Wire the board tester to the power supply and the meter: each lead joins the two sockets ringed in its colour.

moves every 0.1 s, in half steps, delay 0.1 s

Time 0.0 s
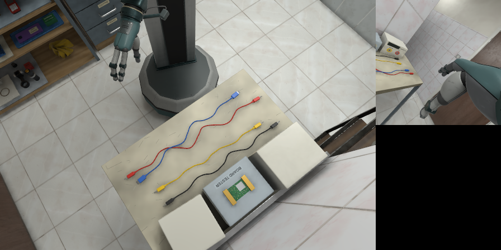C573 R451659345487588454468452418096t515488623i521606624m504606625e454543366

hold
Rm500498500
Ri498500500m500481499
Ri496500500m500456485
Ri495500500m501445462
Rm502459456
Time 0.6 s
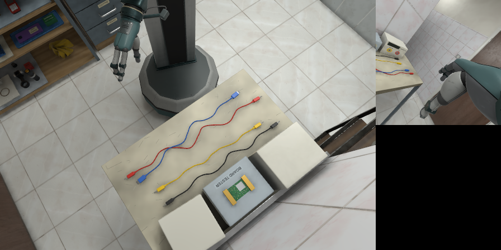C573 R451659345487588454468452418081t515488623i518606624m504562610e454543366

Ri498500500
Rm501496487
Rm501498493
Rt500501500i499499500m500500495
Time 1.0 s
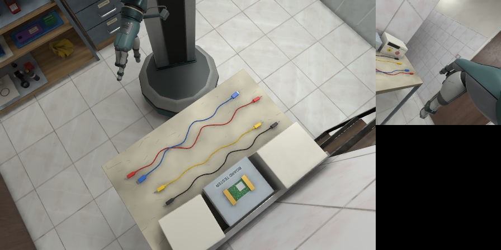C573 R451659345487588454468452418072t515488623i516605624m506544578e454543366

R495480482t500511501i499489501
R482448454t500514501
R478420440t500514499i500486496
R480410443t500511493i500487489
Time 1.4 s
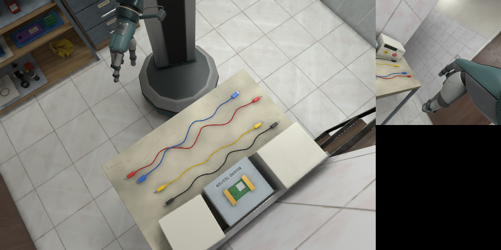C573 R449650337487588454468452418052t515501624i515592624m506544574e457530373

R487430460t500513485i501486483
R494466480t500511485i501489487
Rt501511489i502490493
R499500498t501510495i501490499
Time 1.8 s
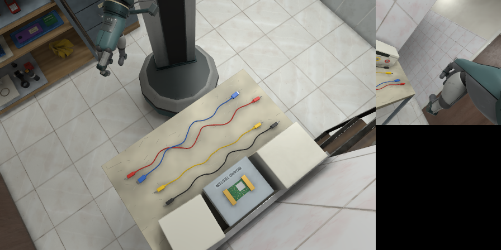C573 R447641332487588454468452418028t516516609i516575608m506544574e460520381

Rt501508498i501495500
Rt501509499i500495500
Rt500501499i501497498
R500506500t499495500i500498500
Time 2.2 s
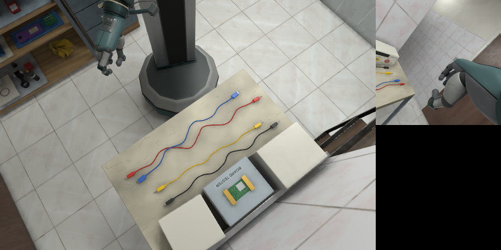C573 R447641332487588454468452418015t517526606i517568608m506544574e459520381

R500518500t501500500i500498500e500518500
R500532500t501503500e501532502
R500546500i500498500e499546498
R500552500e497552492
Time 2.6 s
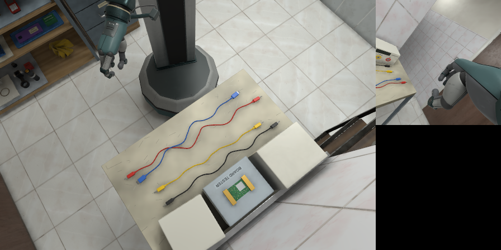C573 R447647332487588454468452418014t517526606i517566608m506544574e459526380

R500552500t500508497i501491496m500500498e497552492
R500544500t501515494i503485492m500500497e499544498
R500540500t499500500i500499500m501500500e501540502
R500542500t500495503i499507504m500500502e501542502
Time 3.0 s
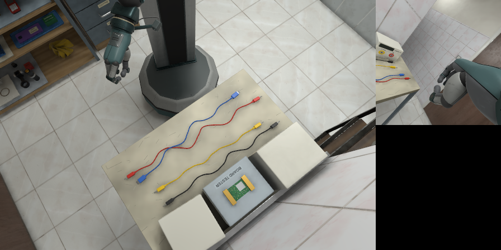C573 R447657332487588454468452418000t518536603i519556603m506543572e459536379

R500542500e501542502
R500542500e500542500
R500540500t500499500e500540500
R500536500e501536504
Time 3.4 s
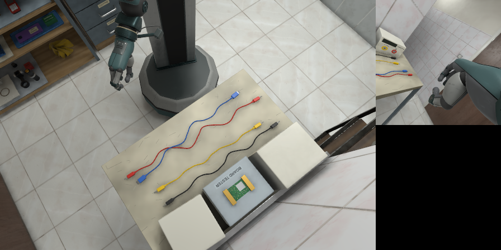C573 R447666332487588454468452418011t518529607i518565608m506544574e459545379

R500524500e504524512
R500510500e504510509
hold
hold
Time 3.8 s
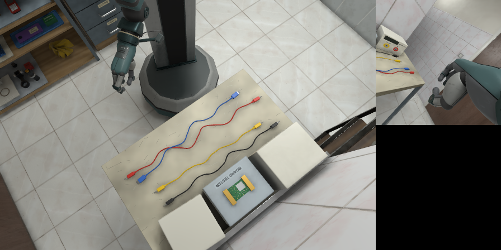C573 R447669332487588454468452418011t518529606i518565608m506544574e460548381

hold
hold
R534496489504490499500
R573490476510480498500
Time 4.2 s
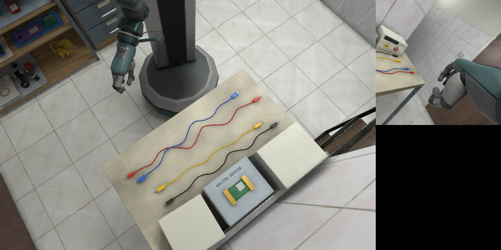C573 R449669331488588455470453417011t518529606i518565608m506544574e461548381

R611482464518470497500
R638480460520464498500
R651478466520460498500
R657480474522460500500
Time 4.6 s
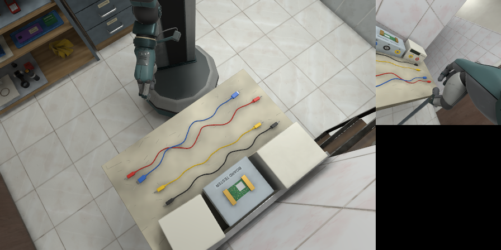C573 R475665324499594465491465407011t518529606i518565608m506544574e476540387

R661482486523460501500
R663486499523460501500
R664490515521460502500
R663492528521460505500
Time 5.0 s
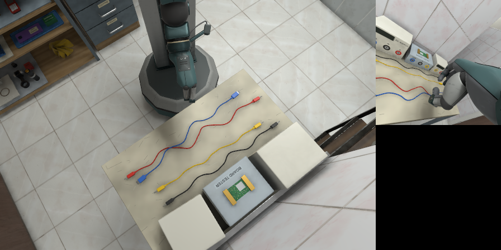C573 R507663324505598481519480404011t518529606i518565608m506544574e489535394

R660494545519460506500
R656498557519460506500
R654500571516460506500
R648500580512460506500
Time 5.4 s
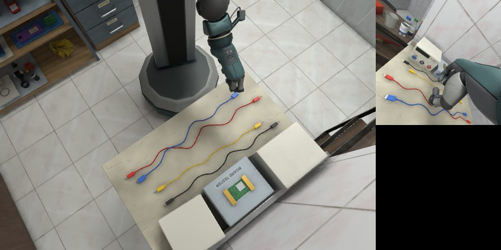C573 R537662335503600495546494411011t518529606i518565608m506544574e500534400

R640500593508460504500
R632500603507462503500
R626500612504462502500
R618500618503462501500
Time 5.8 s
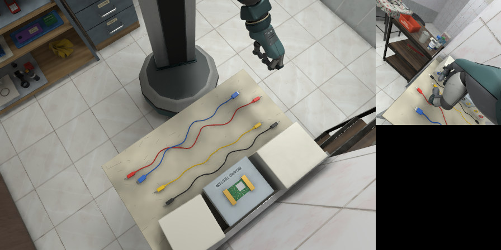C573 R563662355500600499569500427011t518529606i518565608m506544574e510534407

R608500627502462499500
R599500636502462499500
R589500643502462499500
R580500647502462499500
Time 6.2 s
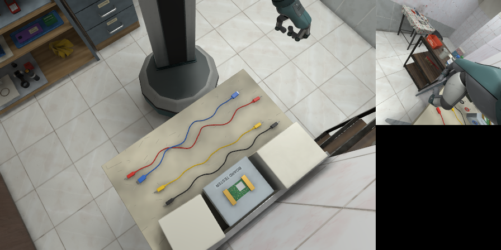C573 R583662381499600500586500449011t518529606i518565608m506544574e517534416

R571502651502462499500
R562502652502462499500
R549502634502468499500
R536500609502474499500
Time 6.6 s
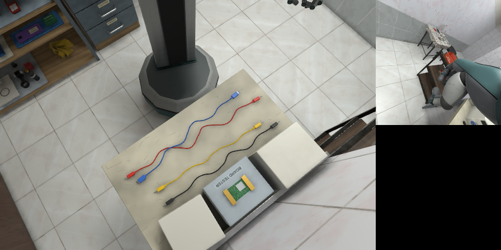C573 R595662409499600499596500473011t518529606i518565608m506544574e522534426

R521500566502486499500
hold
hold
hold
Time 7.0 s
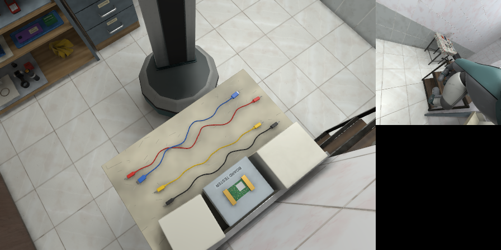C573 R598662417500600500598500478011t518529606i518565608m506544574e523535429

hold
hold
B500500497
B500500489
B500500477
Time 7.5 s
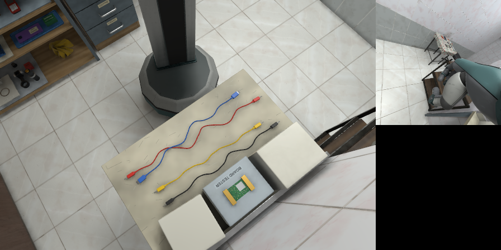C573 R597662416500600500597500477011t518529606i518565608m506544574e523535429

B500500465
R499500498 B500500453
B500500443
R499500498 B500500435
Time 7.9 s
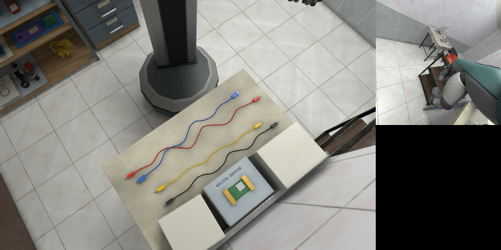C573 R592662401500600500594500465011t518529606i518565608m506544574e520535423

B500500429
B500500423
B500500419
B500500418
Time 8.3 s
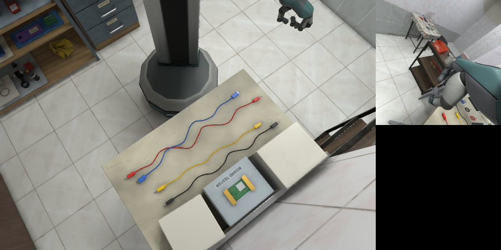C573 R577662377500600500584500446011t518529606i518565608m506544574e512535414

B500500420
B500500422
B500500426
B500500432
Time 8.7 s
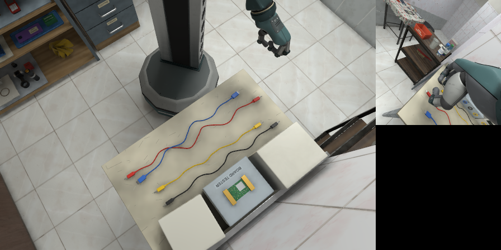C573 R557662356500600500570500428011t518529606i518565608m506544574e502535407

B500500440
B500500450
B500500460
B500500472
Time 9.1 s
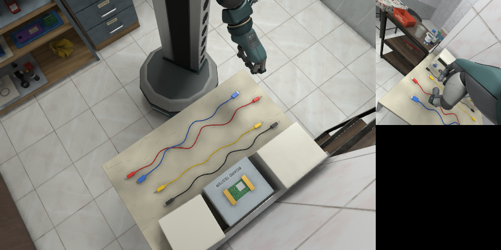C573 R542662345500600500558500418011t518529606i518565608m506544574e495535404

B500500484
R501500502 B503500494
B512500497
R500500500 B525500494
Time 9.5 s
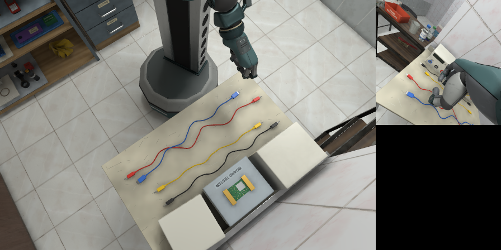C573 R538662342500600500555500417011t518529606i518565608m506544574e493535402

B539500490
B550499486
B559499483
B563499483
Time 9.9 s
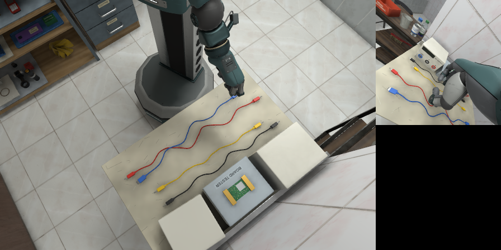C573 R523662323500600500552500415011t518529606i518565608m506544574e481535385

B565499484
B562499483
B556499485
B546499488
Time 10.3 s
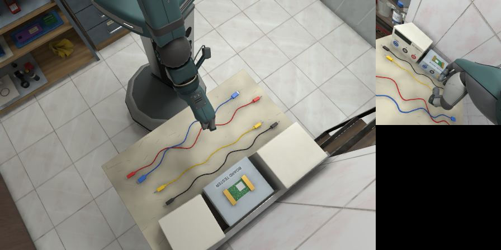C573 R503662298500600500548500412011t518529606i518565608m506544574e464535363

B534500491
B520500495
hold
hold
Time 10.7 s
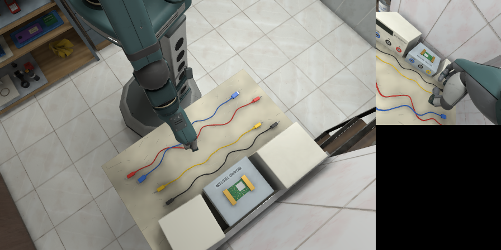C573 R495662290500600500546500411011t518529606i518565608m506544574e457535355

hold
hold
hold
hold
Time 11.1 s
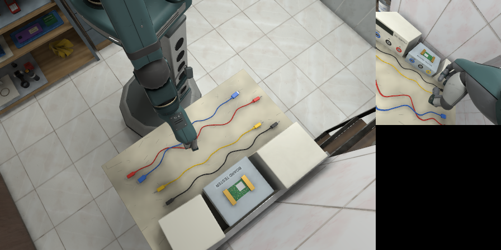C573 R496662290500600500546500411011t518529606i518565608m506544574e457535355

hold
R486520480498500504500
R471544459496500505500
R457568438494502509500
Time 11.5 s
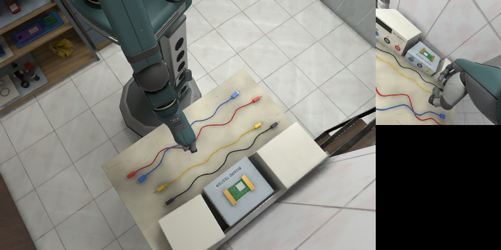C573 R493666286498600499546500411011t518529606i518565608m506544574e458537350

R449580426492500510500
R443588418492500513500
R442588416492498513500
R440588417492498513500
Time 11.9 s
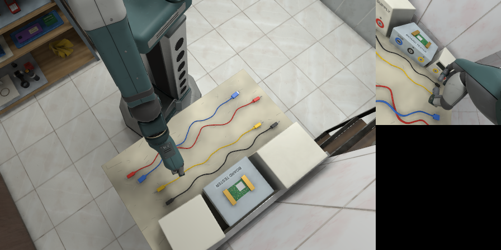C573 R482684270490599494547500412011t518529606i518565608m506544574e458552333

R442584421494498512500
R448574432495498511500
R458556446494498509500
R477532470
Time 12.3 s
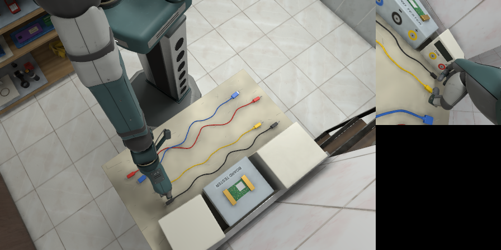C573 R472699256483598491548500412011t518529606i518565608m506544574e455567321

R490510490
hold
hold
hold
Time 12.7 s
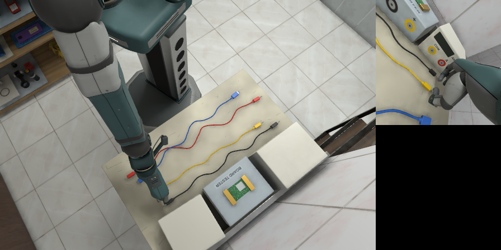C573 R471700254482598490548500412011t518529606i518565608m506544574e454569320

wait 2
R507530503498494504500
R512560506497488507500
R511562505
R506540501t500505500i500495500
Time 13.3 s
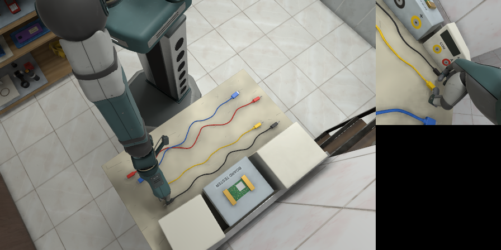C573 R472708255480597488553500415011t518529606i518565608m506544574e456576317

R501518502
Ri500495500
hold
Rt500501500
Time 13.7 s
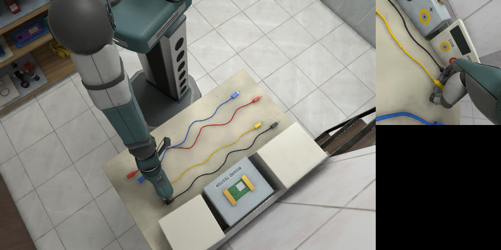C573 R473711254480597487553500415004t518533606i518561607m506543574e457578317

Rt500502500i500498501
Rt501503498i501495499m500500499
Rt501509495i502490495m500500497
R497506502499498503500t502512493i503486493
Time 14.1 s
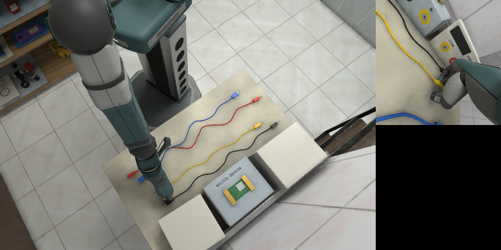C573 R473711254480597487553499415001t518535605i519559607m506543573e457578317

R498506504496490508500t501511494i502488494m500500497
R498506504492480513500i502489495m500500497
R498506504488472521500t500509495m500500497
R499506506481466525500t500506497i501492497
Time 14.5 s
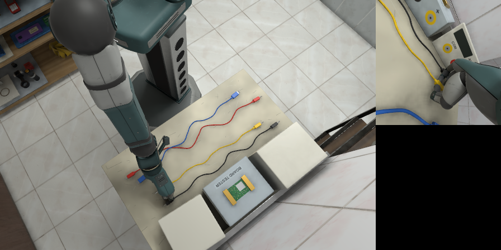C573 R473711254474594478563499422001t518536605i518559607m506544569e457578317

R499506506477464526500t500502499i500497499m500500501
R499506506475466527500t500499500i500501500m500500502
R498506504477472523500
R498506504481478518500t500501500i500499500m500500505
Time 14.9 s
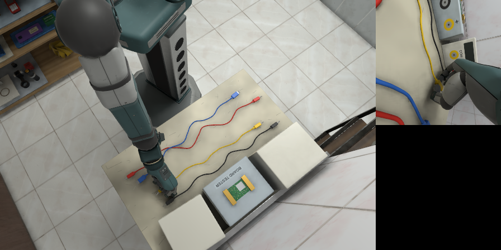C573 R473710254466583456579500439002t518535605i518560606m506543570e459580317

R499506503488488511500t500507498i501493498m500500502
Rt501513495i502488495m500500498
Rt502514493i503486493
Rm500500497
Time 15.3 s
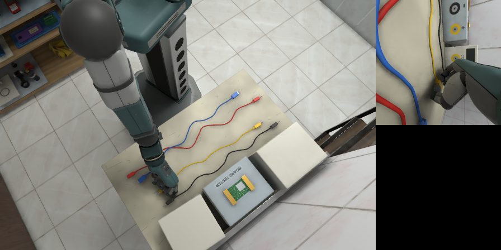C573 R473710254465579449582500443000t518536605i518559607m506543570e459581316

Rm500500497
Rm500500497
Rm500500497
hold
R497506502t502515492m500500497
R497498502
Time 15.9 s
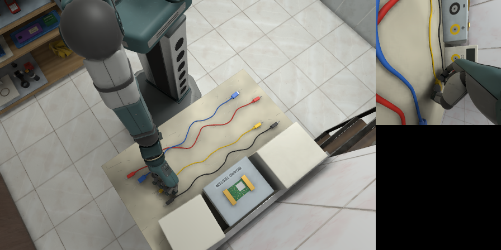C573 R473710254465579449582500443000t518536605i518559607m506543565e459581316

R498486501499498503500
R503466501501490512500m500501499
R511450502505480521500t502511494i502490494
R517460503506470530500t501508496i501492496m500501499
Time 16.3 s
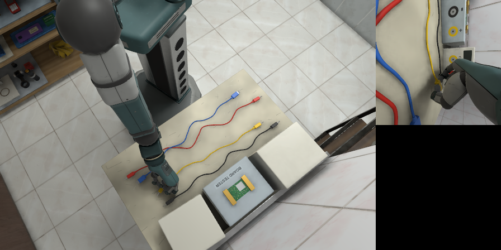C573 R474704254463577448586507449001t518536606i518559607m506544563e459575319

R519482504508464536500t501507497i501493497m500501499
R521496502509458540500t501506497i501494497
R521496502509456540500
R522494504509456538500
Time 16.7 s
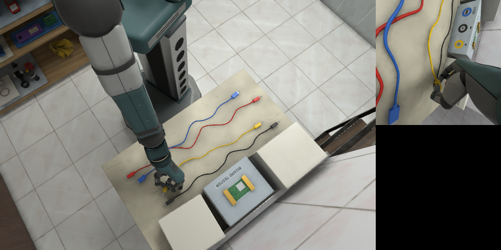C573 R478701254459569440591534476001t518536606i518559607m506545562e462571321

R522496504510456535500
R519498504510454535500
R519498504508454533500t500507496
R519496504508452533500t501509495i502492496
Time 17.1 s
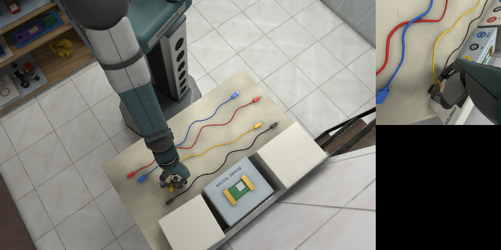C573 R482700255463563431582557508001t518536606i518559607m506545562e465570323

R519496504509452530500t500507496i501494496
R526498499511452529500t501509496i502492496
R533504494510456525500t501510495i501491495
R529508489506470515500t501508496i501492496
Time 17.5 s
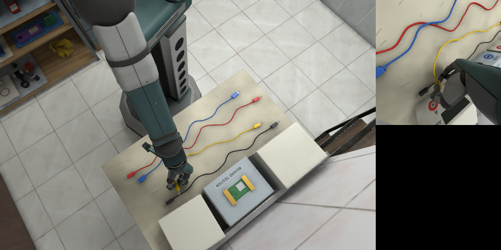C573 R488700254475561425561570537001t518536606i519559607m506545562e468571324

R524510488502486506500t501510495i501490495
R514506493t501509495i502491496
Rt500506497i501494497
R501500502500500500500
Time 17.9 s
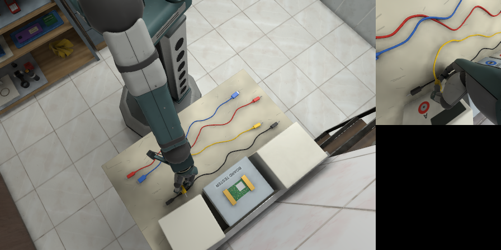C573 R491702253478561424556572541001t518536606i519559608m506545562e469574323

hold
hold
R504498495503500501500
R508496490504498502500
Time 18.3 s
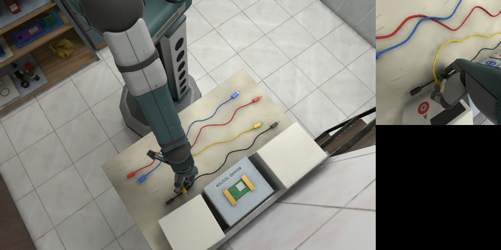C573 R492701252478561424556572542001t518536606i518559608m506545562e469574323

R509496489504498502500
R506498491
R504500492
R504500495
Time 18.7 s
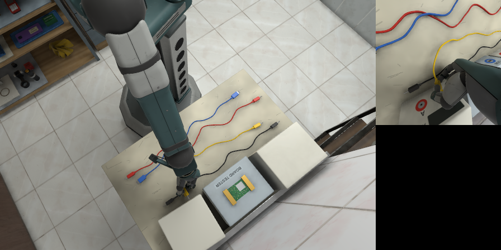C573 R493701250478563425555571544001t518536606i518559608m506545562e470575323

R504500495
R504500495
R502500496
hold
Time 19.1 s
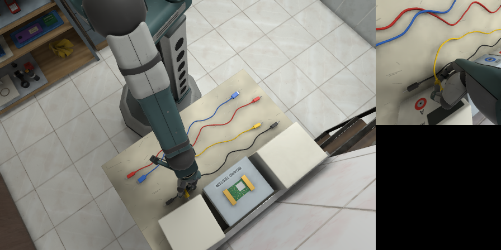C573 R494701249478563425555571544001t518536606i518559608m506545562e470576322

Rt500507496
Rt501509495i502492496
Rt500506496i501494497
hold
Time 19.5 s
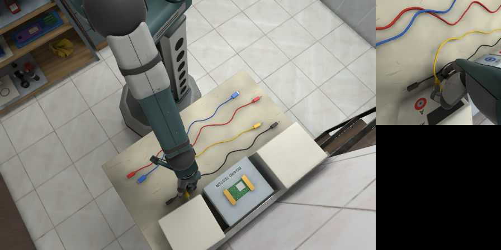C573 R494701249478563425555571544001t519536606i519559608m506545562e470576322

Rt500508496i501493496
R502500496t501509495i502492496
R503500493
R504500492t501512494i502490495
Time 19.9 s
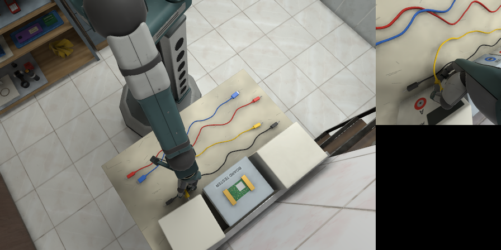C573 R494701249478563425555571544001t519536606i519558607m506545562e470576322

R506500491t500514493i501488493
R508500490t500516491i502486492
R505500489t501518489i504484490
R505498489t501520488i504482489
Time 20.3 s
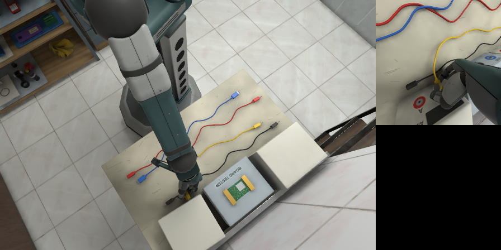C573 R495701248478563425555571544001t520536606i518559607m506545562e470577322

R506498488t501522486i504481487
R506500488
R506500488
hold
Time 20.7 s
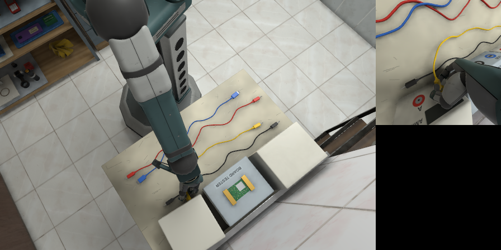C573 R496701246478563425555571544001t520536606i519559608m506545562e470578322

hold
R504500492
R506500488
hold
hold
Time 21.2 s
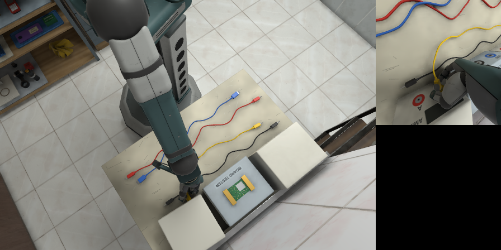C573 R496701246478563425555571544001t520536606i519559608m506545562e471579322

R504500492
R504500495
R502500496
R501500497
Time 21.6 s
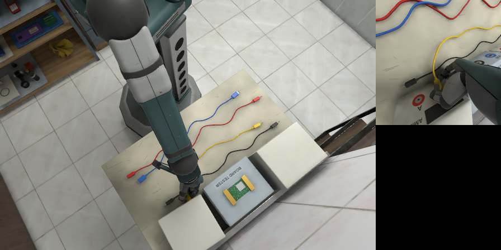C573 R496701246478563425555571544001t520536606i519559608m506545562e471578322

hold
hold
R500500500
hold
R501500502
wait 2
R502500499
R502500496t500517489i503484490
R504500495t500506497i501494497
Rt500499500i500501500
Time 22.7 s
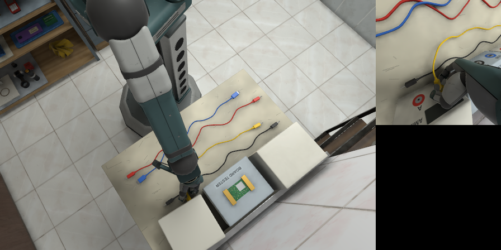C573 R496701246478563425555571544001t520536606i518559608m506545562e471578322

Rt500497500i500503500
Rt500494501i500506500
Rt498492501i499507500m500499505
Rt498494501i499505500m500498507
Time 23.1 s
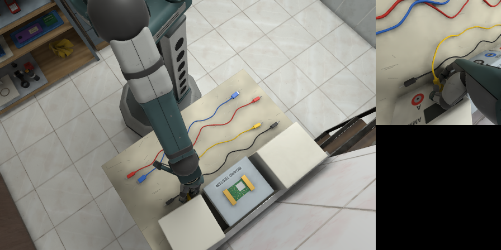C573 R496701246479563425555571544007t520532607i519563608m506545562e471579322

Rt498498499i499502500m500499508
R498500501m500500506
R498500504m500500505
R496498505t499500500
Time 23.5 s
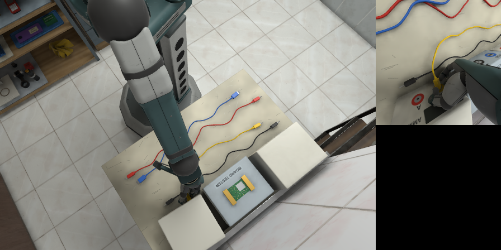C573 R496701246478563425555571544012t518528606i518566608m506544571e471578322

R498498504m500500502
hold
hold
R500488510
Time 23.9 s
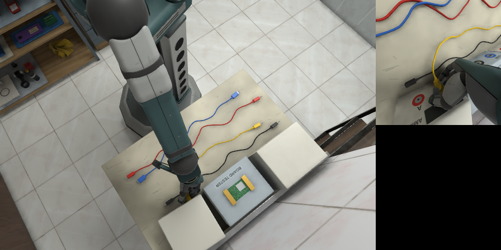C573 R496701247478563425555571544011t517528606i518566608m506543574e470578322

R499476520
R496458537501510494500
R497452548502522489500
R517464549504536481500
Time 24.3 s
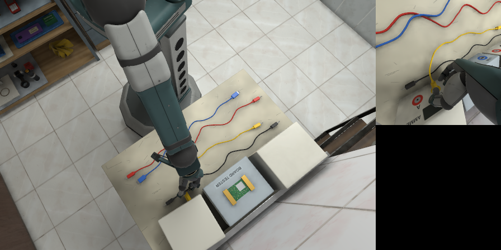C573 R495694253475564427561569540011t517528606i518566608m506543574e470569326

R542486546505546475500
R557498543507552471500
R560500544508552470500
R555500544508550470500
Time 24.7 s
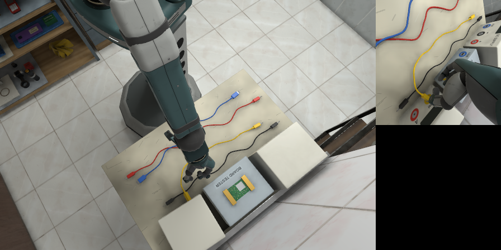C573 R505692263465573441583554517011t517528606i518566608m506543574e474565331

R555500544510550469500
R556500546510550469500
R555500547512550468500
R554498546512550468500
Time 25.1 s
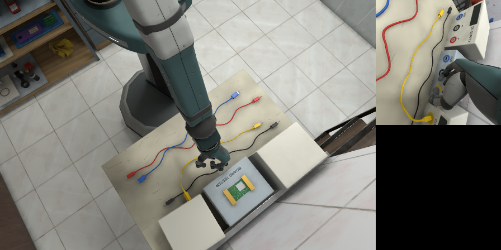C573 R515693273465584459594533488011t517528606i518566608m506543574e479564334

R552500547513550466500
R551500545515548465500
R551500545516548467500
R550500543518548466500
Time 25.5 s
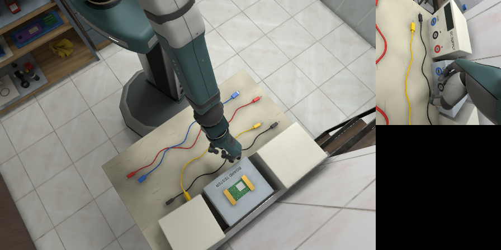C573 R526693283476595480589514458011t517528606i518566608m506543574e483563338

R550500543518546466500
R550502543518546466500
R550502543519544465500
R548502542522544465500
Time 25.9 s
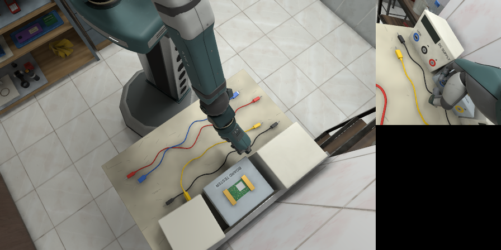C573 R537694292496600498573501431011t517528606i518566608m506543574e486563341

R550504541522544465500
R559512547523538467500
R565522552521530471500
R563530552515514480500
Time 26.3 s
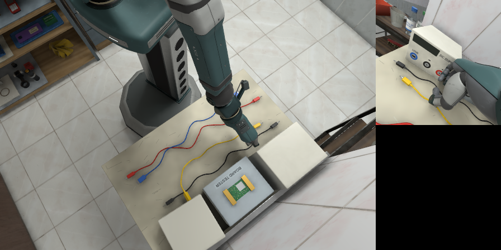C573 R550696302520597512552500414011t517528606i518566608m506543574e492566344

R549534546506500491500
R528524529
hold
R502500503
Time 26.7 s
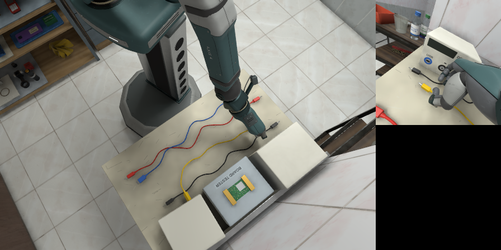C573 R556701308524596515552500414011t517528606i518566608m506543574e497571346

hold
R500500500500500500500
R500500500
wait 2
R511528512503506493500
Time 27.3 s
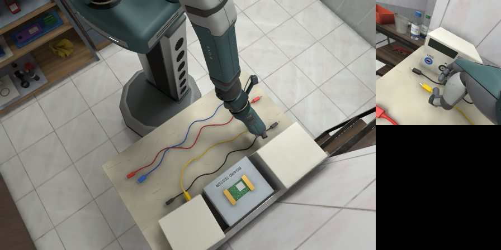C573 R557701309524596515552500414011t517528606i518566608m506543574e497571346

R521556520506510488500
R519558516506508491500
R509540506
R501520502501502497500
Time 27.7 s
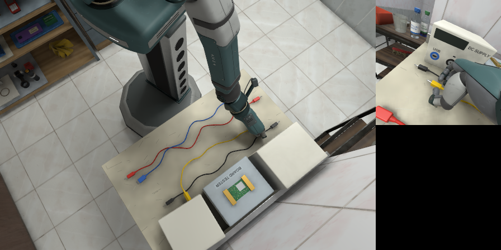C573 R560711311530594517548500412011t517528606i518566608m506543574e501581346

hold
R498504501500500500500
Rt500504500i500495500
hold
hold
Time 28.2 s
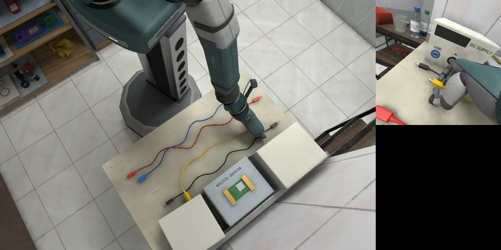C573 R560711311531594517547500412009t518530606i518564608m506543574e501581346

Rt500503500i501495500
hold
Ri501495500
Rt500502500i500495500
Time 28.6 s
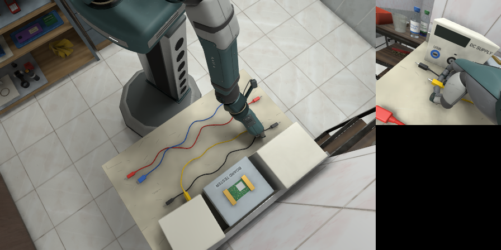C573 R560711311531594516547500412003t518534606i518560608m506543574e501581346

Ri500495500
Rt500500499i500498499
Rt500505497i501493496m500500498
Rt501510495i502489494m500500497
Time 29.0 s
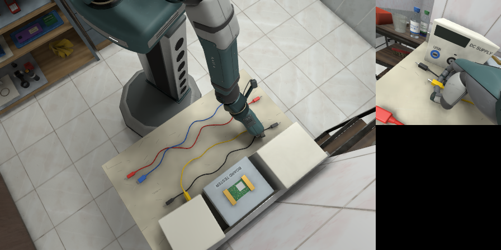C573 R560711311531594516547500412002t518534606i518558608m506543574e501581346

Rt501511495i502489494m500500497
Rm500500497
Rm500500497
Rm500500497
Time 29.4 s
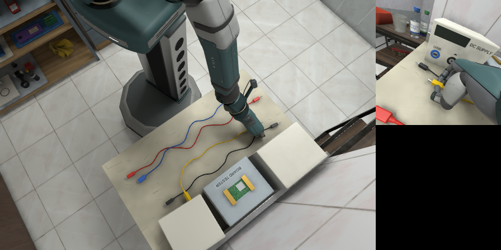C573 R560711311531594516547500412001t518535606i518558608m506544570e501581346

Rm500500497
hold
Rm500500497
R499494503
R496482501503502501500i502488494m500500497
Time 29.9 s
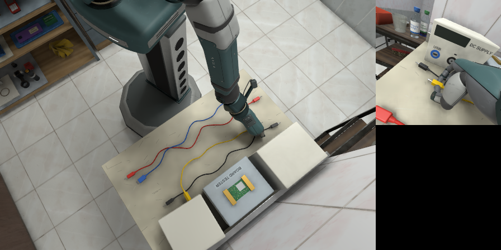C573 R560711311531594516547500412001t518535606i518558608m506544565e501581346

R483466490507512500500
R467454477514522500500t501507497i502492496m500501498
R449464465522536497500t500504498i501494497
R436482457527544496500m500501499
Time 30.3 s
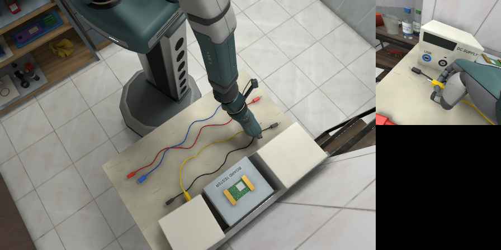C573 R554703307535591521534508406001t518535606i519557608m506544563e497573344

R430494451529550497500
R430496451529552497500t501506498
R428498453528552495500
R428498453527550496500
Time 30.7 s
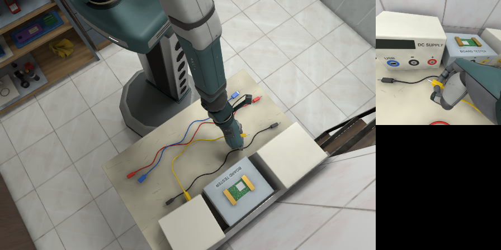C573 R541702298546585524499528404002t518535606i518557608m506545562e489570339

R430496451525550497500t501505498
R430496451525552497500
R428496453524552496500
R426496454524554496500
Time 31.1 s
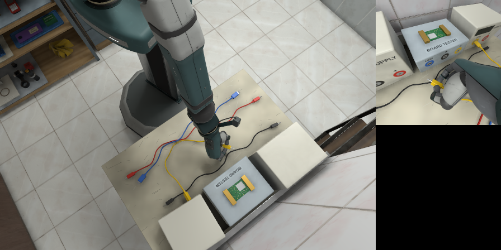C573 R527701288557580520466545417002t518535606i518557608m506545562e482568334

R429496454522554497500
R432496455522552497500
R434500451520548498500
R442504448516542499500t500506497
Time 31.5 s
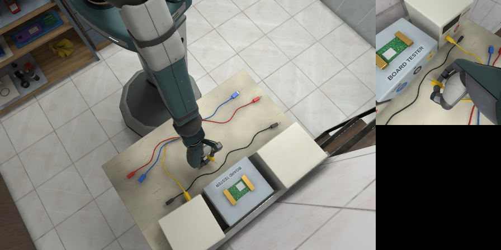C573 R514701278564576509440557444002t518534606i518557608m506545562e474568329

R462510456509528499500
R480510468504514499500t500507497i501493496
R491506484500504500500t500505498i501495497
hold
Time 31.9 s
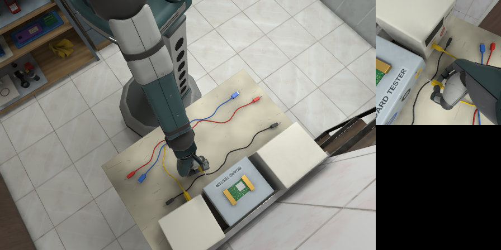C573 R509702271566575503434560455002t517535606i518557608m506545562e471570326

hold
R500500500
hold
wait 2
R508500490501500502500
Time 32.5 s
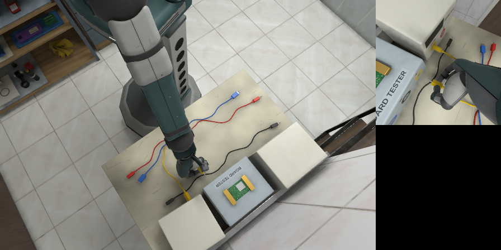C573 R508702271566575503434560454002t517535606i518557608m506545562e471570326

R514500481503500501500
R515500480
R511500485
R508498490
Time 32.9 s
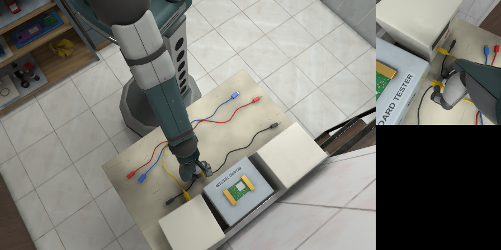C573 R511702267565576504434560455002t517535606i518557608m506545562e472573325

R504498492
R503500493
R503500493
R505500494
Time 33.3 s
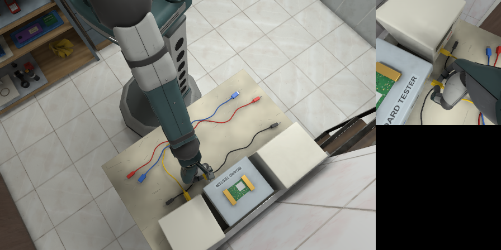C573 R512702266565575504434560455002t517535606i518557608m506545562e472574325

R504500495
hold
hold
R502498499t501506497i501493496
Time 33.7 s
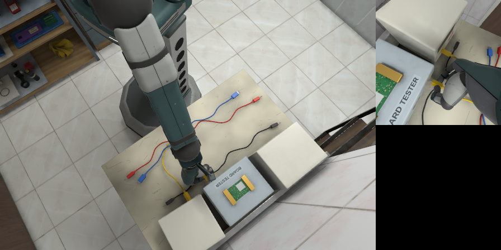C573 R512702265566575504434560455002t517535606i518558608m506545562e473574325

Rt502507497i502492496
Rt502508496i502491495
Rt502509495i502490494
Rt502513493i502487492m500500501
R502500496t503520488i504482487
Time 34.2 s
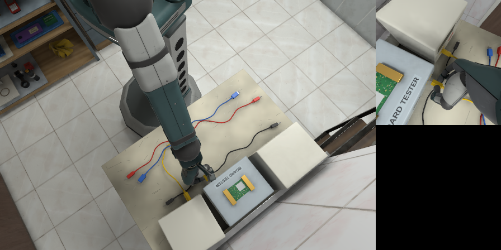C573 R513702265566575504434560455002t517535606i519557608m506545562e473574325

R504500492t503521486i504480485
R506500491t503522487i504479485
R508500490t504522486
R508500490m500500499
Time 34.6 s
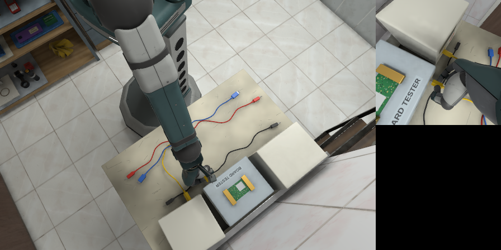C573 R513702264566575504434560455001t516535606i518558609m506545563e473575324

R508498490
R509498489
R510498486
R511500488
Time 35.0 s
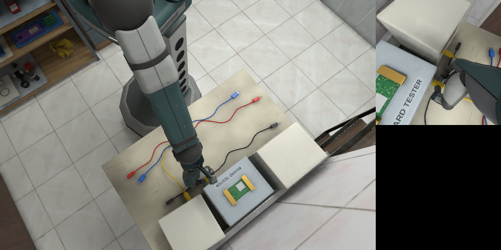C573 R514702263566575504434560455001t516535606i518558609m506545562e473576324

R508500490
hold
hold
R508498487
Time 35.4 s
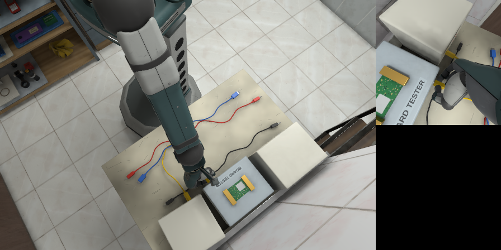C573 R514702263566575504434560456000t515536605i518557609m506545562e473576324

R511498485
R512498482
R511498485
hold
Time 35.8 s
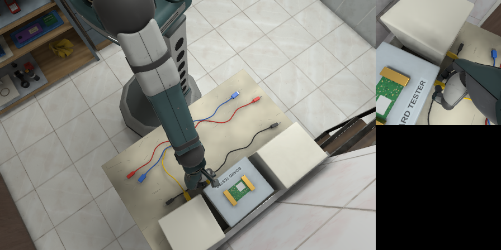C573 R515703261566575504433560456000t515537605i518557608m506545562e473577324

Rt506520488
hold
R507498495
hold
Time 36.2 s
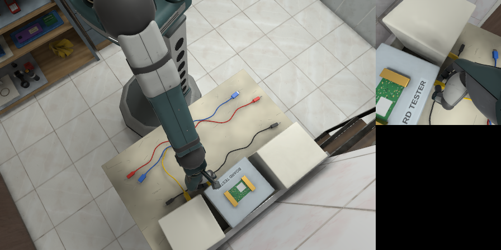C573 R515703261566575504434560456000t516537605i518557608m506545562e474578323

R507498493
R509498492
hold
hold
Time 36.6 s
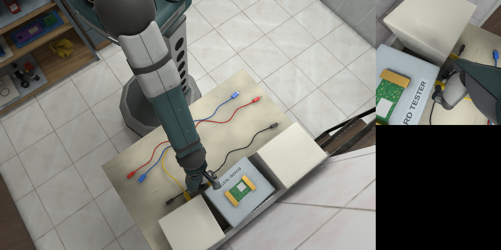C573 R516702260566575504434560456000t515537605i518557608m506545562e474578323

hold
R504498495
R503498498
R502498499
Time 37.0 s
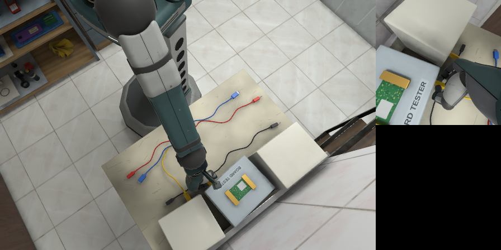C573 R516703261566575504434560455000t515537605i518557608m506545562e474578324

R500498500
hold
hold
R498498501
R499498503
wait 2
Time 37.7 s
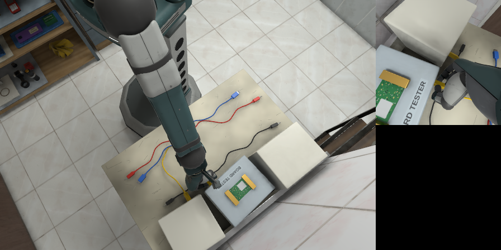C573 R516703261566575504434560455000t516536605i518557608m506545562e474577324

R498498501
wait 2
R502498499
R502498496t503516491i504484489
Rt501506497i501494497
Rt500499500i500501500
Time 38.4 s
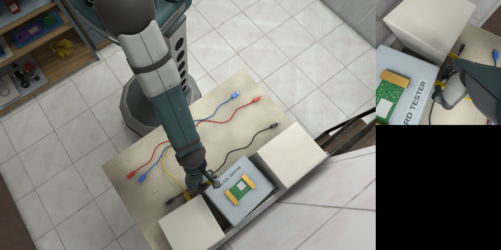C573 R516702261566575504434560455000t516536605i518557608m506545562e474577324

Rt501496501i500503500
Rt501494501i500504499
Rt501491501i499508499m500499505
Rt501495500i499507499m500499506
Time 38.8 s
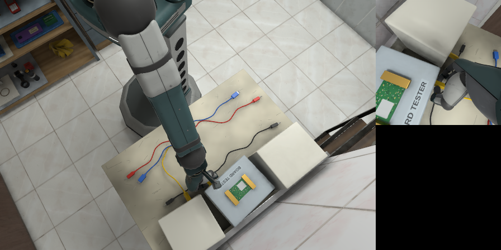C573 R516702260566575504434560455009t516530606i518563608m506544563e474577324

Rt501498500i499504500m500501507
Rm500500506
R498500504i500499500m500500505
R496500505i500499500m500499505
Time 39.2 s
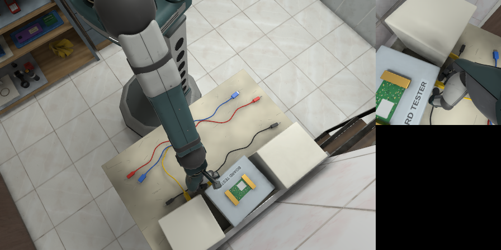C573 R516702261566575504434560455012t517528606i517566608m507544571e474577324

hold
Rm499500504
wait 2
R494490502
R488474504500502500500t499494500i499506500m500501502
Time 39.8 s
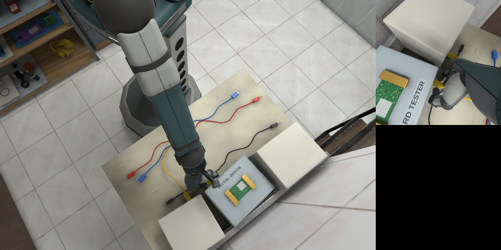C573 R515702261566575504434560455012t517528606i517566608m506543575e473576324

R485450506t498485506i498517507m500501500
R486436512t499482514i497525517m500500499
R495444528498494501500t499477517i499522516
R508464546497484502500
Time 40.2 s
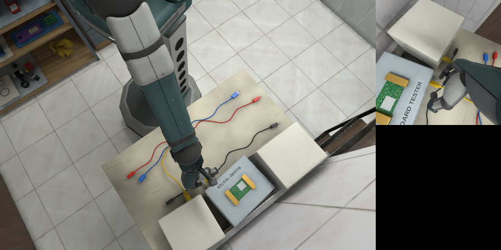C573 R512692263566575503433560455039t516512616i514588622m506544575e470566328

R532484553493468505500t501491504
R553498551490452507500t499497501
R563504549488446508500t500498500
R567504551488444508500t499499500
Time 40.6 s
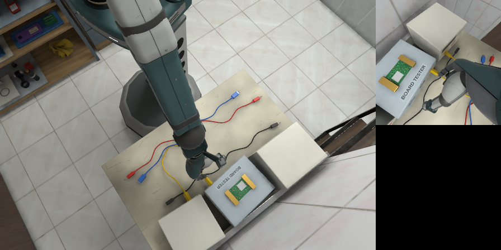C573 R519689274560578516446555436055t516499625i515595626m506543575e475563333

R565502555488444508500
R562504557486444507500
R560504558486444507500
R561504560486444507500
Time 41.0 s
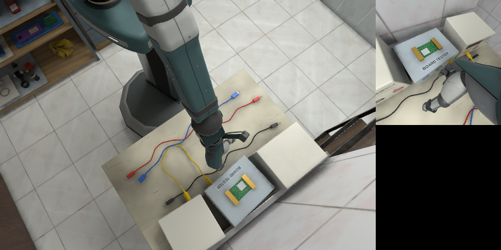C573 R531690285546584530474545415055t515499624i515595626m506543575e481562337

R563502559486446507500
R564502558485444506500
R564504558483444507500
R566504556483444507500
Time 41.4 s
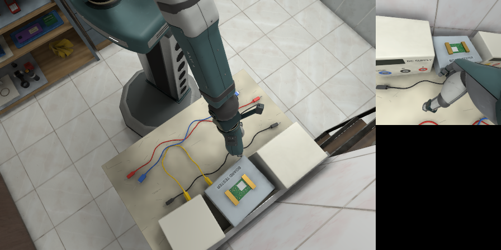C573 R543691297528589535508535407055t515499624i515595626m506543575e488563343

R569504557483444507500
R569504557483446507500
R568502555486456505500
R567500551491466501500
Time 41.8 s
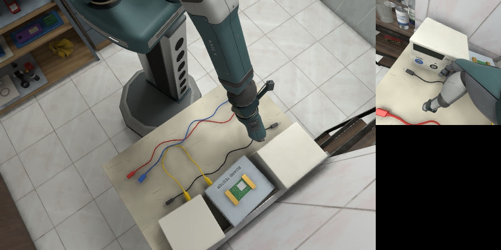C573 R556692308510594532543525413055t515499624i515595626m506543575e495565349

R557506541496480501500
R544510525500490500500
R526506513500496500500
hold
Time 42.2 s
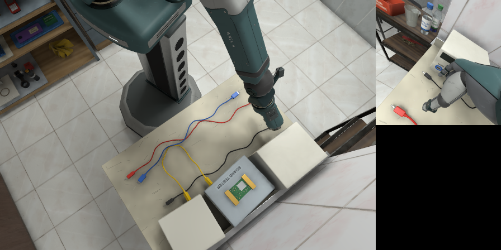C573 R567693315505595530554523419055t515499624i515595626m506543575e500569352

hold
hold
hold
R498528501
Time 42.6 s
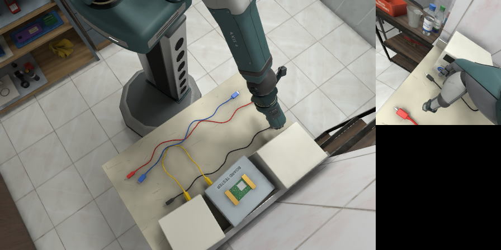C573 R567693316505595530554523419055t515499624i515595626m506543575e500569352

R498554501
R500556500
R500538500
R489518512499500498500
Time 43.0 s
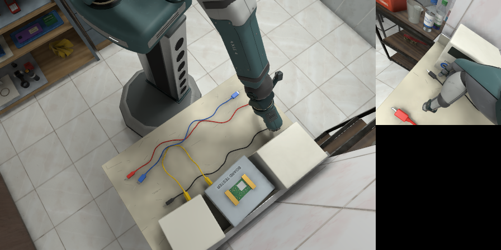C573 R567703316505595530554523419055t515499624i515595626m506543575e502576350

R479504526
R475500534502500499500
R478500535
R486500522
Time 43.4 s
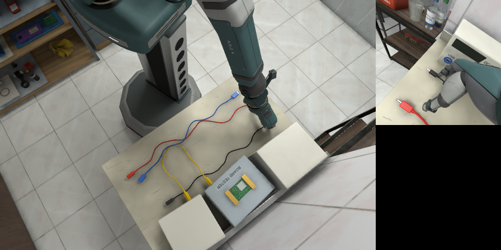C573 R563704321506595530555522419056t515499624i515595626m506543575e502573352

hold
hold
Ri500500499
R500500500501502497500t500505500i500495500
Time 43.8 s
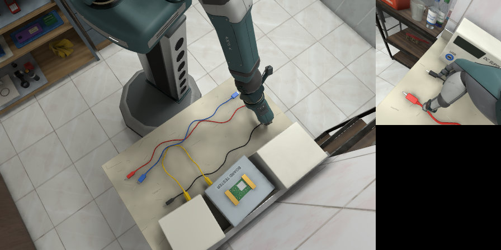C573 R562704323506595531555523419056t515499624i515595626m506543575e502572352

R499498496499510488500t501509496i500489490
R496494491498520480500t500511488i500487486
R494492485497528468500t501512483i501489483
R494492480496532459500t500509486i501490490
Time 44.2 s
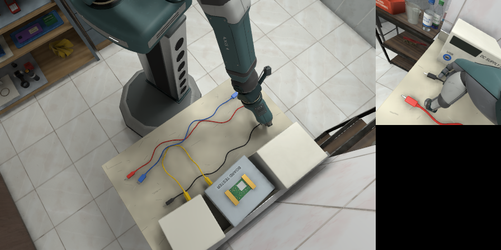C573 R562703321518594529549517414037t516510617i516581614m506543575e501572352

R492492479497534453500t501512492i501490496
R492492479500534454500t501510497i501489499
R493494483501528460500t501511499i501495500
R495496486500520468500i501495500
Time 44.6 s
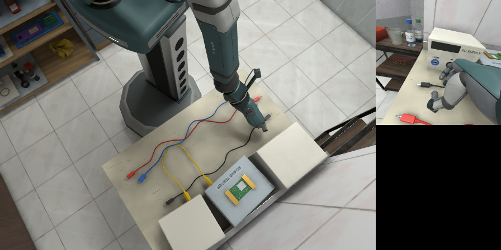C573 R562701316552583519530503405018t517523607i517569608m506543575e501575349

R497498492499510481500t500500499i501496498m501500498
R499500498500504493500t500496500i500498500m500500499
Rt500499500
Rt500502500
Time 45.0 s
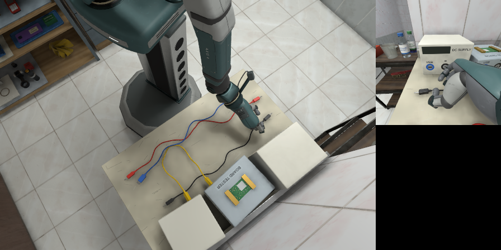C573 R562700315563576515523500403015t517525606i518565607m506543574e501577348

Rt500508498i501492497m500500499
Rt500502500i500499500m500500501
Ri499501501
hold
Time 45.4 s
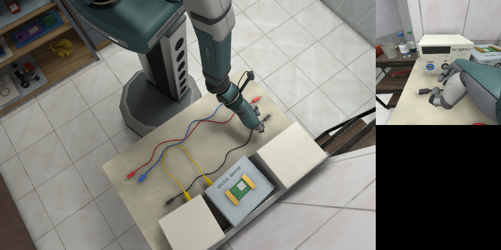C573 R562700315563576515523500403008t517530606i518563607m506543574e501577348

R500500500498498501500i500502500
R508502502494492509500i500501500
R515506504489482520500
R525510507484472530500
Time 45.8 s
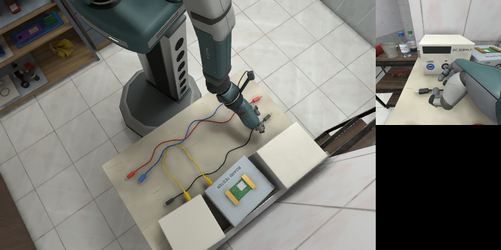C573 R563701315559579516528499404011t517528606i518566608m506543575e502577348

R527514511482464537500
R530516511482460537500
R528518509482458537500
R524524510484464530500
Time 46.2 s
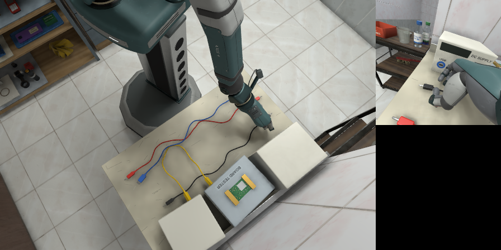C573 R568705317533593517552497415011t517528606i518566608m506543575e503577351

R520530508489470522500
R511530505495484513500
R504520502498494504500t500505500i500495500
R500510500
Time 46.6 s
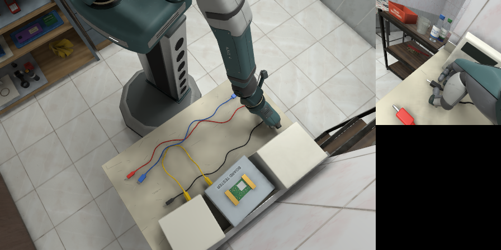C573 R570711318516598515567500425011t517528606i518566608m506543575e506582351

Ri501495500
Ri501495500
Ri500495500
R498502501t500502500i500495500
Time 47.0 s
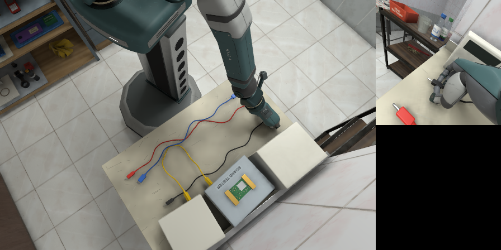C573 R571711318516598514567500426003t517533606i518559608m506543574e506582351

Ri500497500
Rt501502499i501496498m500500499
Rt501506496i501493495m500500497
Rt501510494i502490493
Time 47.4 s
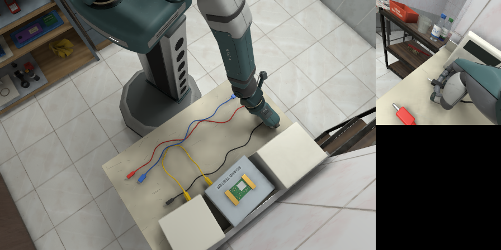C573 R570711318517598514567500426001t518534606i518557608m506543573e506582351

Rt501509495i502490494m500500497
Rt501509496i502490495m500500497
Rt501508497i502491496m500500497
Rt501509496i502490495m500500497
Rt501511495i502489494m500500497
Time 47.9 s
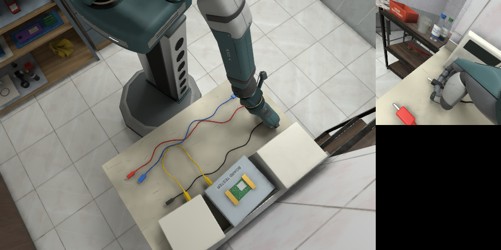C573 R570711318517598514567500425001t518534606i519557608m506543569e506582351

R500500500m500500497
R500490500i502488494m500500497
R500478500503502501500m500500497
R497462499512514499500t500508496i500491495m500501498
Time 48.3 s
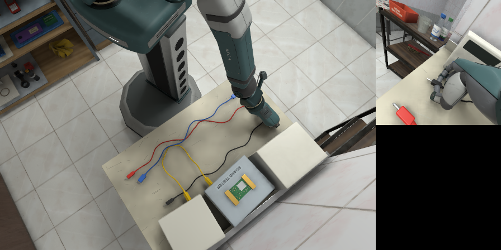C573 R570710318517598515567500425000t518534606i521556608m506543565e505581351

R493456497522528497500t500505498i497495497m500501498
R491466497531542496500
R486484497537548497500m500501499
R486496497538552498500
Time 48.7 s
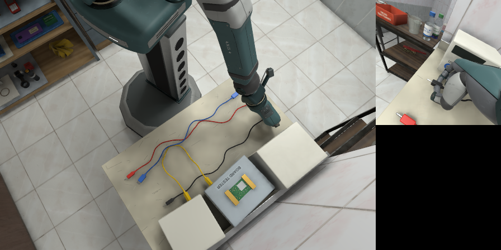C573 R569703319523593527548513413002t517534606i518557609m506544563e503575352

R486496497535554498500
R487496499533554499500
R486498500533554499500
R486498500532554500500
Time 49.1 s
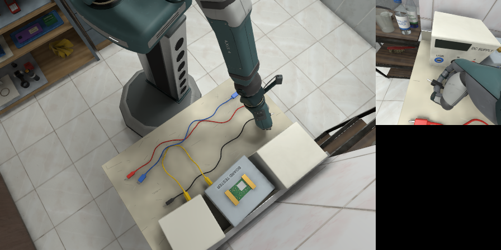C573 R567702319537585538513536408002t517534606i518557609m506545563e502573351

R484498501530556501500
R486496500528556502500
R486496500527558503500
R486496500528558505500
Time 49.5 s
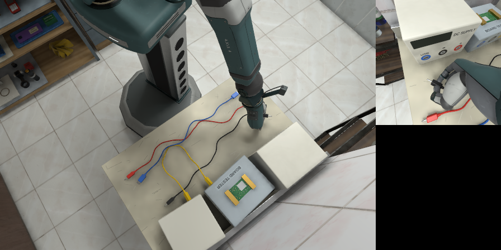C573 R565701319552577537477555419002t517534606i518557609m506545563e501572351

R485496503526558506500
R483498497523558506500
R483502490519556506500
R485508481513540505500
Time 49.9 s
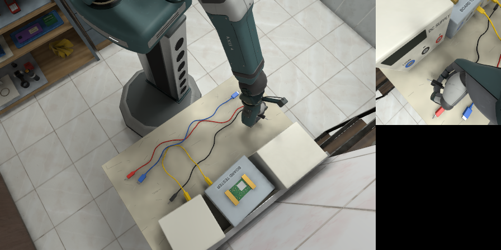C573 R562700318563573525446565446002t517534606i518557609m506545562e501571351

R488512476505520504500
R493508483
hold
hold
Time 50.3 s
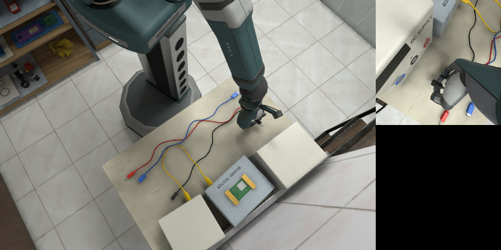C573 R560702314565574520438566457002t517534606i518557609m506545563e500573349

hold
hold
R502500474500504500500
R503500452501510502500
R504500446501510502500
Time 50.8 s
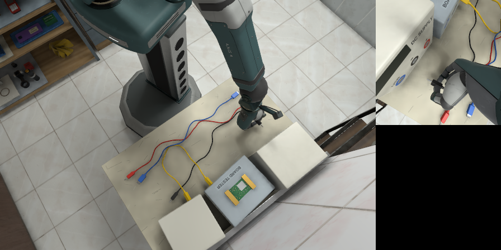C573 R560702311565574519437566458002t517534606i518557609m506545563e500575347

R508500455501506502500
R510500469
R510498479
R507498485
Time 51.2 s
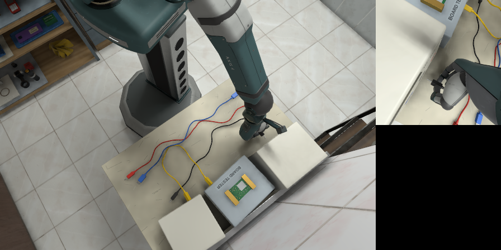C573 R562702303565574517435565461002t517534606i518557609m506545563e500579345

R506500491
R505500494
R505500494
R503498493
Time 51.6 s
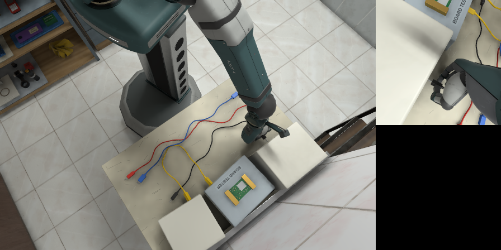C573 R563702301565574517435565461002t517534606i518557609m506545563e500580344

R502498496
R502500496
R502500499
Rt502506497i502493495
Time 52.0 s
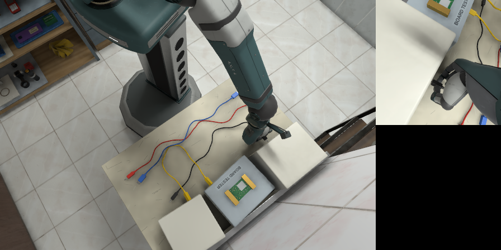C573 R564702300565574517435565461002t517534606i518557609m506545563e500581344

Rt502507497i502491495
Rt502506497i502493495
Rt501507497i501492495
Rt501508496i501491494
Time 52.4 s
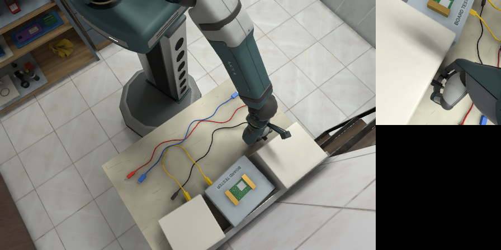C573 R564702300565574517435565461002t517534606i519557608m506545563e500581344

Rt501510496i501490494
Rt501506497i501492496
Rt501505498i501494497
hold
R502500499t502507497i502492495
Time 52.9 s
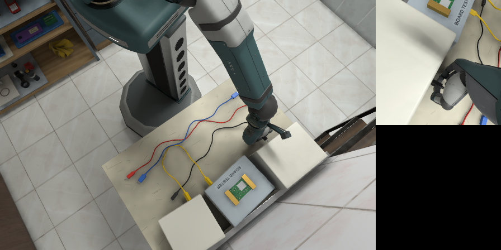C573 R564702300565574517435565461002t517534606i518557609m506545563e500581344

R504500495t502510495i502489493
R506500491500502500500t502511494i502488492
R508500490t502514493i503486491
R506500491t502515492i502484489
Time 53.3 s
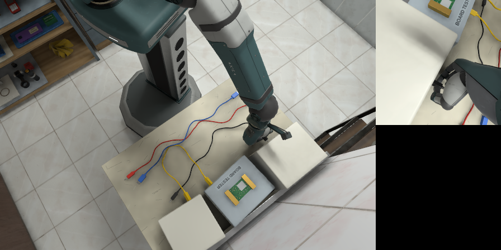C573 R564702299565575516434565462001t517535606i522556608m506545563e500582343

R508496490t503517491i499483488
R508498490t505519489i502481486
R509498489t506521487i504479484
R509498489
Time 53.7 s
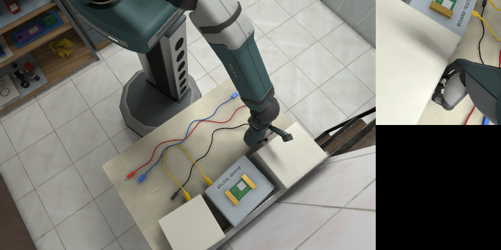C573 R565702298565575516434565462001t515535606i519557609m506545563e500583343

R509498489
hold
hold
hold
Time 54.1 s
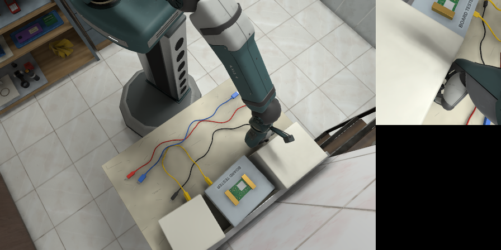C573 R566702298565575516434565462001t515535606i518557609m506545563e500583343

R508498490
R509498489
R508498487
R510498486
hold
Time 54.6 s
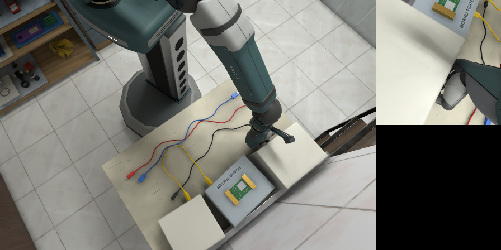C573 R566702297564575516434565462001t515535606i518557609m506545563e500584343

hold
R506498491
R504498495
R502500499
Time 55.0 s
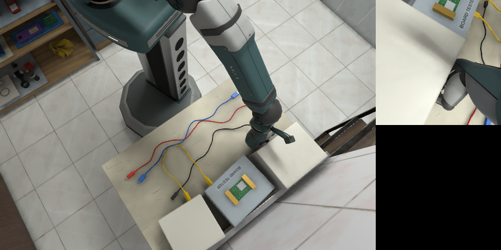C573 R566702297565575516434565462001t515535606i518557609m506545563e500584343

hold
hold
R500498500
R498500501
R498500501
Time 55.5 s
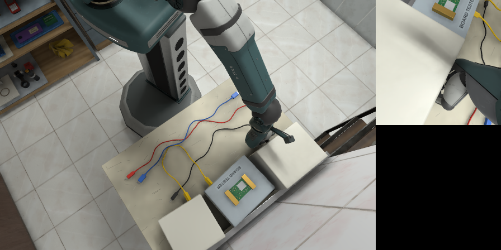C573 R566702297565574516435565462001t515535606i518557609m506545563e500583343

Rt505520487i504480485
Rt505518489i504482487
Rt504514492i503485490m500501499
Rt503510495i502489493
hold
Rt503512493i502488492m500499500
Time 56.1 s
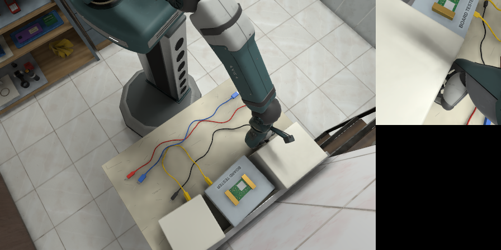C573 R566702298565574516434565462002t517534606i522556609m506546562e500583343

R502498496t502515492i499486491
R504498495t502512493i500488492
Rt501504498i502494497m500501500
Rt501499500i501501500
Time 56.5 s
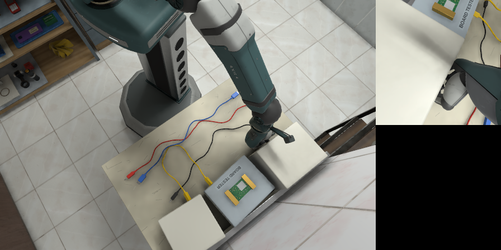C573 R566702297565575516434565462001t516534606i523556609m506545562e500583343

Rt501496501i500503500
Rt501494501i501505500
Rt501491501i500510499m500499505
R500500500t501497500i496510499m500498507
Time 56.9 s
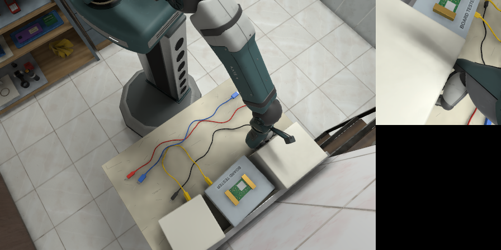C573 R566702297565574516434565462010t517528607i522562609m506546563e500583343

Rt501500499m500499506
Ri497501499m500500506
R497500502i498498500m500500505
R495498503m500499505
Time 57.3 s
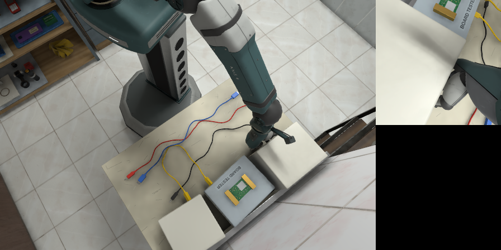C573 R566702297565574516434565462013t518528606i518567608m506544571e500583343

R495498503
Ri500499500
hold
hold
R494488502
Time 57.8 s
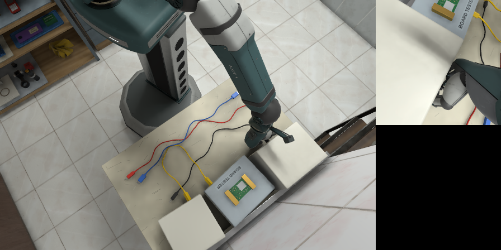C573 R566702297565574516434565462011t518528606i518566608m506543574e500583343

R487476506
R481458525496492498500
R479450544492480496500
R486462546485466493500
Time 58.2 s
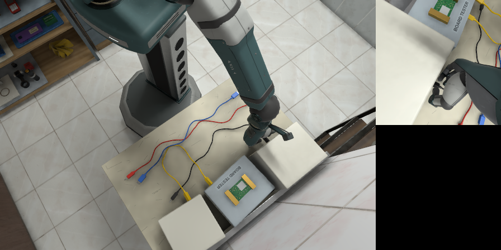C573 R563696301565574517437565458011t517528606i518566608m506543574e497573346

R492486537480454492500
R496500529477448492500
R498502526474450491500
R497500527472450491500
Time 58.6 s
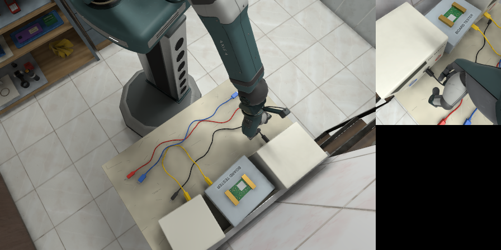C573 R561693308562573528459560432011t517528606i518566608m506543574e496567349

R497500527470450492500
R499502527469450494500
R499502527468452496500
R499500530466452497500
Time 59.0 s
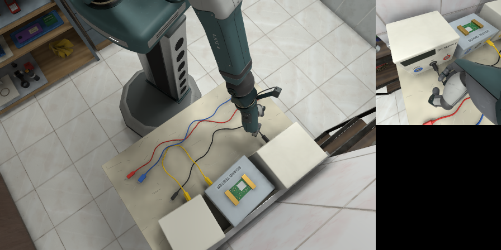C573 R560693314555577532490544411011t517528606i518566608m506543574e496565350

R499500530464454498500
R499500530464456498500
R498502533463456499500
R496510544463456499500
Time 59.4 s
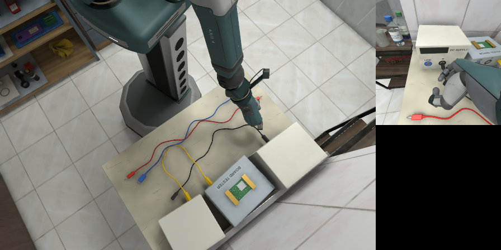C573 R559694319546584528522520405011t517528606i518566608m506543574e497565352

R493520556466458500500
R489530561477470499500
R488534560490482500500
R490524538
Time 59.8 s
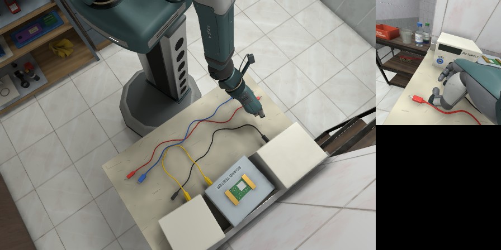C573 R557698330540589521546500411011t517528606i518566608m506543574e501568355

R497508517500498500500
hold
hold
hold
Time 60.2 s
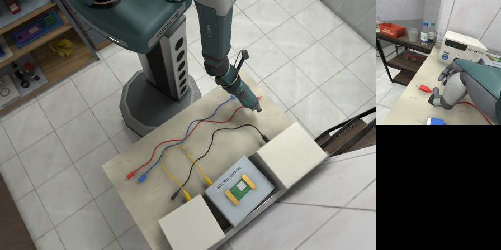C573 R556700334539589522548500412011t517528606i518566608m506543574e502569356

R500500500
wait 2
R522528514500496500500
R542554525500490500500
R535558522
R517542510
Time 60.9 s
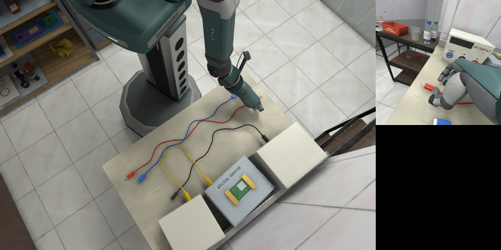C573 R562708337538589523552500414011t517528606i518566608m506543574e507577357

R502520503
hold
R499504503t500504500i500495500
hold
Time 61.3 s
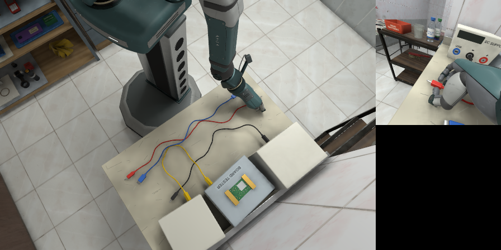C573 R563711337539589523552500414011t518528606i518565607m506543574e508580357

hold
Rt500503501i501496501
Ri500496501
Ri500496500
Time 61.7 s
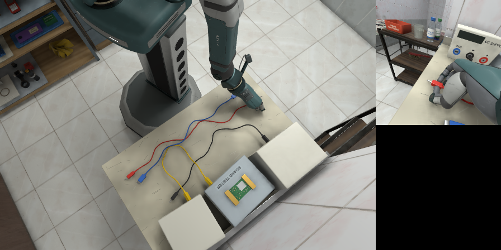C573 R563711337539589523552500414004t518532606i518560608m506543574e508580357

Rt499503500i500495500
Rt499500499i500498499
Rt500504497i501495497m500500498
Rt501508495i502492495m500500497
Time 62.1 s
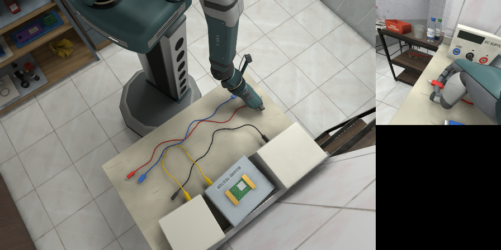C573 R563711337539589523552500415002t518533606i518558608m506543574e508580357

Rt501510495i502491495m500500497
Rt501511495i502490495m500500497
Rm500500497
Rm500500497
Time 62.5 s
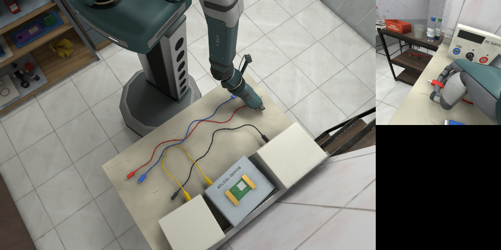C573 R563711337539589524552500414001t519534605i520557607m506543570e508580357

Rm500500497
R500500500
R500492500m500500497
R500480500
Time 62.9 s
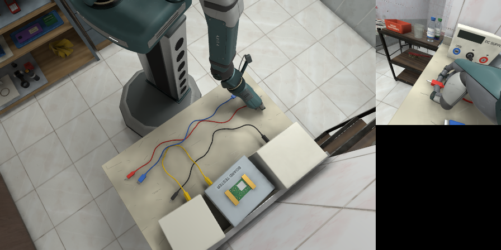C573 R562711337538589524552500414001t519535606i520557608m506543566e508579357

R498452494504506499500t500507497i500493496m500500497
R494432487510512498500t500504499i499495498m500501498
R489440474520526498500
R485464461530538498500t500504498m500501499
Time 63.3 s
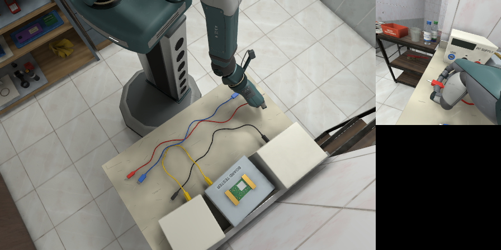C573 R561700335542587526543506410002t518534606i518557608m506544563e503569357

R484484453535546498500
R481492452534548496500
R480494453533548494500
R480496453531548496500
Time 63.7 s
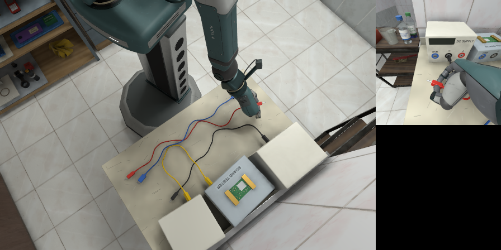C573 R559697326554578530512529405002t518534606i518557608m506545563e499566353

R481496452532550497500
R481496452532550497500i501495497
R481494455529550497500t500506497i501494496
R478494454528550498500t501507497i502493496
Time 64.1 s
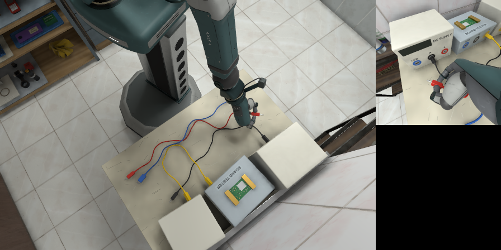C573 R556696316566570526480549415002t518534606i518557608m506545563e496565350

R479494456528550498500t501508496i502492495
R481494455527552496500t501509495i502491494
R482496454525552497500t501510495i501489494
R484500453523550498500
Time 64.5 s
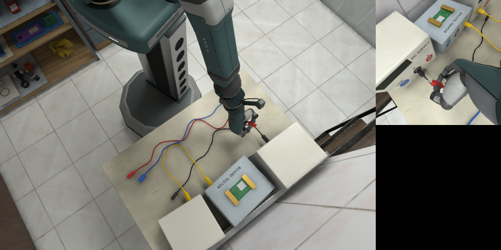C573 R552694306575565512454565439002t519534606i518557608m506545563e493565347

R487520450519544499500t501512495
R492538450514534500500
R495540462508520502500
R498530477503508501500
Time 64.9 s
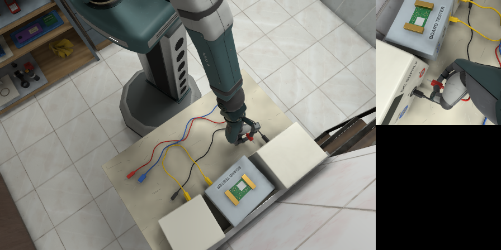C573 R551700297576564501441570460001t519535607i518557608m506545563e494572342

R499516491t500510495i502490494
R498504497t500506497i501493496
Rt500505498i501494497
hold
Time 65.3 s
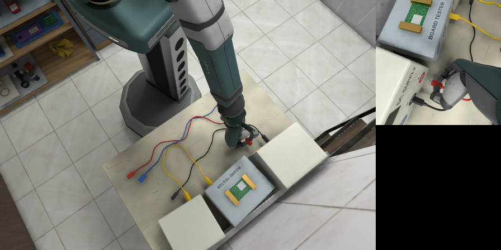C573 R551702295577564500441570460002t518534607i518557608m506545563e494574341

hold
R504498492497498499500
R506498484496494501500
R506500484496494501500
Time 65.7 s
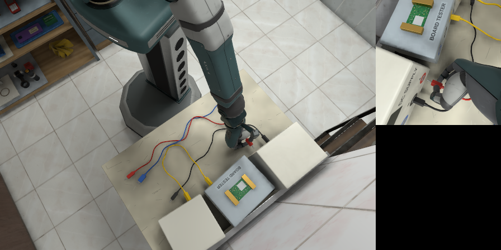C573 R552702294577564501442570458002t518534607i518557608m506545563e494574341

R505500489
R505498494
R504498495
R504500495
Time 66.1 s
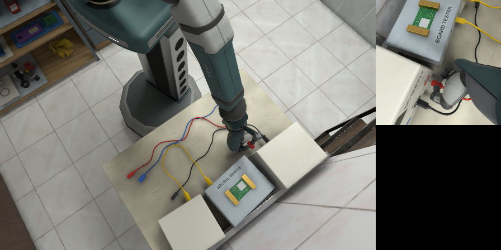C573 R553702292577564501442569457002t518534607i518557608m506545563e494575340

R504500495
hold
Rt501505497
Rt501507497i501492496
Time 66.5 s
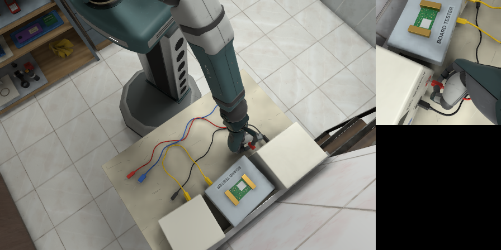C573 R553702291577564501442569457002t518534607i518557608m506545563e494575340

Rt501508496i502491495
Rt501509495i502490494
Rt501510495
Rt502514492i503486491
R502500496t503520488i505481486
R504500492t503522487i505480485
R506500491t503522486i505479484
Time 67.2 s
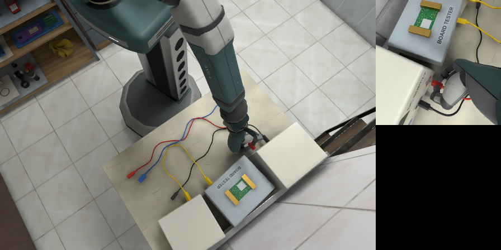C573 R553702291577564501442569457001t518534607i518557608m506545563e494576340

R507500493
R506500491
R508498490
R509498489
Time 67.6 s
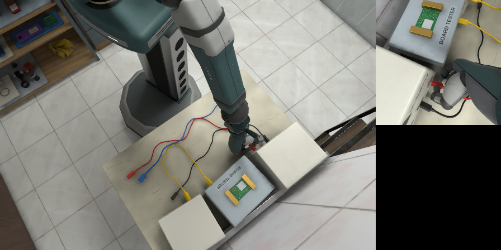C573 R554702290576564501442569457001t517535607i518557608m506545563e494577339

R509498489
R509498489
R508500490
hold
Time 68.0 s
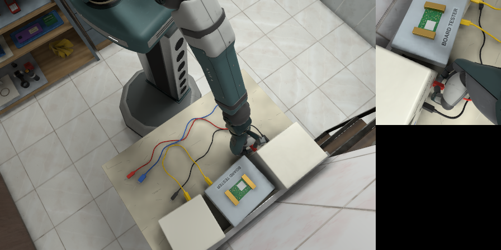C573 R555702289576564501442569457001t516534607i519557608m506545563e494577339

hold
hold
R507500493
R508500490
Rt506523485i505480485
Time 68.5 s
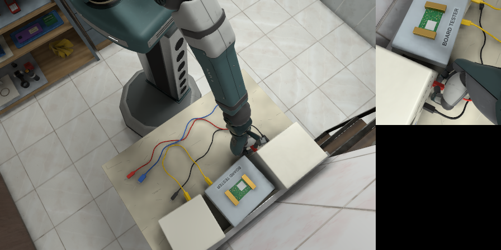C573 R555702289576565501442569457001t516534607i519556608m506545563e494578339

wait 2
R505500494t505523485
R505500497
R503500498
R502500499
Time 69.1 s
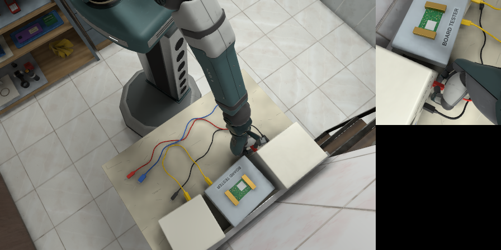C573 R555702289577564501442569457001t516534607i518556608m506545563e494577339

hold
hold
R500500500
R498500501
hold
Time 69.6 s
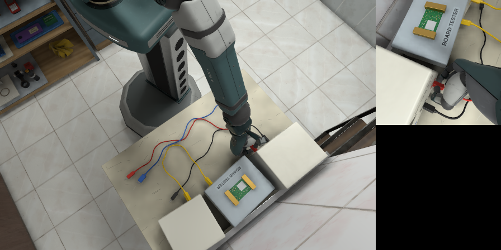C573 R555702289577564501442569457001t516534607i518556608m506545563e494577339

hold
R498500501
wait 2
R500500500
R502500496t503518489i504484489
Rt501506497i501494497
Rt500499500i500501500
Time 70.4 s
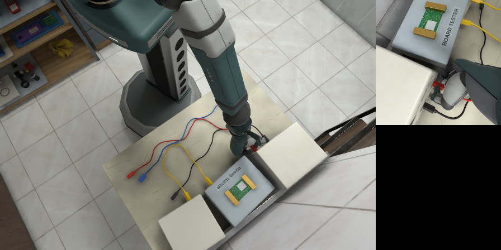C573 R555702289576564501442569457002t516534607i518556608m506545563e494577339

Rt500496501i499503500
Rt500495501i499506500
Rt501492501i499510500m500499505
Rt501496499i499510499m500498507
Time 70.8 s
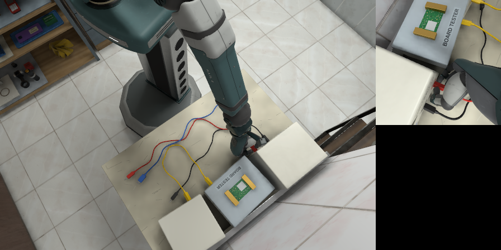C573 R555702288577564501442569457010t516528608i518562608m506544564e494577339

Rt501499499i499508499m500499509
Rt501502499m500500506
R499500503m500501504
R496498505i500501500
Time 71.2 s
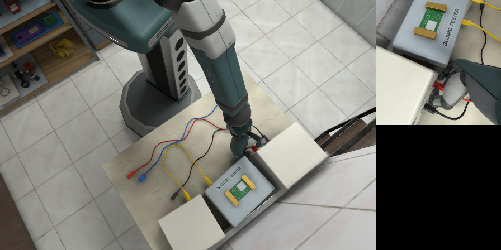C573 R555702288577564501442569457014t517528607i517569607m506543573e494577339

Ri500499500m500500502
Ri500497501
Ri500496501
Ri500497500
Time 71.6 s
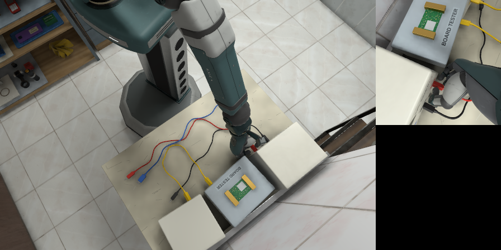C573 R555702289577564501442569457012t517528607i517567608m506543574e494577339

R498498501
R491488504500502500500
R481474508500500500500t499494500i499505500
R475452524497488502500
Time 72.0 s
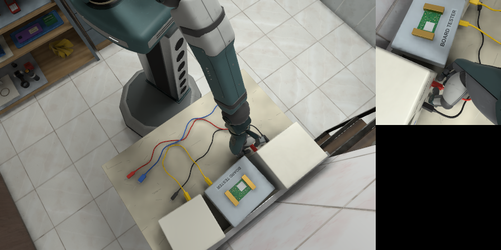C573 R553699289577564500442569457013t517527607i517567608m506543574e493574340

R472438541491474504500
R472440541483460507500i500501500
R473452531478450510500
R476462522478444513500
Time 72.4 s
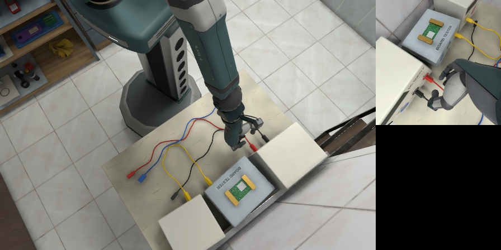C573 R547688297572569513453561436020t517523607i517571608m506543574e488561344

R478464520476444514500
R478464520475444513500
R478464520473444514500
R478466520474446515500
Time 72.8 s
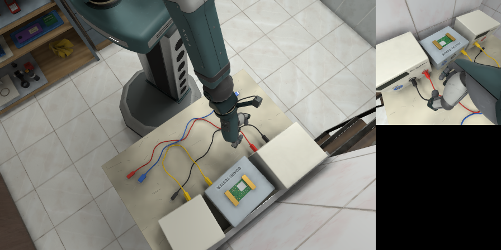C573 R541681301557579525479543412020t517523607i517571608m506543574e483553347

R479466522474446515500
R479466522473446517500
R480466524473446517500
R480466524473446517500
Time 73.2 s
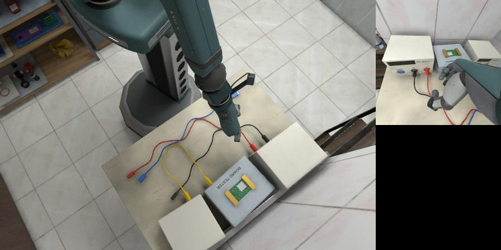C573 R536674306536589527512524404020t517523607i517571608m506543574e478546352

R480468524474446518500
R480468524472448519500
R478468525471448518500
R479468526471448518500
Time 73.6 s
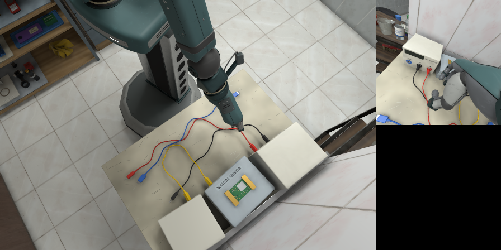C573 R531668310516597517545508411020t517523607i517571608m506543574e473540358

R479468526471450518500
R483474521475456517500
R487480516480466514500
R492490510490482507500
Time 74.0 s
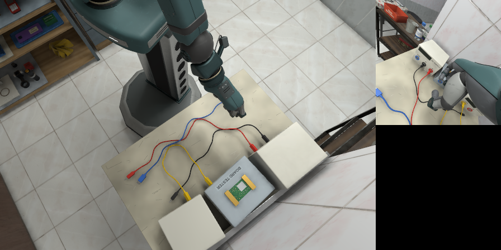C573 R526662314501600501570500429020t517523607i517571608m506543574e469535363

R496496505497494502500
hold
hold
hold
B497500497
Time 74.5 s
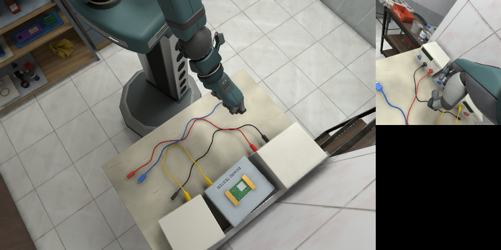C573 R526662314500600500572500431020t517523607i517571608m506543574e468534364

B492500493
R501500502 B486500488
B480500483
B475500478
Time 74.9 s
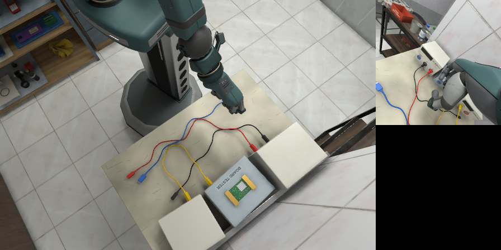C573 R526662315500600500570500429020t517523607i517571608m506543574e470534367

B469501473
R500500500 B464501468
B458501464
R500500500 B454502460
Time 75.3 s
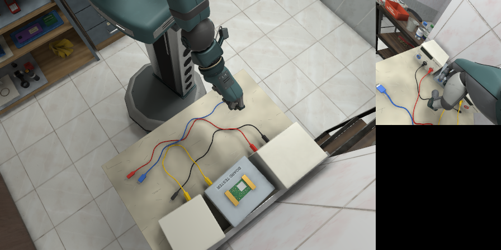C573 R526662319500600500564500423020t517523607i517571608m506543574e476534376

B449502454
B445502451
B441503448
B437503443
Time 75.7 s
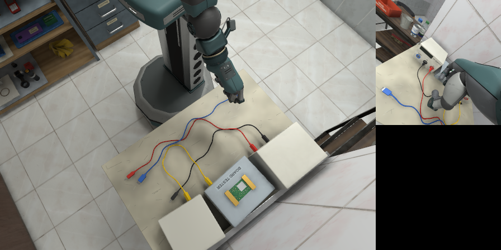C573 R528662326500600500553500415020t517523607i517571608m506543574e486534389

R497500499 B434504441
B431504439
B429504437
B426504436
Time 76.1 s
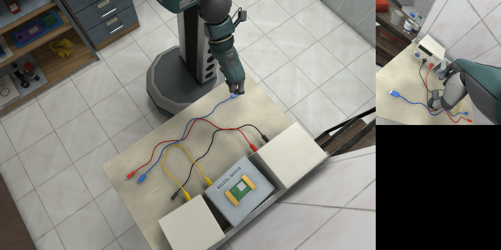C573 R530662334500600500537500407020t517523607i517571608m506543574e501534404

B425505433
B424505431
B423505431
B423505433
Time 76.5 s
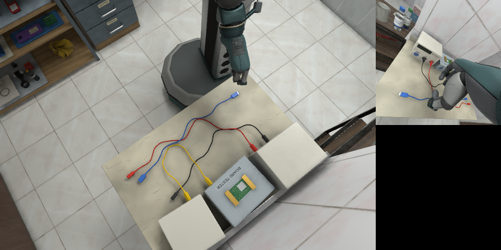C573 R536662342500600500519500402020t517523607i517571608m506543574e521534416

B422505432
B424505433
B425505433
B426505434
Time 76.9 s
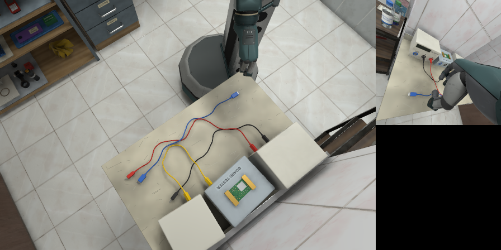C573 R543662349500600500499500400020t517523607i517571608m506543574e543534425

B428505437
B430505439
B433505441
B436504445
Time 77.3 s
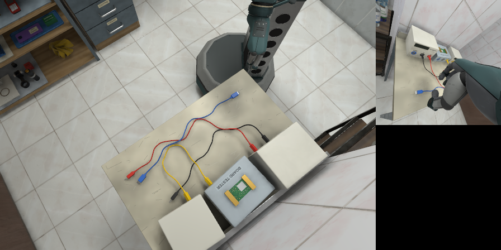C573 R550662354500600500480500402020t517523607i517571608m506543574e564534429

B440504449
B444503453
B448503456
R499500498 B453502461
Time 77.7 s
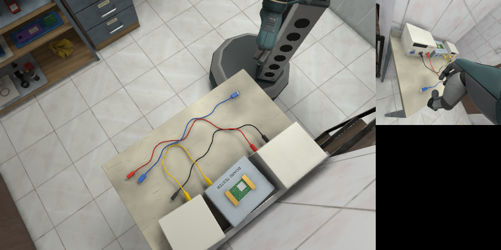C573 R557662357500600500465500406020t517523607i517571608m506543574e581534429

B457502465
R500500500 B463502470
B468501475
B474501481
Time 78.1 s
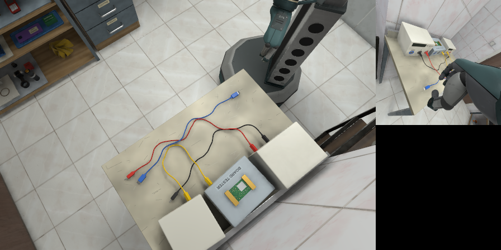C573 R561662359500600500454500411020t517523607i517571608m506543574e593534428

B479501486
R502500499 B485501489
B490501494
hold
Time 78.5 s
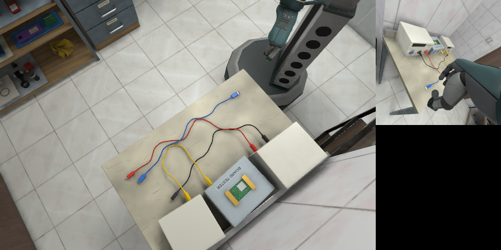C573 R565662359500600500451500413020t517523607i517571608m506543574e599534426

hold
hold
hold
hold
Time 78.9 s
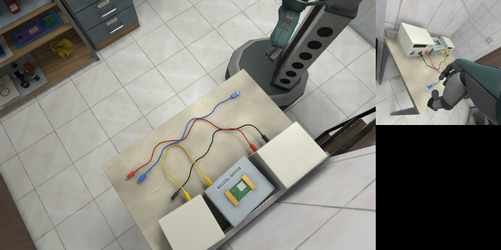C573 R565662358500600500451500413020t517523607i517571608m506543574e599534426

hold
hold
hold
hold
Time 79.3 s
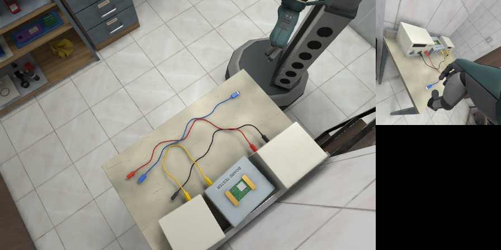C573 R565662359500600500451500413020t517523607i517571608m506543574e599534426

R490516492500490510500t500501500i500499500 B500500500
R478534486500478522500t500503499i500497499m500500499
R467554477501466533500t500501500i500499500m500501500
R462564473501462540500t500501500m500501500
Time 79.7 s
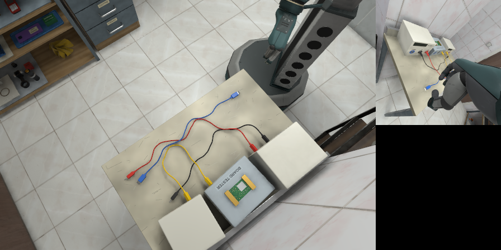C573 R562666357490600499460496408017t517524606i517569607m506543574e595539420

R459570470502460545500m500500501
R458570471503460547500
R458570471504462548500
R459570472505464550500
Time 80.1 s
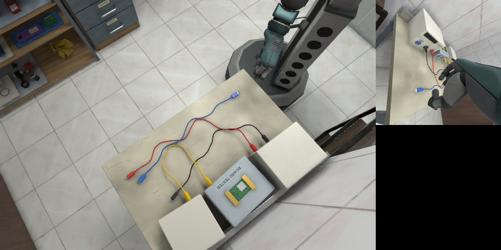C573 R552681350460592494491490401017t517525606i517570608m506544575e587554408

R459572472505464550500m500500499
R459570472505468550500
R465560478506474544500
R471548483505480535500
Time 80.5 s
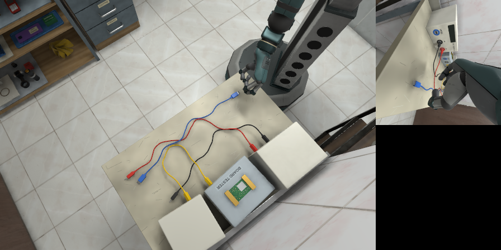C573 R542694344433573485518496402017t517525606i517570608m506544574e581571399

R484526491502488520500
hold
R502500499
R502500499500500500500
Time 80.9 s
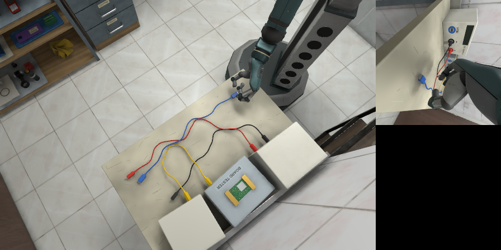C573 R539699342426564481525500403017t517525606i517570608m506544574e580576397

R500500500
hold
hold
R500530500
R500558500
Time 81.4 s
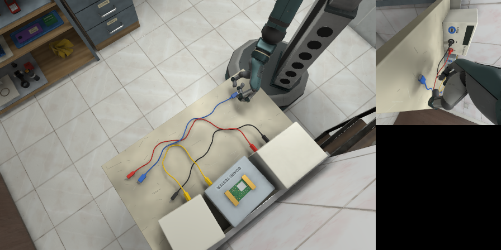C573 R539699342426564481525500403017t517525606i517570608m506544574e579578396

R500560500
R503540501t501505500i501495500
R503518501
Ri501495500
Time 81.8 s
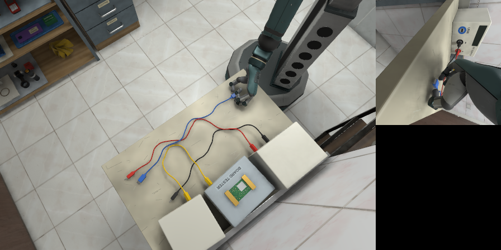C573 R539710342426564481525500403014t516526606i517568608m506544574e578586394

R501504502i501495500
Ri501495500
Rt501502500
Rt500503500
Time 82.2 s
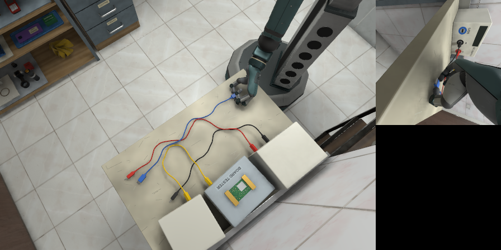C573 R539709341426564481525500403009t517529606i518564608m506544574e578586394

hold
Rt501503498i501494497m500500499
Rt502508496i502489495m500500497
R499504503502500499500t502511494i503486493
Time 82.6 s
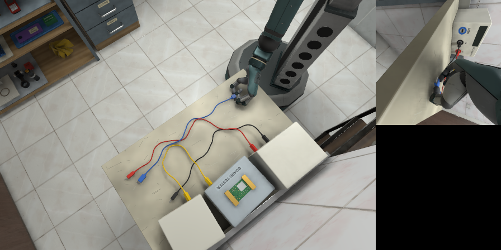C573 R539710341426564481525500403005t517532606i518561607m506544573e578586394

R499504503502506489500t501510496i502489495m500500497
R499504503506512477500i501488495m500500497
R498506504508520465500t500508496i500489495m500500497
R497504502506526459500t501507497i502491496m500500497
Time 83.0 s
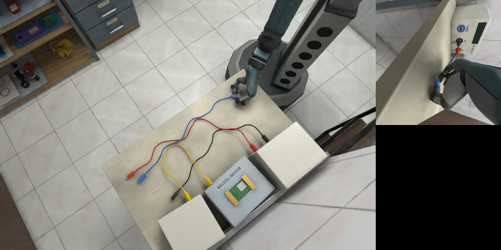C573 R540710342432572486519499402004t518534605i518561607m506544569e578583395

R497504502505530458500t500505498i501493497m500500497
R497504502503532459500t500503499i501494498m500500497
R497506502500536458500t500502499i501496498m500500497
R497504502497538461500t500501499i501497499
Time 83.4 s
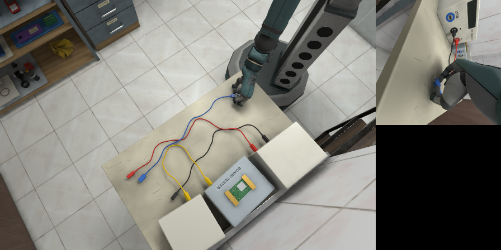C573 R540710342455589500497499400004t518533606i518560607m506544566e578579397

R496504505497540463500m500501498
R496504505493542466500i500497500m500501500
R496504505490542468500
R498504504488544469500
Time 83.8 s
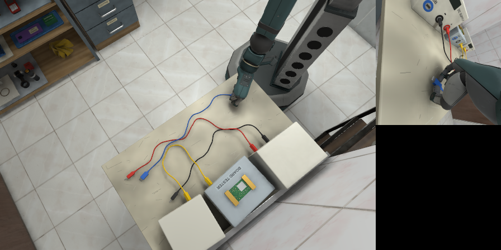C573 R541711342480598506469499405004t518533605i518561607m506545564e576578398

R498504504487544470500
R498504504485544471500
R496504505483544473500
R497504507480544475500t499500500i500498499m500500501
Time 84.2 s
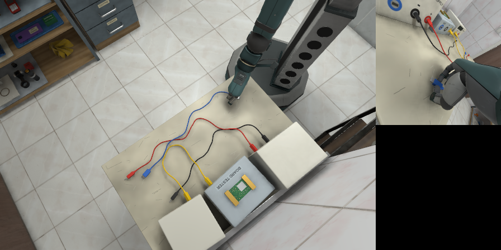C573 R541711342501600498441499419005t518533605i518561608m506545564e575579399

R499504506478542476500
R499504506477542477500t500499500m500499502
R501504504474542479500t501500500
R501504504469540480500t501502500i501496499
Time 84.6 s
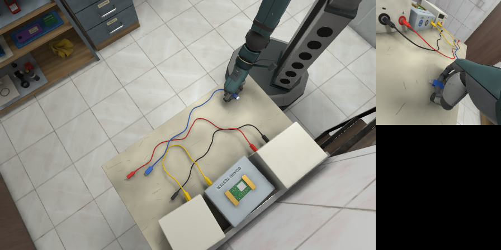C573 R541711342514597480420500440005t517533605i518561607m506544566e574580399

R502506506467540481500t501503499i501495498m500501499
R501506504466538482500i500496499
R501506504463534485500t500501500i500499500m500500499
R501506504461532486500t500499500i500501500m500499501
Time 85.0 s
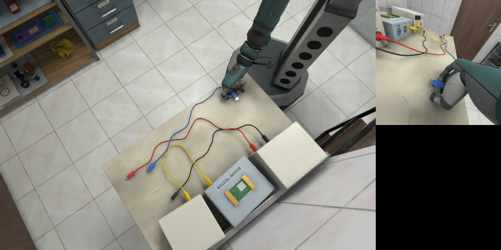C573 R541711342517587454407499464005t518533606i518560607m506545565e573583399

R502508503465526488500t500498500
R502506503470520492500t500501500i500498499m500499509
R502506503482510495500t501507498i501493498m500500506
Rt501512496i502489496m500501501
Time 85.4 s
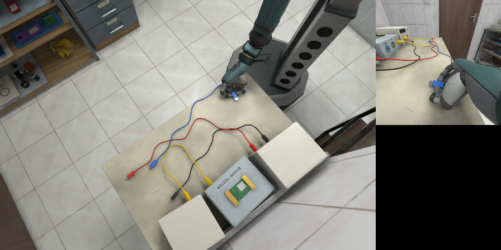C573 R542711341513573433402500480004t518532605i518561607m506543570e572589398

Rt501514494i502488494m500500497
Ri502488493m500500497
Rm500500497
Rm500500497
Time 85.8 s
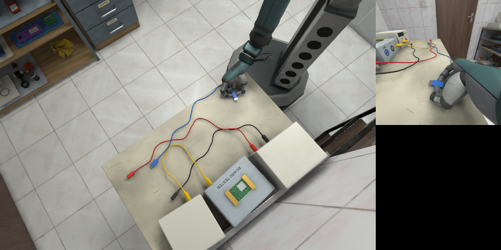C573 R541711341513572432402499480003t518534606i518560607m506543568e572589398

Rm500500497
hold
hold
R501504502m500501498
R501496502
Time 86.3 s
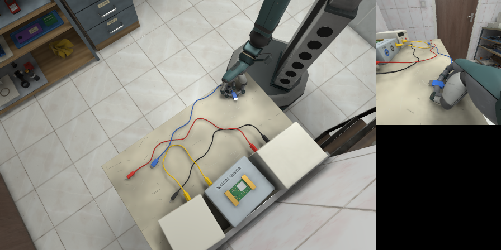C573 R541711341513572432402499481003t518534606i518560607m506544564e572589398

R500484500
R504458495t501511494i502489495m500501500
R514436485500496500500t500507496i501493497m500501500
R537438462504488502500t500505497i501494497
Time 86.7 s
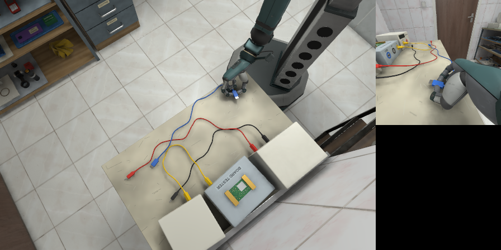C573 R543703340514572432402500480004t518534606i518560608m506545563e573581399

R560452436507480503500i501494497
R573468420508474502500
R579480414509474503500
R580488415508474504500t500507497i501493497
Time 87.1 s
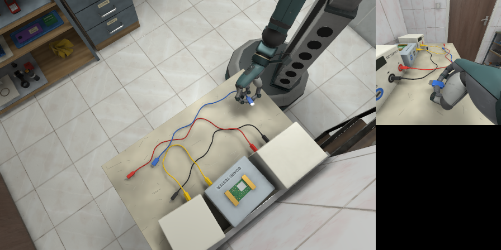C573 R557696326523576439407500464004t518533606i518560608m506545563e584575395

R578496416507476503500t501509496i502492496
R568516426504480502500t501510495i502491495
R554534441504484502500t501511494i502489494
R534536464501490502500t501513494i502488494
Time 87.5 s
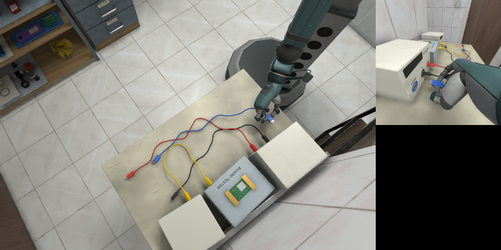C573 R571699311530579447413499450004t518534606i518560608m506545563e592580390

R517528483t501513493i502488493
R508514494t501511494i502489494
Rt501507496i501493496
R500500500500500500500t500505497i501494497
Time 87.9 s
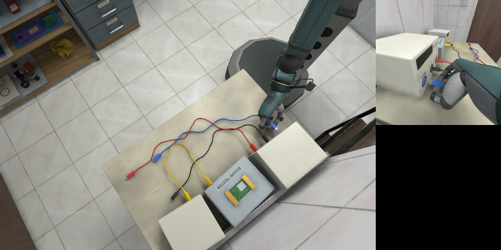C573 R573703308531579447414499449004t518534606i518560608m506545563e593583388

hold
hold
R504502495
R509504489499498498500
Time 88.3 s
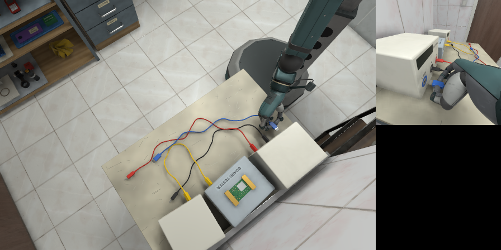C573 R573703308531579447414499448004t518534606i518560608m506545563e593584388

R509502489
R506500491
R505500494
R505500494
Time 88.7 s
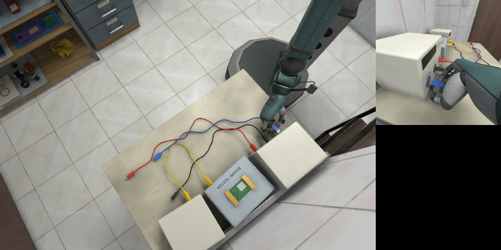C573 R575703306532578447415500448004t518534606i518560608m506545563e594585387

R505498494497500499500
R504496495
R504496495t501507497i501493497
R504496495t502508496i502492496
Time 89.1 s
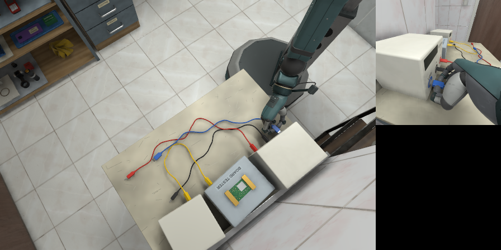C573 R575703305532578446415499448004t517534605i518560608m506545563e594585387

R503496498t502510496i502491495
Rt502511495i502489494
Rt502512494i502488493
Rt502513494i502487493
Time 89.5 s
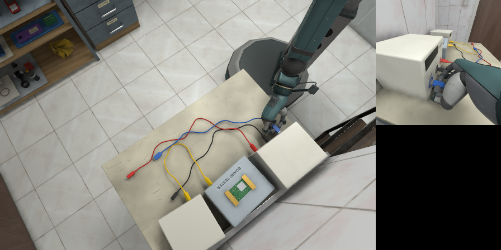C573 R576703305533578446415499448004t517534605i518561608m506545563e594585387

hold
hold
R504498495t504518490i504482489
R506498491500498500500t504520488i504480487
R508496490t504521487i505479486
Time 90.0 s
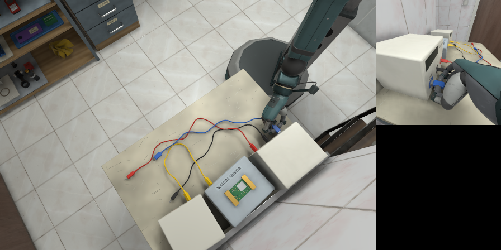C573 R576703305533578446415500448003t517535605i518561608m506545563e594585387

R509496489
R508496487t505520488
R506496488
hold
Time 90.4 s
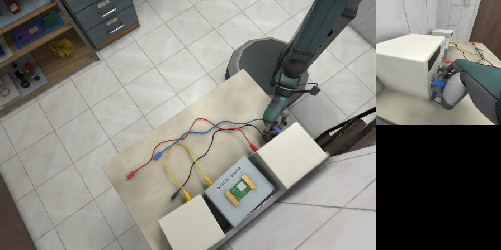C573 R577703304533578447415500447003t516535605i518561608m506545563e595585387

R504498492
hold
hold
R501498497
R497498499
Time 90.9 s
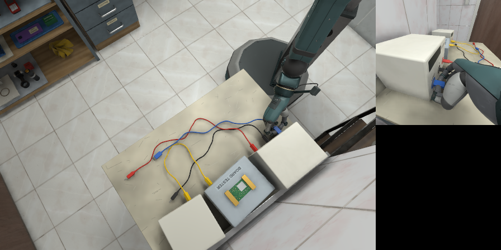C573 R577703304533578446415500447003t516535605i518561608m506545563e595585387

R498498501
R497498502
hold
hold
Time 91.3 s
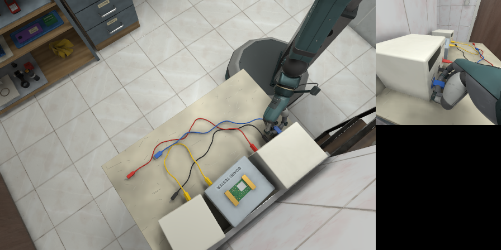C573 R577703304533578446415500447003t517535605i518561608m506545563e595585387

R498498501500500500500t504517491i504482488
R495498503t504515493i504484490
Rt503511495i503487493m500500499
Rt503514493i503486491
R499498503t503517491i504484490
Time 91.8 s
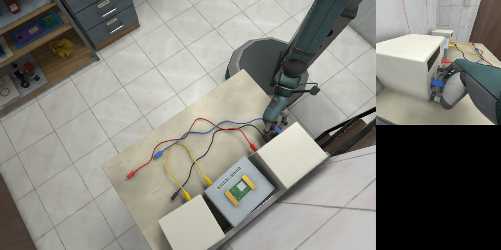C573 R576703304533578447415499447004t518534606i519560608m506545562e595585387

Rt502519489i503482488
Rt503521487i505481486m500500501
Rt503522486i505480485
R500498500
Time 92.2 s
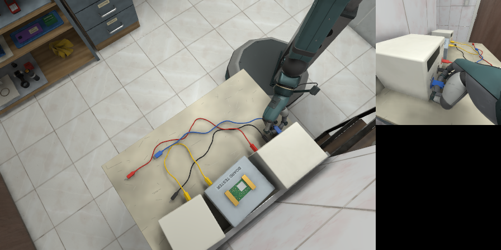C573 R576703304533578447415499447004t518534606i518560608m506545563e595585387

R502498499
R504498495t502517490i503484490
Rt501506497i501494497
Rt500499500i499501500
R502498496t501496501i499503500
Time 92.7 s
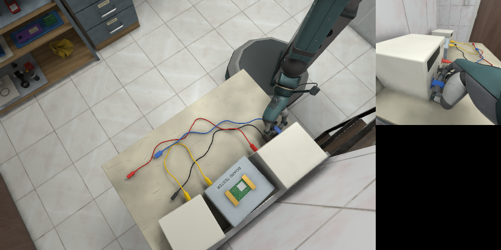C573 R576702304533578446415500447004t518534606i519560608m506545563e595585387

R503498498t501494501i499505500
Rt500492500i499508499m500499505
R498500501t499495500i499505500m500498507
Ri500502500m500498507
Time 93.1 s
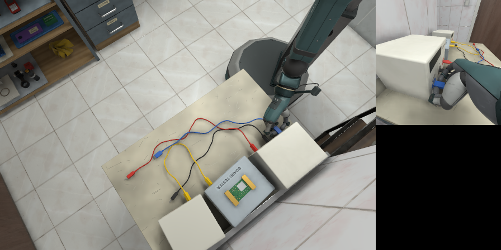C573 R577702303533578446415500447014t518527607i517567608m506544565e595585387

Rt499500500m500500506
R499500503m500500505
R499500506m500500503
R499500506m500500503
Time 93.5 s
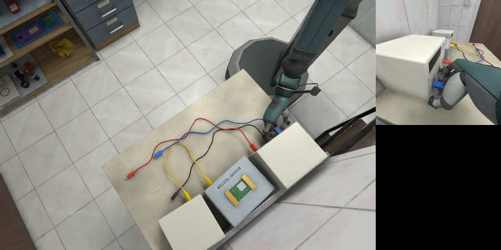C573 R577702304533578446415500447015t517526607i517568608m506543573e595585387

hold
R500500500m500501502
hold
R498498501m499501502
R496488505
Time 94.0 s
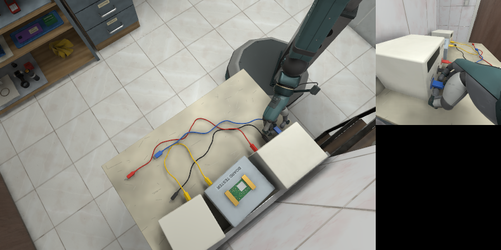C573 R576702304533578446415500447015t517526607i517568608m506544575e595584387

R493472517501502502500t500495500i499506500
R486444544506498508500t499487505i498517508m500500499
R486420571513490515500t499482514i498525517
R496412588523480526500t500478517i499518515
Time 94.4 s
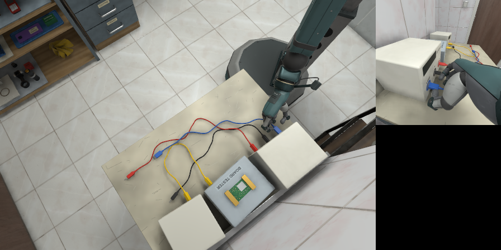C573 R574694310530580449416498446029t516518610i516579614m506544575e594572392

R506416596530468533500t500485511i500508507
R512422599534462535500i500503501
R515424599534458535500t499497500
R515424599536456534500t500498500i500502500
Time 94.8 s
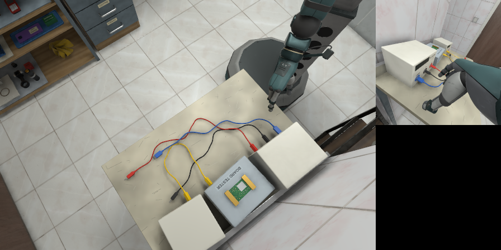C573 R574678331519594472431492428054t516500624i515594625m506544575e597550407

R516428596534456532500t499499500
R514438583530462526500
R510452566523470518500
R505474538514482510500
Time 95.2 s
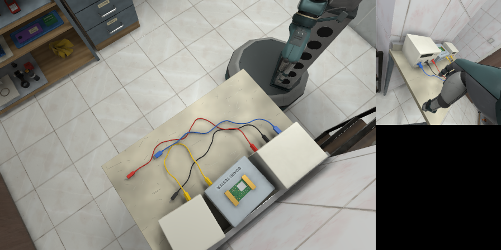C573 R576664350503600496455497411056t515499624i515595625m506544575e602536423

hold
R500498500503498501500
hold
hold
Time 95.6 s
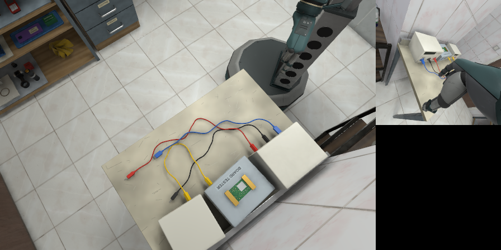C573 R576662354500600500460500408056t515499624i515595625m506544575e603534424

R500500500 B502500501
B505500503
B508500505
B512500508
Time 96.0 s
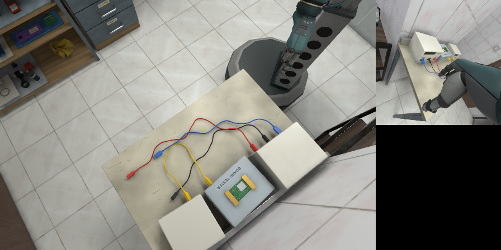C573 R576662354500600500461500408056t515499624i515595625m506544575e602534425

B516500510
B519500512
B522500514
B526500516
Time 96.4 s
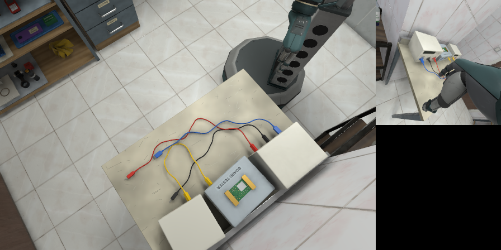C573 R573662355500600500463500407056t515499624i515595625m506544575e596534426

B530501518
B533501520
R500500500 B536501521
B539501522
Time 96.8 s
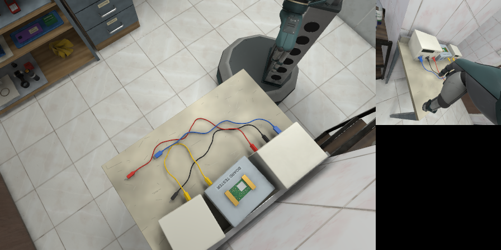C573 R567662356500600500469500405056t515499624i515595625m506544575e585534429

B542501525
B545501527
B548501529
B551502531
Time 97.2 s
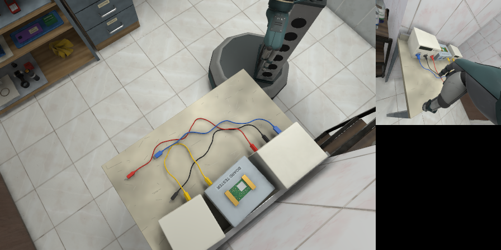C573 R558662357500600500476500403056t515499624i515595625m506544575e570534432

B553502533
B556502533
B559502534
R500500500 B561502537
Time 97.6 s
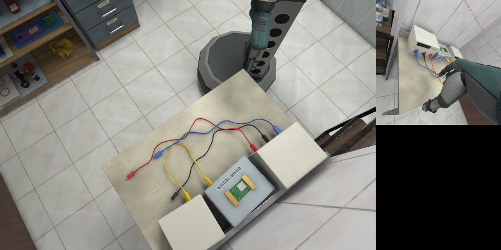C573 R547662358500600500485500401056t515499624i515595625m506544575e552534433

B563502538
B565503539
B568503541
B570503542
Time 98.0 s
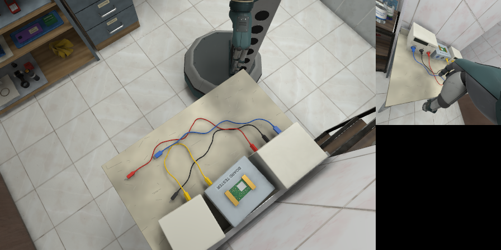C573 R534662357500600500497500400056t515499624i515595625m506544575e530534432

B571503541
B573503543
B574503544
B575503545
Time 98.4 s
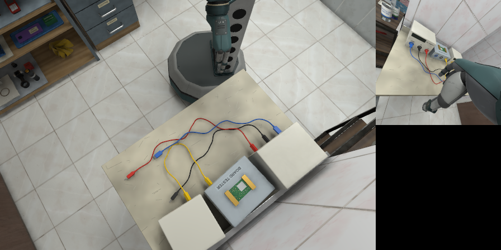C573 R519662355500600500509500400056t515499624i515595625m506544575e505534429

B576504547
B577504547
B579504546
B580504545
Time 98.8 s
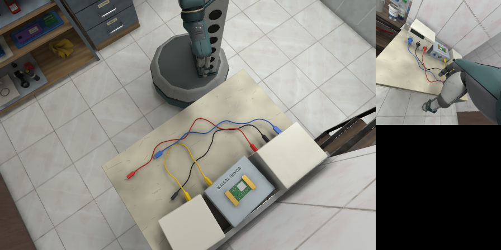C573 R505662350500600500523500403056t515499624i515595625m506544575e480534422

B579504547
B579504547
R503500501 B579504547
B580504547
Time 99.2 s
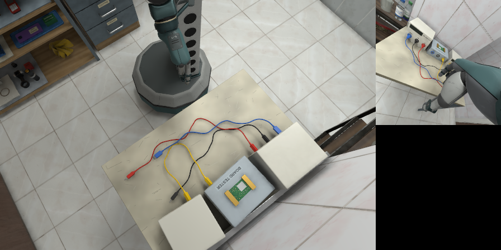C573 R489662344500600500536500407056t515499624i515595625m506544575e455534411

B580504547
B580504546
B579504547
B578504546
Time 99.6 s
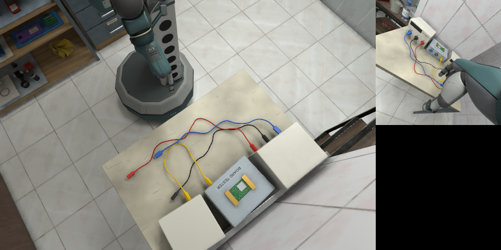C573 R476662335500600500549500413056t515499624i515595625m506544575e432534396

B578503545
B578503543
B576503544
B574503544
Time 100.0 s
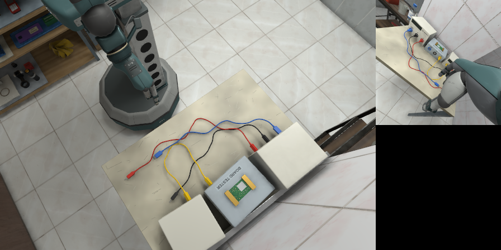C573 R463662324500600500561500421056t515499624i515595625m506544575e412534379

B572503542
B572503542
B570503541
B568503539
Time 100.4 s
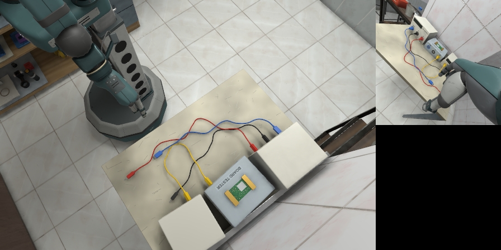C573 R453662313500600500571500429056t515499624i515595625m506544575e396534361

B565502537
B564502536
B562502536
B559502535
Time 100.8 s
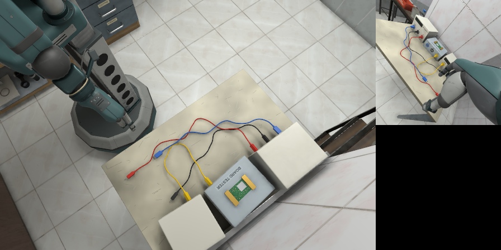C573 R446662302500600500578500438056t515499624i515595625m506544575e383534343

B557502533
B555502532
B552501530
B549501527
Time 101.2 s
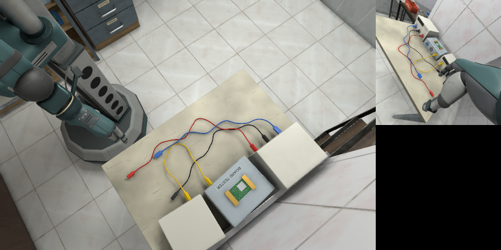C573 R440662291500600500584500446056t515499624i515595625m506544575e374534327

B546501526
B543501526
B540501524
B537501521
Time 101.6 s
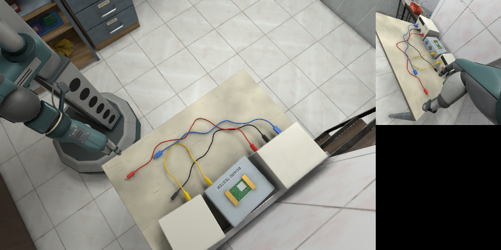C573 R437662283500600500588500453056t515499624i515595625m506544575e368534313

B534500519
B530500517
R499500498 B527500517
B524500515
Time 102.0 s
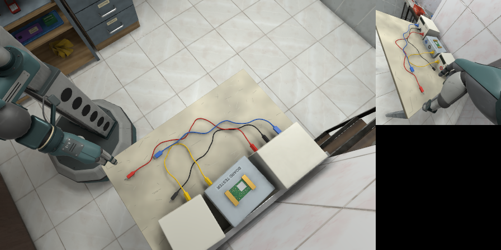C573 R434662276500600500591500458056t515499624i515595625m506544575e364534303

B521500513
B517500511
B513500509
B509500507
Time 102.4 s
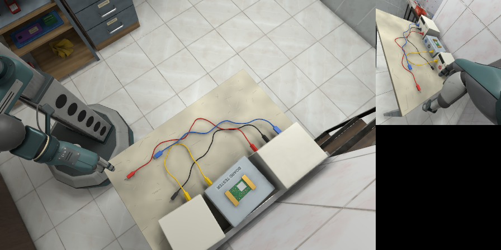C573 R433662271500600500592500461056t515499624i515595625m506544575e362534297

B506500505
hold
hold
hold
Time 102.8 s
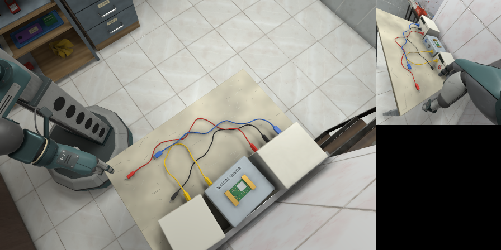C573 R433662270500600500592500461056t515499624i515595625m506544575e362534296

hold
B501500503
B502500510
B503500520
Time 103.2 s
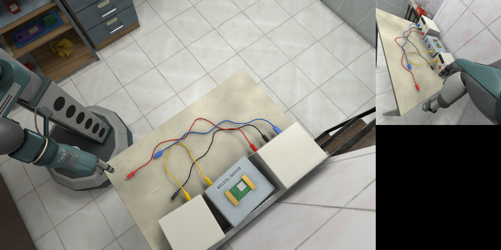C573 R433662271500600500592500462056t515499624i515595625m506544575e362534296

B505500530
R501500502 B506500538
B507500545
B508500552
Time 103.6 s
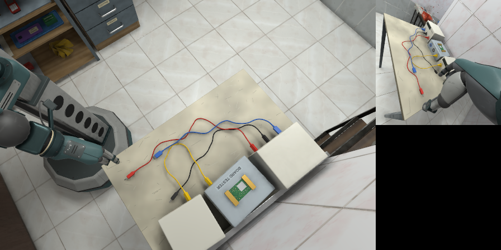C573 R437662279500600500596500471056t515499624i515595625m506544575e364535298

R499500503 B510501560
B511501566
B512501570
B512501574
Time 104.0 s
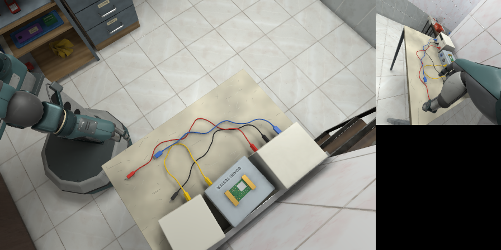C573 R443662296500600500599500488056t515499624i515595625m506544575e368534301

B513501579
B513501583
B513501585
B513501586
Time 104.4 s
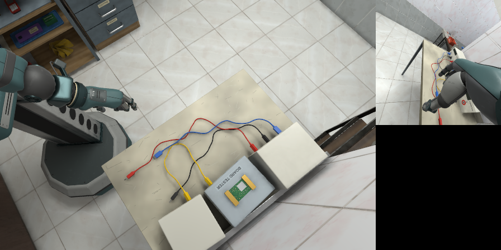C573 R445662318500600500599500511056t515499624i515595625m506544575e371534307

R499500503 B514501586
B514501585
B514501585
B513501582
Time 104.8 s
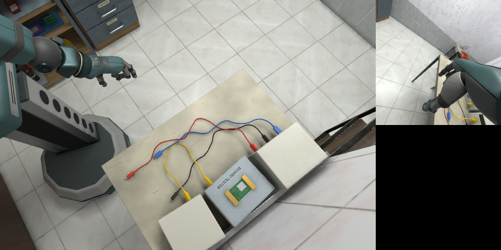C573 R442662342500600500593500536056t515499624i515595625m506544575e373535313

B512501578
B512501573
R500498500 B511501568
B510501562
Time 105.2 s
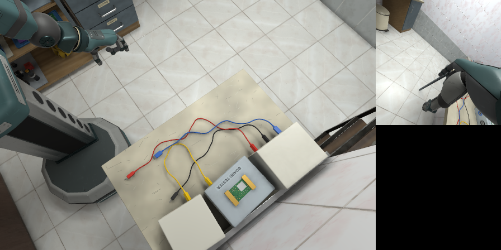C573 R435662363500600500583500555056t515499624i515595625m506544575e374534318

B509501556
B508501549
R501500497 B506501541
B505501533
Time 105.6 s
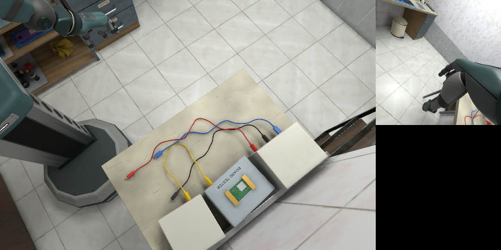C573 R427662376500600500574500568056t515499624i515595625m506544575e374534322

B504501524
B502501516
R502500499
hold
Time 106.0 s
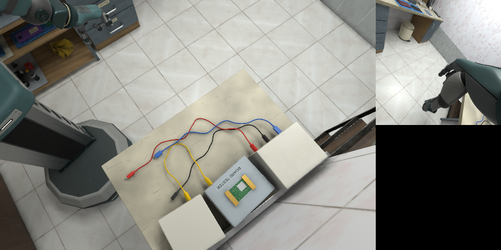C573 R423662381500600500569500572056t515499624i515595625m506544575e374534324

hold
hold
R511506470502512503500 B500500500
R522514441505524507500
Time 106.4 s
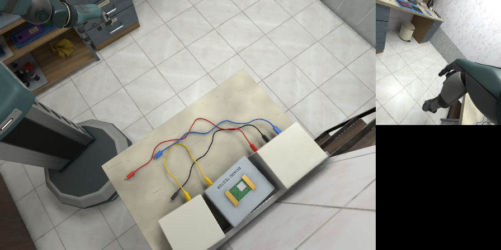C573 R423662380500600500570500572056t515499624i515595625m506544575e374534323

R535522410507536507500
R542526393508546509500
R546528383511550509500
R548530379511552509500
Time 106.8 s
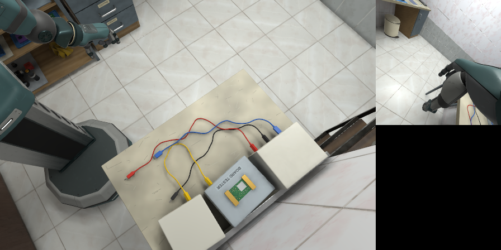C573 R430667362494600507587502550056t515499624i515595625m506544575e380535317

R548530376510554508500
R547530375510554508500
R547530375512554506500
R546530373512554506500
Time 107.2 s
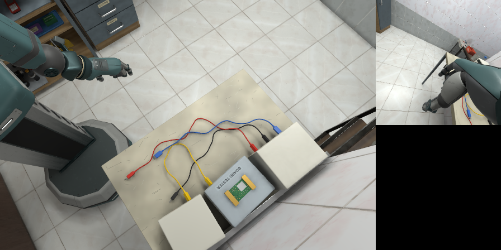C573 R439673339493598518599505514056t515499624i515595625m506544575e389538309

R546530373511554505500
R544530374512554504500
R544530374512554504500
R544530374512552504500
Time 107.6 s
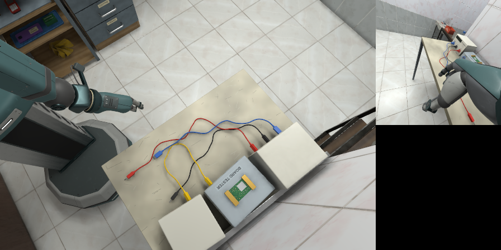C573 R449679315498596529597509476056t515499624i515595625m506544575e398543298

R543530373513552501500
R541530374513550501500
R541530374512548499500
R541530374512548499500
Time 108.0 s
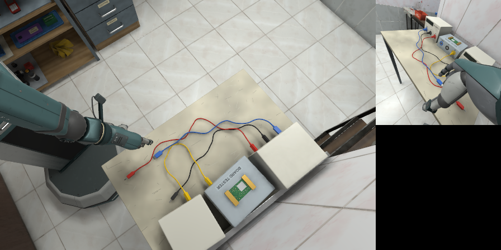C573 R458685291508593537582515444056t515499624i515595625m506544575e405549285

R540530375513548498500
R538528379512544499500
R534524394510536498500
R527520416508528497500
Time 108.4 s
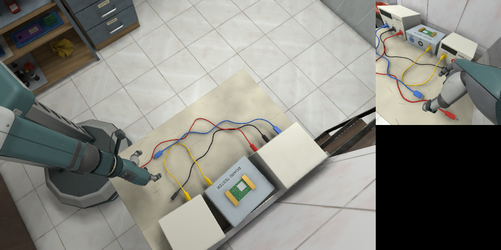C573 R467691268521589541560521423056t515499624i515595625m506544575e409557273

R513512449504516499500
R504504478
hold
R499500498499500498500
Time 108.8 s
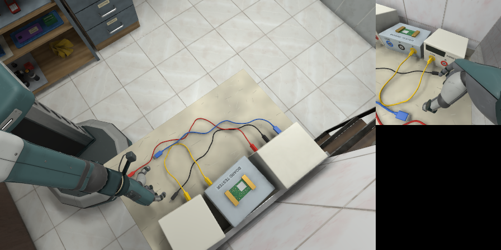C573 R470693259526588541552523418056t515499624i515595625m506544575e410559270

R499500498
hold
hold
R522512497500498500500
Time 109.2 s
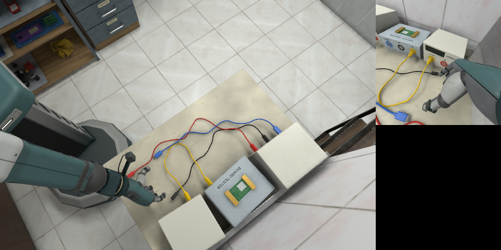C573 R470693259526588540552522418056t515499624i515595625m506544575e410559270

R544524494
R556534493499496503500
R551536493
R535532495
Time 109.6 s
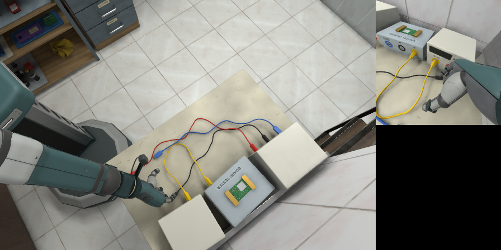C573 R480699258524588541554523419056t515499624i515595625m506544575e415567269

R520526494
R509520496499500498500
R502516499
R487510514501500497500
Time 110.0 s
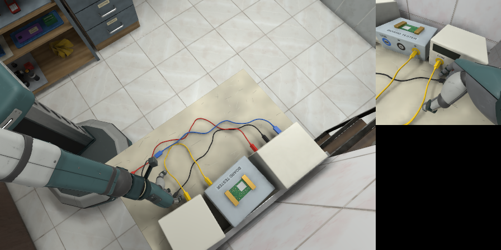C573 R483704258524588541554522419056t515499624i515595625m506544575e417572269

R478502528502502496500
R473500538504502495500
R476500539504502495500
R484500526
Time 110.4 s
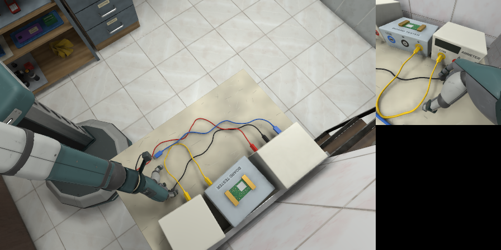C573 R478704264528586542554522419056t515499624i515596625m506544575e417570271

hold
hold
hold
hold
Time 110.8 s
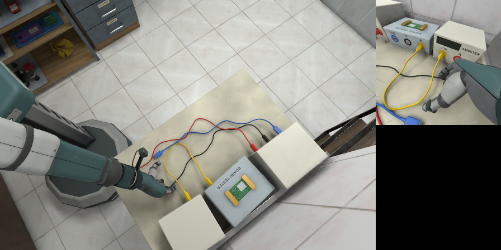C573 R477704265528586543554522419056t515499624i515595625m506544575e417570272

R499492474483482500500t500507498i500490494
R498486448466466500500t500512492i500487489
R497480436458458500500t500513485i501486483
R498482441460462501500t501510485i501490488
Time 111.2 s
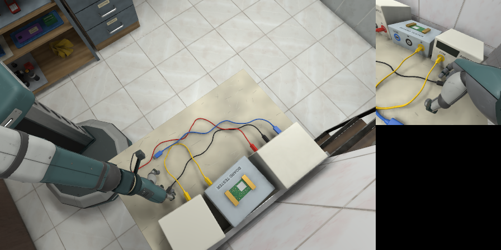C573 R477702256521593530569508428037t515511617i516581614m506544575e415569268

R498488462474476501500t501510489i501490493
Rt501512495i501490498
Ri501494499
R499500498500500500500t501508500i501495500
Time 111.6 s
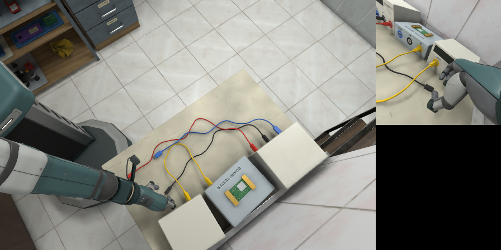C573 R476700251518596522577500436018t517523606i517569607m506544575e414568266

Rt501500500i500498500m500500499
R500500500t500503498i501492497m500500497
Rt500501500i500498500m500499500
Rt500503500m500500501
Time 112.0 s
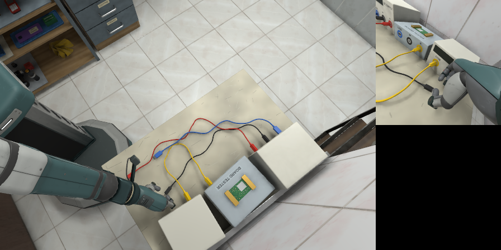C573 R476700251518596521577500436012t517527606i518564606m506544573e414568266

Rt501505499i501495499m501500500
Rt500501500i500500501m500500501
R501506502
R511530509498496501500m500500501
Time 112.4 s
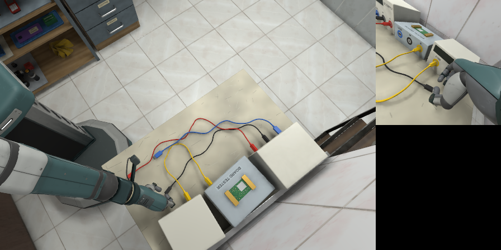C573 R476701251518596522577500436009t517529606i518564608m506543574e414568266

R520556515498494501500
R518556512498494501500
R508540504t500504500i500495500
R500520500
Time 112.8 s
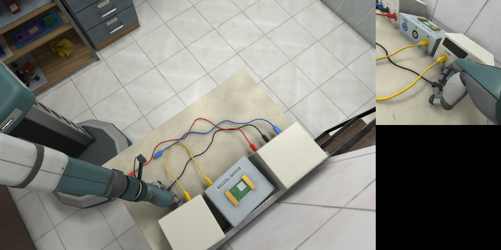C573 R480711254516596521579500439010t517529606i518564608m506543574e419578266

R500506500i501495500
Rt500503500
hold
Rt500502501
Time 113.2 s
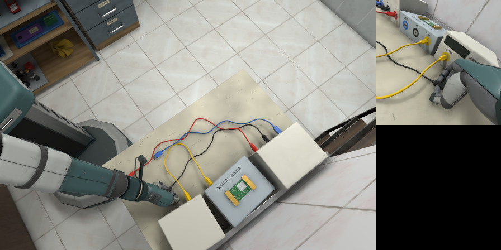C573 R480711253517596521579500439003t517533606i519560608m506543574e419578266

Rt501502499i501495498m500500499
Rt501508496i501490495m500500497
Rt501510494i502488493
R498502501493490505500t501508496i502491495m500500497
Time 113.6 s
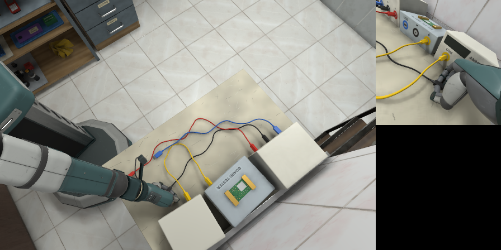C573 R480711254517596521579500439001t518534605i518558607m506543572e419578266

R498502501487480509500t501508497i502491496m500500497
R501502502480470514500t500506498i500493497m500500497
R501502502476462514500t500504498i500494498m500500497
R501502502473458514500t499503499i500496499m500500497
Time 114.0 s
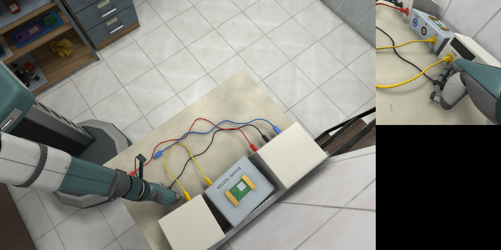C573 R479711253506599510589499455001t518534606i518557607m507543569e419577267

R501502502472458512500t499502499i500497499m500500497
R499502503471456511500t499501499i500498499m500500497
R499502503469456507500t499500500i500498500m500501499
R499502503469456504500i500499500m500500501
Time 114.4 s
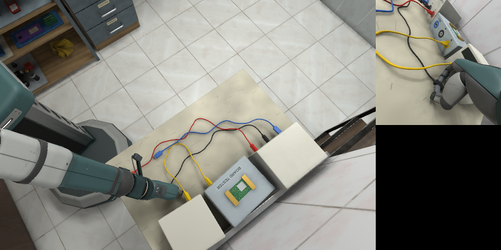C573 R480711253499599490599499484002t518534606i518558607m507544565e419577268

R499502503468458503500i500498500m500500503
R498504504467458501500m500500503
R498504504466460500500m500500503
R498504504466460497500
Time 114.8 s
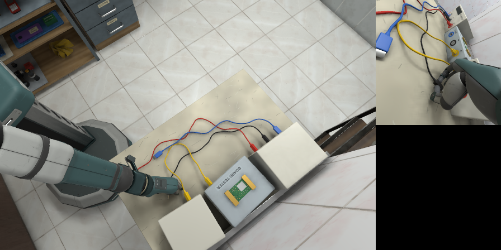C573 R480711252505594468599499513002t518534606i518557607m507544568e420577270

R498504504464462493500
R497504502462464490500m500500501
R497504502460466489500
R497504502460468484500i500499500m500500502
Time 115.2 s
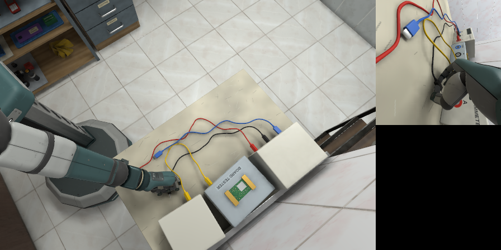C573 R481710252522582448592499538002t518534606i518558607m507543570e421580271

R497506502460472481500t500499500i500502500m500500502
R497506502466478482500i499503500m500500502
R498504501473484485500t500502499i500498499m500500503
R499504498484490491500t501509497i501492497m499500500
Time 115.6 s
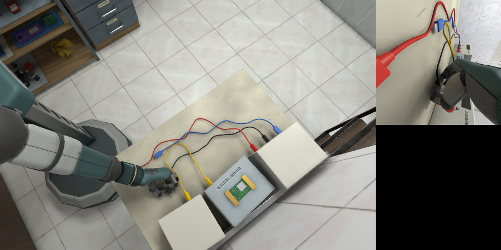C573 R481710252541564435585499553003t517533605i518559607m507543572e423586272

R499504498493496497500t502514494i503487494m500500497
Rt502515492i503486492
Rm500500497
Rm500500497
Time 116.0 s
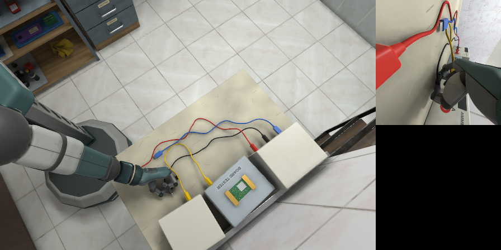C573 R481709252543562434584499554001t517535606i520558607m506543569e423587272

Ri502486492m500500497
Rm500500497
hold
Rt503515491m500500497
R500500500
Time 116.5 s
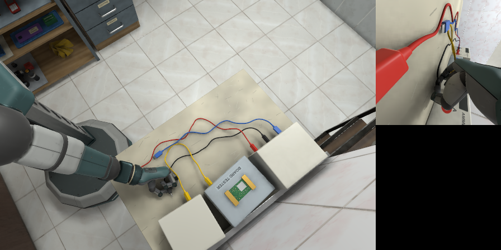C573 R481709252543562434584500554001t517535606i518558607m506543566e423587272

hold
Rm500501499
hold
Rt502516491m500501499
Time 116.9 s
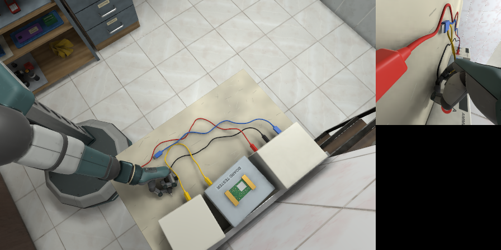C573 R481709252543562434584500554001t517535606i518558607m506544563e423586272

Rt502513493i502489494m500500501
Rt501505497i501496498m500500506
Rt501499500i500503500m500499509
Rt501498500i500504500m500501508
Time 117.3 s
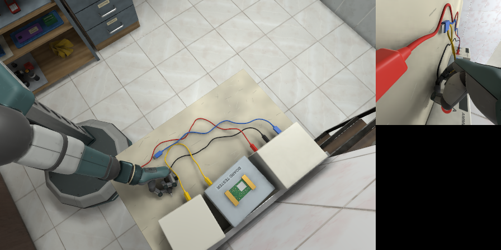C573 R481709252543562434584500554001t517535606i519558607m506544568e423586272

Rt500497501i499504501m500500506
Rt500497501i499503501m500500502
R498502501m500500501
R495504503t501498500m500500501
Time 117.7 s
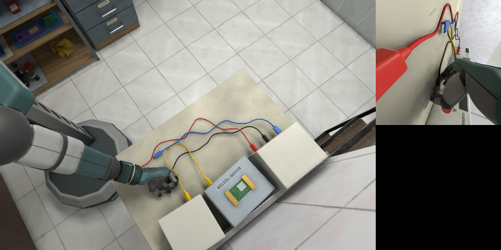C573 R481709252543562434584500554006t517532606i518562608m506544573e423586272

R493504505
hold
hold
Rt501503499i501496498m500500499
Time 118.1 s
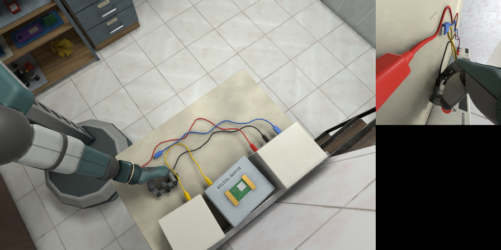C573 R480709253543562434584500554008t517531606i518563608m507544574e423586272

Rt501508497i502491496m500500497
Rt502514494i503487493
Rt502514493i502487493m500500497
Rt502513494m500500497
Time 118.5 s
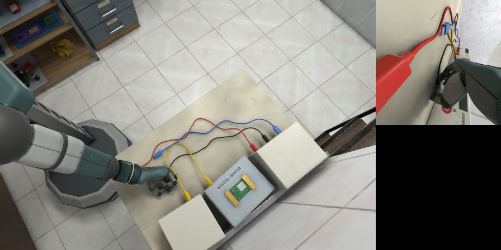C573 R480710253543562434584500554001t517535605i518559606m507544571e423586273

Rm500500497
Rt502513493i503487493m500500497
Rt502514493i503487493m500500497
hold
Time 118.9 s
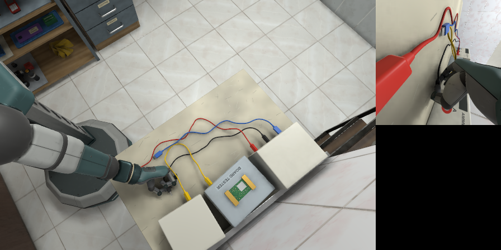C573 R480709253543562434584500554001t517536605i519559607m507544567e423586273

Rm500500497
hold
hold
Rt502514492i501486493m500501498
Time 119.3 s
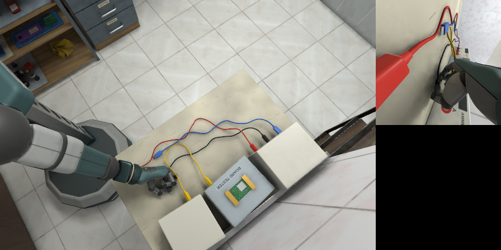C573 R480709253543562434584499554000t517536606i520559607m507544564e423586273

hold
R500500500500500500500
R502500499
hold
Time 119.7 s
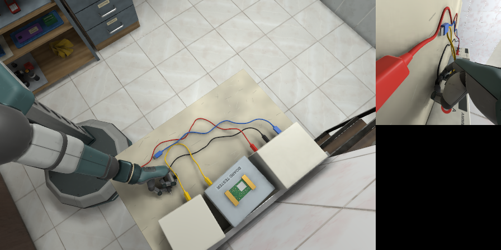C573 R480709253543562434584499554001t517536606i519559608m507545563e423586273

hold
hold
Rt502515491i502486491
Rt502511494i501489494m500499502
Rt501505498i500495498m500499506
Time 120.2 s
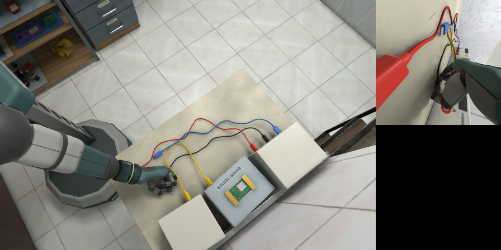C573 R480709253543562434584499554001t517536606i518559608m507545563e423586273

R499502498505502504500t501500500i500499500m500499510
R497504499510506508500t500499500i500501500m500500509
R499504498514508510500m500499504
R499504498518510512500t501500500m499500502
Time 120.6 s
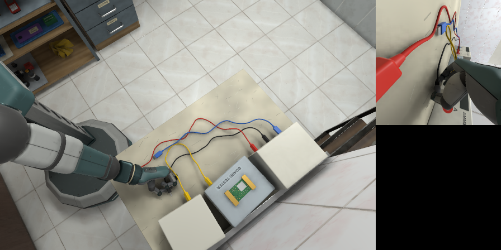C573 R480710253538567437586500552002t517535606i518560608m507543573e423584272

R500504500521512512500i500499500
R500504500522514511500t501498500i500501500
R499504498521516510500t501497500i500502500
R499504498520516511500
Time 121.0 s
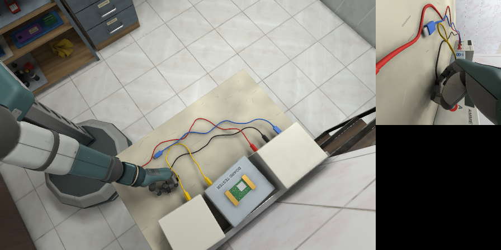C573 R480710253527579444590499543003t517534606i518560607m506543574e421581272

R500504500516514509500
R500504500513510505500t501498501i499502501
R500504500508506504500
Rt501499501
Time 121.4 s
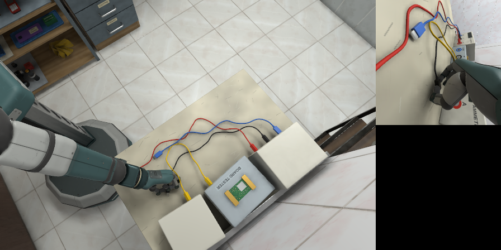C573 R480710253519585450593500536005t517532606i518561607m506543574e421579272

Rt501502500i500498500m500500499
Rt501505498i501496498m500500497
Rt501510496i501492496
Rt502514493i503488494m500500497
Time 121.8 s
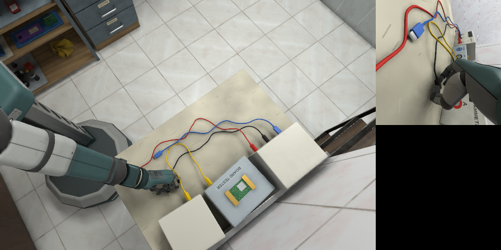C573 R480710253519585451593500536002t517534605i519559606m506544572e421579272

Rt502514494i502488495m500500497
Rt502514493m500500497
R497504499500500500500i501488494m501500497
Rt503515492i503487493m501500497
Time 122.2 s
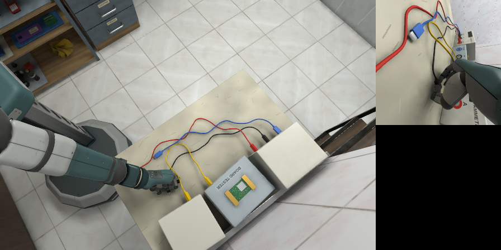C573 R480710253519585451593500536000t517535606i520558607m506544568e421579272

Rt502515492m500500497
hold
Ri500487493m500500497
R501504497
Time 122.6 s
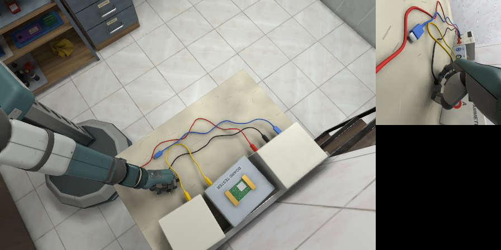C573 R479710254519585451593500536000t516536606i519558607m506544565e421579272

R501494497
R503476501i503486492m500501499
R513446508498496501500t502514492i502487493
R530428523497492502500t502509495i502491496m500501499
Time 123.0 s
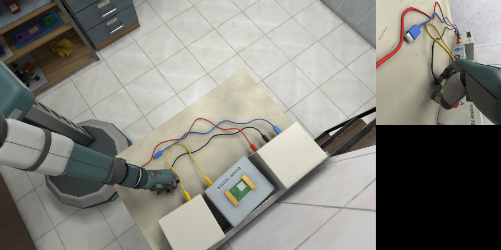C573 R480705254519585451593500536000t517536606i521558607m507544563e419574273

R561440545496484505500t501508496i498493496
R587464566496478508500t502509495i494493496
R602480577494476509500t502511494i499490494
R605486581494476509500t503513493i503488493
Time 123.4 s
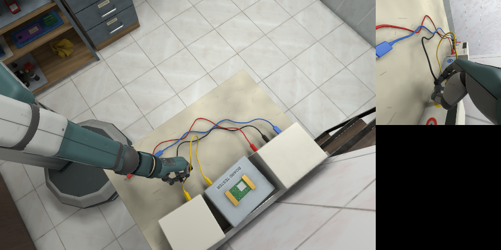C573 R496696265522584451587506549001t516535606i518558608m507545562e419571281

R603488582496476508500t503515492i503487492
R602494580495478506500t503516491i502485491
R593514564496482505500i499486491
R580532545498488504500
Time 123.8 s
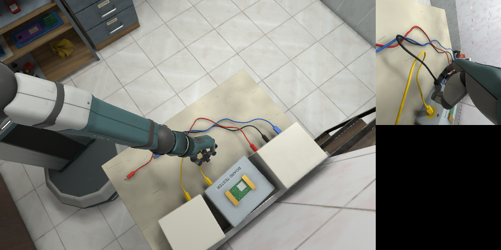C573 R517695281524584451578513561001t516536607i518558608m507545562e424581288

R552536522
R527530508
hold
Rt502512493i501489493
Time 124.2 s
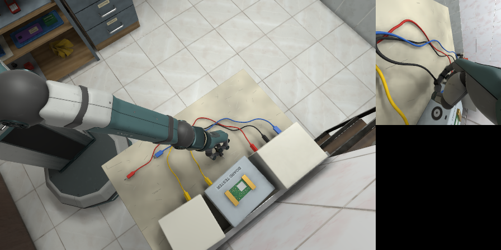C573 R525701283525584451576514563001t516536607i519558608m507545562e427592290

R500500500t502507496i500493496
Ri501493496
hold
hold
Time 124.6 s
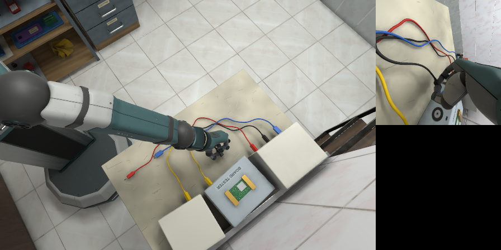C573 R525701283525583451576514563001t517535607i518558608m507545562e427592290

R487500478497500509500
R476500456494498519500
R479500449495498521500
R488500458495500518500
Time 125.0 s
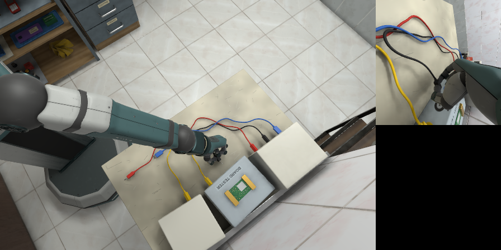C573 R521701276517584448574523563001t517535607i518558608m507545562e426591287

R497500468498500511500
R504500478499500506500
R506500484499500503500
R508500490
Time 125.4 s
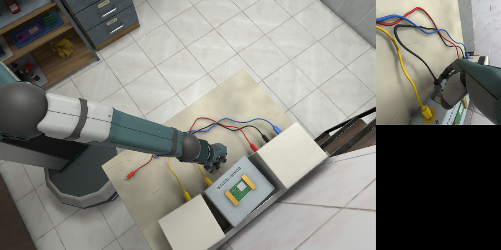C573 R522702271513584447573528563001t517535607i518558608m507545562e427594285

R507500493
R505500494498500501500
R503500493
R504498495
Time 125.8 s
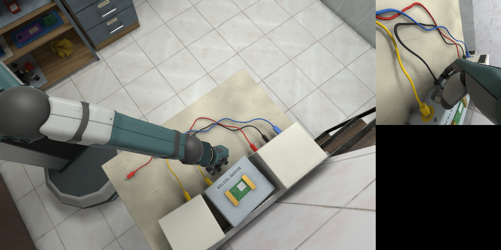C573 R523702270512584447572529563001t517535607i518558608m507545562e427596284

hold
hold
Rt501509496i502492496
hold
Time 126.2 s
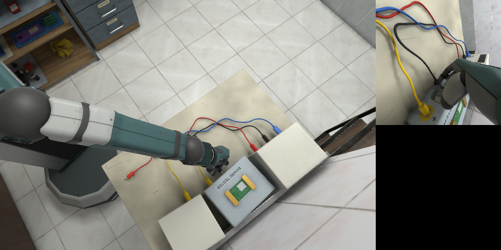C573 R523702270512584447572529563001t517535607i518558608m507545562e427596284

Rt500508496i501493496
hold
Rt501509495i501492495m500500501
R502500496t502513493i503488493
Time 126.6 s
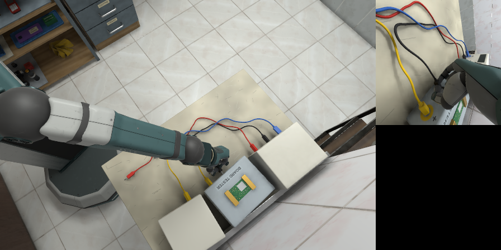C573 R523702270512584447572529563001t516535606i518558608m507545562e427596284

R505500494t502512494
R507502493t501511494i500490494
R510502493500502500500t502513493i497490494
R509502492t502515491i498488492
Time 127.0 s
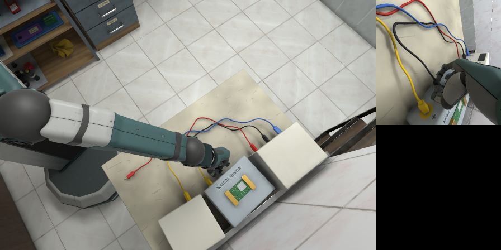C573 R524702269512584447573529562001t517535606i520558608m507545563e427597283

R508500490t503518489i502485490
R508498490t502520488i502483489
R509498492t502521487i504480487
R508500490500502500500t502522486i505480486
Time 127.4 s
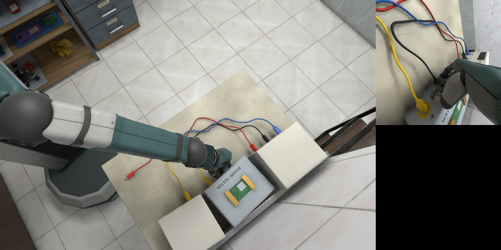C573 R525701268512584447573530562001t518536606i519558608m507545563e427599283

hold
R507502493i504480486
hold
hold
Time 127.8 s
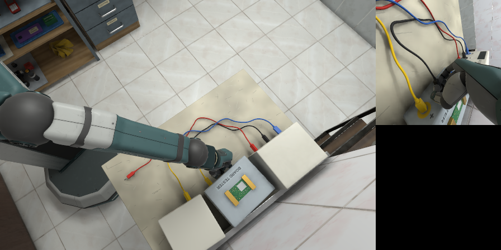C573 R525702267511584447573530562001t518536606i518558608m507545563e427599283

R508500490
R508500487
hold
R506500488
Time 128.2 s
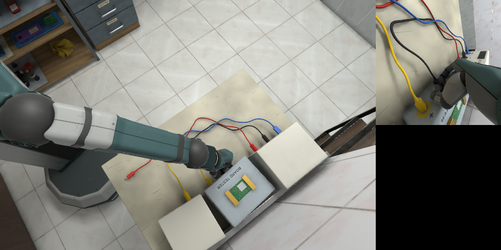C573 R526702267511584446573530562001t518536606i518558608m507545563e427600283

hold
hold
R503500493
R499500496
R498500497t501522486
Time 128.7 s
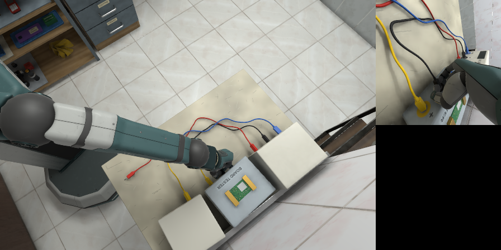C573 R526701267511584446573530562001t518536606i518558608m507545563e427600283

R498502497
R498502497
hold
hold
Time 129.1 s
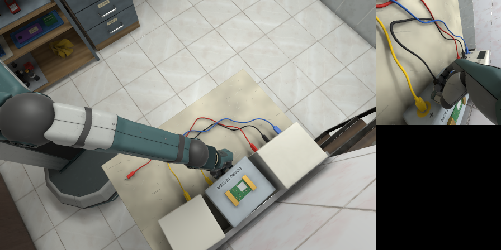C573 R526701267511584447573529562001t518536607i518559608m507545563e427599283

hold
R496502498500500500500
R494502499
Rt501521485i505479484
hold
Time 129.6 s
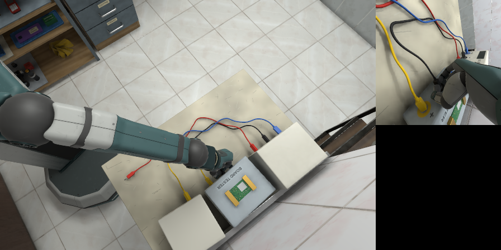C573 R526701267512584447573529562000t517536607i518559608m507545563e427599283

hold
R498502497
R501502494t501517490i504483489
Rt500506497i501494497
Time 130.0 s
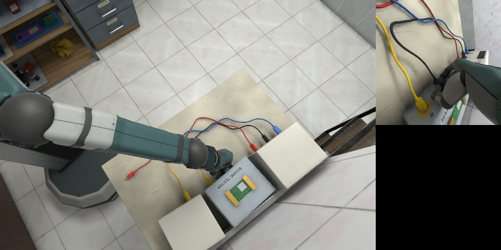C573 R526701267512584447573529562001t517536607i518559608m507545563e427599283

R501502494t500499500i500501500
Rt500496500i500503500
Rt500494500i500505500
Rt500492500i499507499m500499505
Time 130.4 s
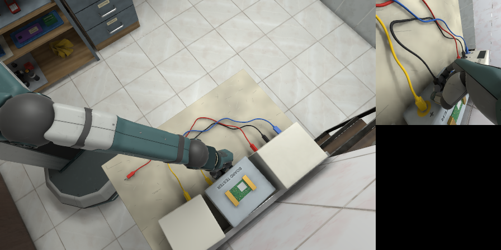C573 R526702267512584446573529562005t517533606i518561608m507545563e427600282

Rt500495500
Ri499502500m500499510
Rm500500509
R500498500i500499500m499501509
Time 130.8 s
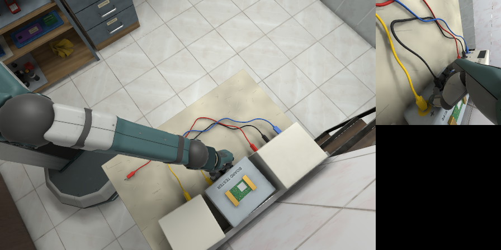C573 R526702267512584446573529562011t518528606i517566608m507543572e427600282

R499498503m499502507
hold
R498500501m500500499
R497500499
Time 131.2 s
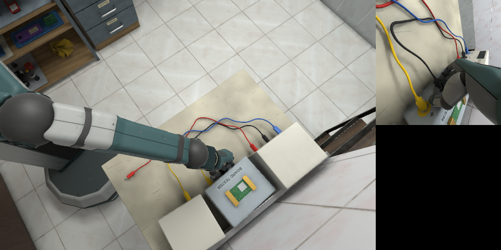C573 R525701267512584447573529562012t518528606i517566608m506544578e427599283

hold
Rm500500498
R500498500
R497486507
R491472516t500498500i500502500
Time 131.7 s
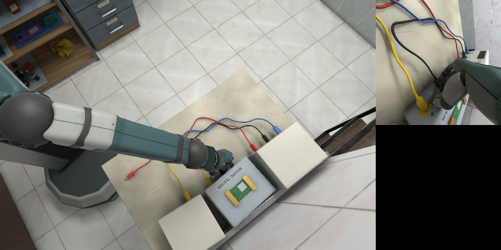C573 R525701267511584447573529562012t518528606i517566608m506544575e427598283

R474458525506508498500
R454452532513518494500
R447464522522534490500
R448484509530546487500
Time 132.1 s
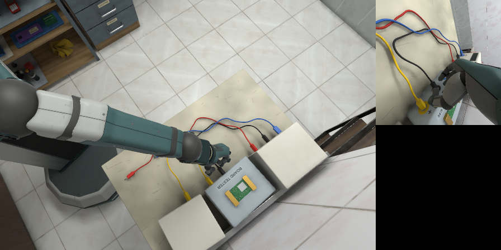C573 R519693273510587451579523557014t518526606i517567608m506544574e424582285

R451498500534550486500
R450500498534550486500
R450500498534550486500
R449502497536550485500
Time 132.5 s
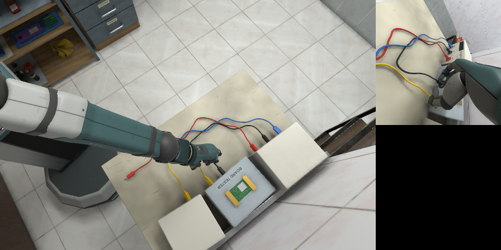C573 R508692274505595471596503528014t518526606i517568608m506544574e420573283

R449502497537550484500
R449500497537548484500
R447502498539546485500
R447502498539546485500
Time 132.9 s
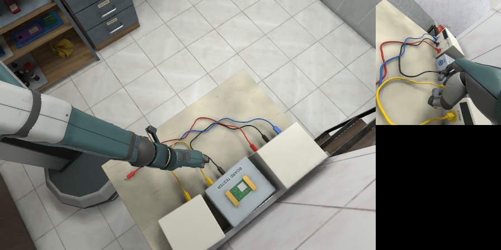C573 R498693274511599494599489492014t518526606i517568608m506544574e418568281

R447504498540546484500
R447504498541546481500
R446504499541544481500
R446504499541542481500
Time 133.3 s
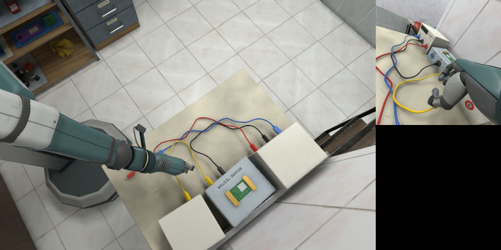C573 R487693275525595518589485457014t518526606i517568608m506544574e416566279

R444506497543542482500
R443508498543540482500
R433514502542538480500
R423524505541534481500
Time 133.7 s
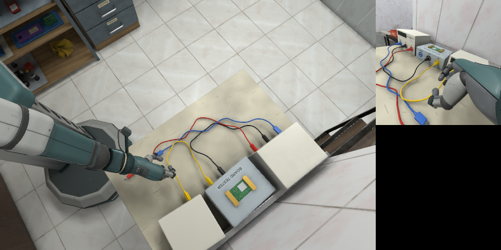C573 R476694275545582535570492429014t518526606i517568608m506544574e417568277

R422534508528524488500
R434536510513510494500
R461524507
R485510503500500500500
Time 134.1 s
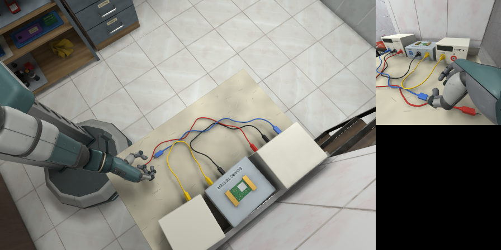C573 R462700277556572541559499419014t518526606i517568608m506544574e421577276

hold
hold
hold
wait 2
R519510514500496500500
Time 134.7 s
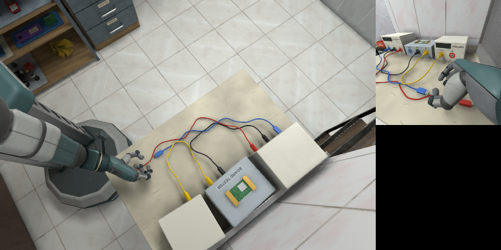C573 R461700277556572541559500419014t518526606i517568608m506544574e421577276

R538520527500492500500
R551530538500490500500
R549534539500490500500
R537532528500492500500
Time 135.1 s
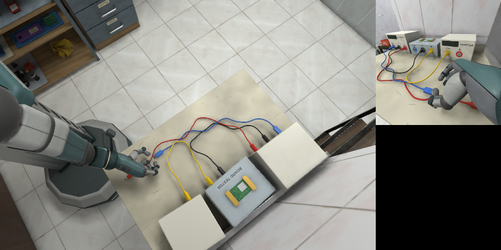C573 R469705283554572544564500423014t518526606i517568608m506544574e424582281

R521530517500496500500
R508524509
R502516503t500505500i500495500
R499510498t499501500
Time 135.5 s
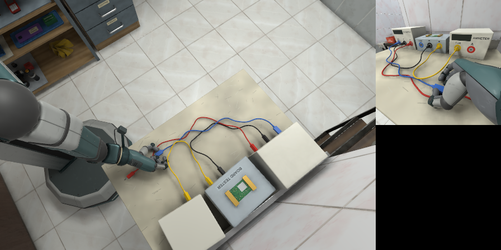C573 R473710286552572546566500425015t518526606i517567608m506544574e425587282

R499508498t499500500i501495500
Rt498503499i500498499
Rt499509497i501494497m500500498
Rt500516494i502488494m500500497
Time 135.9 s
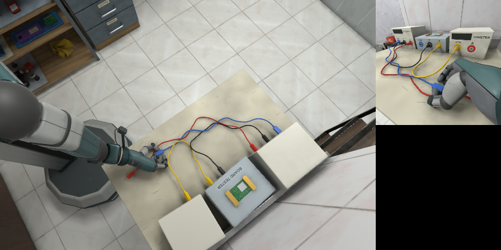C573 R473711286552572546566500425012t519526607i518563607m506544574e425587282

Rt500520491i503485492m500500497
Rt500520491i503488494m500500497
R502502499498500501500t499517493i501490495
R502502499493494507500m500500497
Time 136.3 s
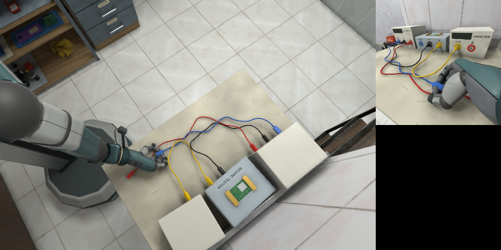C573 R473711286552572546566500425006t520530606i525558606m506545569e425587282

R502502499484488516500t499514494i495491495m500500497
R500502500477478523500t499510496i501492497
R500502500471472528500t499508497i501494498m500500497
R501502502468466527500t499506497i501495498m500500497
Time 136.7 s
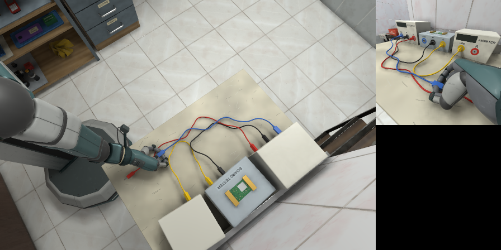C573 R473711286538583541574499432005t520532607i518559607m506545566e423580283

R501502502467464526500t498504498i500496499
R501502502467462523500i500497499
R500502500468460520500t498502499i500498500m500499501
R500502500467458516500m500499503
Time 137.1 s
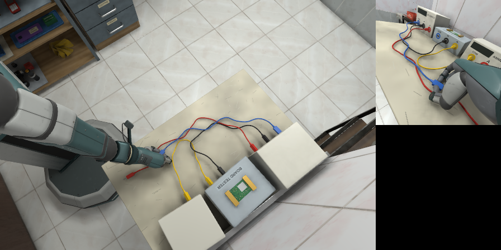C573 R472711286514595527589499454005t519533606i518560607m506545563e421575284

R501502502468456513500t498501500i500498500m500499504
R499502503468454510500m500499504
R499502503469456507500i500499500m500500504
R499502503468456503500m500500503
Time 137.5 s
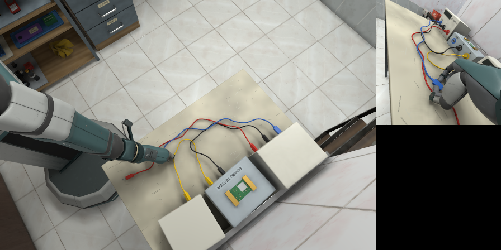C573 R472711285501600506599500483004t519533606i518560608m506544568e421573285

R499504503467454501500m500500503
R499504503467454498500
R497504502467456498500m500500502
R497504502467456494500t499500500
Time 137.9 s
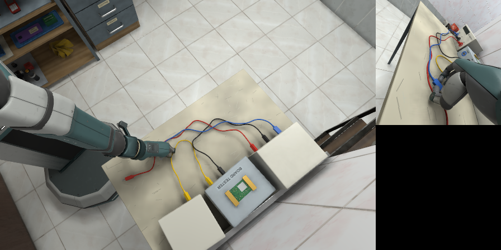C573 R473711285503599484599499515004t519533606i518560608m506543571e421573287

R497504502467458491500
R497504502465458488500m500500501
R497506502465460485500
R496506501466462482500
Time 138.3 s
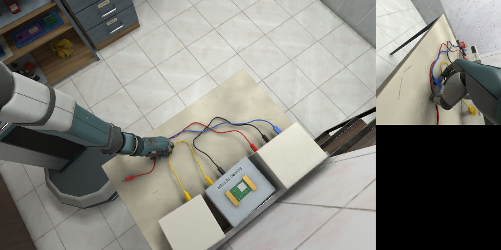C573 R473710284518591464590499544005t518532606i518561608m506543572e422575289

R496506501464464479500
R496506501463466475500i500499500
R496506501465470473500t499499500i500501500m500500501
R496506501470476474500i500502499m500500502
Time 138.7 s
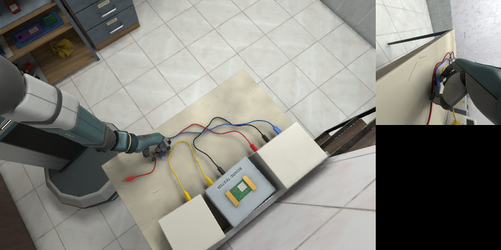C573 R474710284543575450577499564005t518533606i518561608m506543572e424581290

R496506501475484478500t500503499i501496498
R497504499486490487500t501510496i502489495m500500498
Rt502516493i503483492m500500497
Rt503518491i504482490m500500497
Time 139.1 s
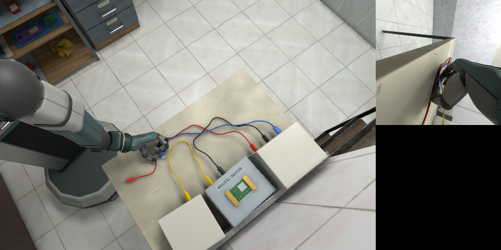C573 R474709284556562445570500572004t517533605i518561607m506543573e425585291

Rm500500497
Rm500500497
Rm500500497
Rt503518490m500500497
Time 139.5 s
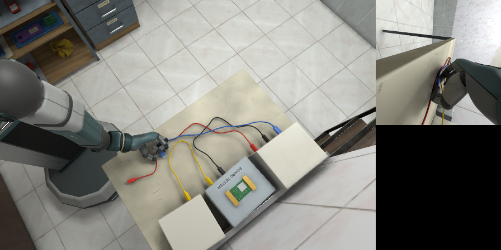C573 R474709284556562445570500572003t517534606i518561608m506543568e425585291

hold
Rm500500497
hold
R499496498
R502482499m500501498
R509456499
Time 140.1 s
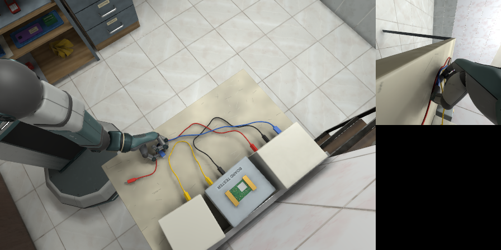C573 R474709284556562445570500572003t518534606i518560608m506543564e425584291

R522434500502500499500
R557438497503502498500
R591458495505504497500
R615476493506504498500
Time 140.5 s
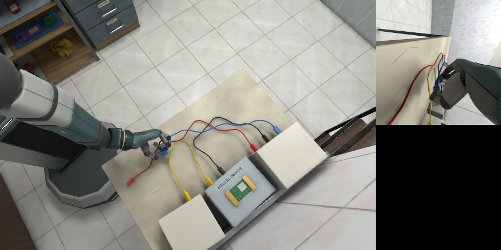C573 R482697284556562445571498571004t518534607i518560608m506544563e422575290

R619484496508504497500
R619488496508504497500
R614490496508504497500
R607490496508504497500
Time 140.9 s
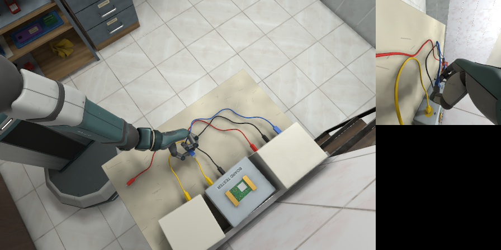C573 R507694283555564446573494568004t518533607i518560608m506544563e423580290

R594492498508504497500
R566494500
R540496501
R518498502502500499500
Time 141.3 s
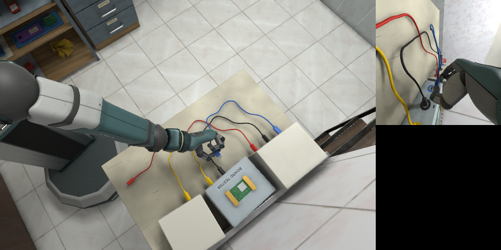C573 R524693282555565448575491566004t518533607i518560608m506544563e425586289

hold
hold
hold
hold
R522520497493496507500
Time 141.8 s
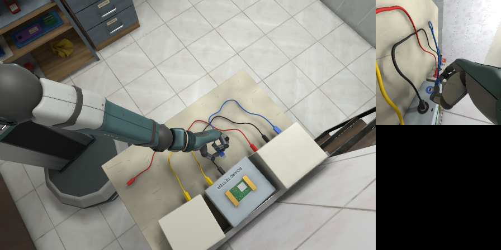C573 R525693282555565448575490566004t518533607i518560608m506544563e425586290

R541538493485492513500
R543540492486492515500
R530528494488494511500
R515512497495496506500
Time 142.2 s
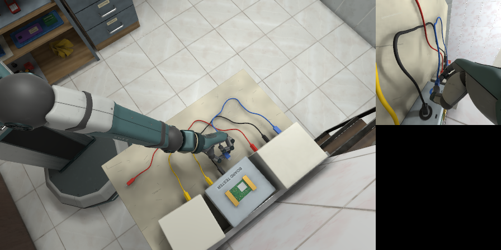C573 R532700281552565445572502569004t518533607i518560608m506544563e427597289

hold
hold
hold
hold
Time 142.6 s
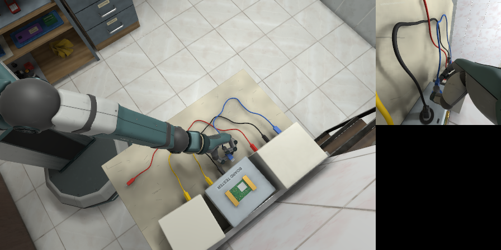C573 R533700280551565444571504570004t518533607i518560608m506544563e427598289

R504498495
R509498492499500498500
R510500490
R507500493
R504500492
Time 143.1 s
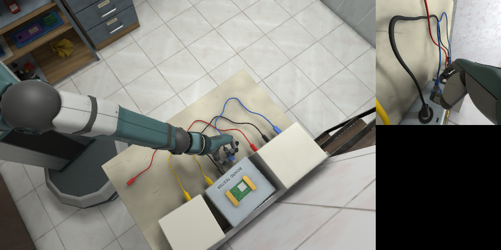C573 R535700279552565444571504570004t518533607i518560608m506544563e428599289

R503500493500500500500
R503502493
R504502495
R504502495499500498500
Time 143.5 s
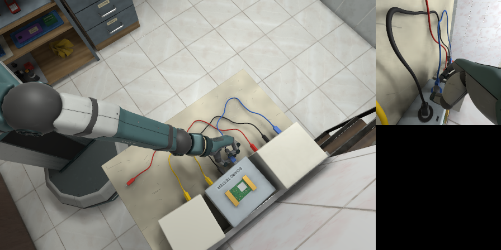C573 R536700278551564443571504570004t518533607i518560608m506544563e428600288

R505502494
hold
hold
hold
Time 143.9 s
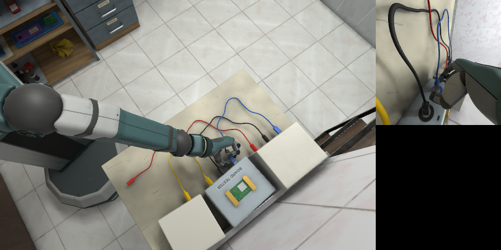C573 R536701277552564443571504570004t519533607i518560607m506544563e428601288

hold
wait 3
R505500497t501521487i504482489m500501500
R508498494502502499500t501522486i504481488
R512498492
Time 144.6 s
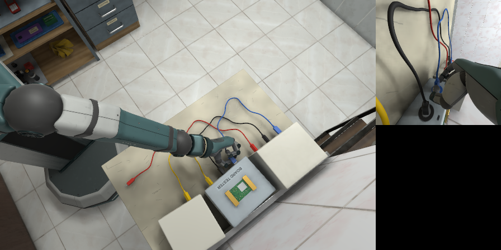C573 R536701277552564443572504570004t519533607i518560607m506545563e428601288

R512500489i504480487
R512500489
R513500491
R510500493500500500500
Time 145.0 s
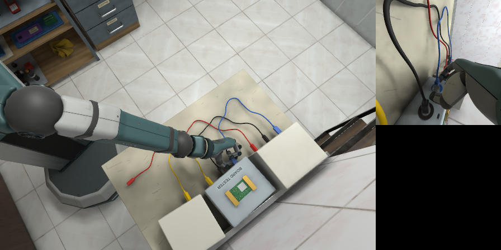C573 R537700276551564443572504569004t519534606i519560607m506545563e428602287

hold
hold
hold
hold
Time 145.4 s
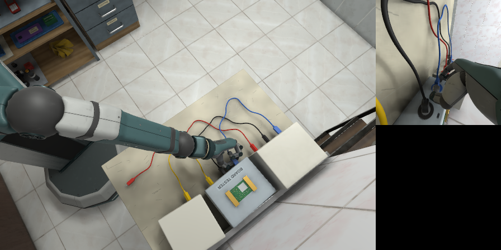C573 R538700276551564443572504569004t520534606i519561608m506545563e428602287

R507500495
R509500492
R509500492500502500500
hold
hold
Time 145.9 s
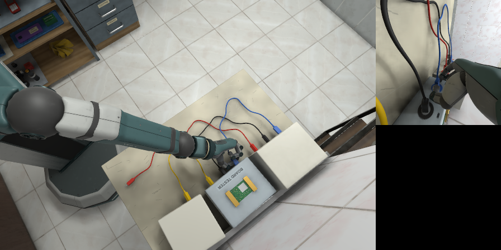C573 R538700275551564443573504569004t520534606i519561608m506545563e428603287

R504500495500500500500
hold
R503500498
R500500500
hold
R498500501
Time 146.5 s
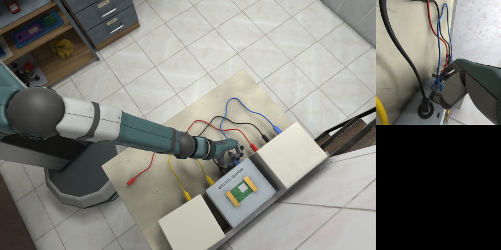C573 R538700275551564443573504569004t519534606i519561608m506545563e428603287

hold
hold
R498500501
R497500502
hold
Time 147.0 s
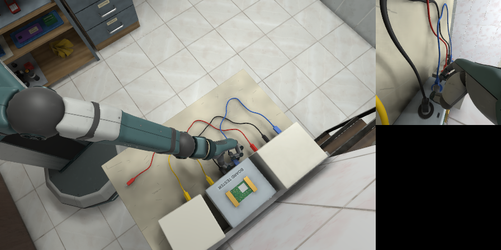C573 R538700275551564443573504569004t519534606i519561608m506545563e428602287

hold
hold
R501500497
R502500496t501516491i503483490
Rt500506497i501494497
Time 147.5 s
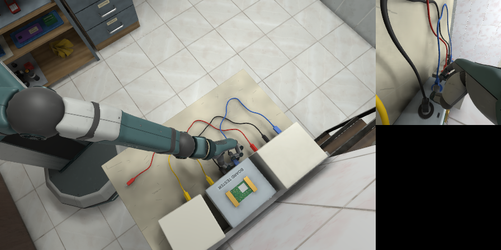C573 R538700275551564443573504569004t519534607i519561608m506545563e428603287

R502500496t500499500i500501500
Rt500497500i500503500
Rt500494500i500505500
Rt499491502i499507500m500499505
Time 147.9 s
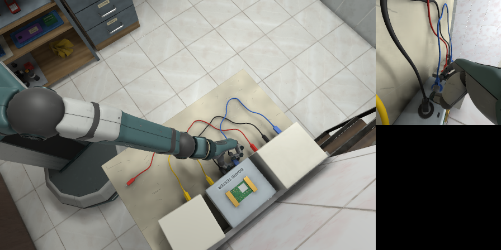C573 R538700275551564443573504569007t519532607i518563608m506545563e428603287

Rt498494501i499505500m500500506
Rt498496500i499502500m500500506
Rm500500506
R498500504t500499499m500499505
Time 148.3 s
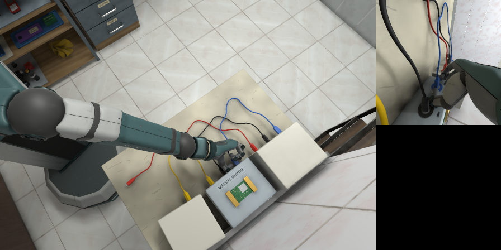C573 R538700275551564443573504569015t517526607i517568608m506545569e428603287

R497500507m500499504
hold
R498500501500500500500
hold
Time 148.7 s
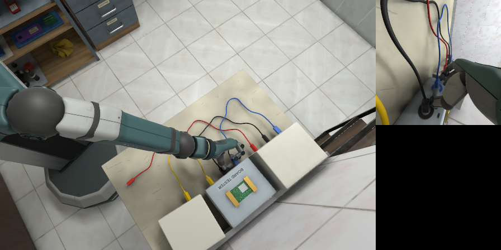C573 R538700276551564443572504569015t517526606i517568608m506543574e428602287

hold
R493488507
R484474519500498500500t501501500
R464452542503496501500t501504499i501496498m500500499
R441436563507496503500t501509497i502491496m500500497
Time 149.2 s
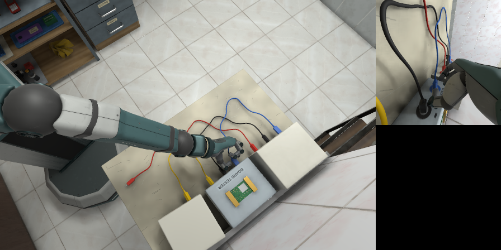C573 R536697278552564444572504570015t517526606i517568608m506543574e427594289

R416434583513496505500t500502499i500498499m499500500
R398444595517498507500t500505499i500495499m500500499
R387452600521498510500t500497502i499504502m500500502
R385454601520498511500t500497502i499503502
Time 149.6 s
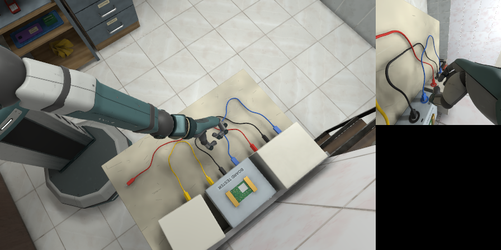C573 R518685296551571452570499572006t518532605i518562606m506543573e420571297

R385454601521496512500
R385456601521496512500
R384456600520496515500
R380458598521496517500
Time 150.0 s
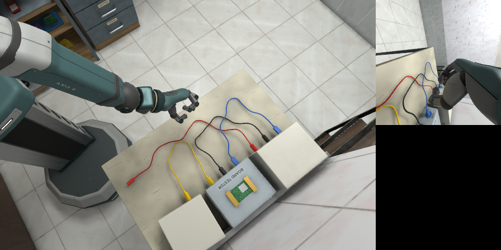C573 R493676317546581464568494573011t518528607i517565608m506543574e408554305

R378460594521498517500
R377460593523500518500
R376462591522500521500
R375464594522500524500
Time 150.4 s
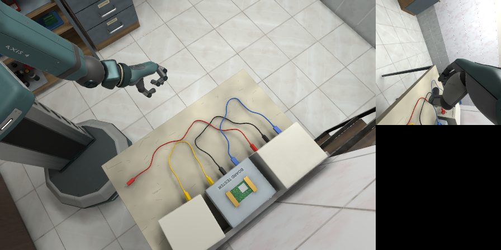C573 R468668336536590477568491573011t518528607i517565608m506543574e393541311

R377470600521500527500
R383478608521500530500
R390486618519500531500
R399492624519502531500
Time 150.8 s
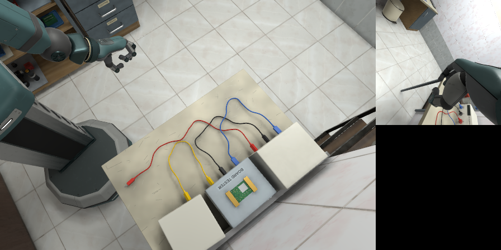C573 R443662356519598491569493572011t518528607i517565608m506543574e379534316

R415496613515504529500
R433500590512504524500
R460500555
R482500523502500506500
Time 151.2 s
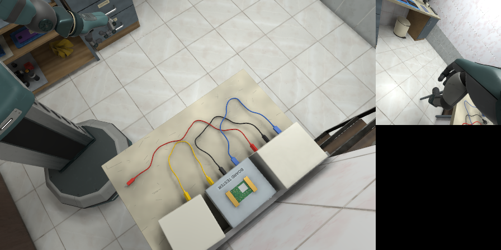C573 R427662376501600500572499570011t518528607i517565608m506543574e375534322

hold
hold
hold
hold
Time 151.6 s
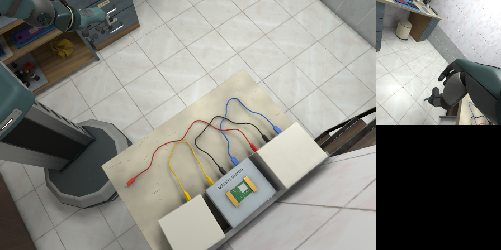C573 R426662377500600500572500570011t518528607i517565608m506543574e375534322

B500500498
B500500493
B499500485
R500500500 B499500476
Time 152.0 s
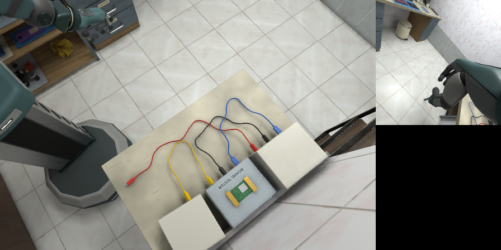C573 R427662377500600500572500569011t518528607i517565608m506543574e375534322

B499500467
B499500460
R501500497 B498500452
B497500446
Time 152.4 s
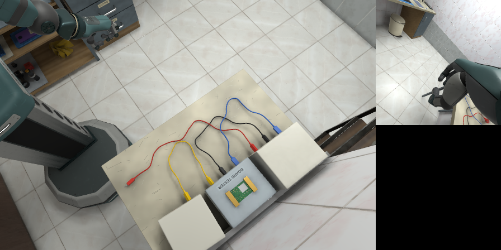C573 R434662367500600500579500561011t518528607i517565608m506543574e377534317

B497500440
R502498499 B497500434
B498500428
B497500424
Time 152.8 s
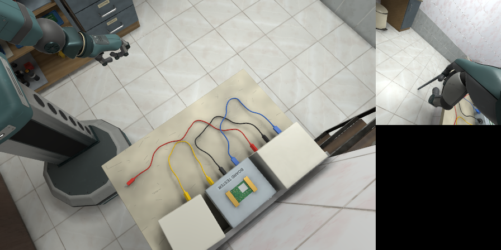C573 R443662348500600500589500546011t518528607i517565608m506543574e378534309

B497500420
B497500418
B497500415
B496500414
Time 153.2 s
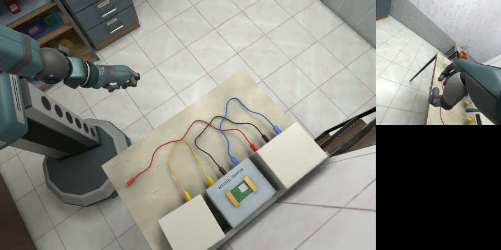C573 R450662322500600500597500524011t518528607i517565608m506543574e378534299

R499500498 B496500413
R497500499500502500500 B496500413
R499500498 B497500414
B497500416
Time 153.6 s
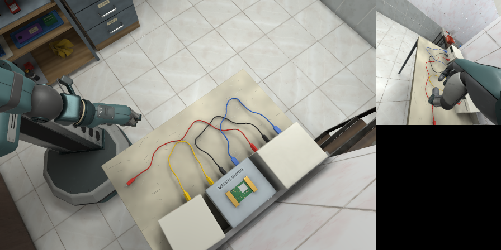C573 R450662293500600500600500499011t518528607i517565608m506543574e375534289

B497500418
B496500422
B497500426
B497500431
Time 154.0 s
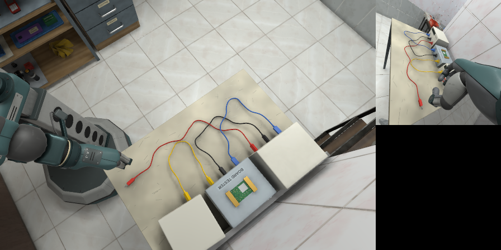C573 R444662267500600500597500476011t518528607i517565608m506543574e370534280

R500500500 B497500436
B497500443
B498500450
B499500457
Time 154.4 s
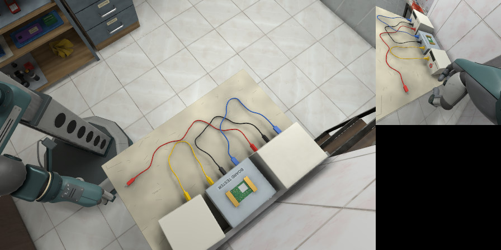C573 R436662248500600500591500459011t518528607i517565608m506543574e365534275

R500500500 B499500464
B499500472
B499500480
B499500489
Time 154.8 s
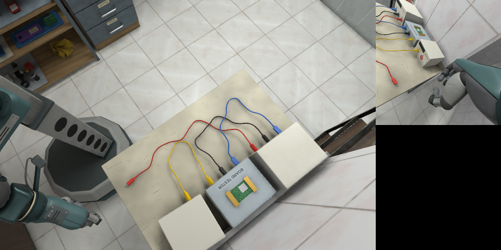C573 R430662239500600500587500450011t518528607i517565608m506543574e362534272

R501500502500498500500 B500500498
B506500510
B514500524
B522501539
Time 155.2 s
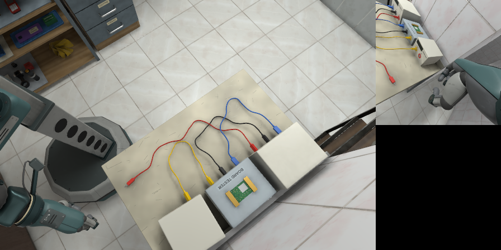C573 R430662238500600500587500451011t518528607i517565608m506543574e362535271

B529501552
R501500502 B535502562
B540503571
B543503576
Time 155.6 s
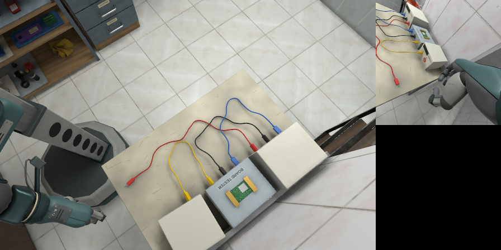C573 R434662243500600500594500465011t518528607i517565608m506543574e363535264

R500500500 B545503577
B545503578
B543503576
B540503570
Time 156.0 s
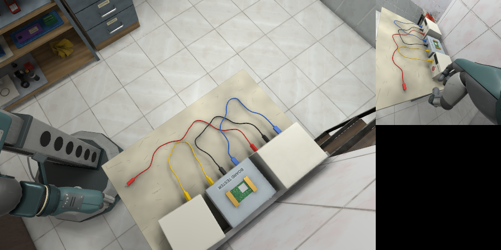C573 R440662250500600500599500487011t518528607i517565608m506543574e365535255

B536503561
B530502551
B523502538
R500498500 B515501524
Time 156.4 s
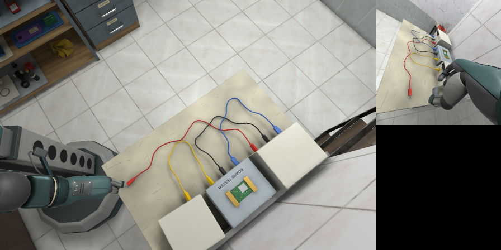C573 R443662256500600500600500504011t518528607i517565608m506543574e368535249

B507501510
R499500498
hold
hold
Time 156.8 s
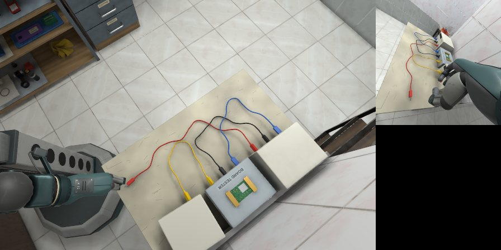C573 R443662257500600500600500507011t518528607i517565608m506543574e368534248

hold
R497516495508512497500 B500500500
R494534492517524493500
R492554488526536489500
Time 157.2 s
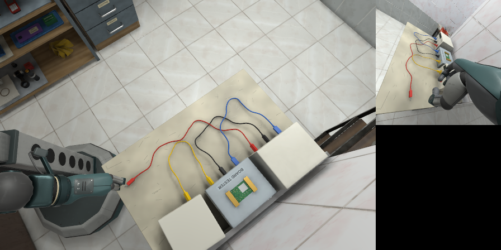C573 R443664257501600504600499501011t518528607i517565608m506543574e371536248

R490566485531542486500
R487572485535546483500
R486572483537544484500
R486572483539544483500
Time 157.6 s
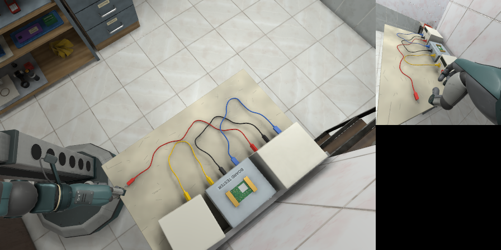C573 R441677255515596524595492470011t518528607i517565608m506543574e384547246

R487574485539542483500
R487574485541540481500
R487572485541538481500
R488564486536532485500
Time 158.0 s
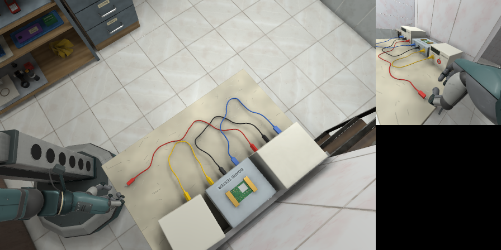C573 R439692253536583543581495442011t518528607i517565608m506543574e399567244

R489550488528524488500
R494526492516514491500
hold
hold
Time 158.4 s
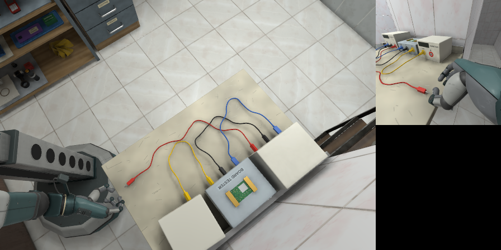C573 R438700251549572550571500430011t518528607i517565608m506543574e404578243

R500500500
hold
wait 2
R514510517500496500500
R531520534500492500500
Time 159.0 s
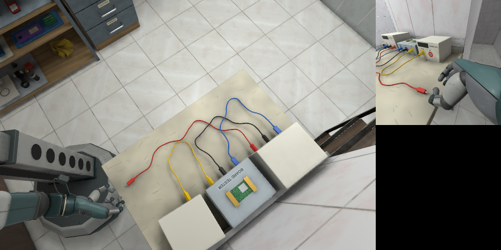C573 R438700251549572550571500430011t518528607i517565608m506543574e404578244

R539530546500490500500
R539532546500490500500
R528532534500492500500
R516528520
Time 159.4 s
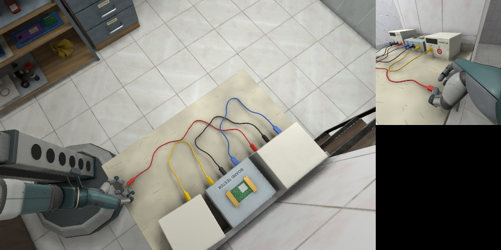C573 R446707260545572553576500436011t518528607i517565608m506543574e406584250

R506524508500498500500
R501518502t500505500i501495500
R500508500
R498506501
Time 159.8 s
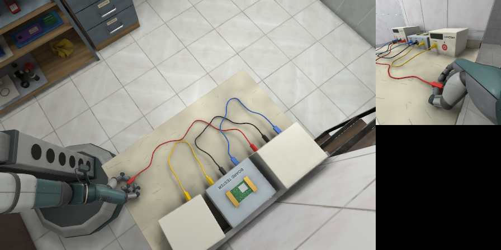C573 R448711262545571554577500437008t518530607i518563608m506543574e406588250

Ri500497500
Rt499500499i500498499
Rt500506496i501493496m500500497
Rt500511494i502488494
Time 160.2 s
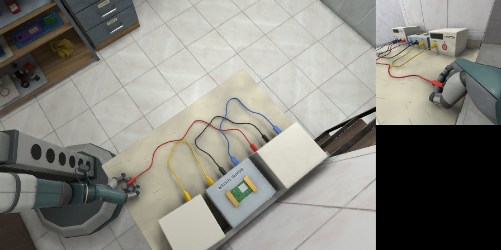C573 R448711262545571554577500437004t519532606i519560607m506543574e407588250

Rt500512494i502489494m500500497
R497502499499498503500t500514494i502488495m500500497
R498502501491494508500t500513494i502489495m500500497
R500502500483488514500t500512494i502490495m500500497
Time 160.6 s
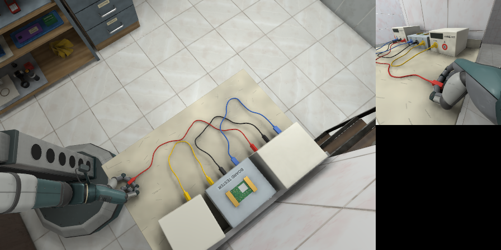C573 R448711262543573553578500437002t519534606i519557606m506544570e406586250

R501502502474480518500t500510495i502492496m500500497
R501502502469472522500t499507497i500493497m500500497
R501500502466468521500t499505498i499495498m500500497
R500502500465464520500t499503498i499496498m500500497
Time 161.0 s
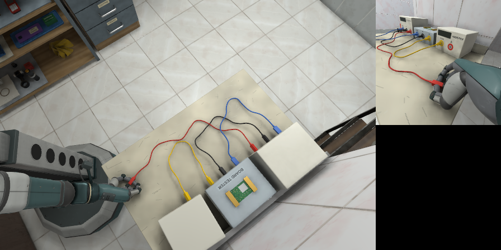C573 R447711262526586543587500450002t519534606i519557607m506544566e404579251

R500502500465462517500t499503499i500497499m500500497
R500502500466462514500t499502499i500498499m500501498
R498502501468460510500t499501499m500501500
R498502501469460507500t499501500m500500501
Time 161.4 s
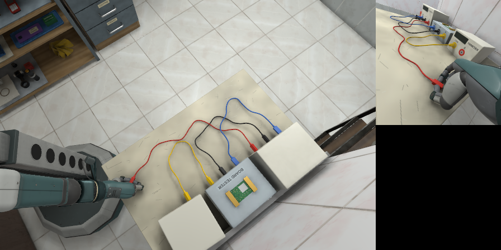C573 R447711261507597525597500474002t519534605i518558607m506545563e402574251

R499502503469458504500m500499502
R499500503468458503500t499502500i500497499m500500501
R499500503468456500500t499502499m500500499
R499502503469456497500t500504499i501495499
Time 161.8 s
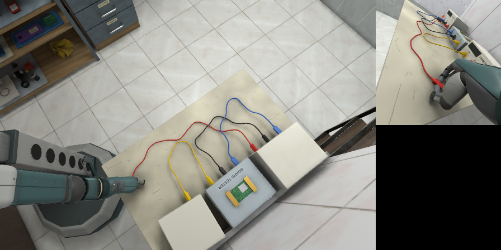C573 R447711261500600504600500504002t519534606i518558607m506545564e401572252

R499502503469458494500
R498502501471458493500
R498502501470458492500
R497502502470458489500t499502499i500497499
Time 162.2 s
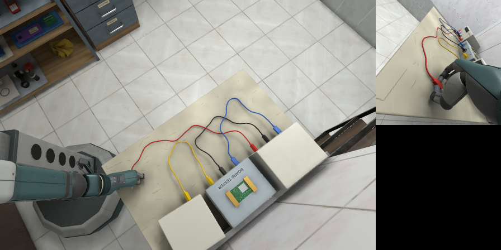C573 R447711260507598483594499534002t519534606i519557607m506545563e401572254

R497504502471460486500i500498499m500500502
R497504502471462483500t500501500i500499500
R497504499469462480500i500499500m500500501
R497504499470464477500t500499500i500501500m500500499
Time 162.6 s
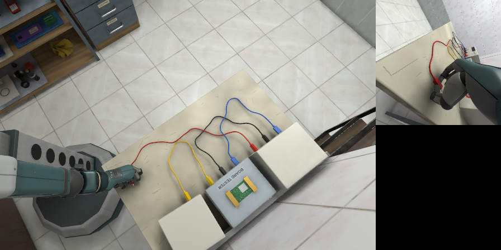C573 R448710260524591468581499558002t518534606i518558607m506544565e401574256

R497504499475470478500t500498500i500501500
R497504499480478482500t499502500i500498500m500499510
R497504499488488489500t500509497i501493497m500499508
Rt501514494i502488494m500500503
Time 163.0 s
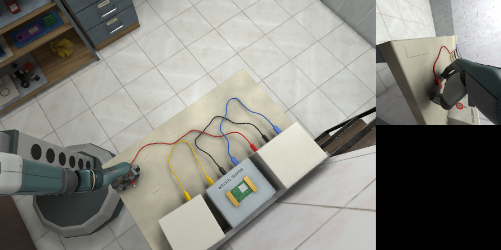C573 R448710260543581460568500573002t518534605i518559607m506543569e403577258

Rt502515492i503486492m500500497
hold
Rm500500497
Rm500500497
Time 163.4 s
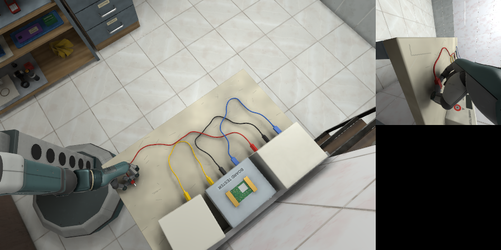C573 R448710260544580459568500573001t518535606i518558607m506543568e403578258

Rm500500497
hold
R500500500500500500500m500501498
hold
hold
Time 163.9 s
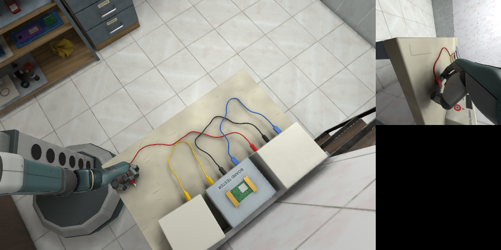C573 R448710260544580459568500574001t518535606i518558607m506544564e403577258

hold
Rt502513493i502488494m500501499
Rt501506498i501495498
Rt500499500i500501500m500499500
Rt500497500i500502500m500499501
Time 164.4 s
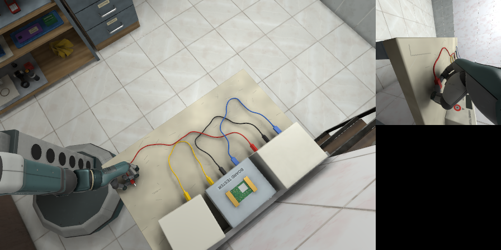C573 R448710260544580459568500573002t518535606i518558607m506545563e403577258

hold
hold
hold
R498502501
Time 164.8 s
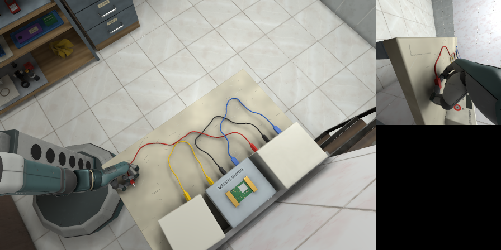C573 R448710260544580459568500573005t518532606i518560607m506544564e403577258

R495504503i500501500
hold
R496504501
Rt501503501i500498501m500499508
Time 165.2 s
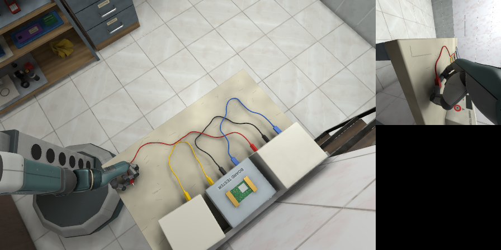C573 R448710261544580460568500574005t517532606i518560607m506544564e403578258

R497504499t500504501i500496501m500499510
Rt501503501i500501501
Rt501503498i501497498m500501503
Rt502509495i502491495m500501498
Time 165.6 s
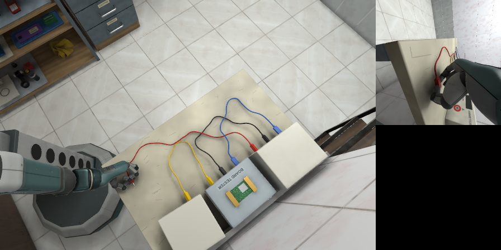C573 R448710261544580460568500574002t517534607i518560608m506543573e403577258

Rt503514492i503486492m500500497
Ri502488494m500500497
Rt502514492i501488494m500500497
Rm500500497
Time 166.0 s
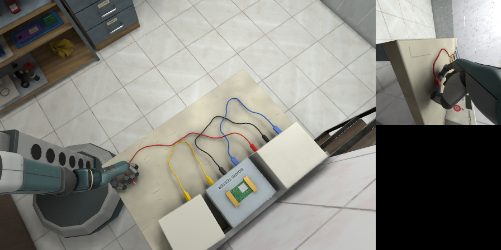C573 R448710261544580460568499574000t517535606i520558606m506543570e403578258

Rm500500497
hold
Rm500500497
R499498498
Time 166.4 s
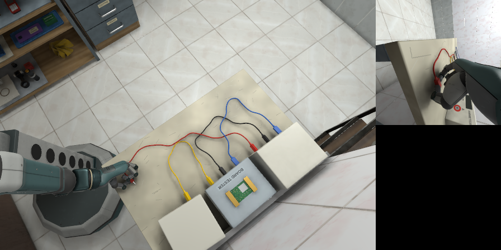C573 R448710261545580460568499574000t517536606i520558606m506544567e403577258

R499488498
R506462498501500497500t503513492m500501498
R517436496504504495500t502509495i499492496m500501498
R545434491513512486500t502505497i498495498m500501498
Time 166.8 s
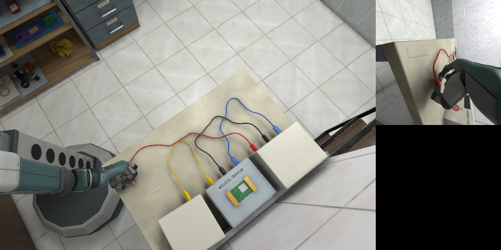C573 R448705261545580460568498573000t517536606i521558607m506544564e400571257

R579448484523520474500i499495498
R604466479529524465500
R611478474533524463500t502508496i501493497
R602488475529520465500t502509495i502492496
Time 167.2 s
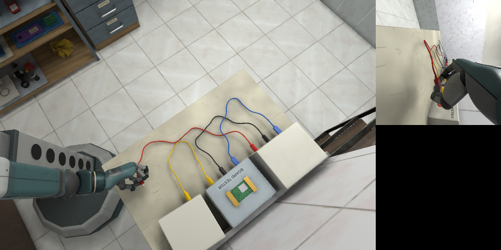C573 R466695258554577466575474561001t518535606i518559607m506545563e402574253

R589494474524516471500t502511494i502490495
R567500478516510481500t502513493i502489494
R541504481506506491500t502514492i502488493
R516504489i502488494
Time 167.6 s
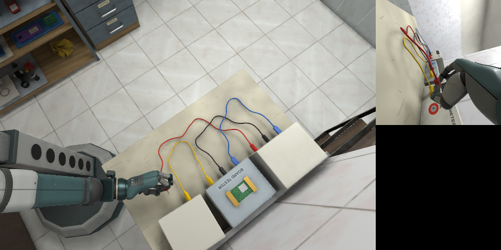C573 R483694253563572471575453547001t518535606i518558607m506545563e405583250

Rt501510495i501492496
Rt501507497i500494498
R500500500502500499500t501507496
hold
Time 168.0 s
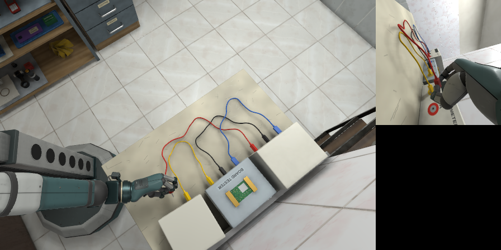C573 R484694252564571471575453547001t518535606i518558607m506545563e405583250

R500500500500500500500
hold
hold
R498506494495498511500
R498512490488498521500
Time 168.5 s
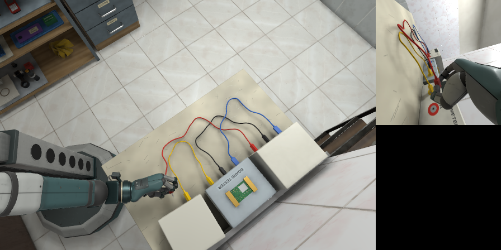C573 R484694252563572471575453547001t518535606i518558608m506545563e405583249

R497516482481496533500t501508496i501494497
R497520478479494539500t501510495i501492496
R497522478478492542500t502511494i502491495
R497520478481490540500t502513493i502489494
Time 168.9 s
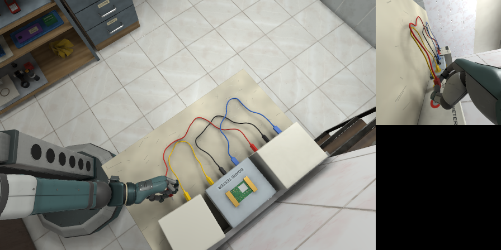C573 R483699248547580462581479555001t518535606i518558608m506545563e404578248

R497516482486492532500t502514492i503488493
R499510488490494521500t502516491i503487492
R499504496t502514492i501488493
Rt502509495i497492495
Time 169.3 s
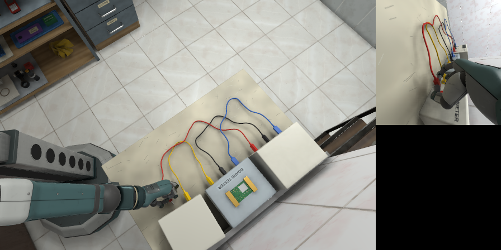C573 R482702245532584456580500560000t517536606i521558608m506545563e403577247

Rt502506497i499494497
R500500500
hold
Rt502507496
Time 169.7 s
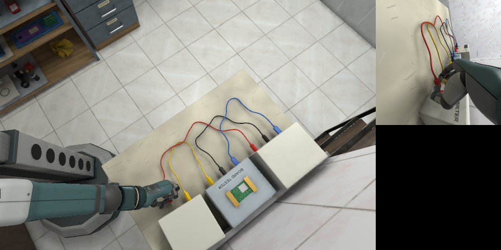C573 R482702245532584456580500560001t517535606i519558608m506545563e403577247

hold
hold
R503498493502504496500
R504498488504506492500
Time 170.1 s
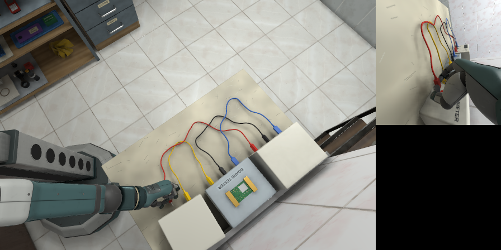C573 R482702245532584456580500560001t518535606i519558608m506545563e404577247

R505500487
R505500489500502500500
R504500492
R504500495
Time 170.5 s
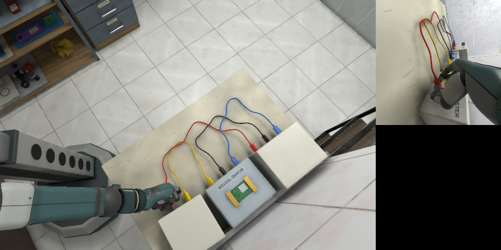C573 R484702242533584457582497557001t518535606i519558608m506545563e404578245

R503500493499500503500
R503500493
hold
hold
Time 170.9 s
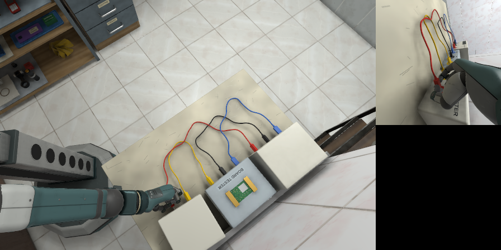C573 R484702241532584456582499557001t518535606i519558608m506545563e404578245

Rt501509496i501493496
Rt501510495i501491495
Rt501512494i501490494
Rt501513493i502488493
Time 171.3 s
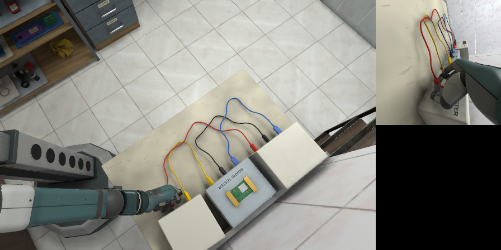C573 R484702241532584456582499557001t518535606i518558608m506545563e404578245

R500498500500500500500t502517490i503485491
R502498496t503521486i504481487
R504500492
R506500491500502500500t503522486
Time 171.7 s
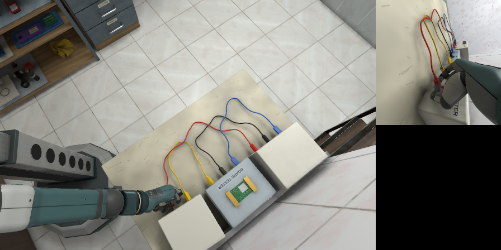C573 R484702241532584456582499557001t518536606i519558608m506545563e404578245

R506500491i504480486
R505500489
R506500488500502500500
R506500488
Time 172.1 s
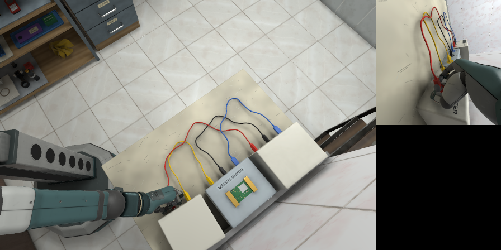C573 R485702239532584456582499557001t520536606i518558608m506545563e404579244

R506500488
R506500488
R506500488502502499500
hold
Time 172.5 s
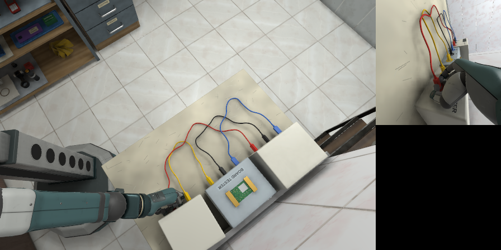C573 R486702238531584455583499556001t520536606i518558608m506545563e404579243

hold
hold
hold
R506500491
R508500490500502500500
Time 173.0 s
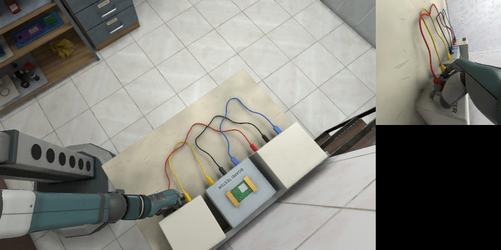C573 R486702238531584456583499556001t520536606i518558608m506545563e404579243

hold
R508500490
hold
Rt500522486
hold
R504500495
R502500499502500499500
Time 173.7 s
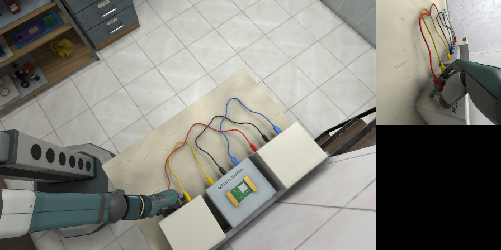C573 R486702238531584455583499556001t520536606i518558608m506545563e404579243

hold
R500500500
R500502500500500500500
hold
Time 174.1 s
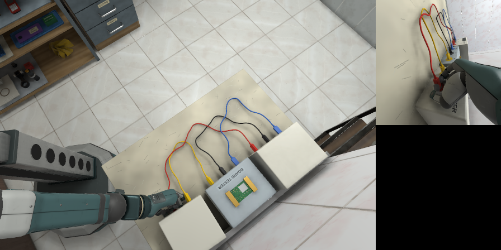C573 R486702238531584455583499556001t520536606i518558608m506545563e404579243

hold
R500502500
R499502503
hold
hold
R499500503
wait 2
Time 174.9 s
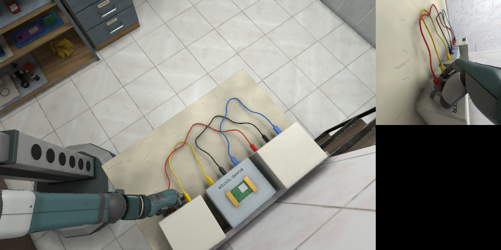C573 R486702238531584456583499556001t519536607i518558608m506545563e404579243

R502500496
R504500492t501517489i503484490
Rt500506497i501494497
Rt500499500i500501500
Rt499496501i499503500
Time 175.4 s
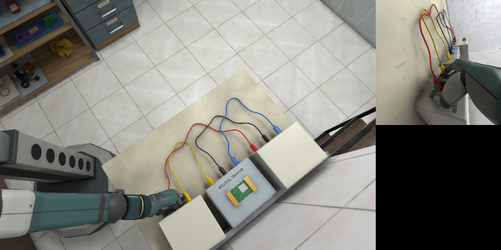C573 R486702238531584455583499556001t520535607i519558608m506545563e404579243

Rt500495500i499506500
R502500496t499492500i499508500m500499505
R502500496502502499500t498495500i499505500m500499506
Rt498498500m500500511
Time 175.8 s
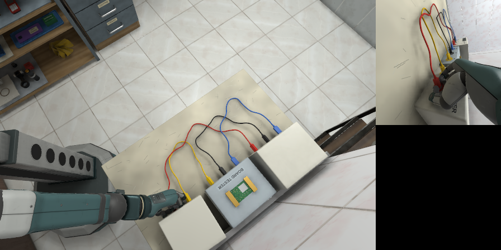C573 R486702237531584455583499556010t519529607i518565608m506543564e404579243

Rm500501511
R506500501501500502500
R504498502m500502508
Rm500503506
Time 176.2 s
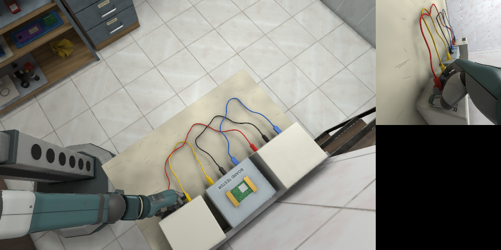C573 R486702238532584456583498556011t517528607i517566608m506543575e404579243

hold
R502500499500500500500m500501503
Rm499501503
R502498499
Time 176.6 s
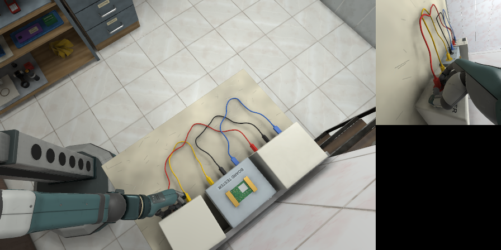C573 R486702238532584455583498556012t517528607i517566608m506544579e404579243

R498488504m499502500
R492474510t499494500i499506500
R474450525504498502500t499489501i499511500m500501498
R455428536507500503500t498489501m501499498
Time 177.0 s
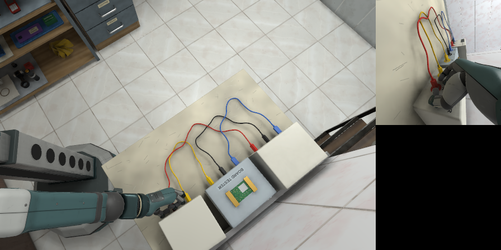C573 R484696240531584457583498556021t517523607i517572608m505546578e402573245

R434418534516510506500t499494500m501499498
R418418525523518508500m500498497
R409420519527524511500
R409422517528526512500m500499498
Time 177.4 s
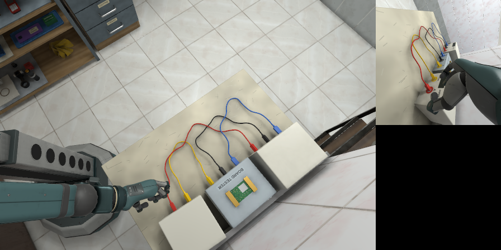C573 R468680246524591466588495547028t516517607i516577608m506544575e390554247

R420432514524524510500
R439448511517518507500
R465472505511510505500
hold
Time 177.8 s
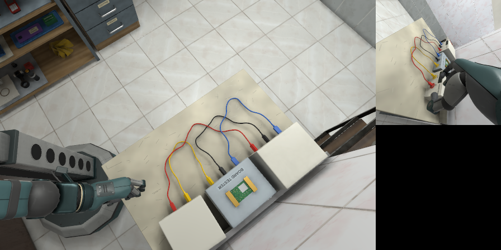C573 R454669249515596476594494535028t516517607i516577608m506544574e379542247

R500500500501502502500
hold
hold
hold
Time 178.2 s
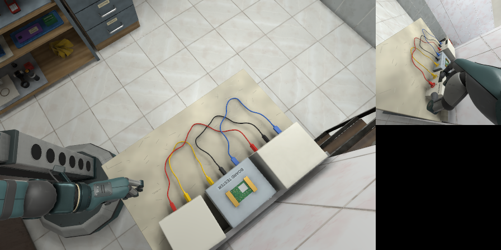C573 R454669249514596477594494534028t516517607i516577608m506544574e379542247

hold
hold
hold
hold
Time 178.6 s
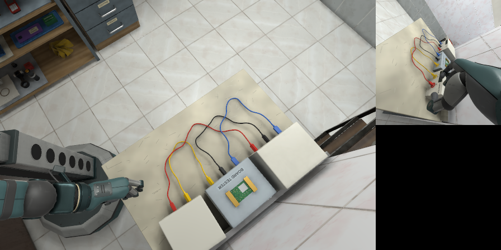C573 R455669249514596477594494534028t516517607i516577608m506544574e379542247

hold
hold
hold
hold
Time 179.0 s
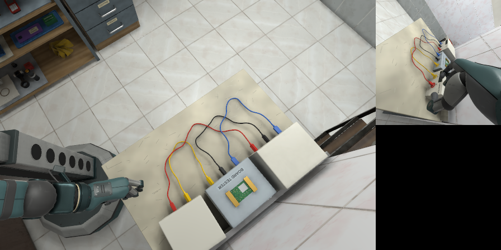C573 R455669249514596477594494534028t516517607i516577608m506544574e379542247

done
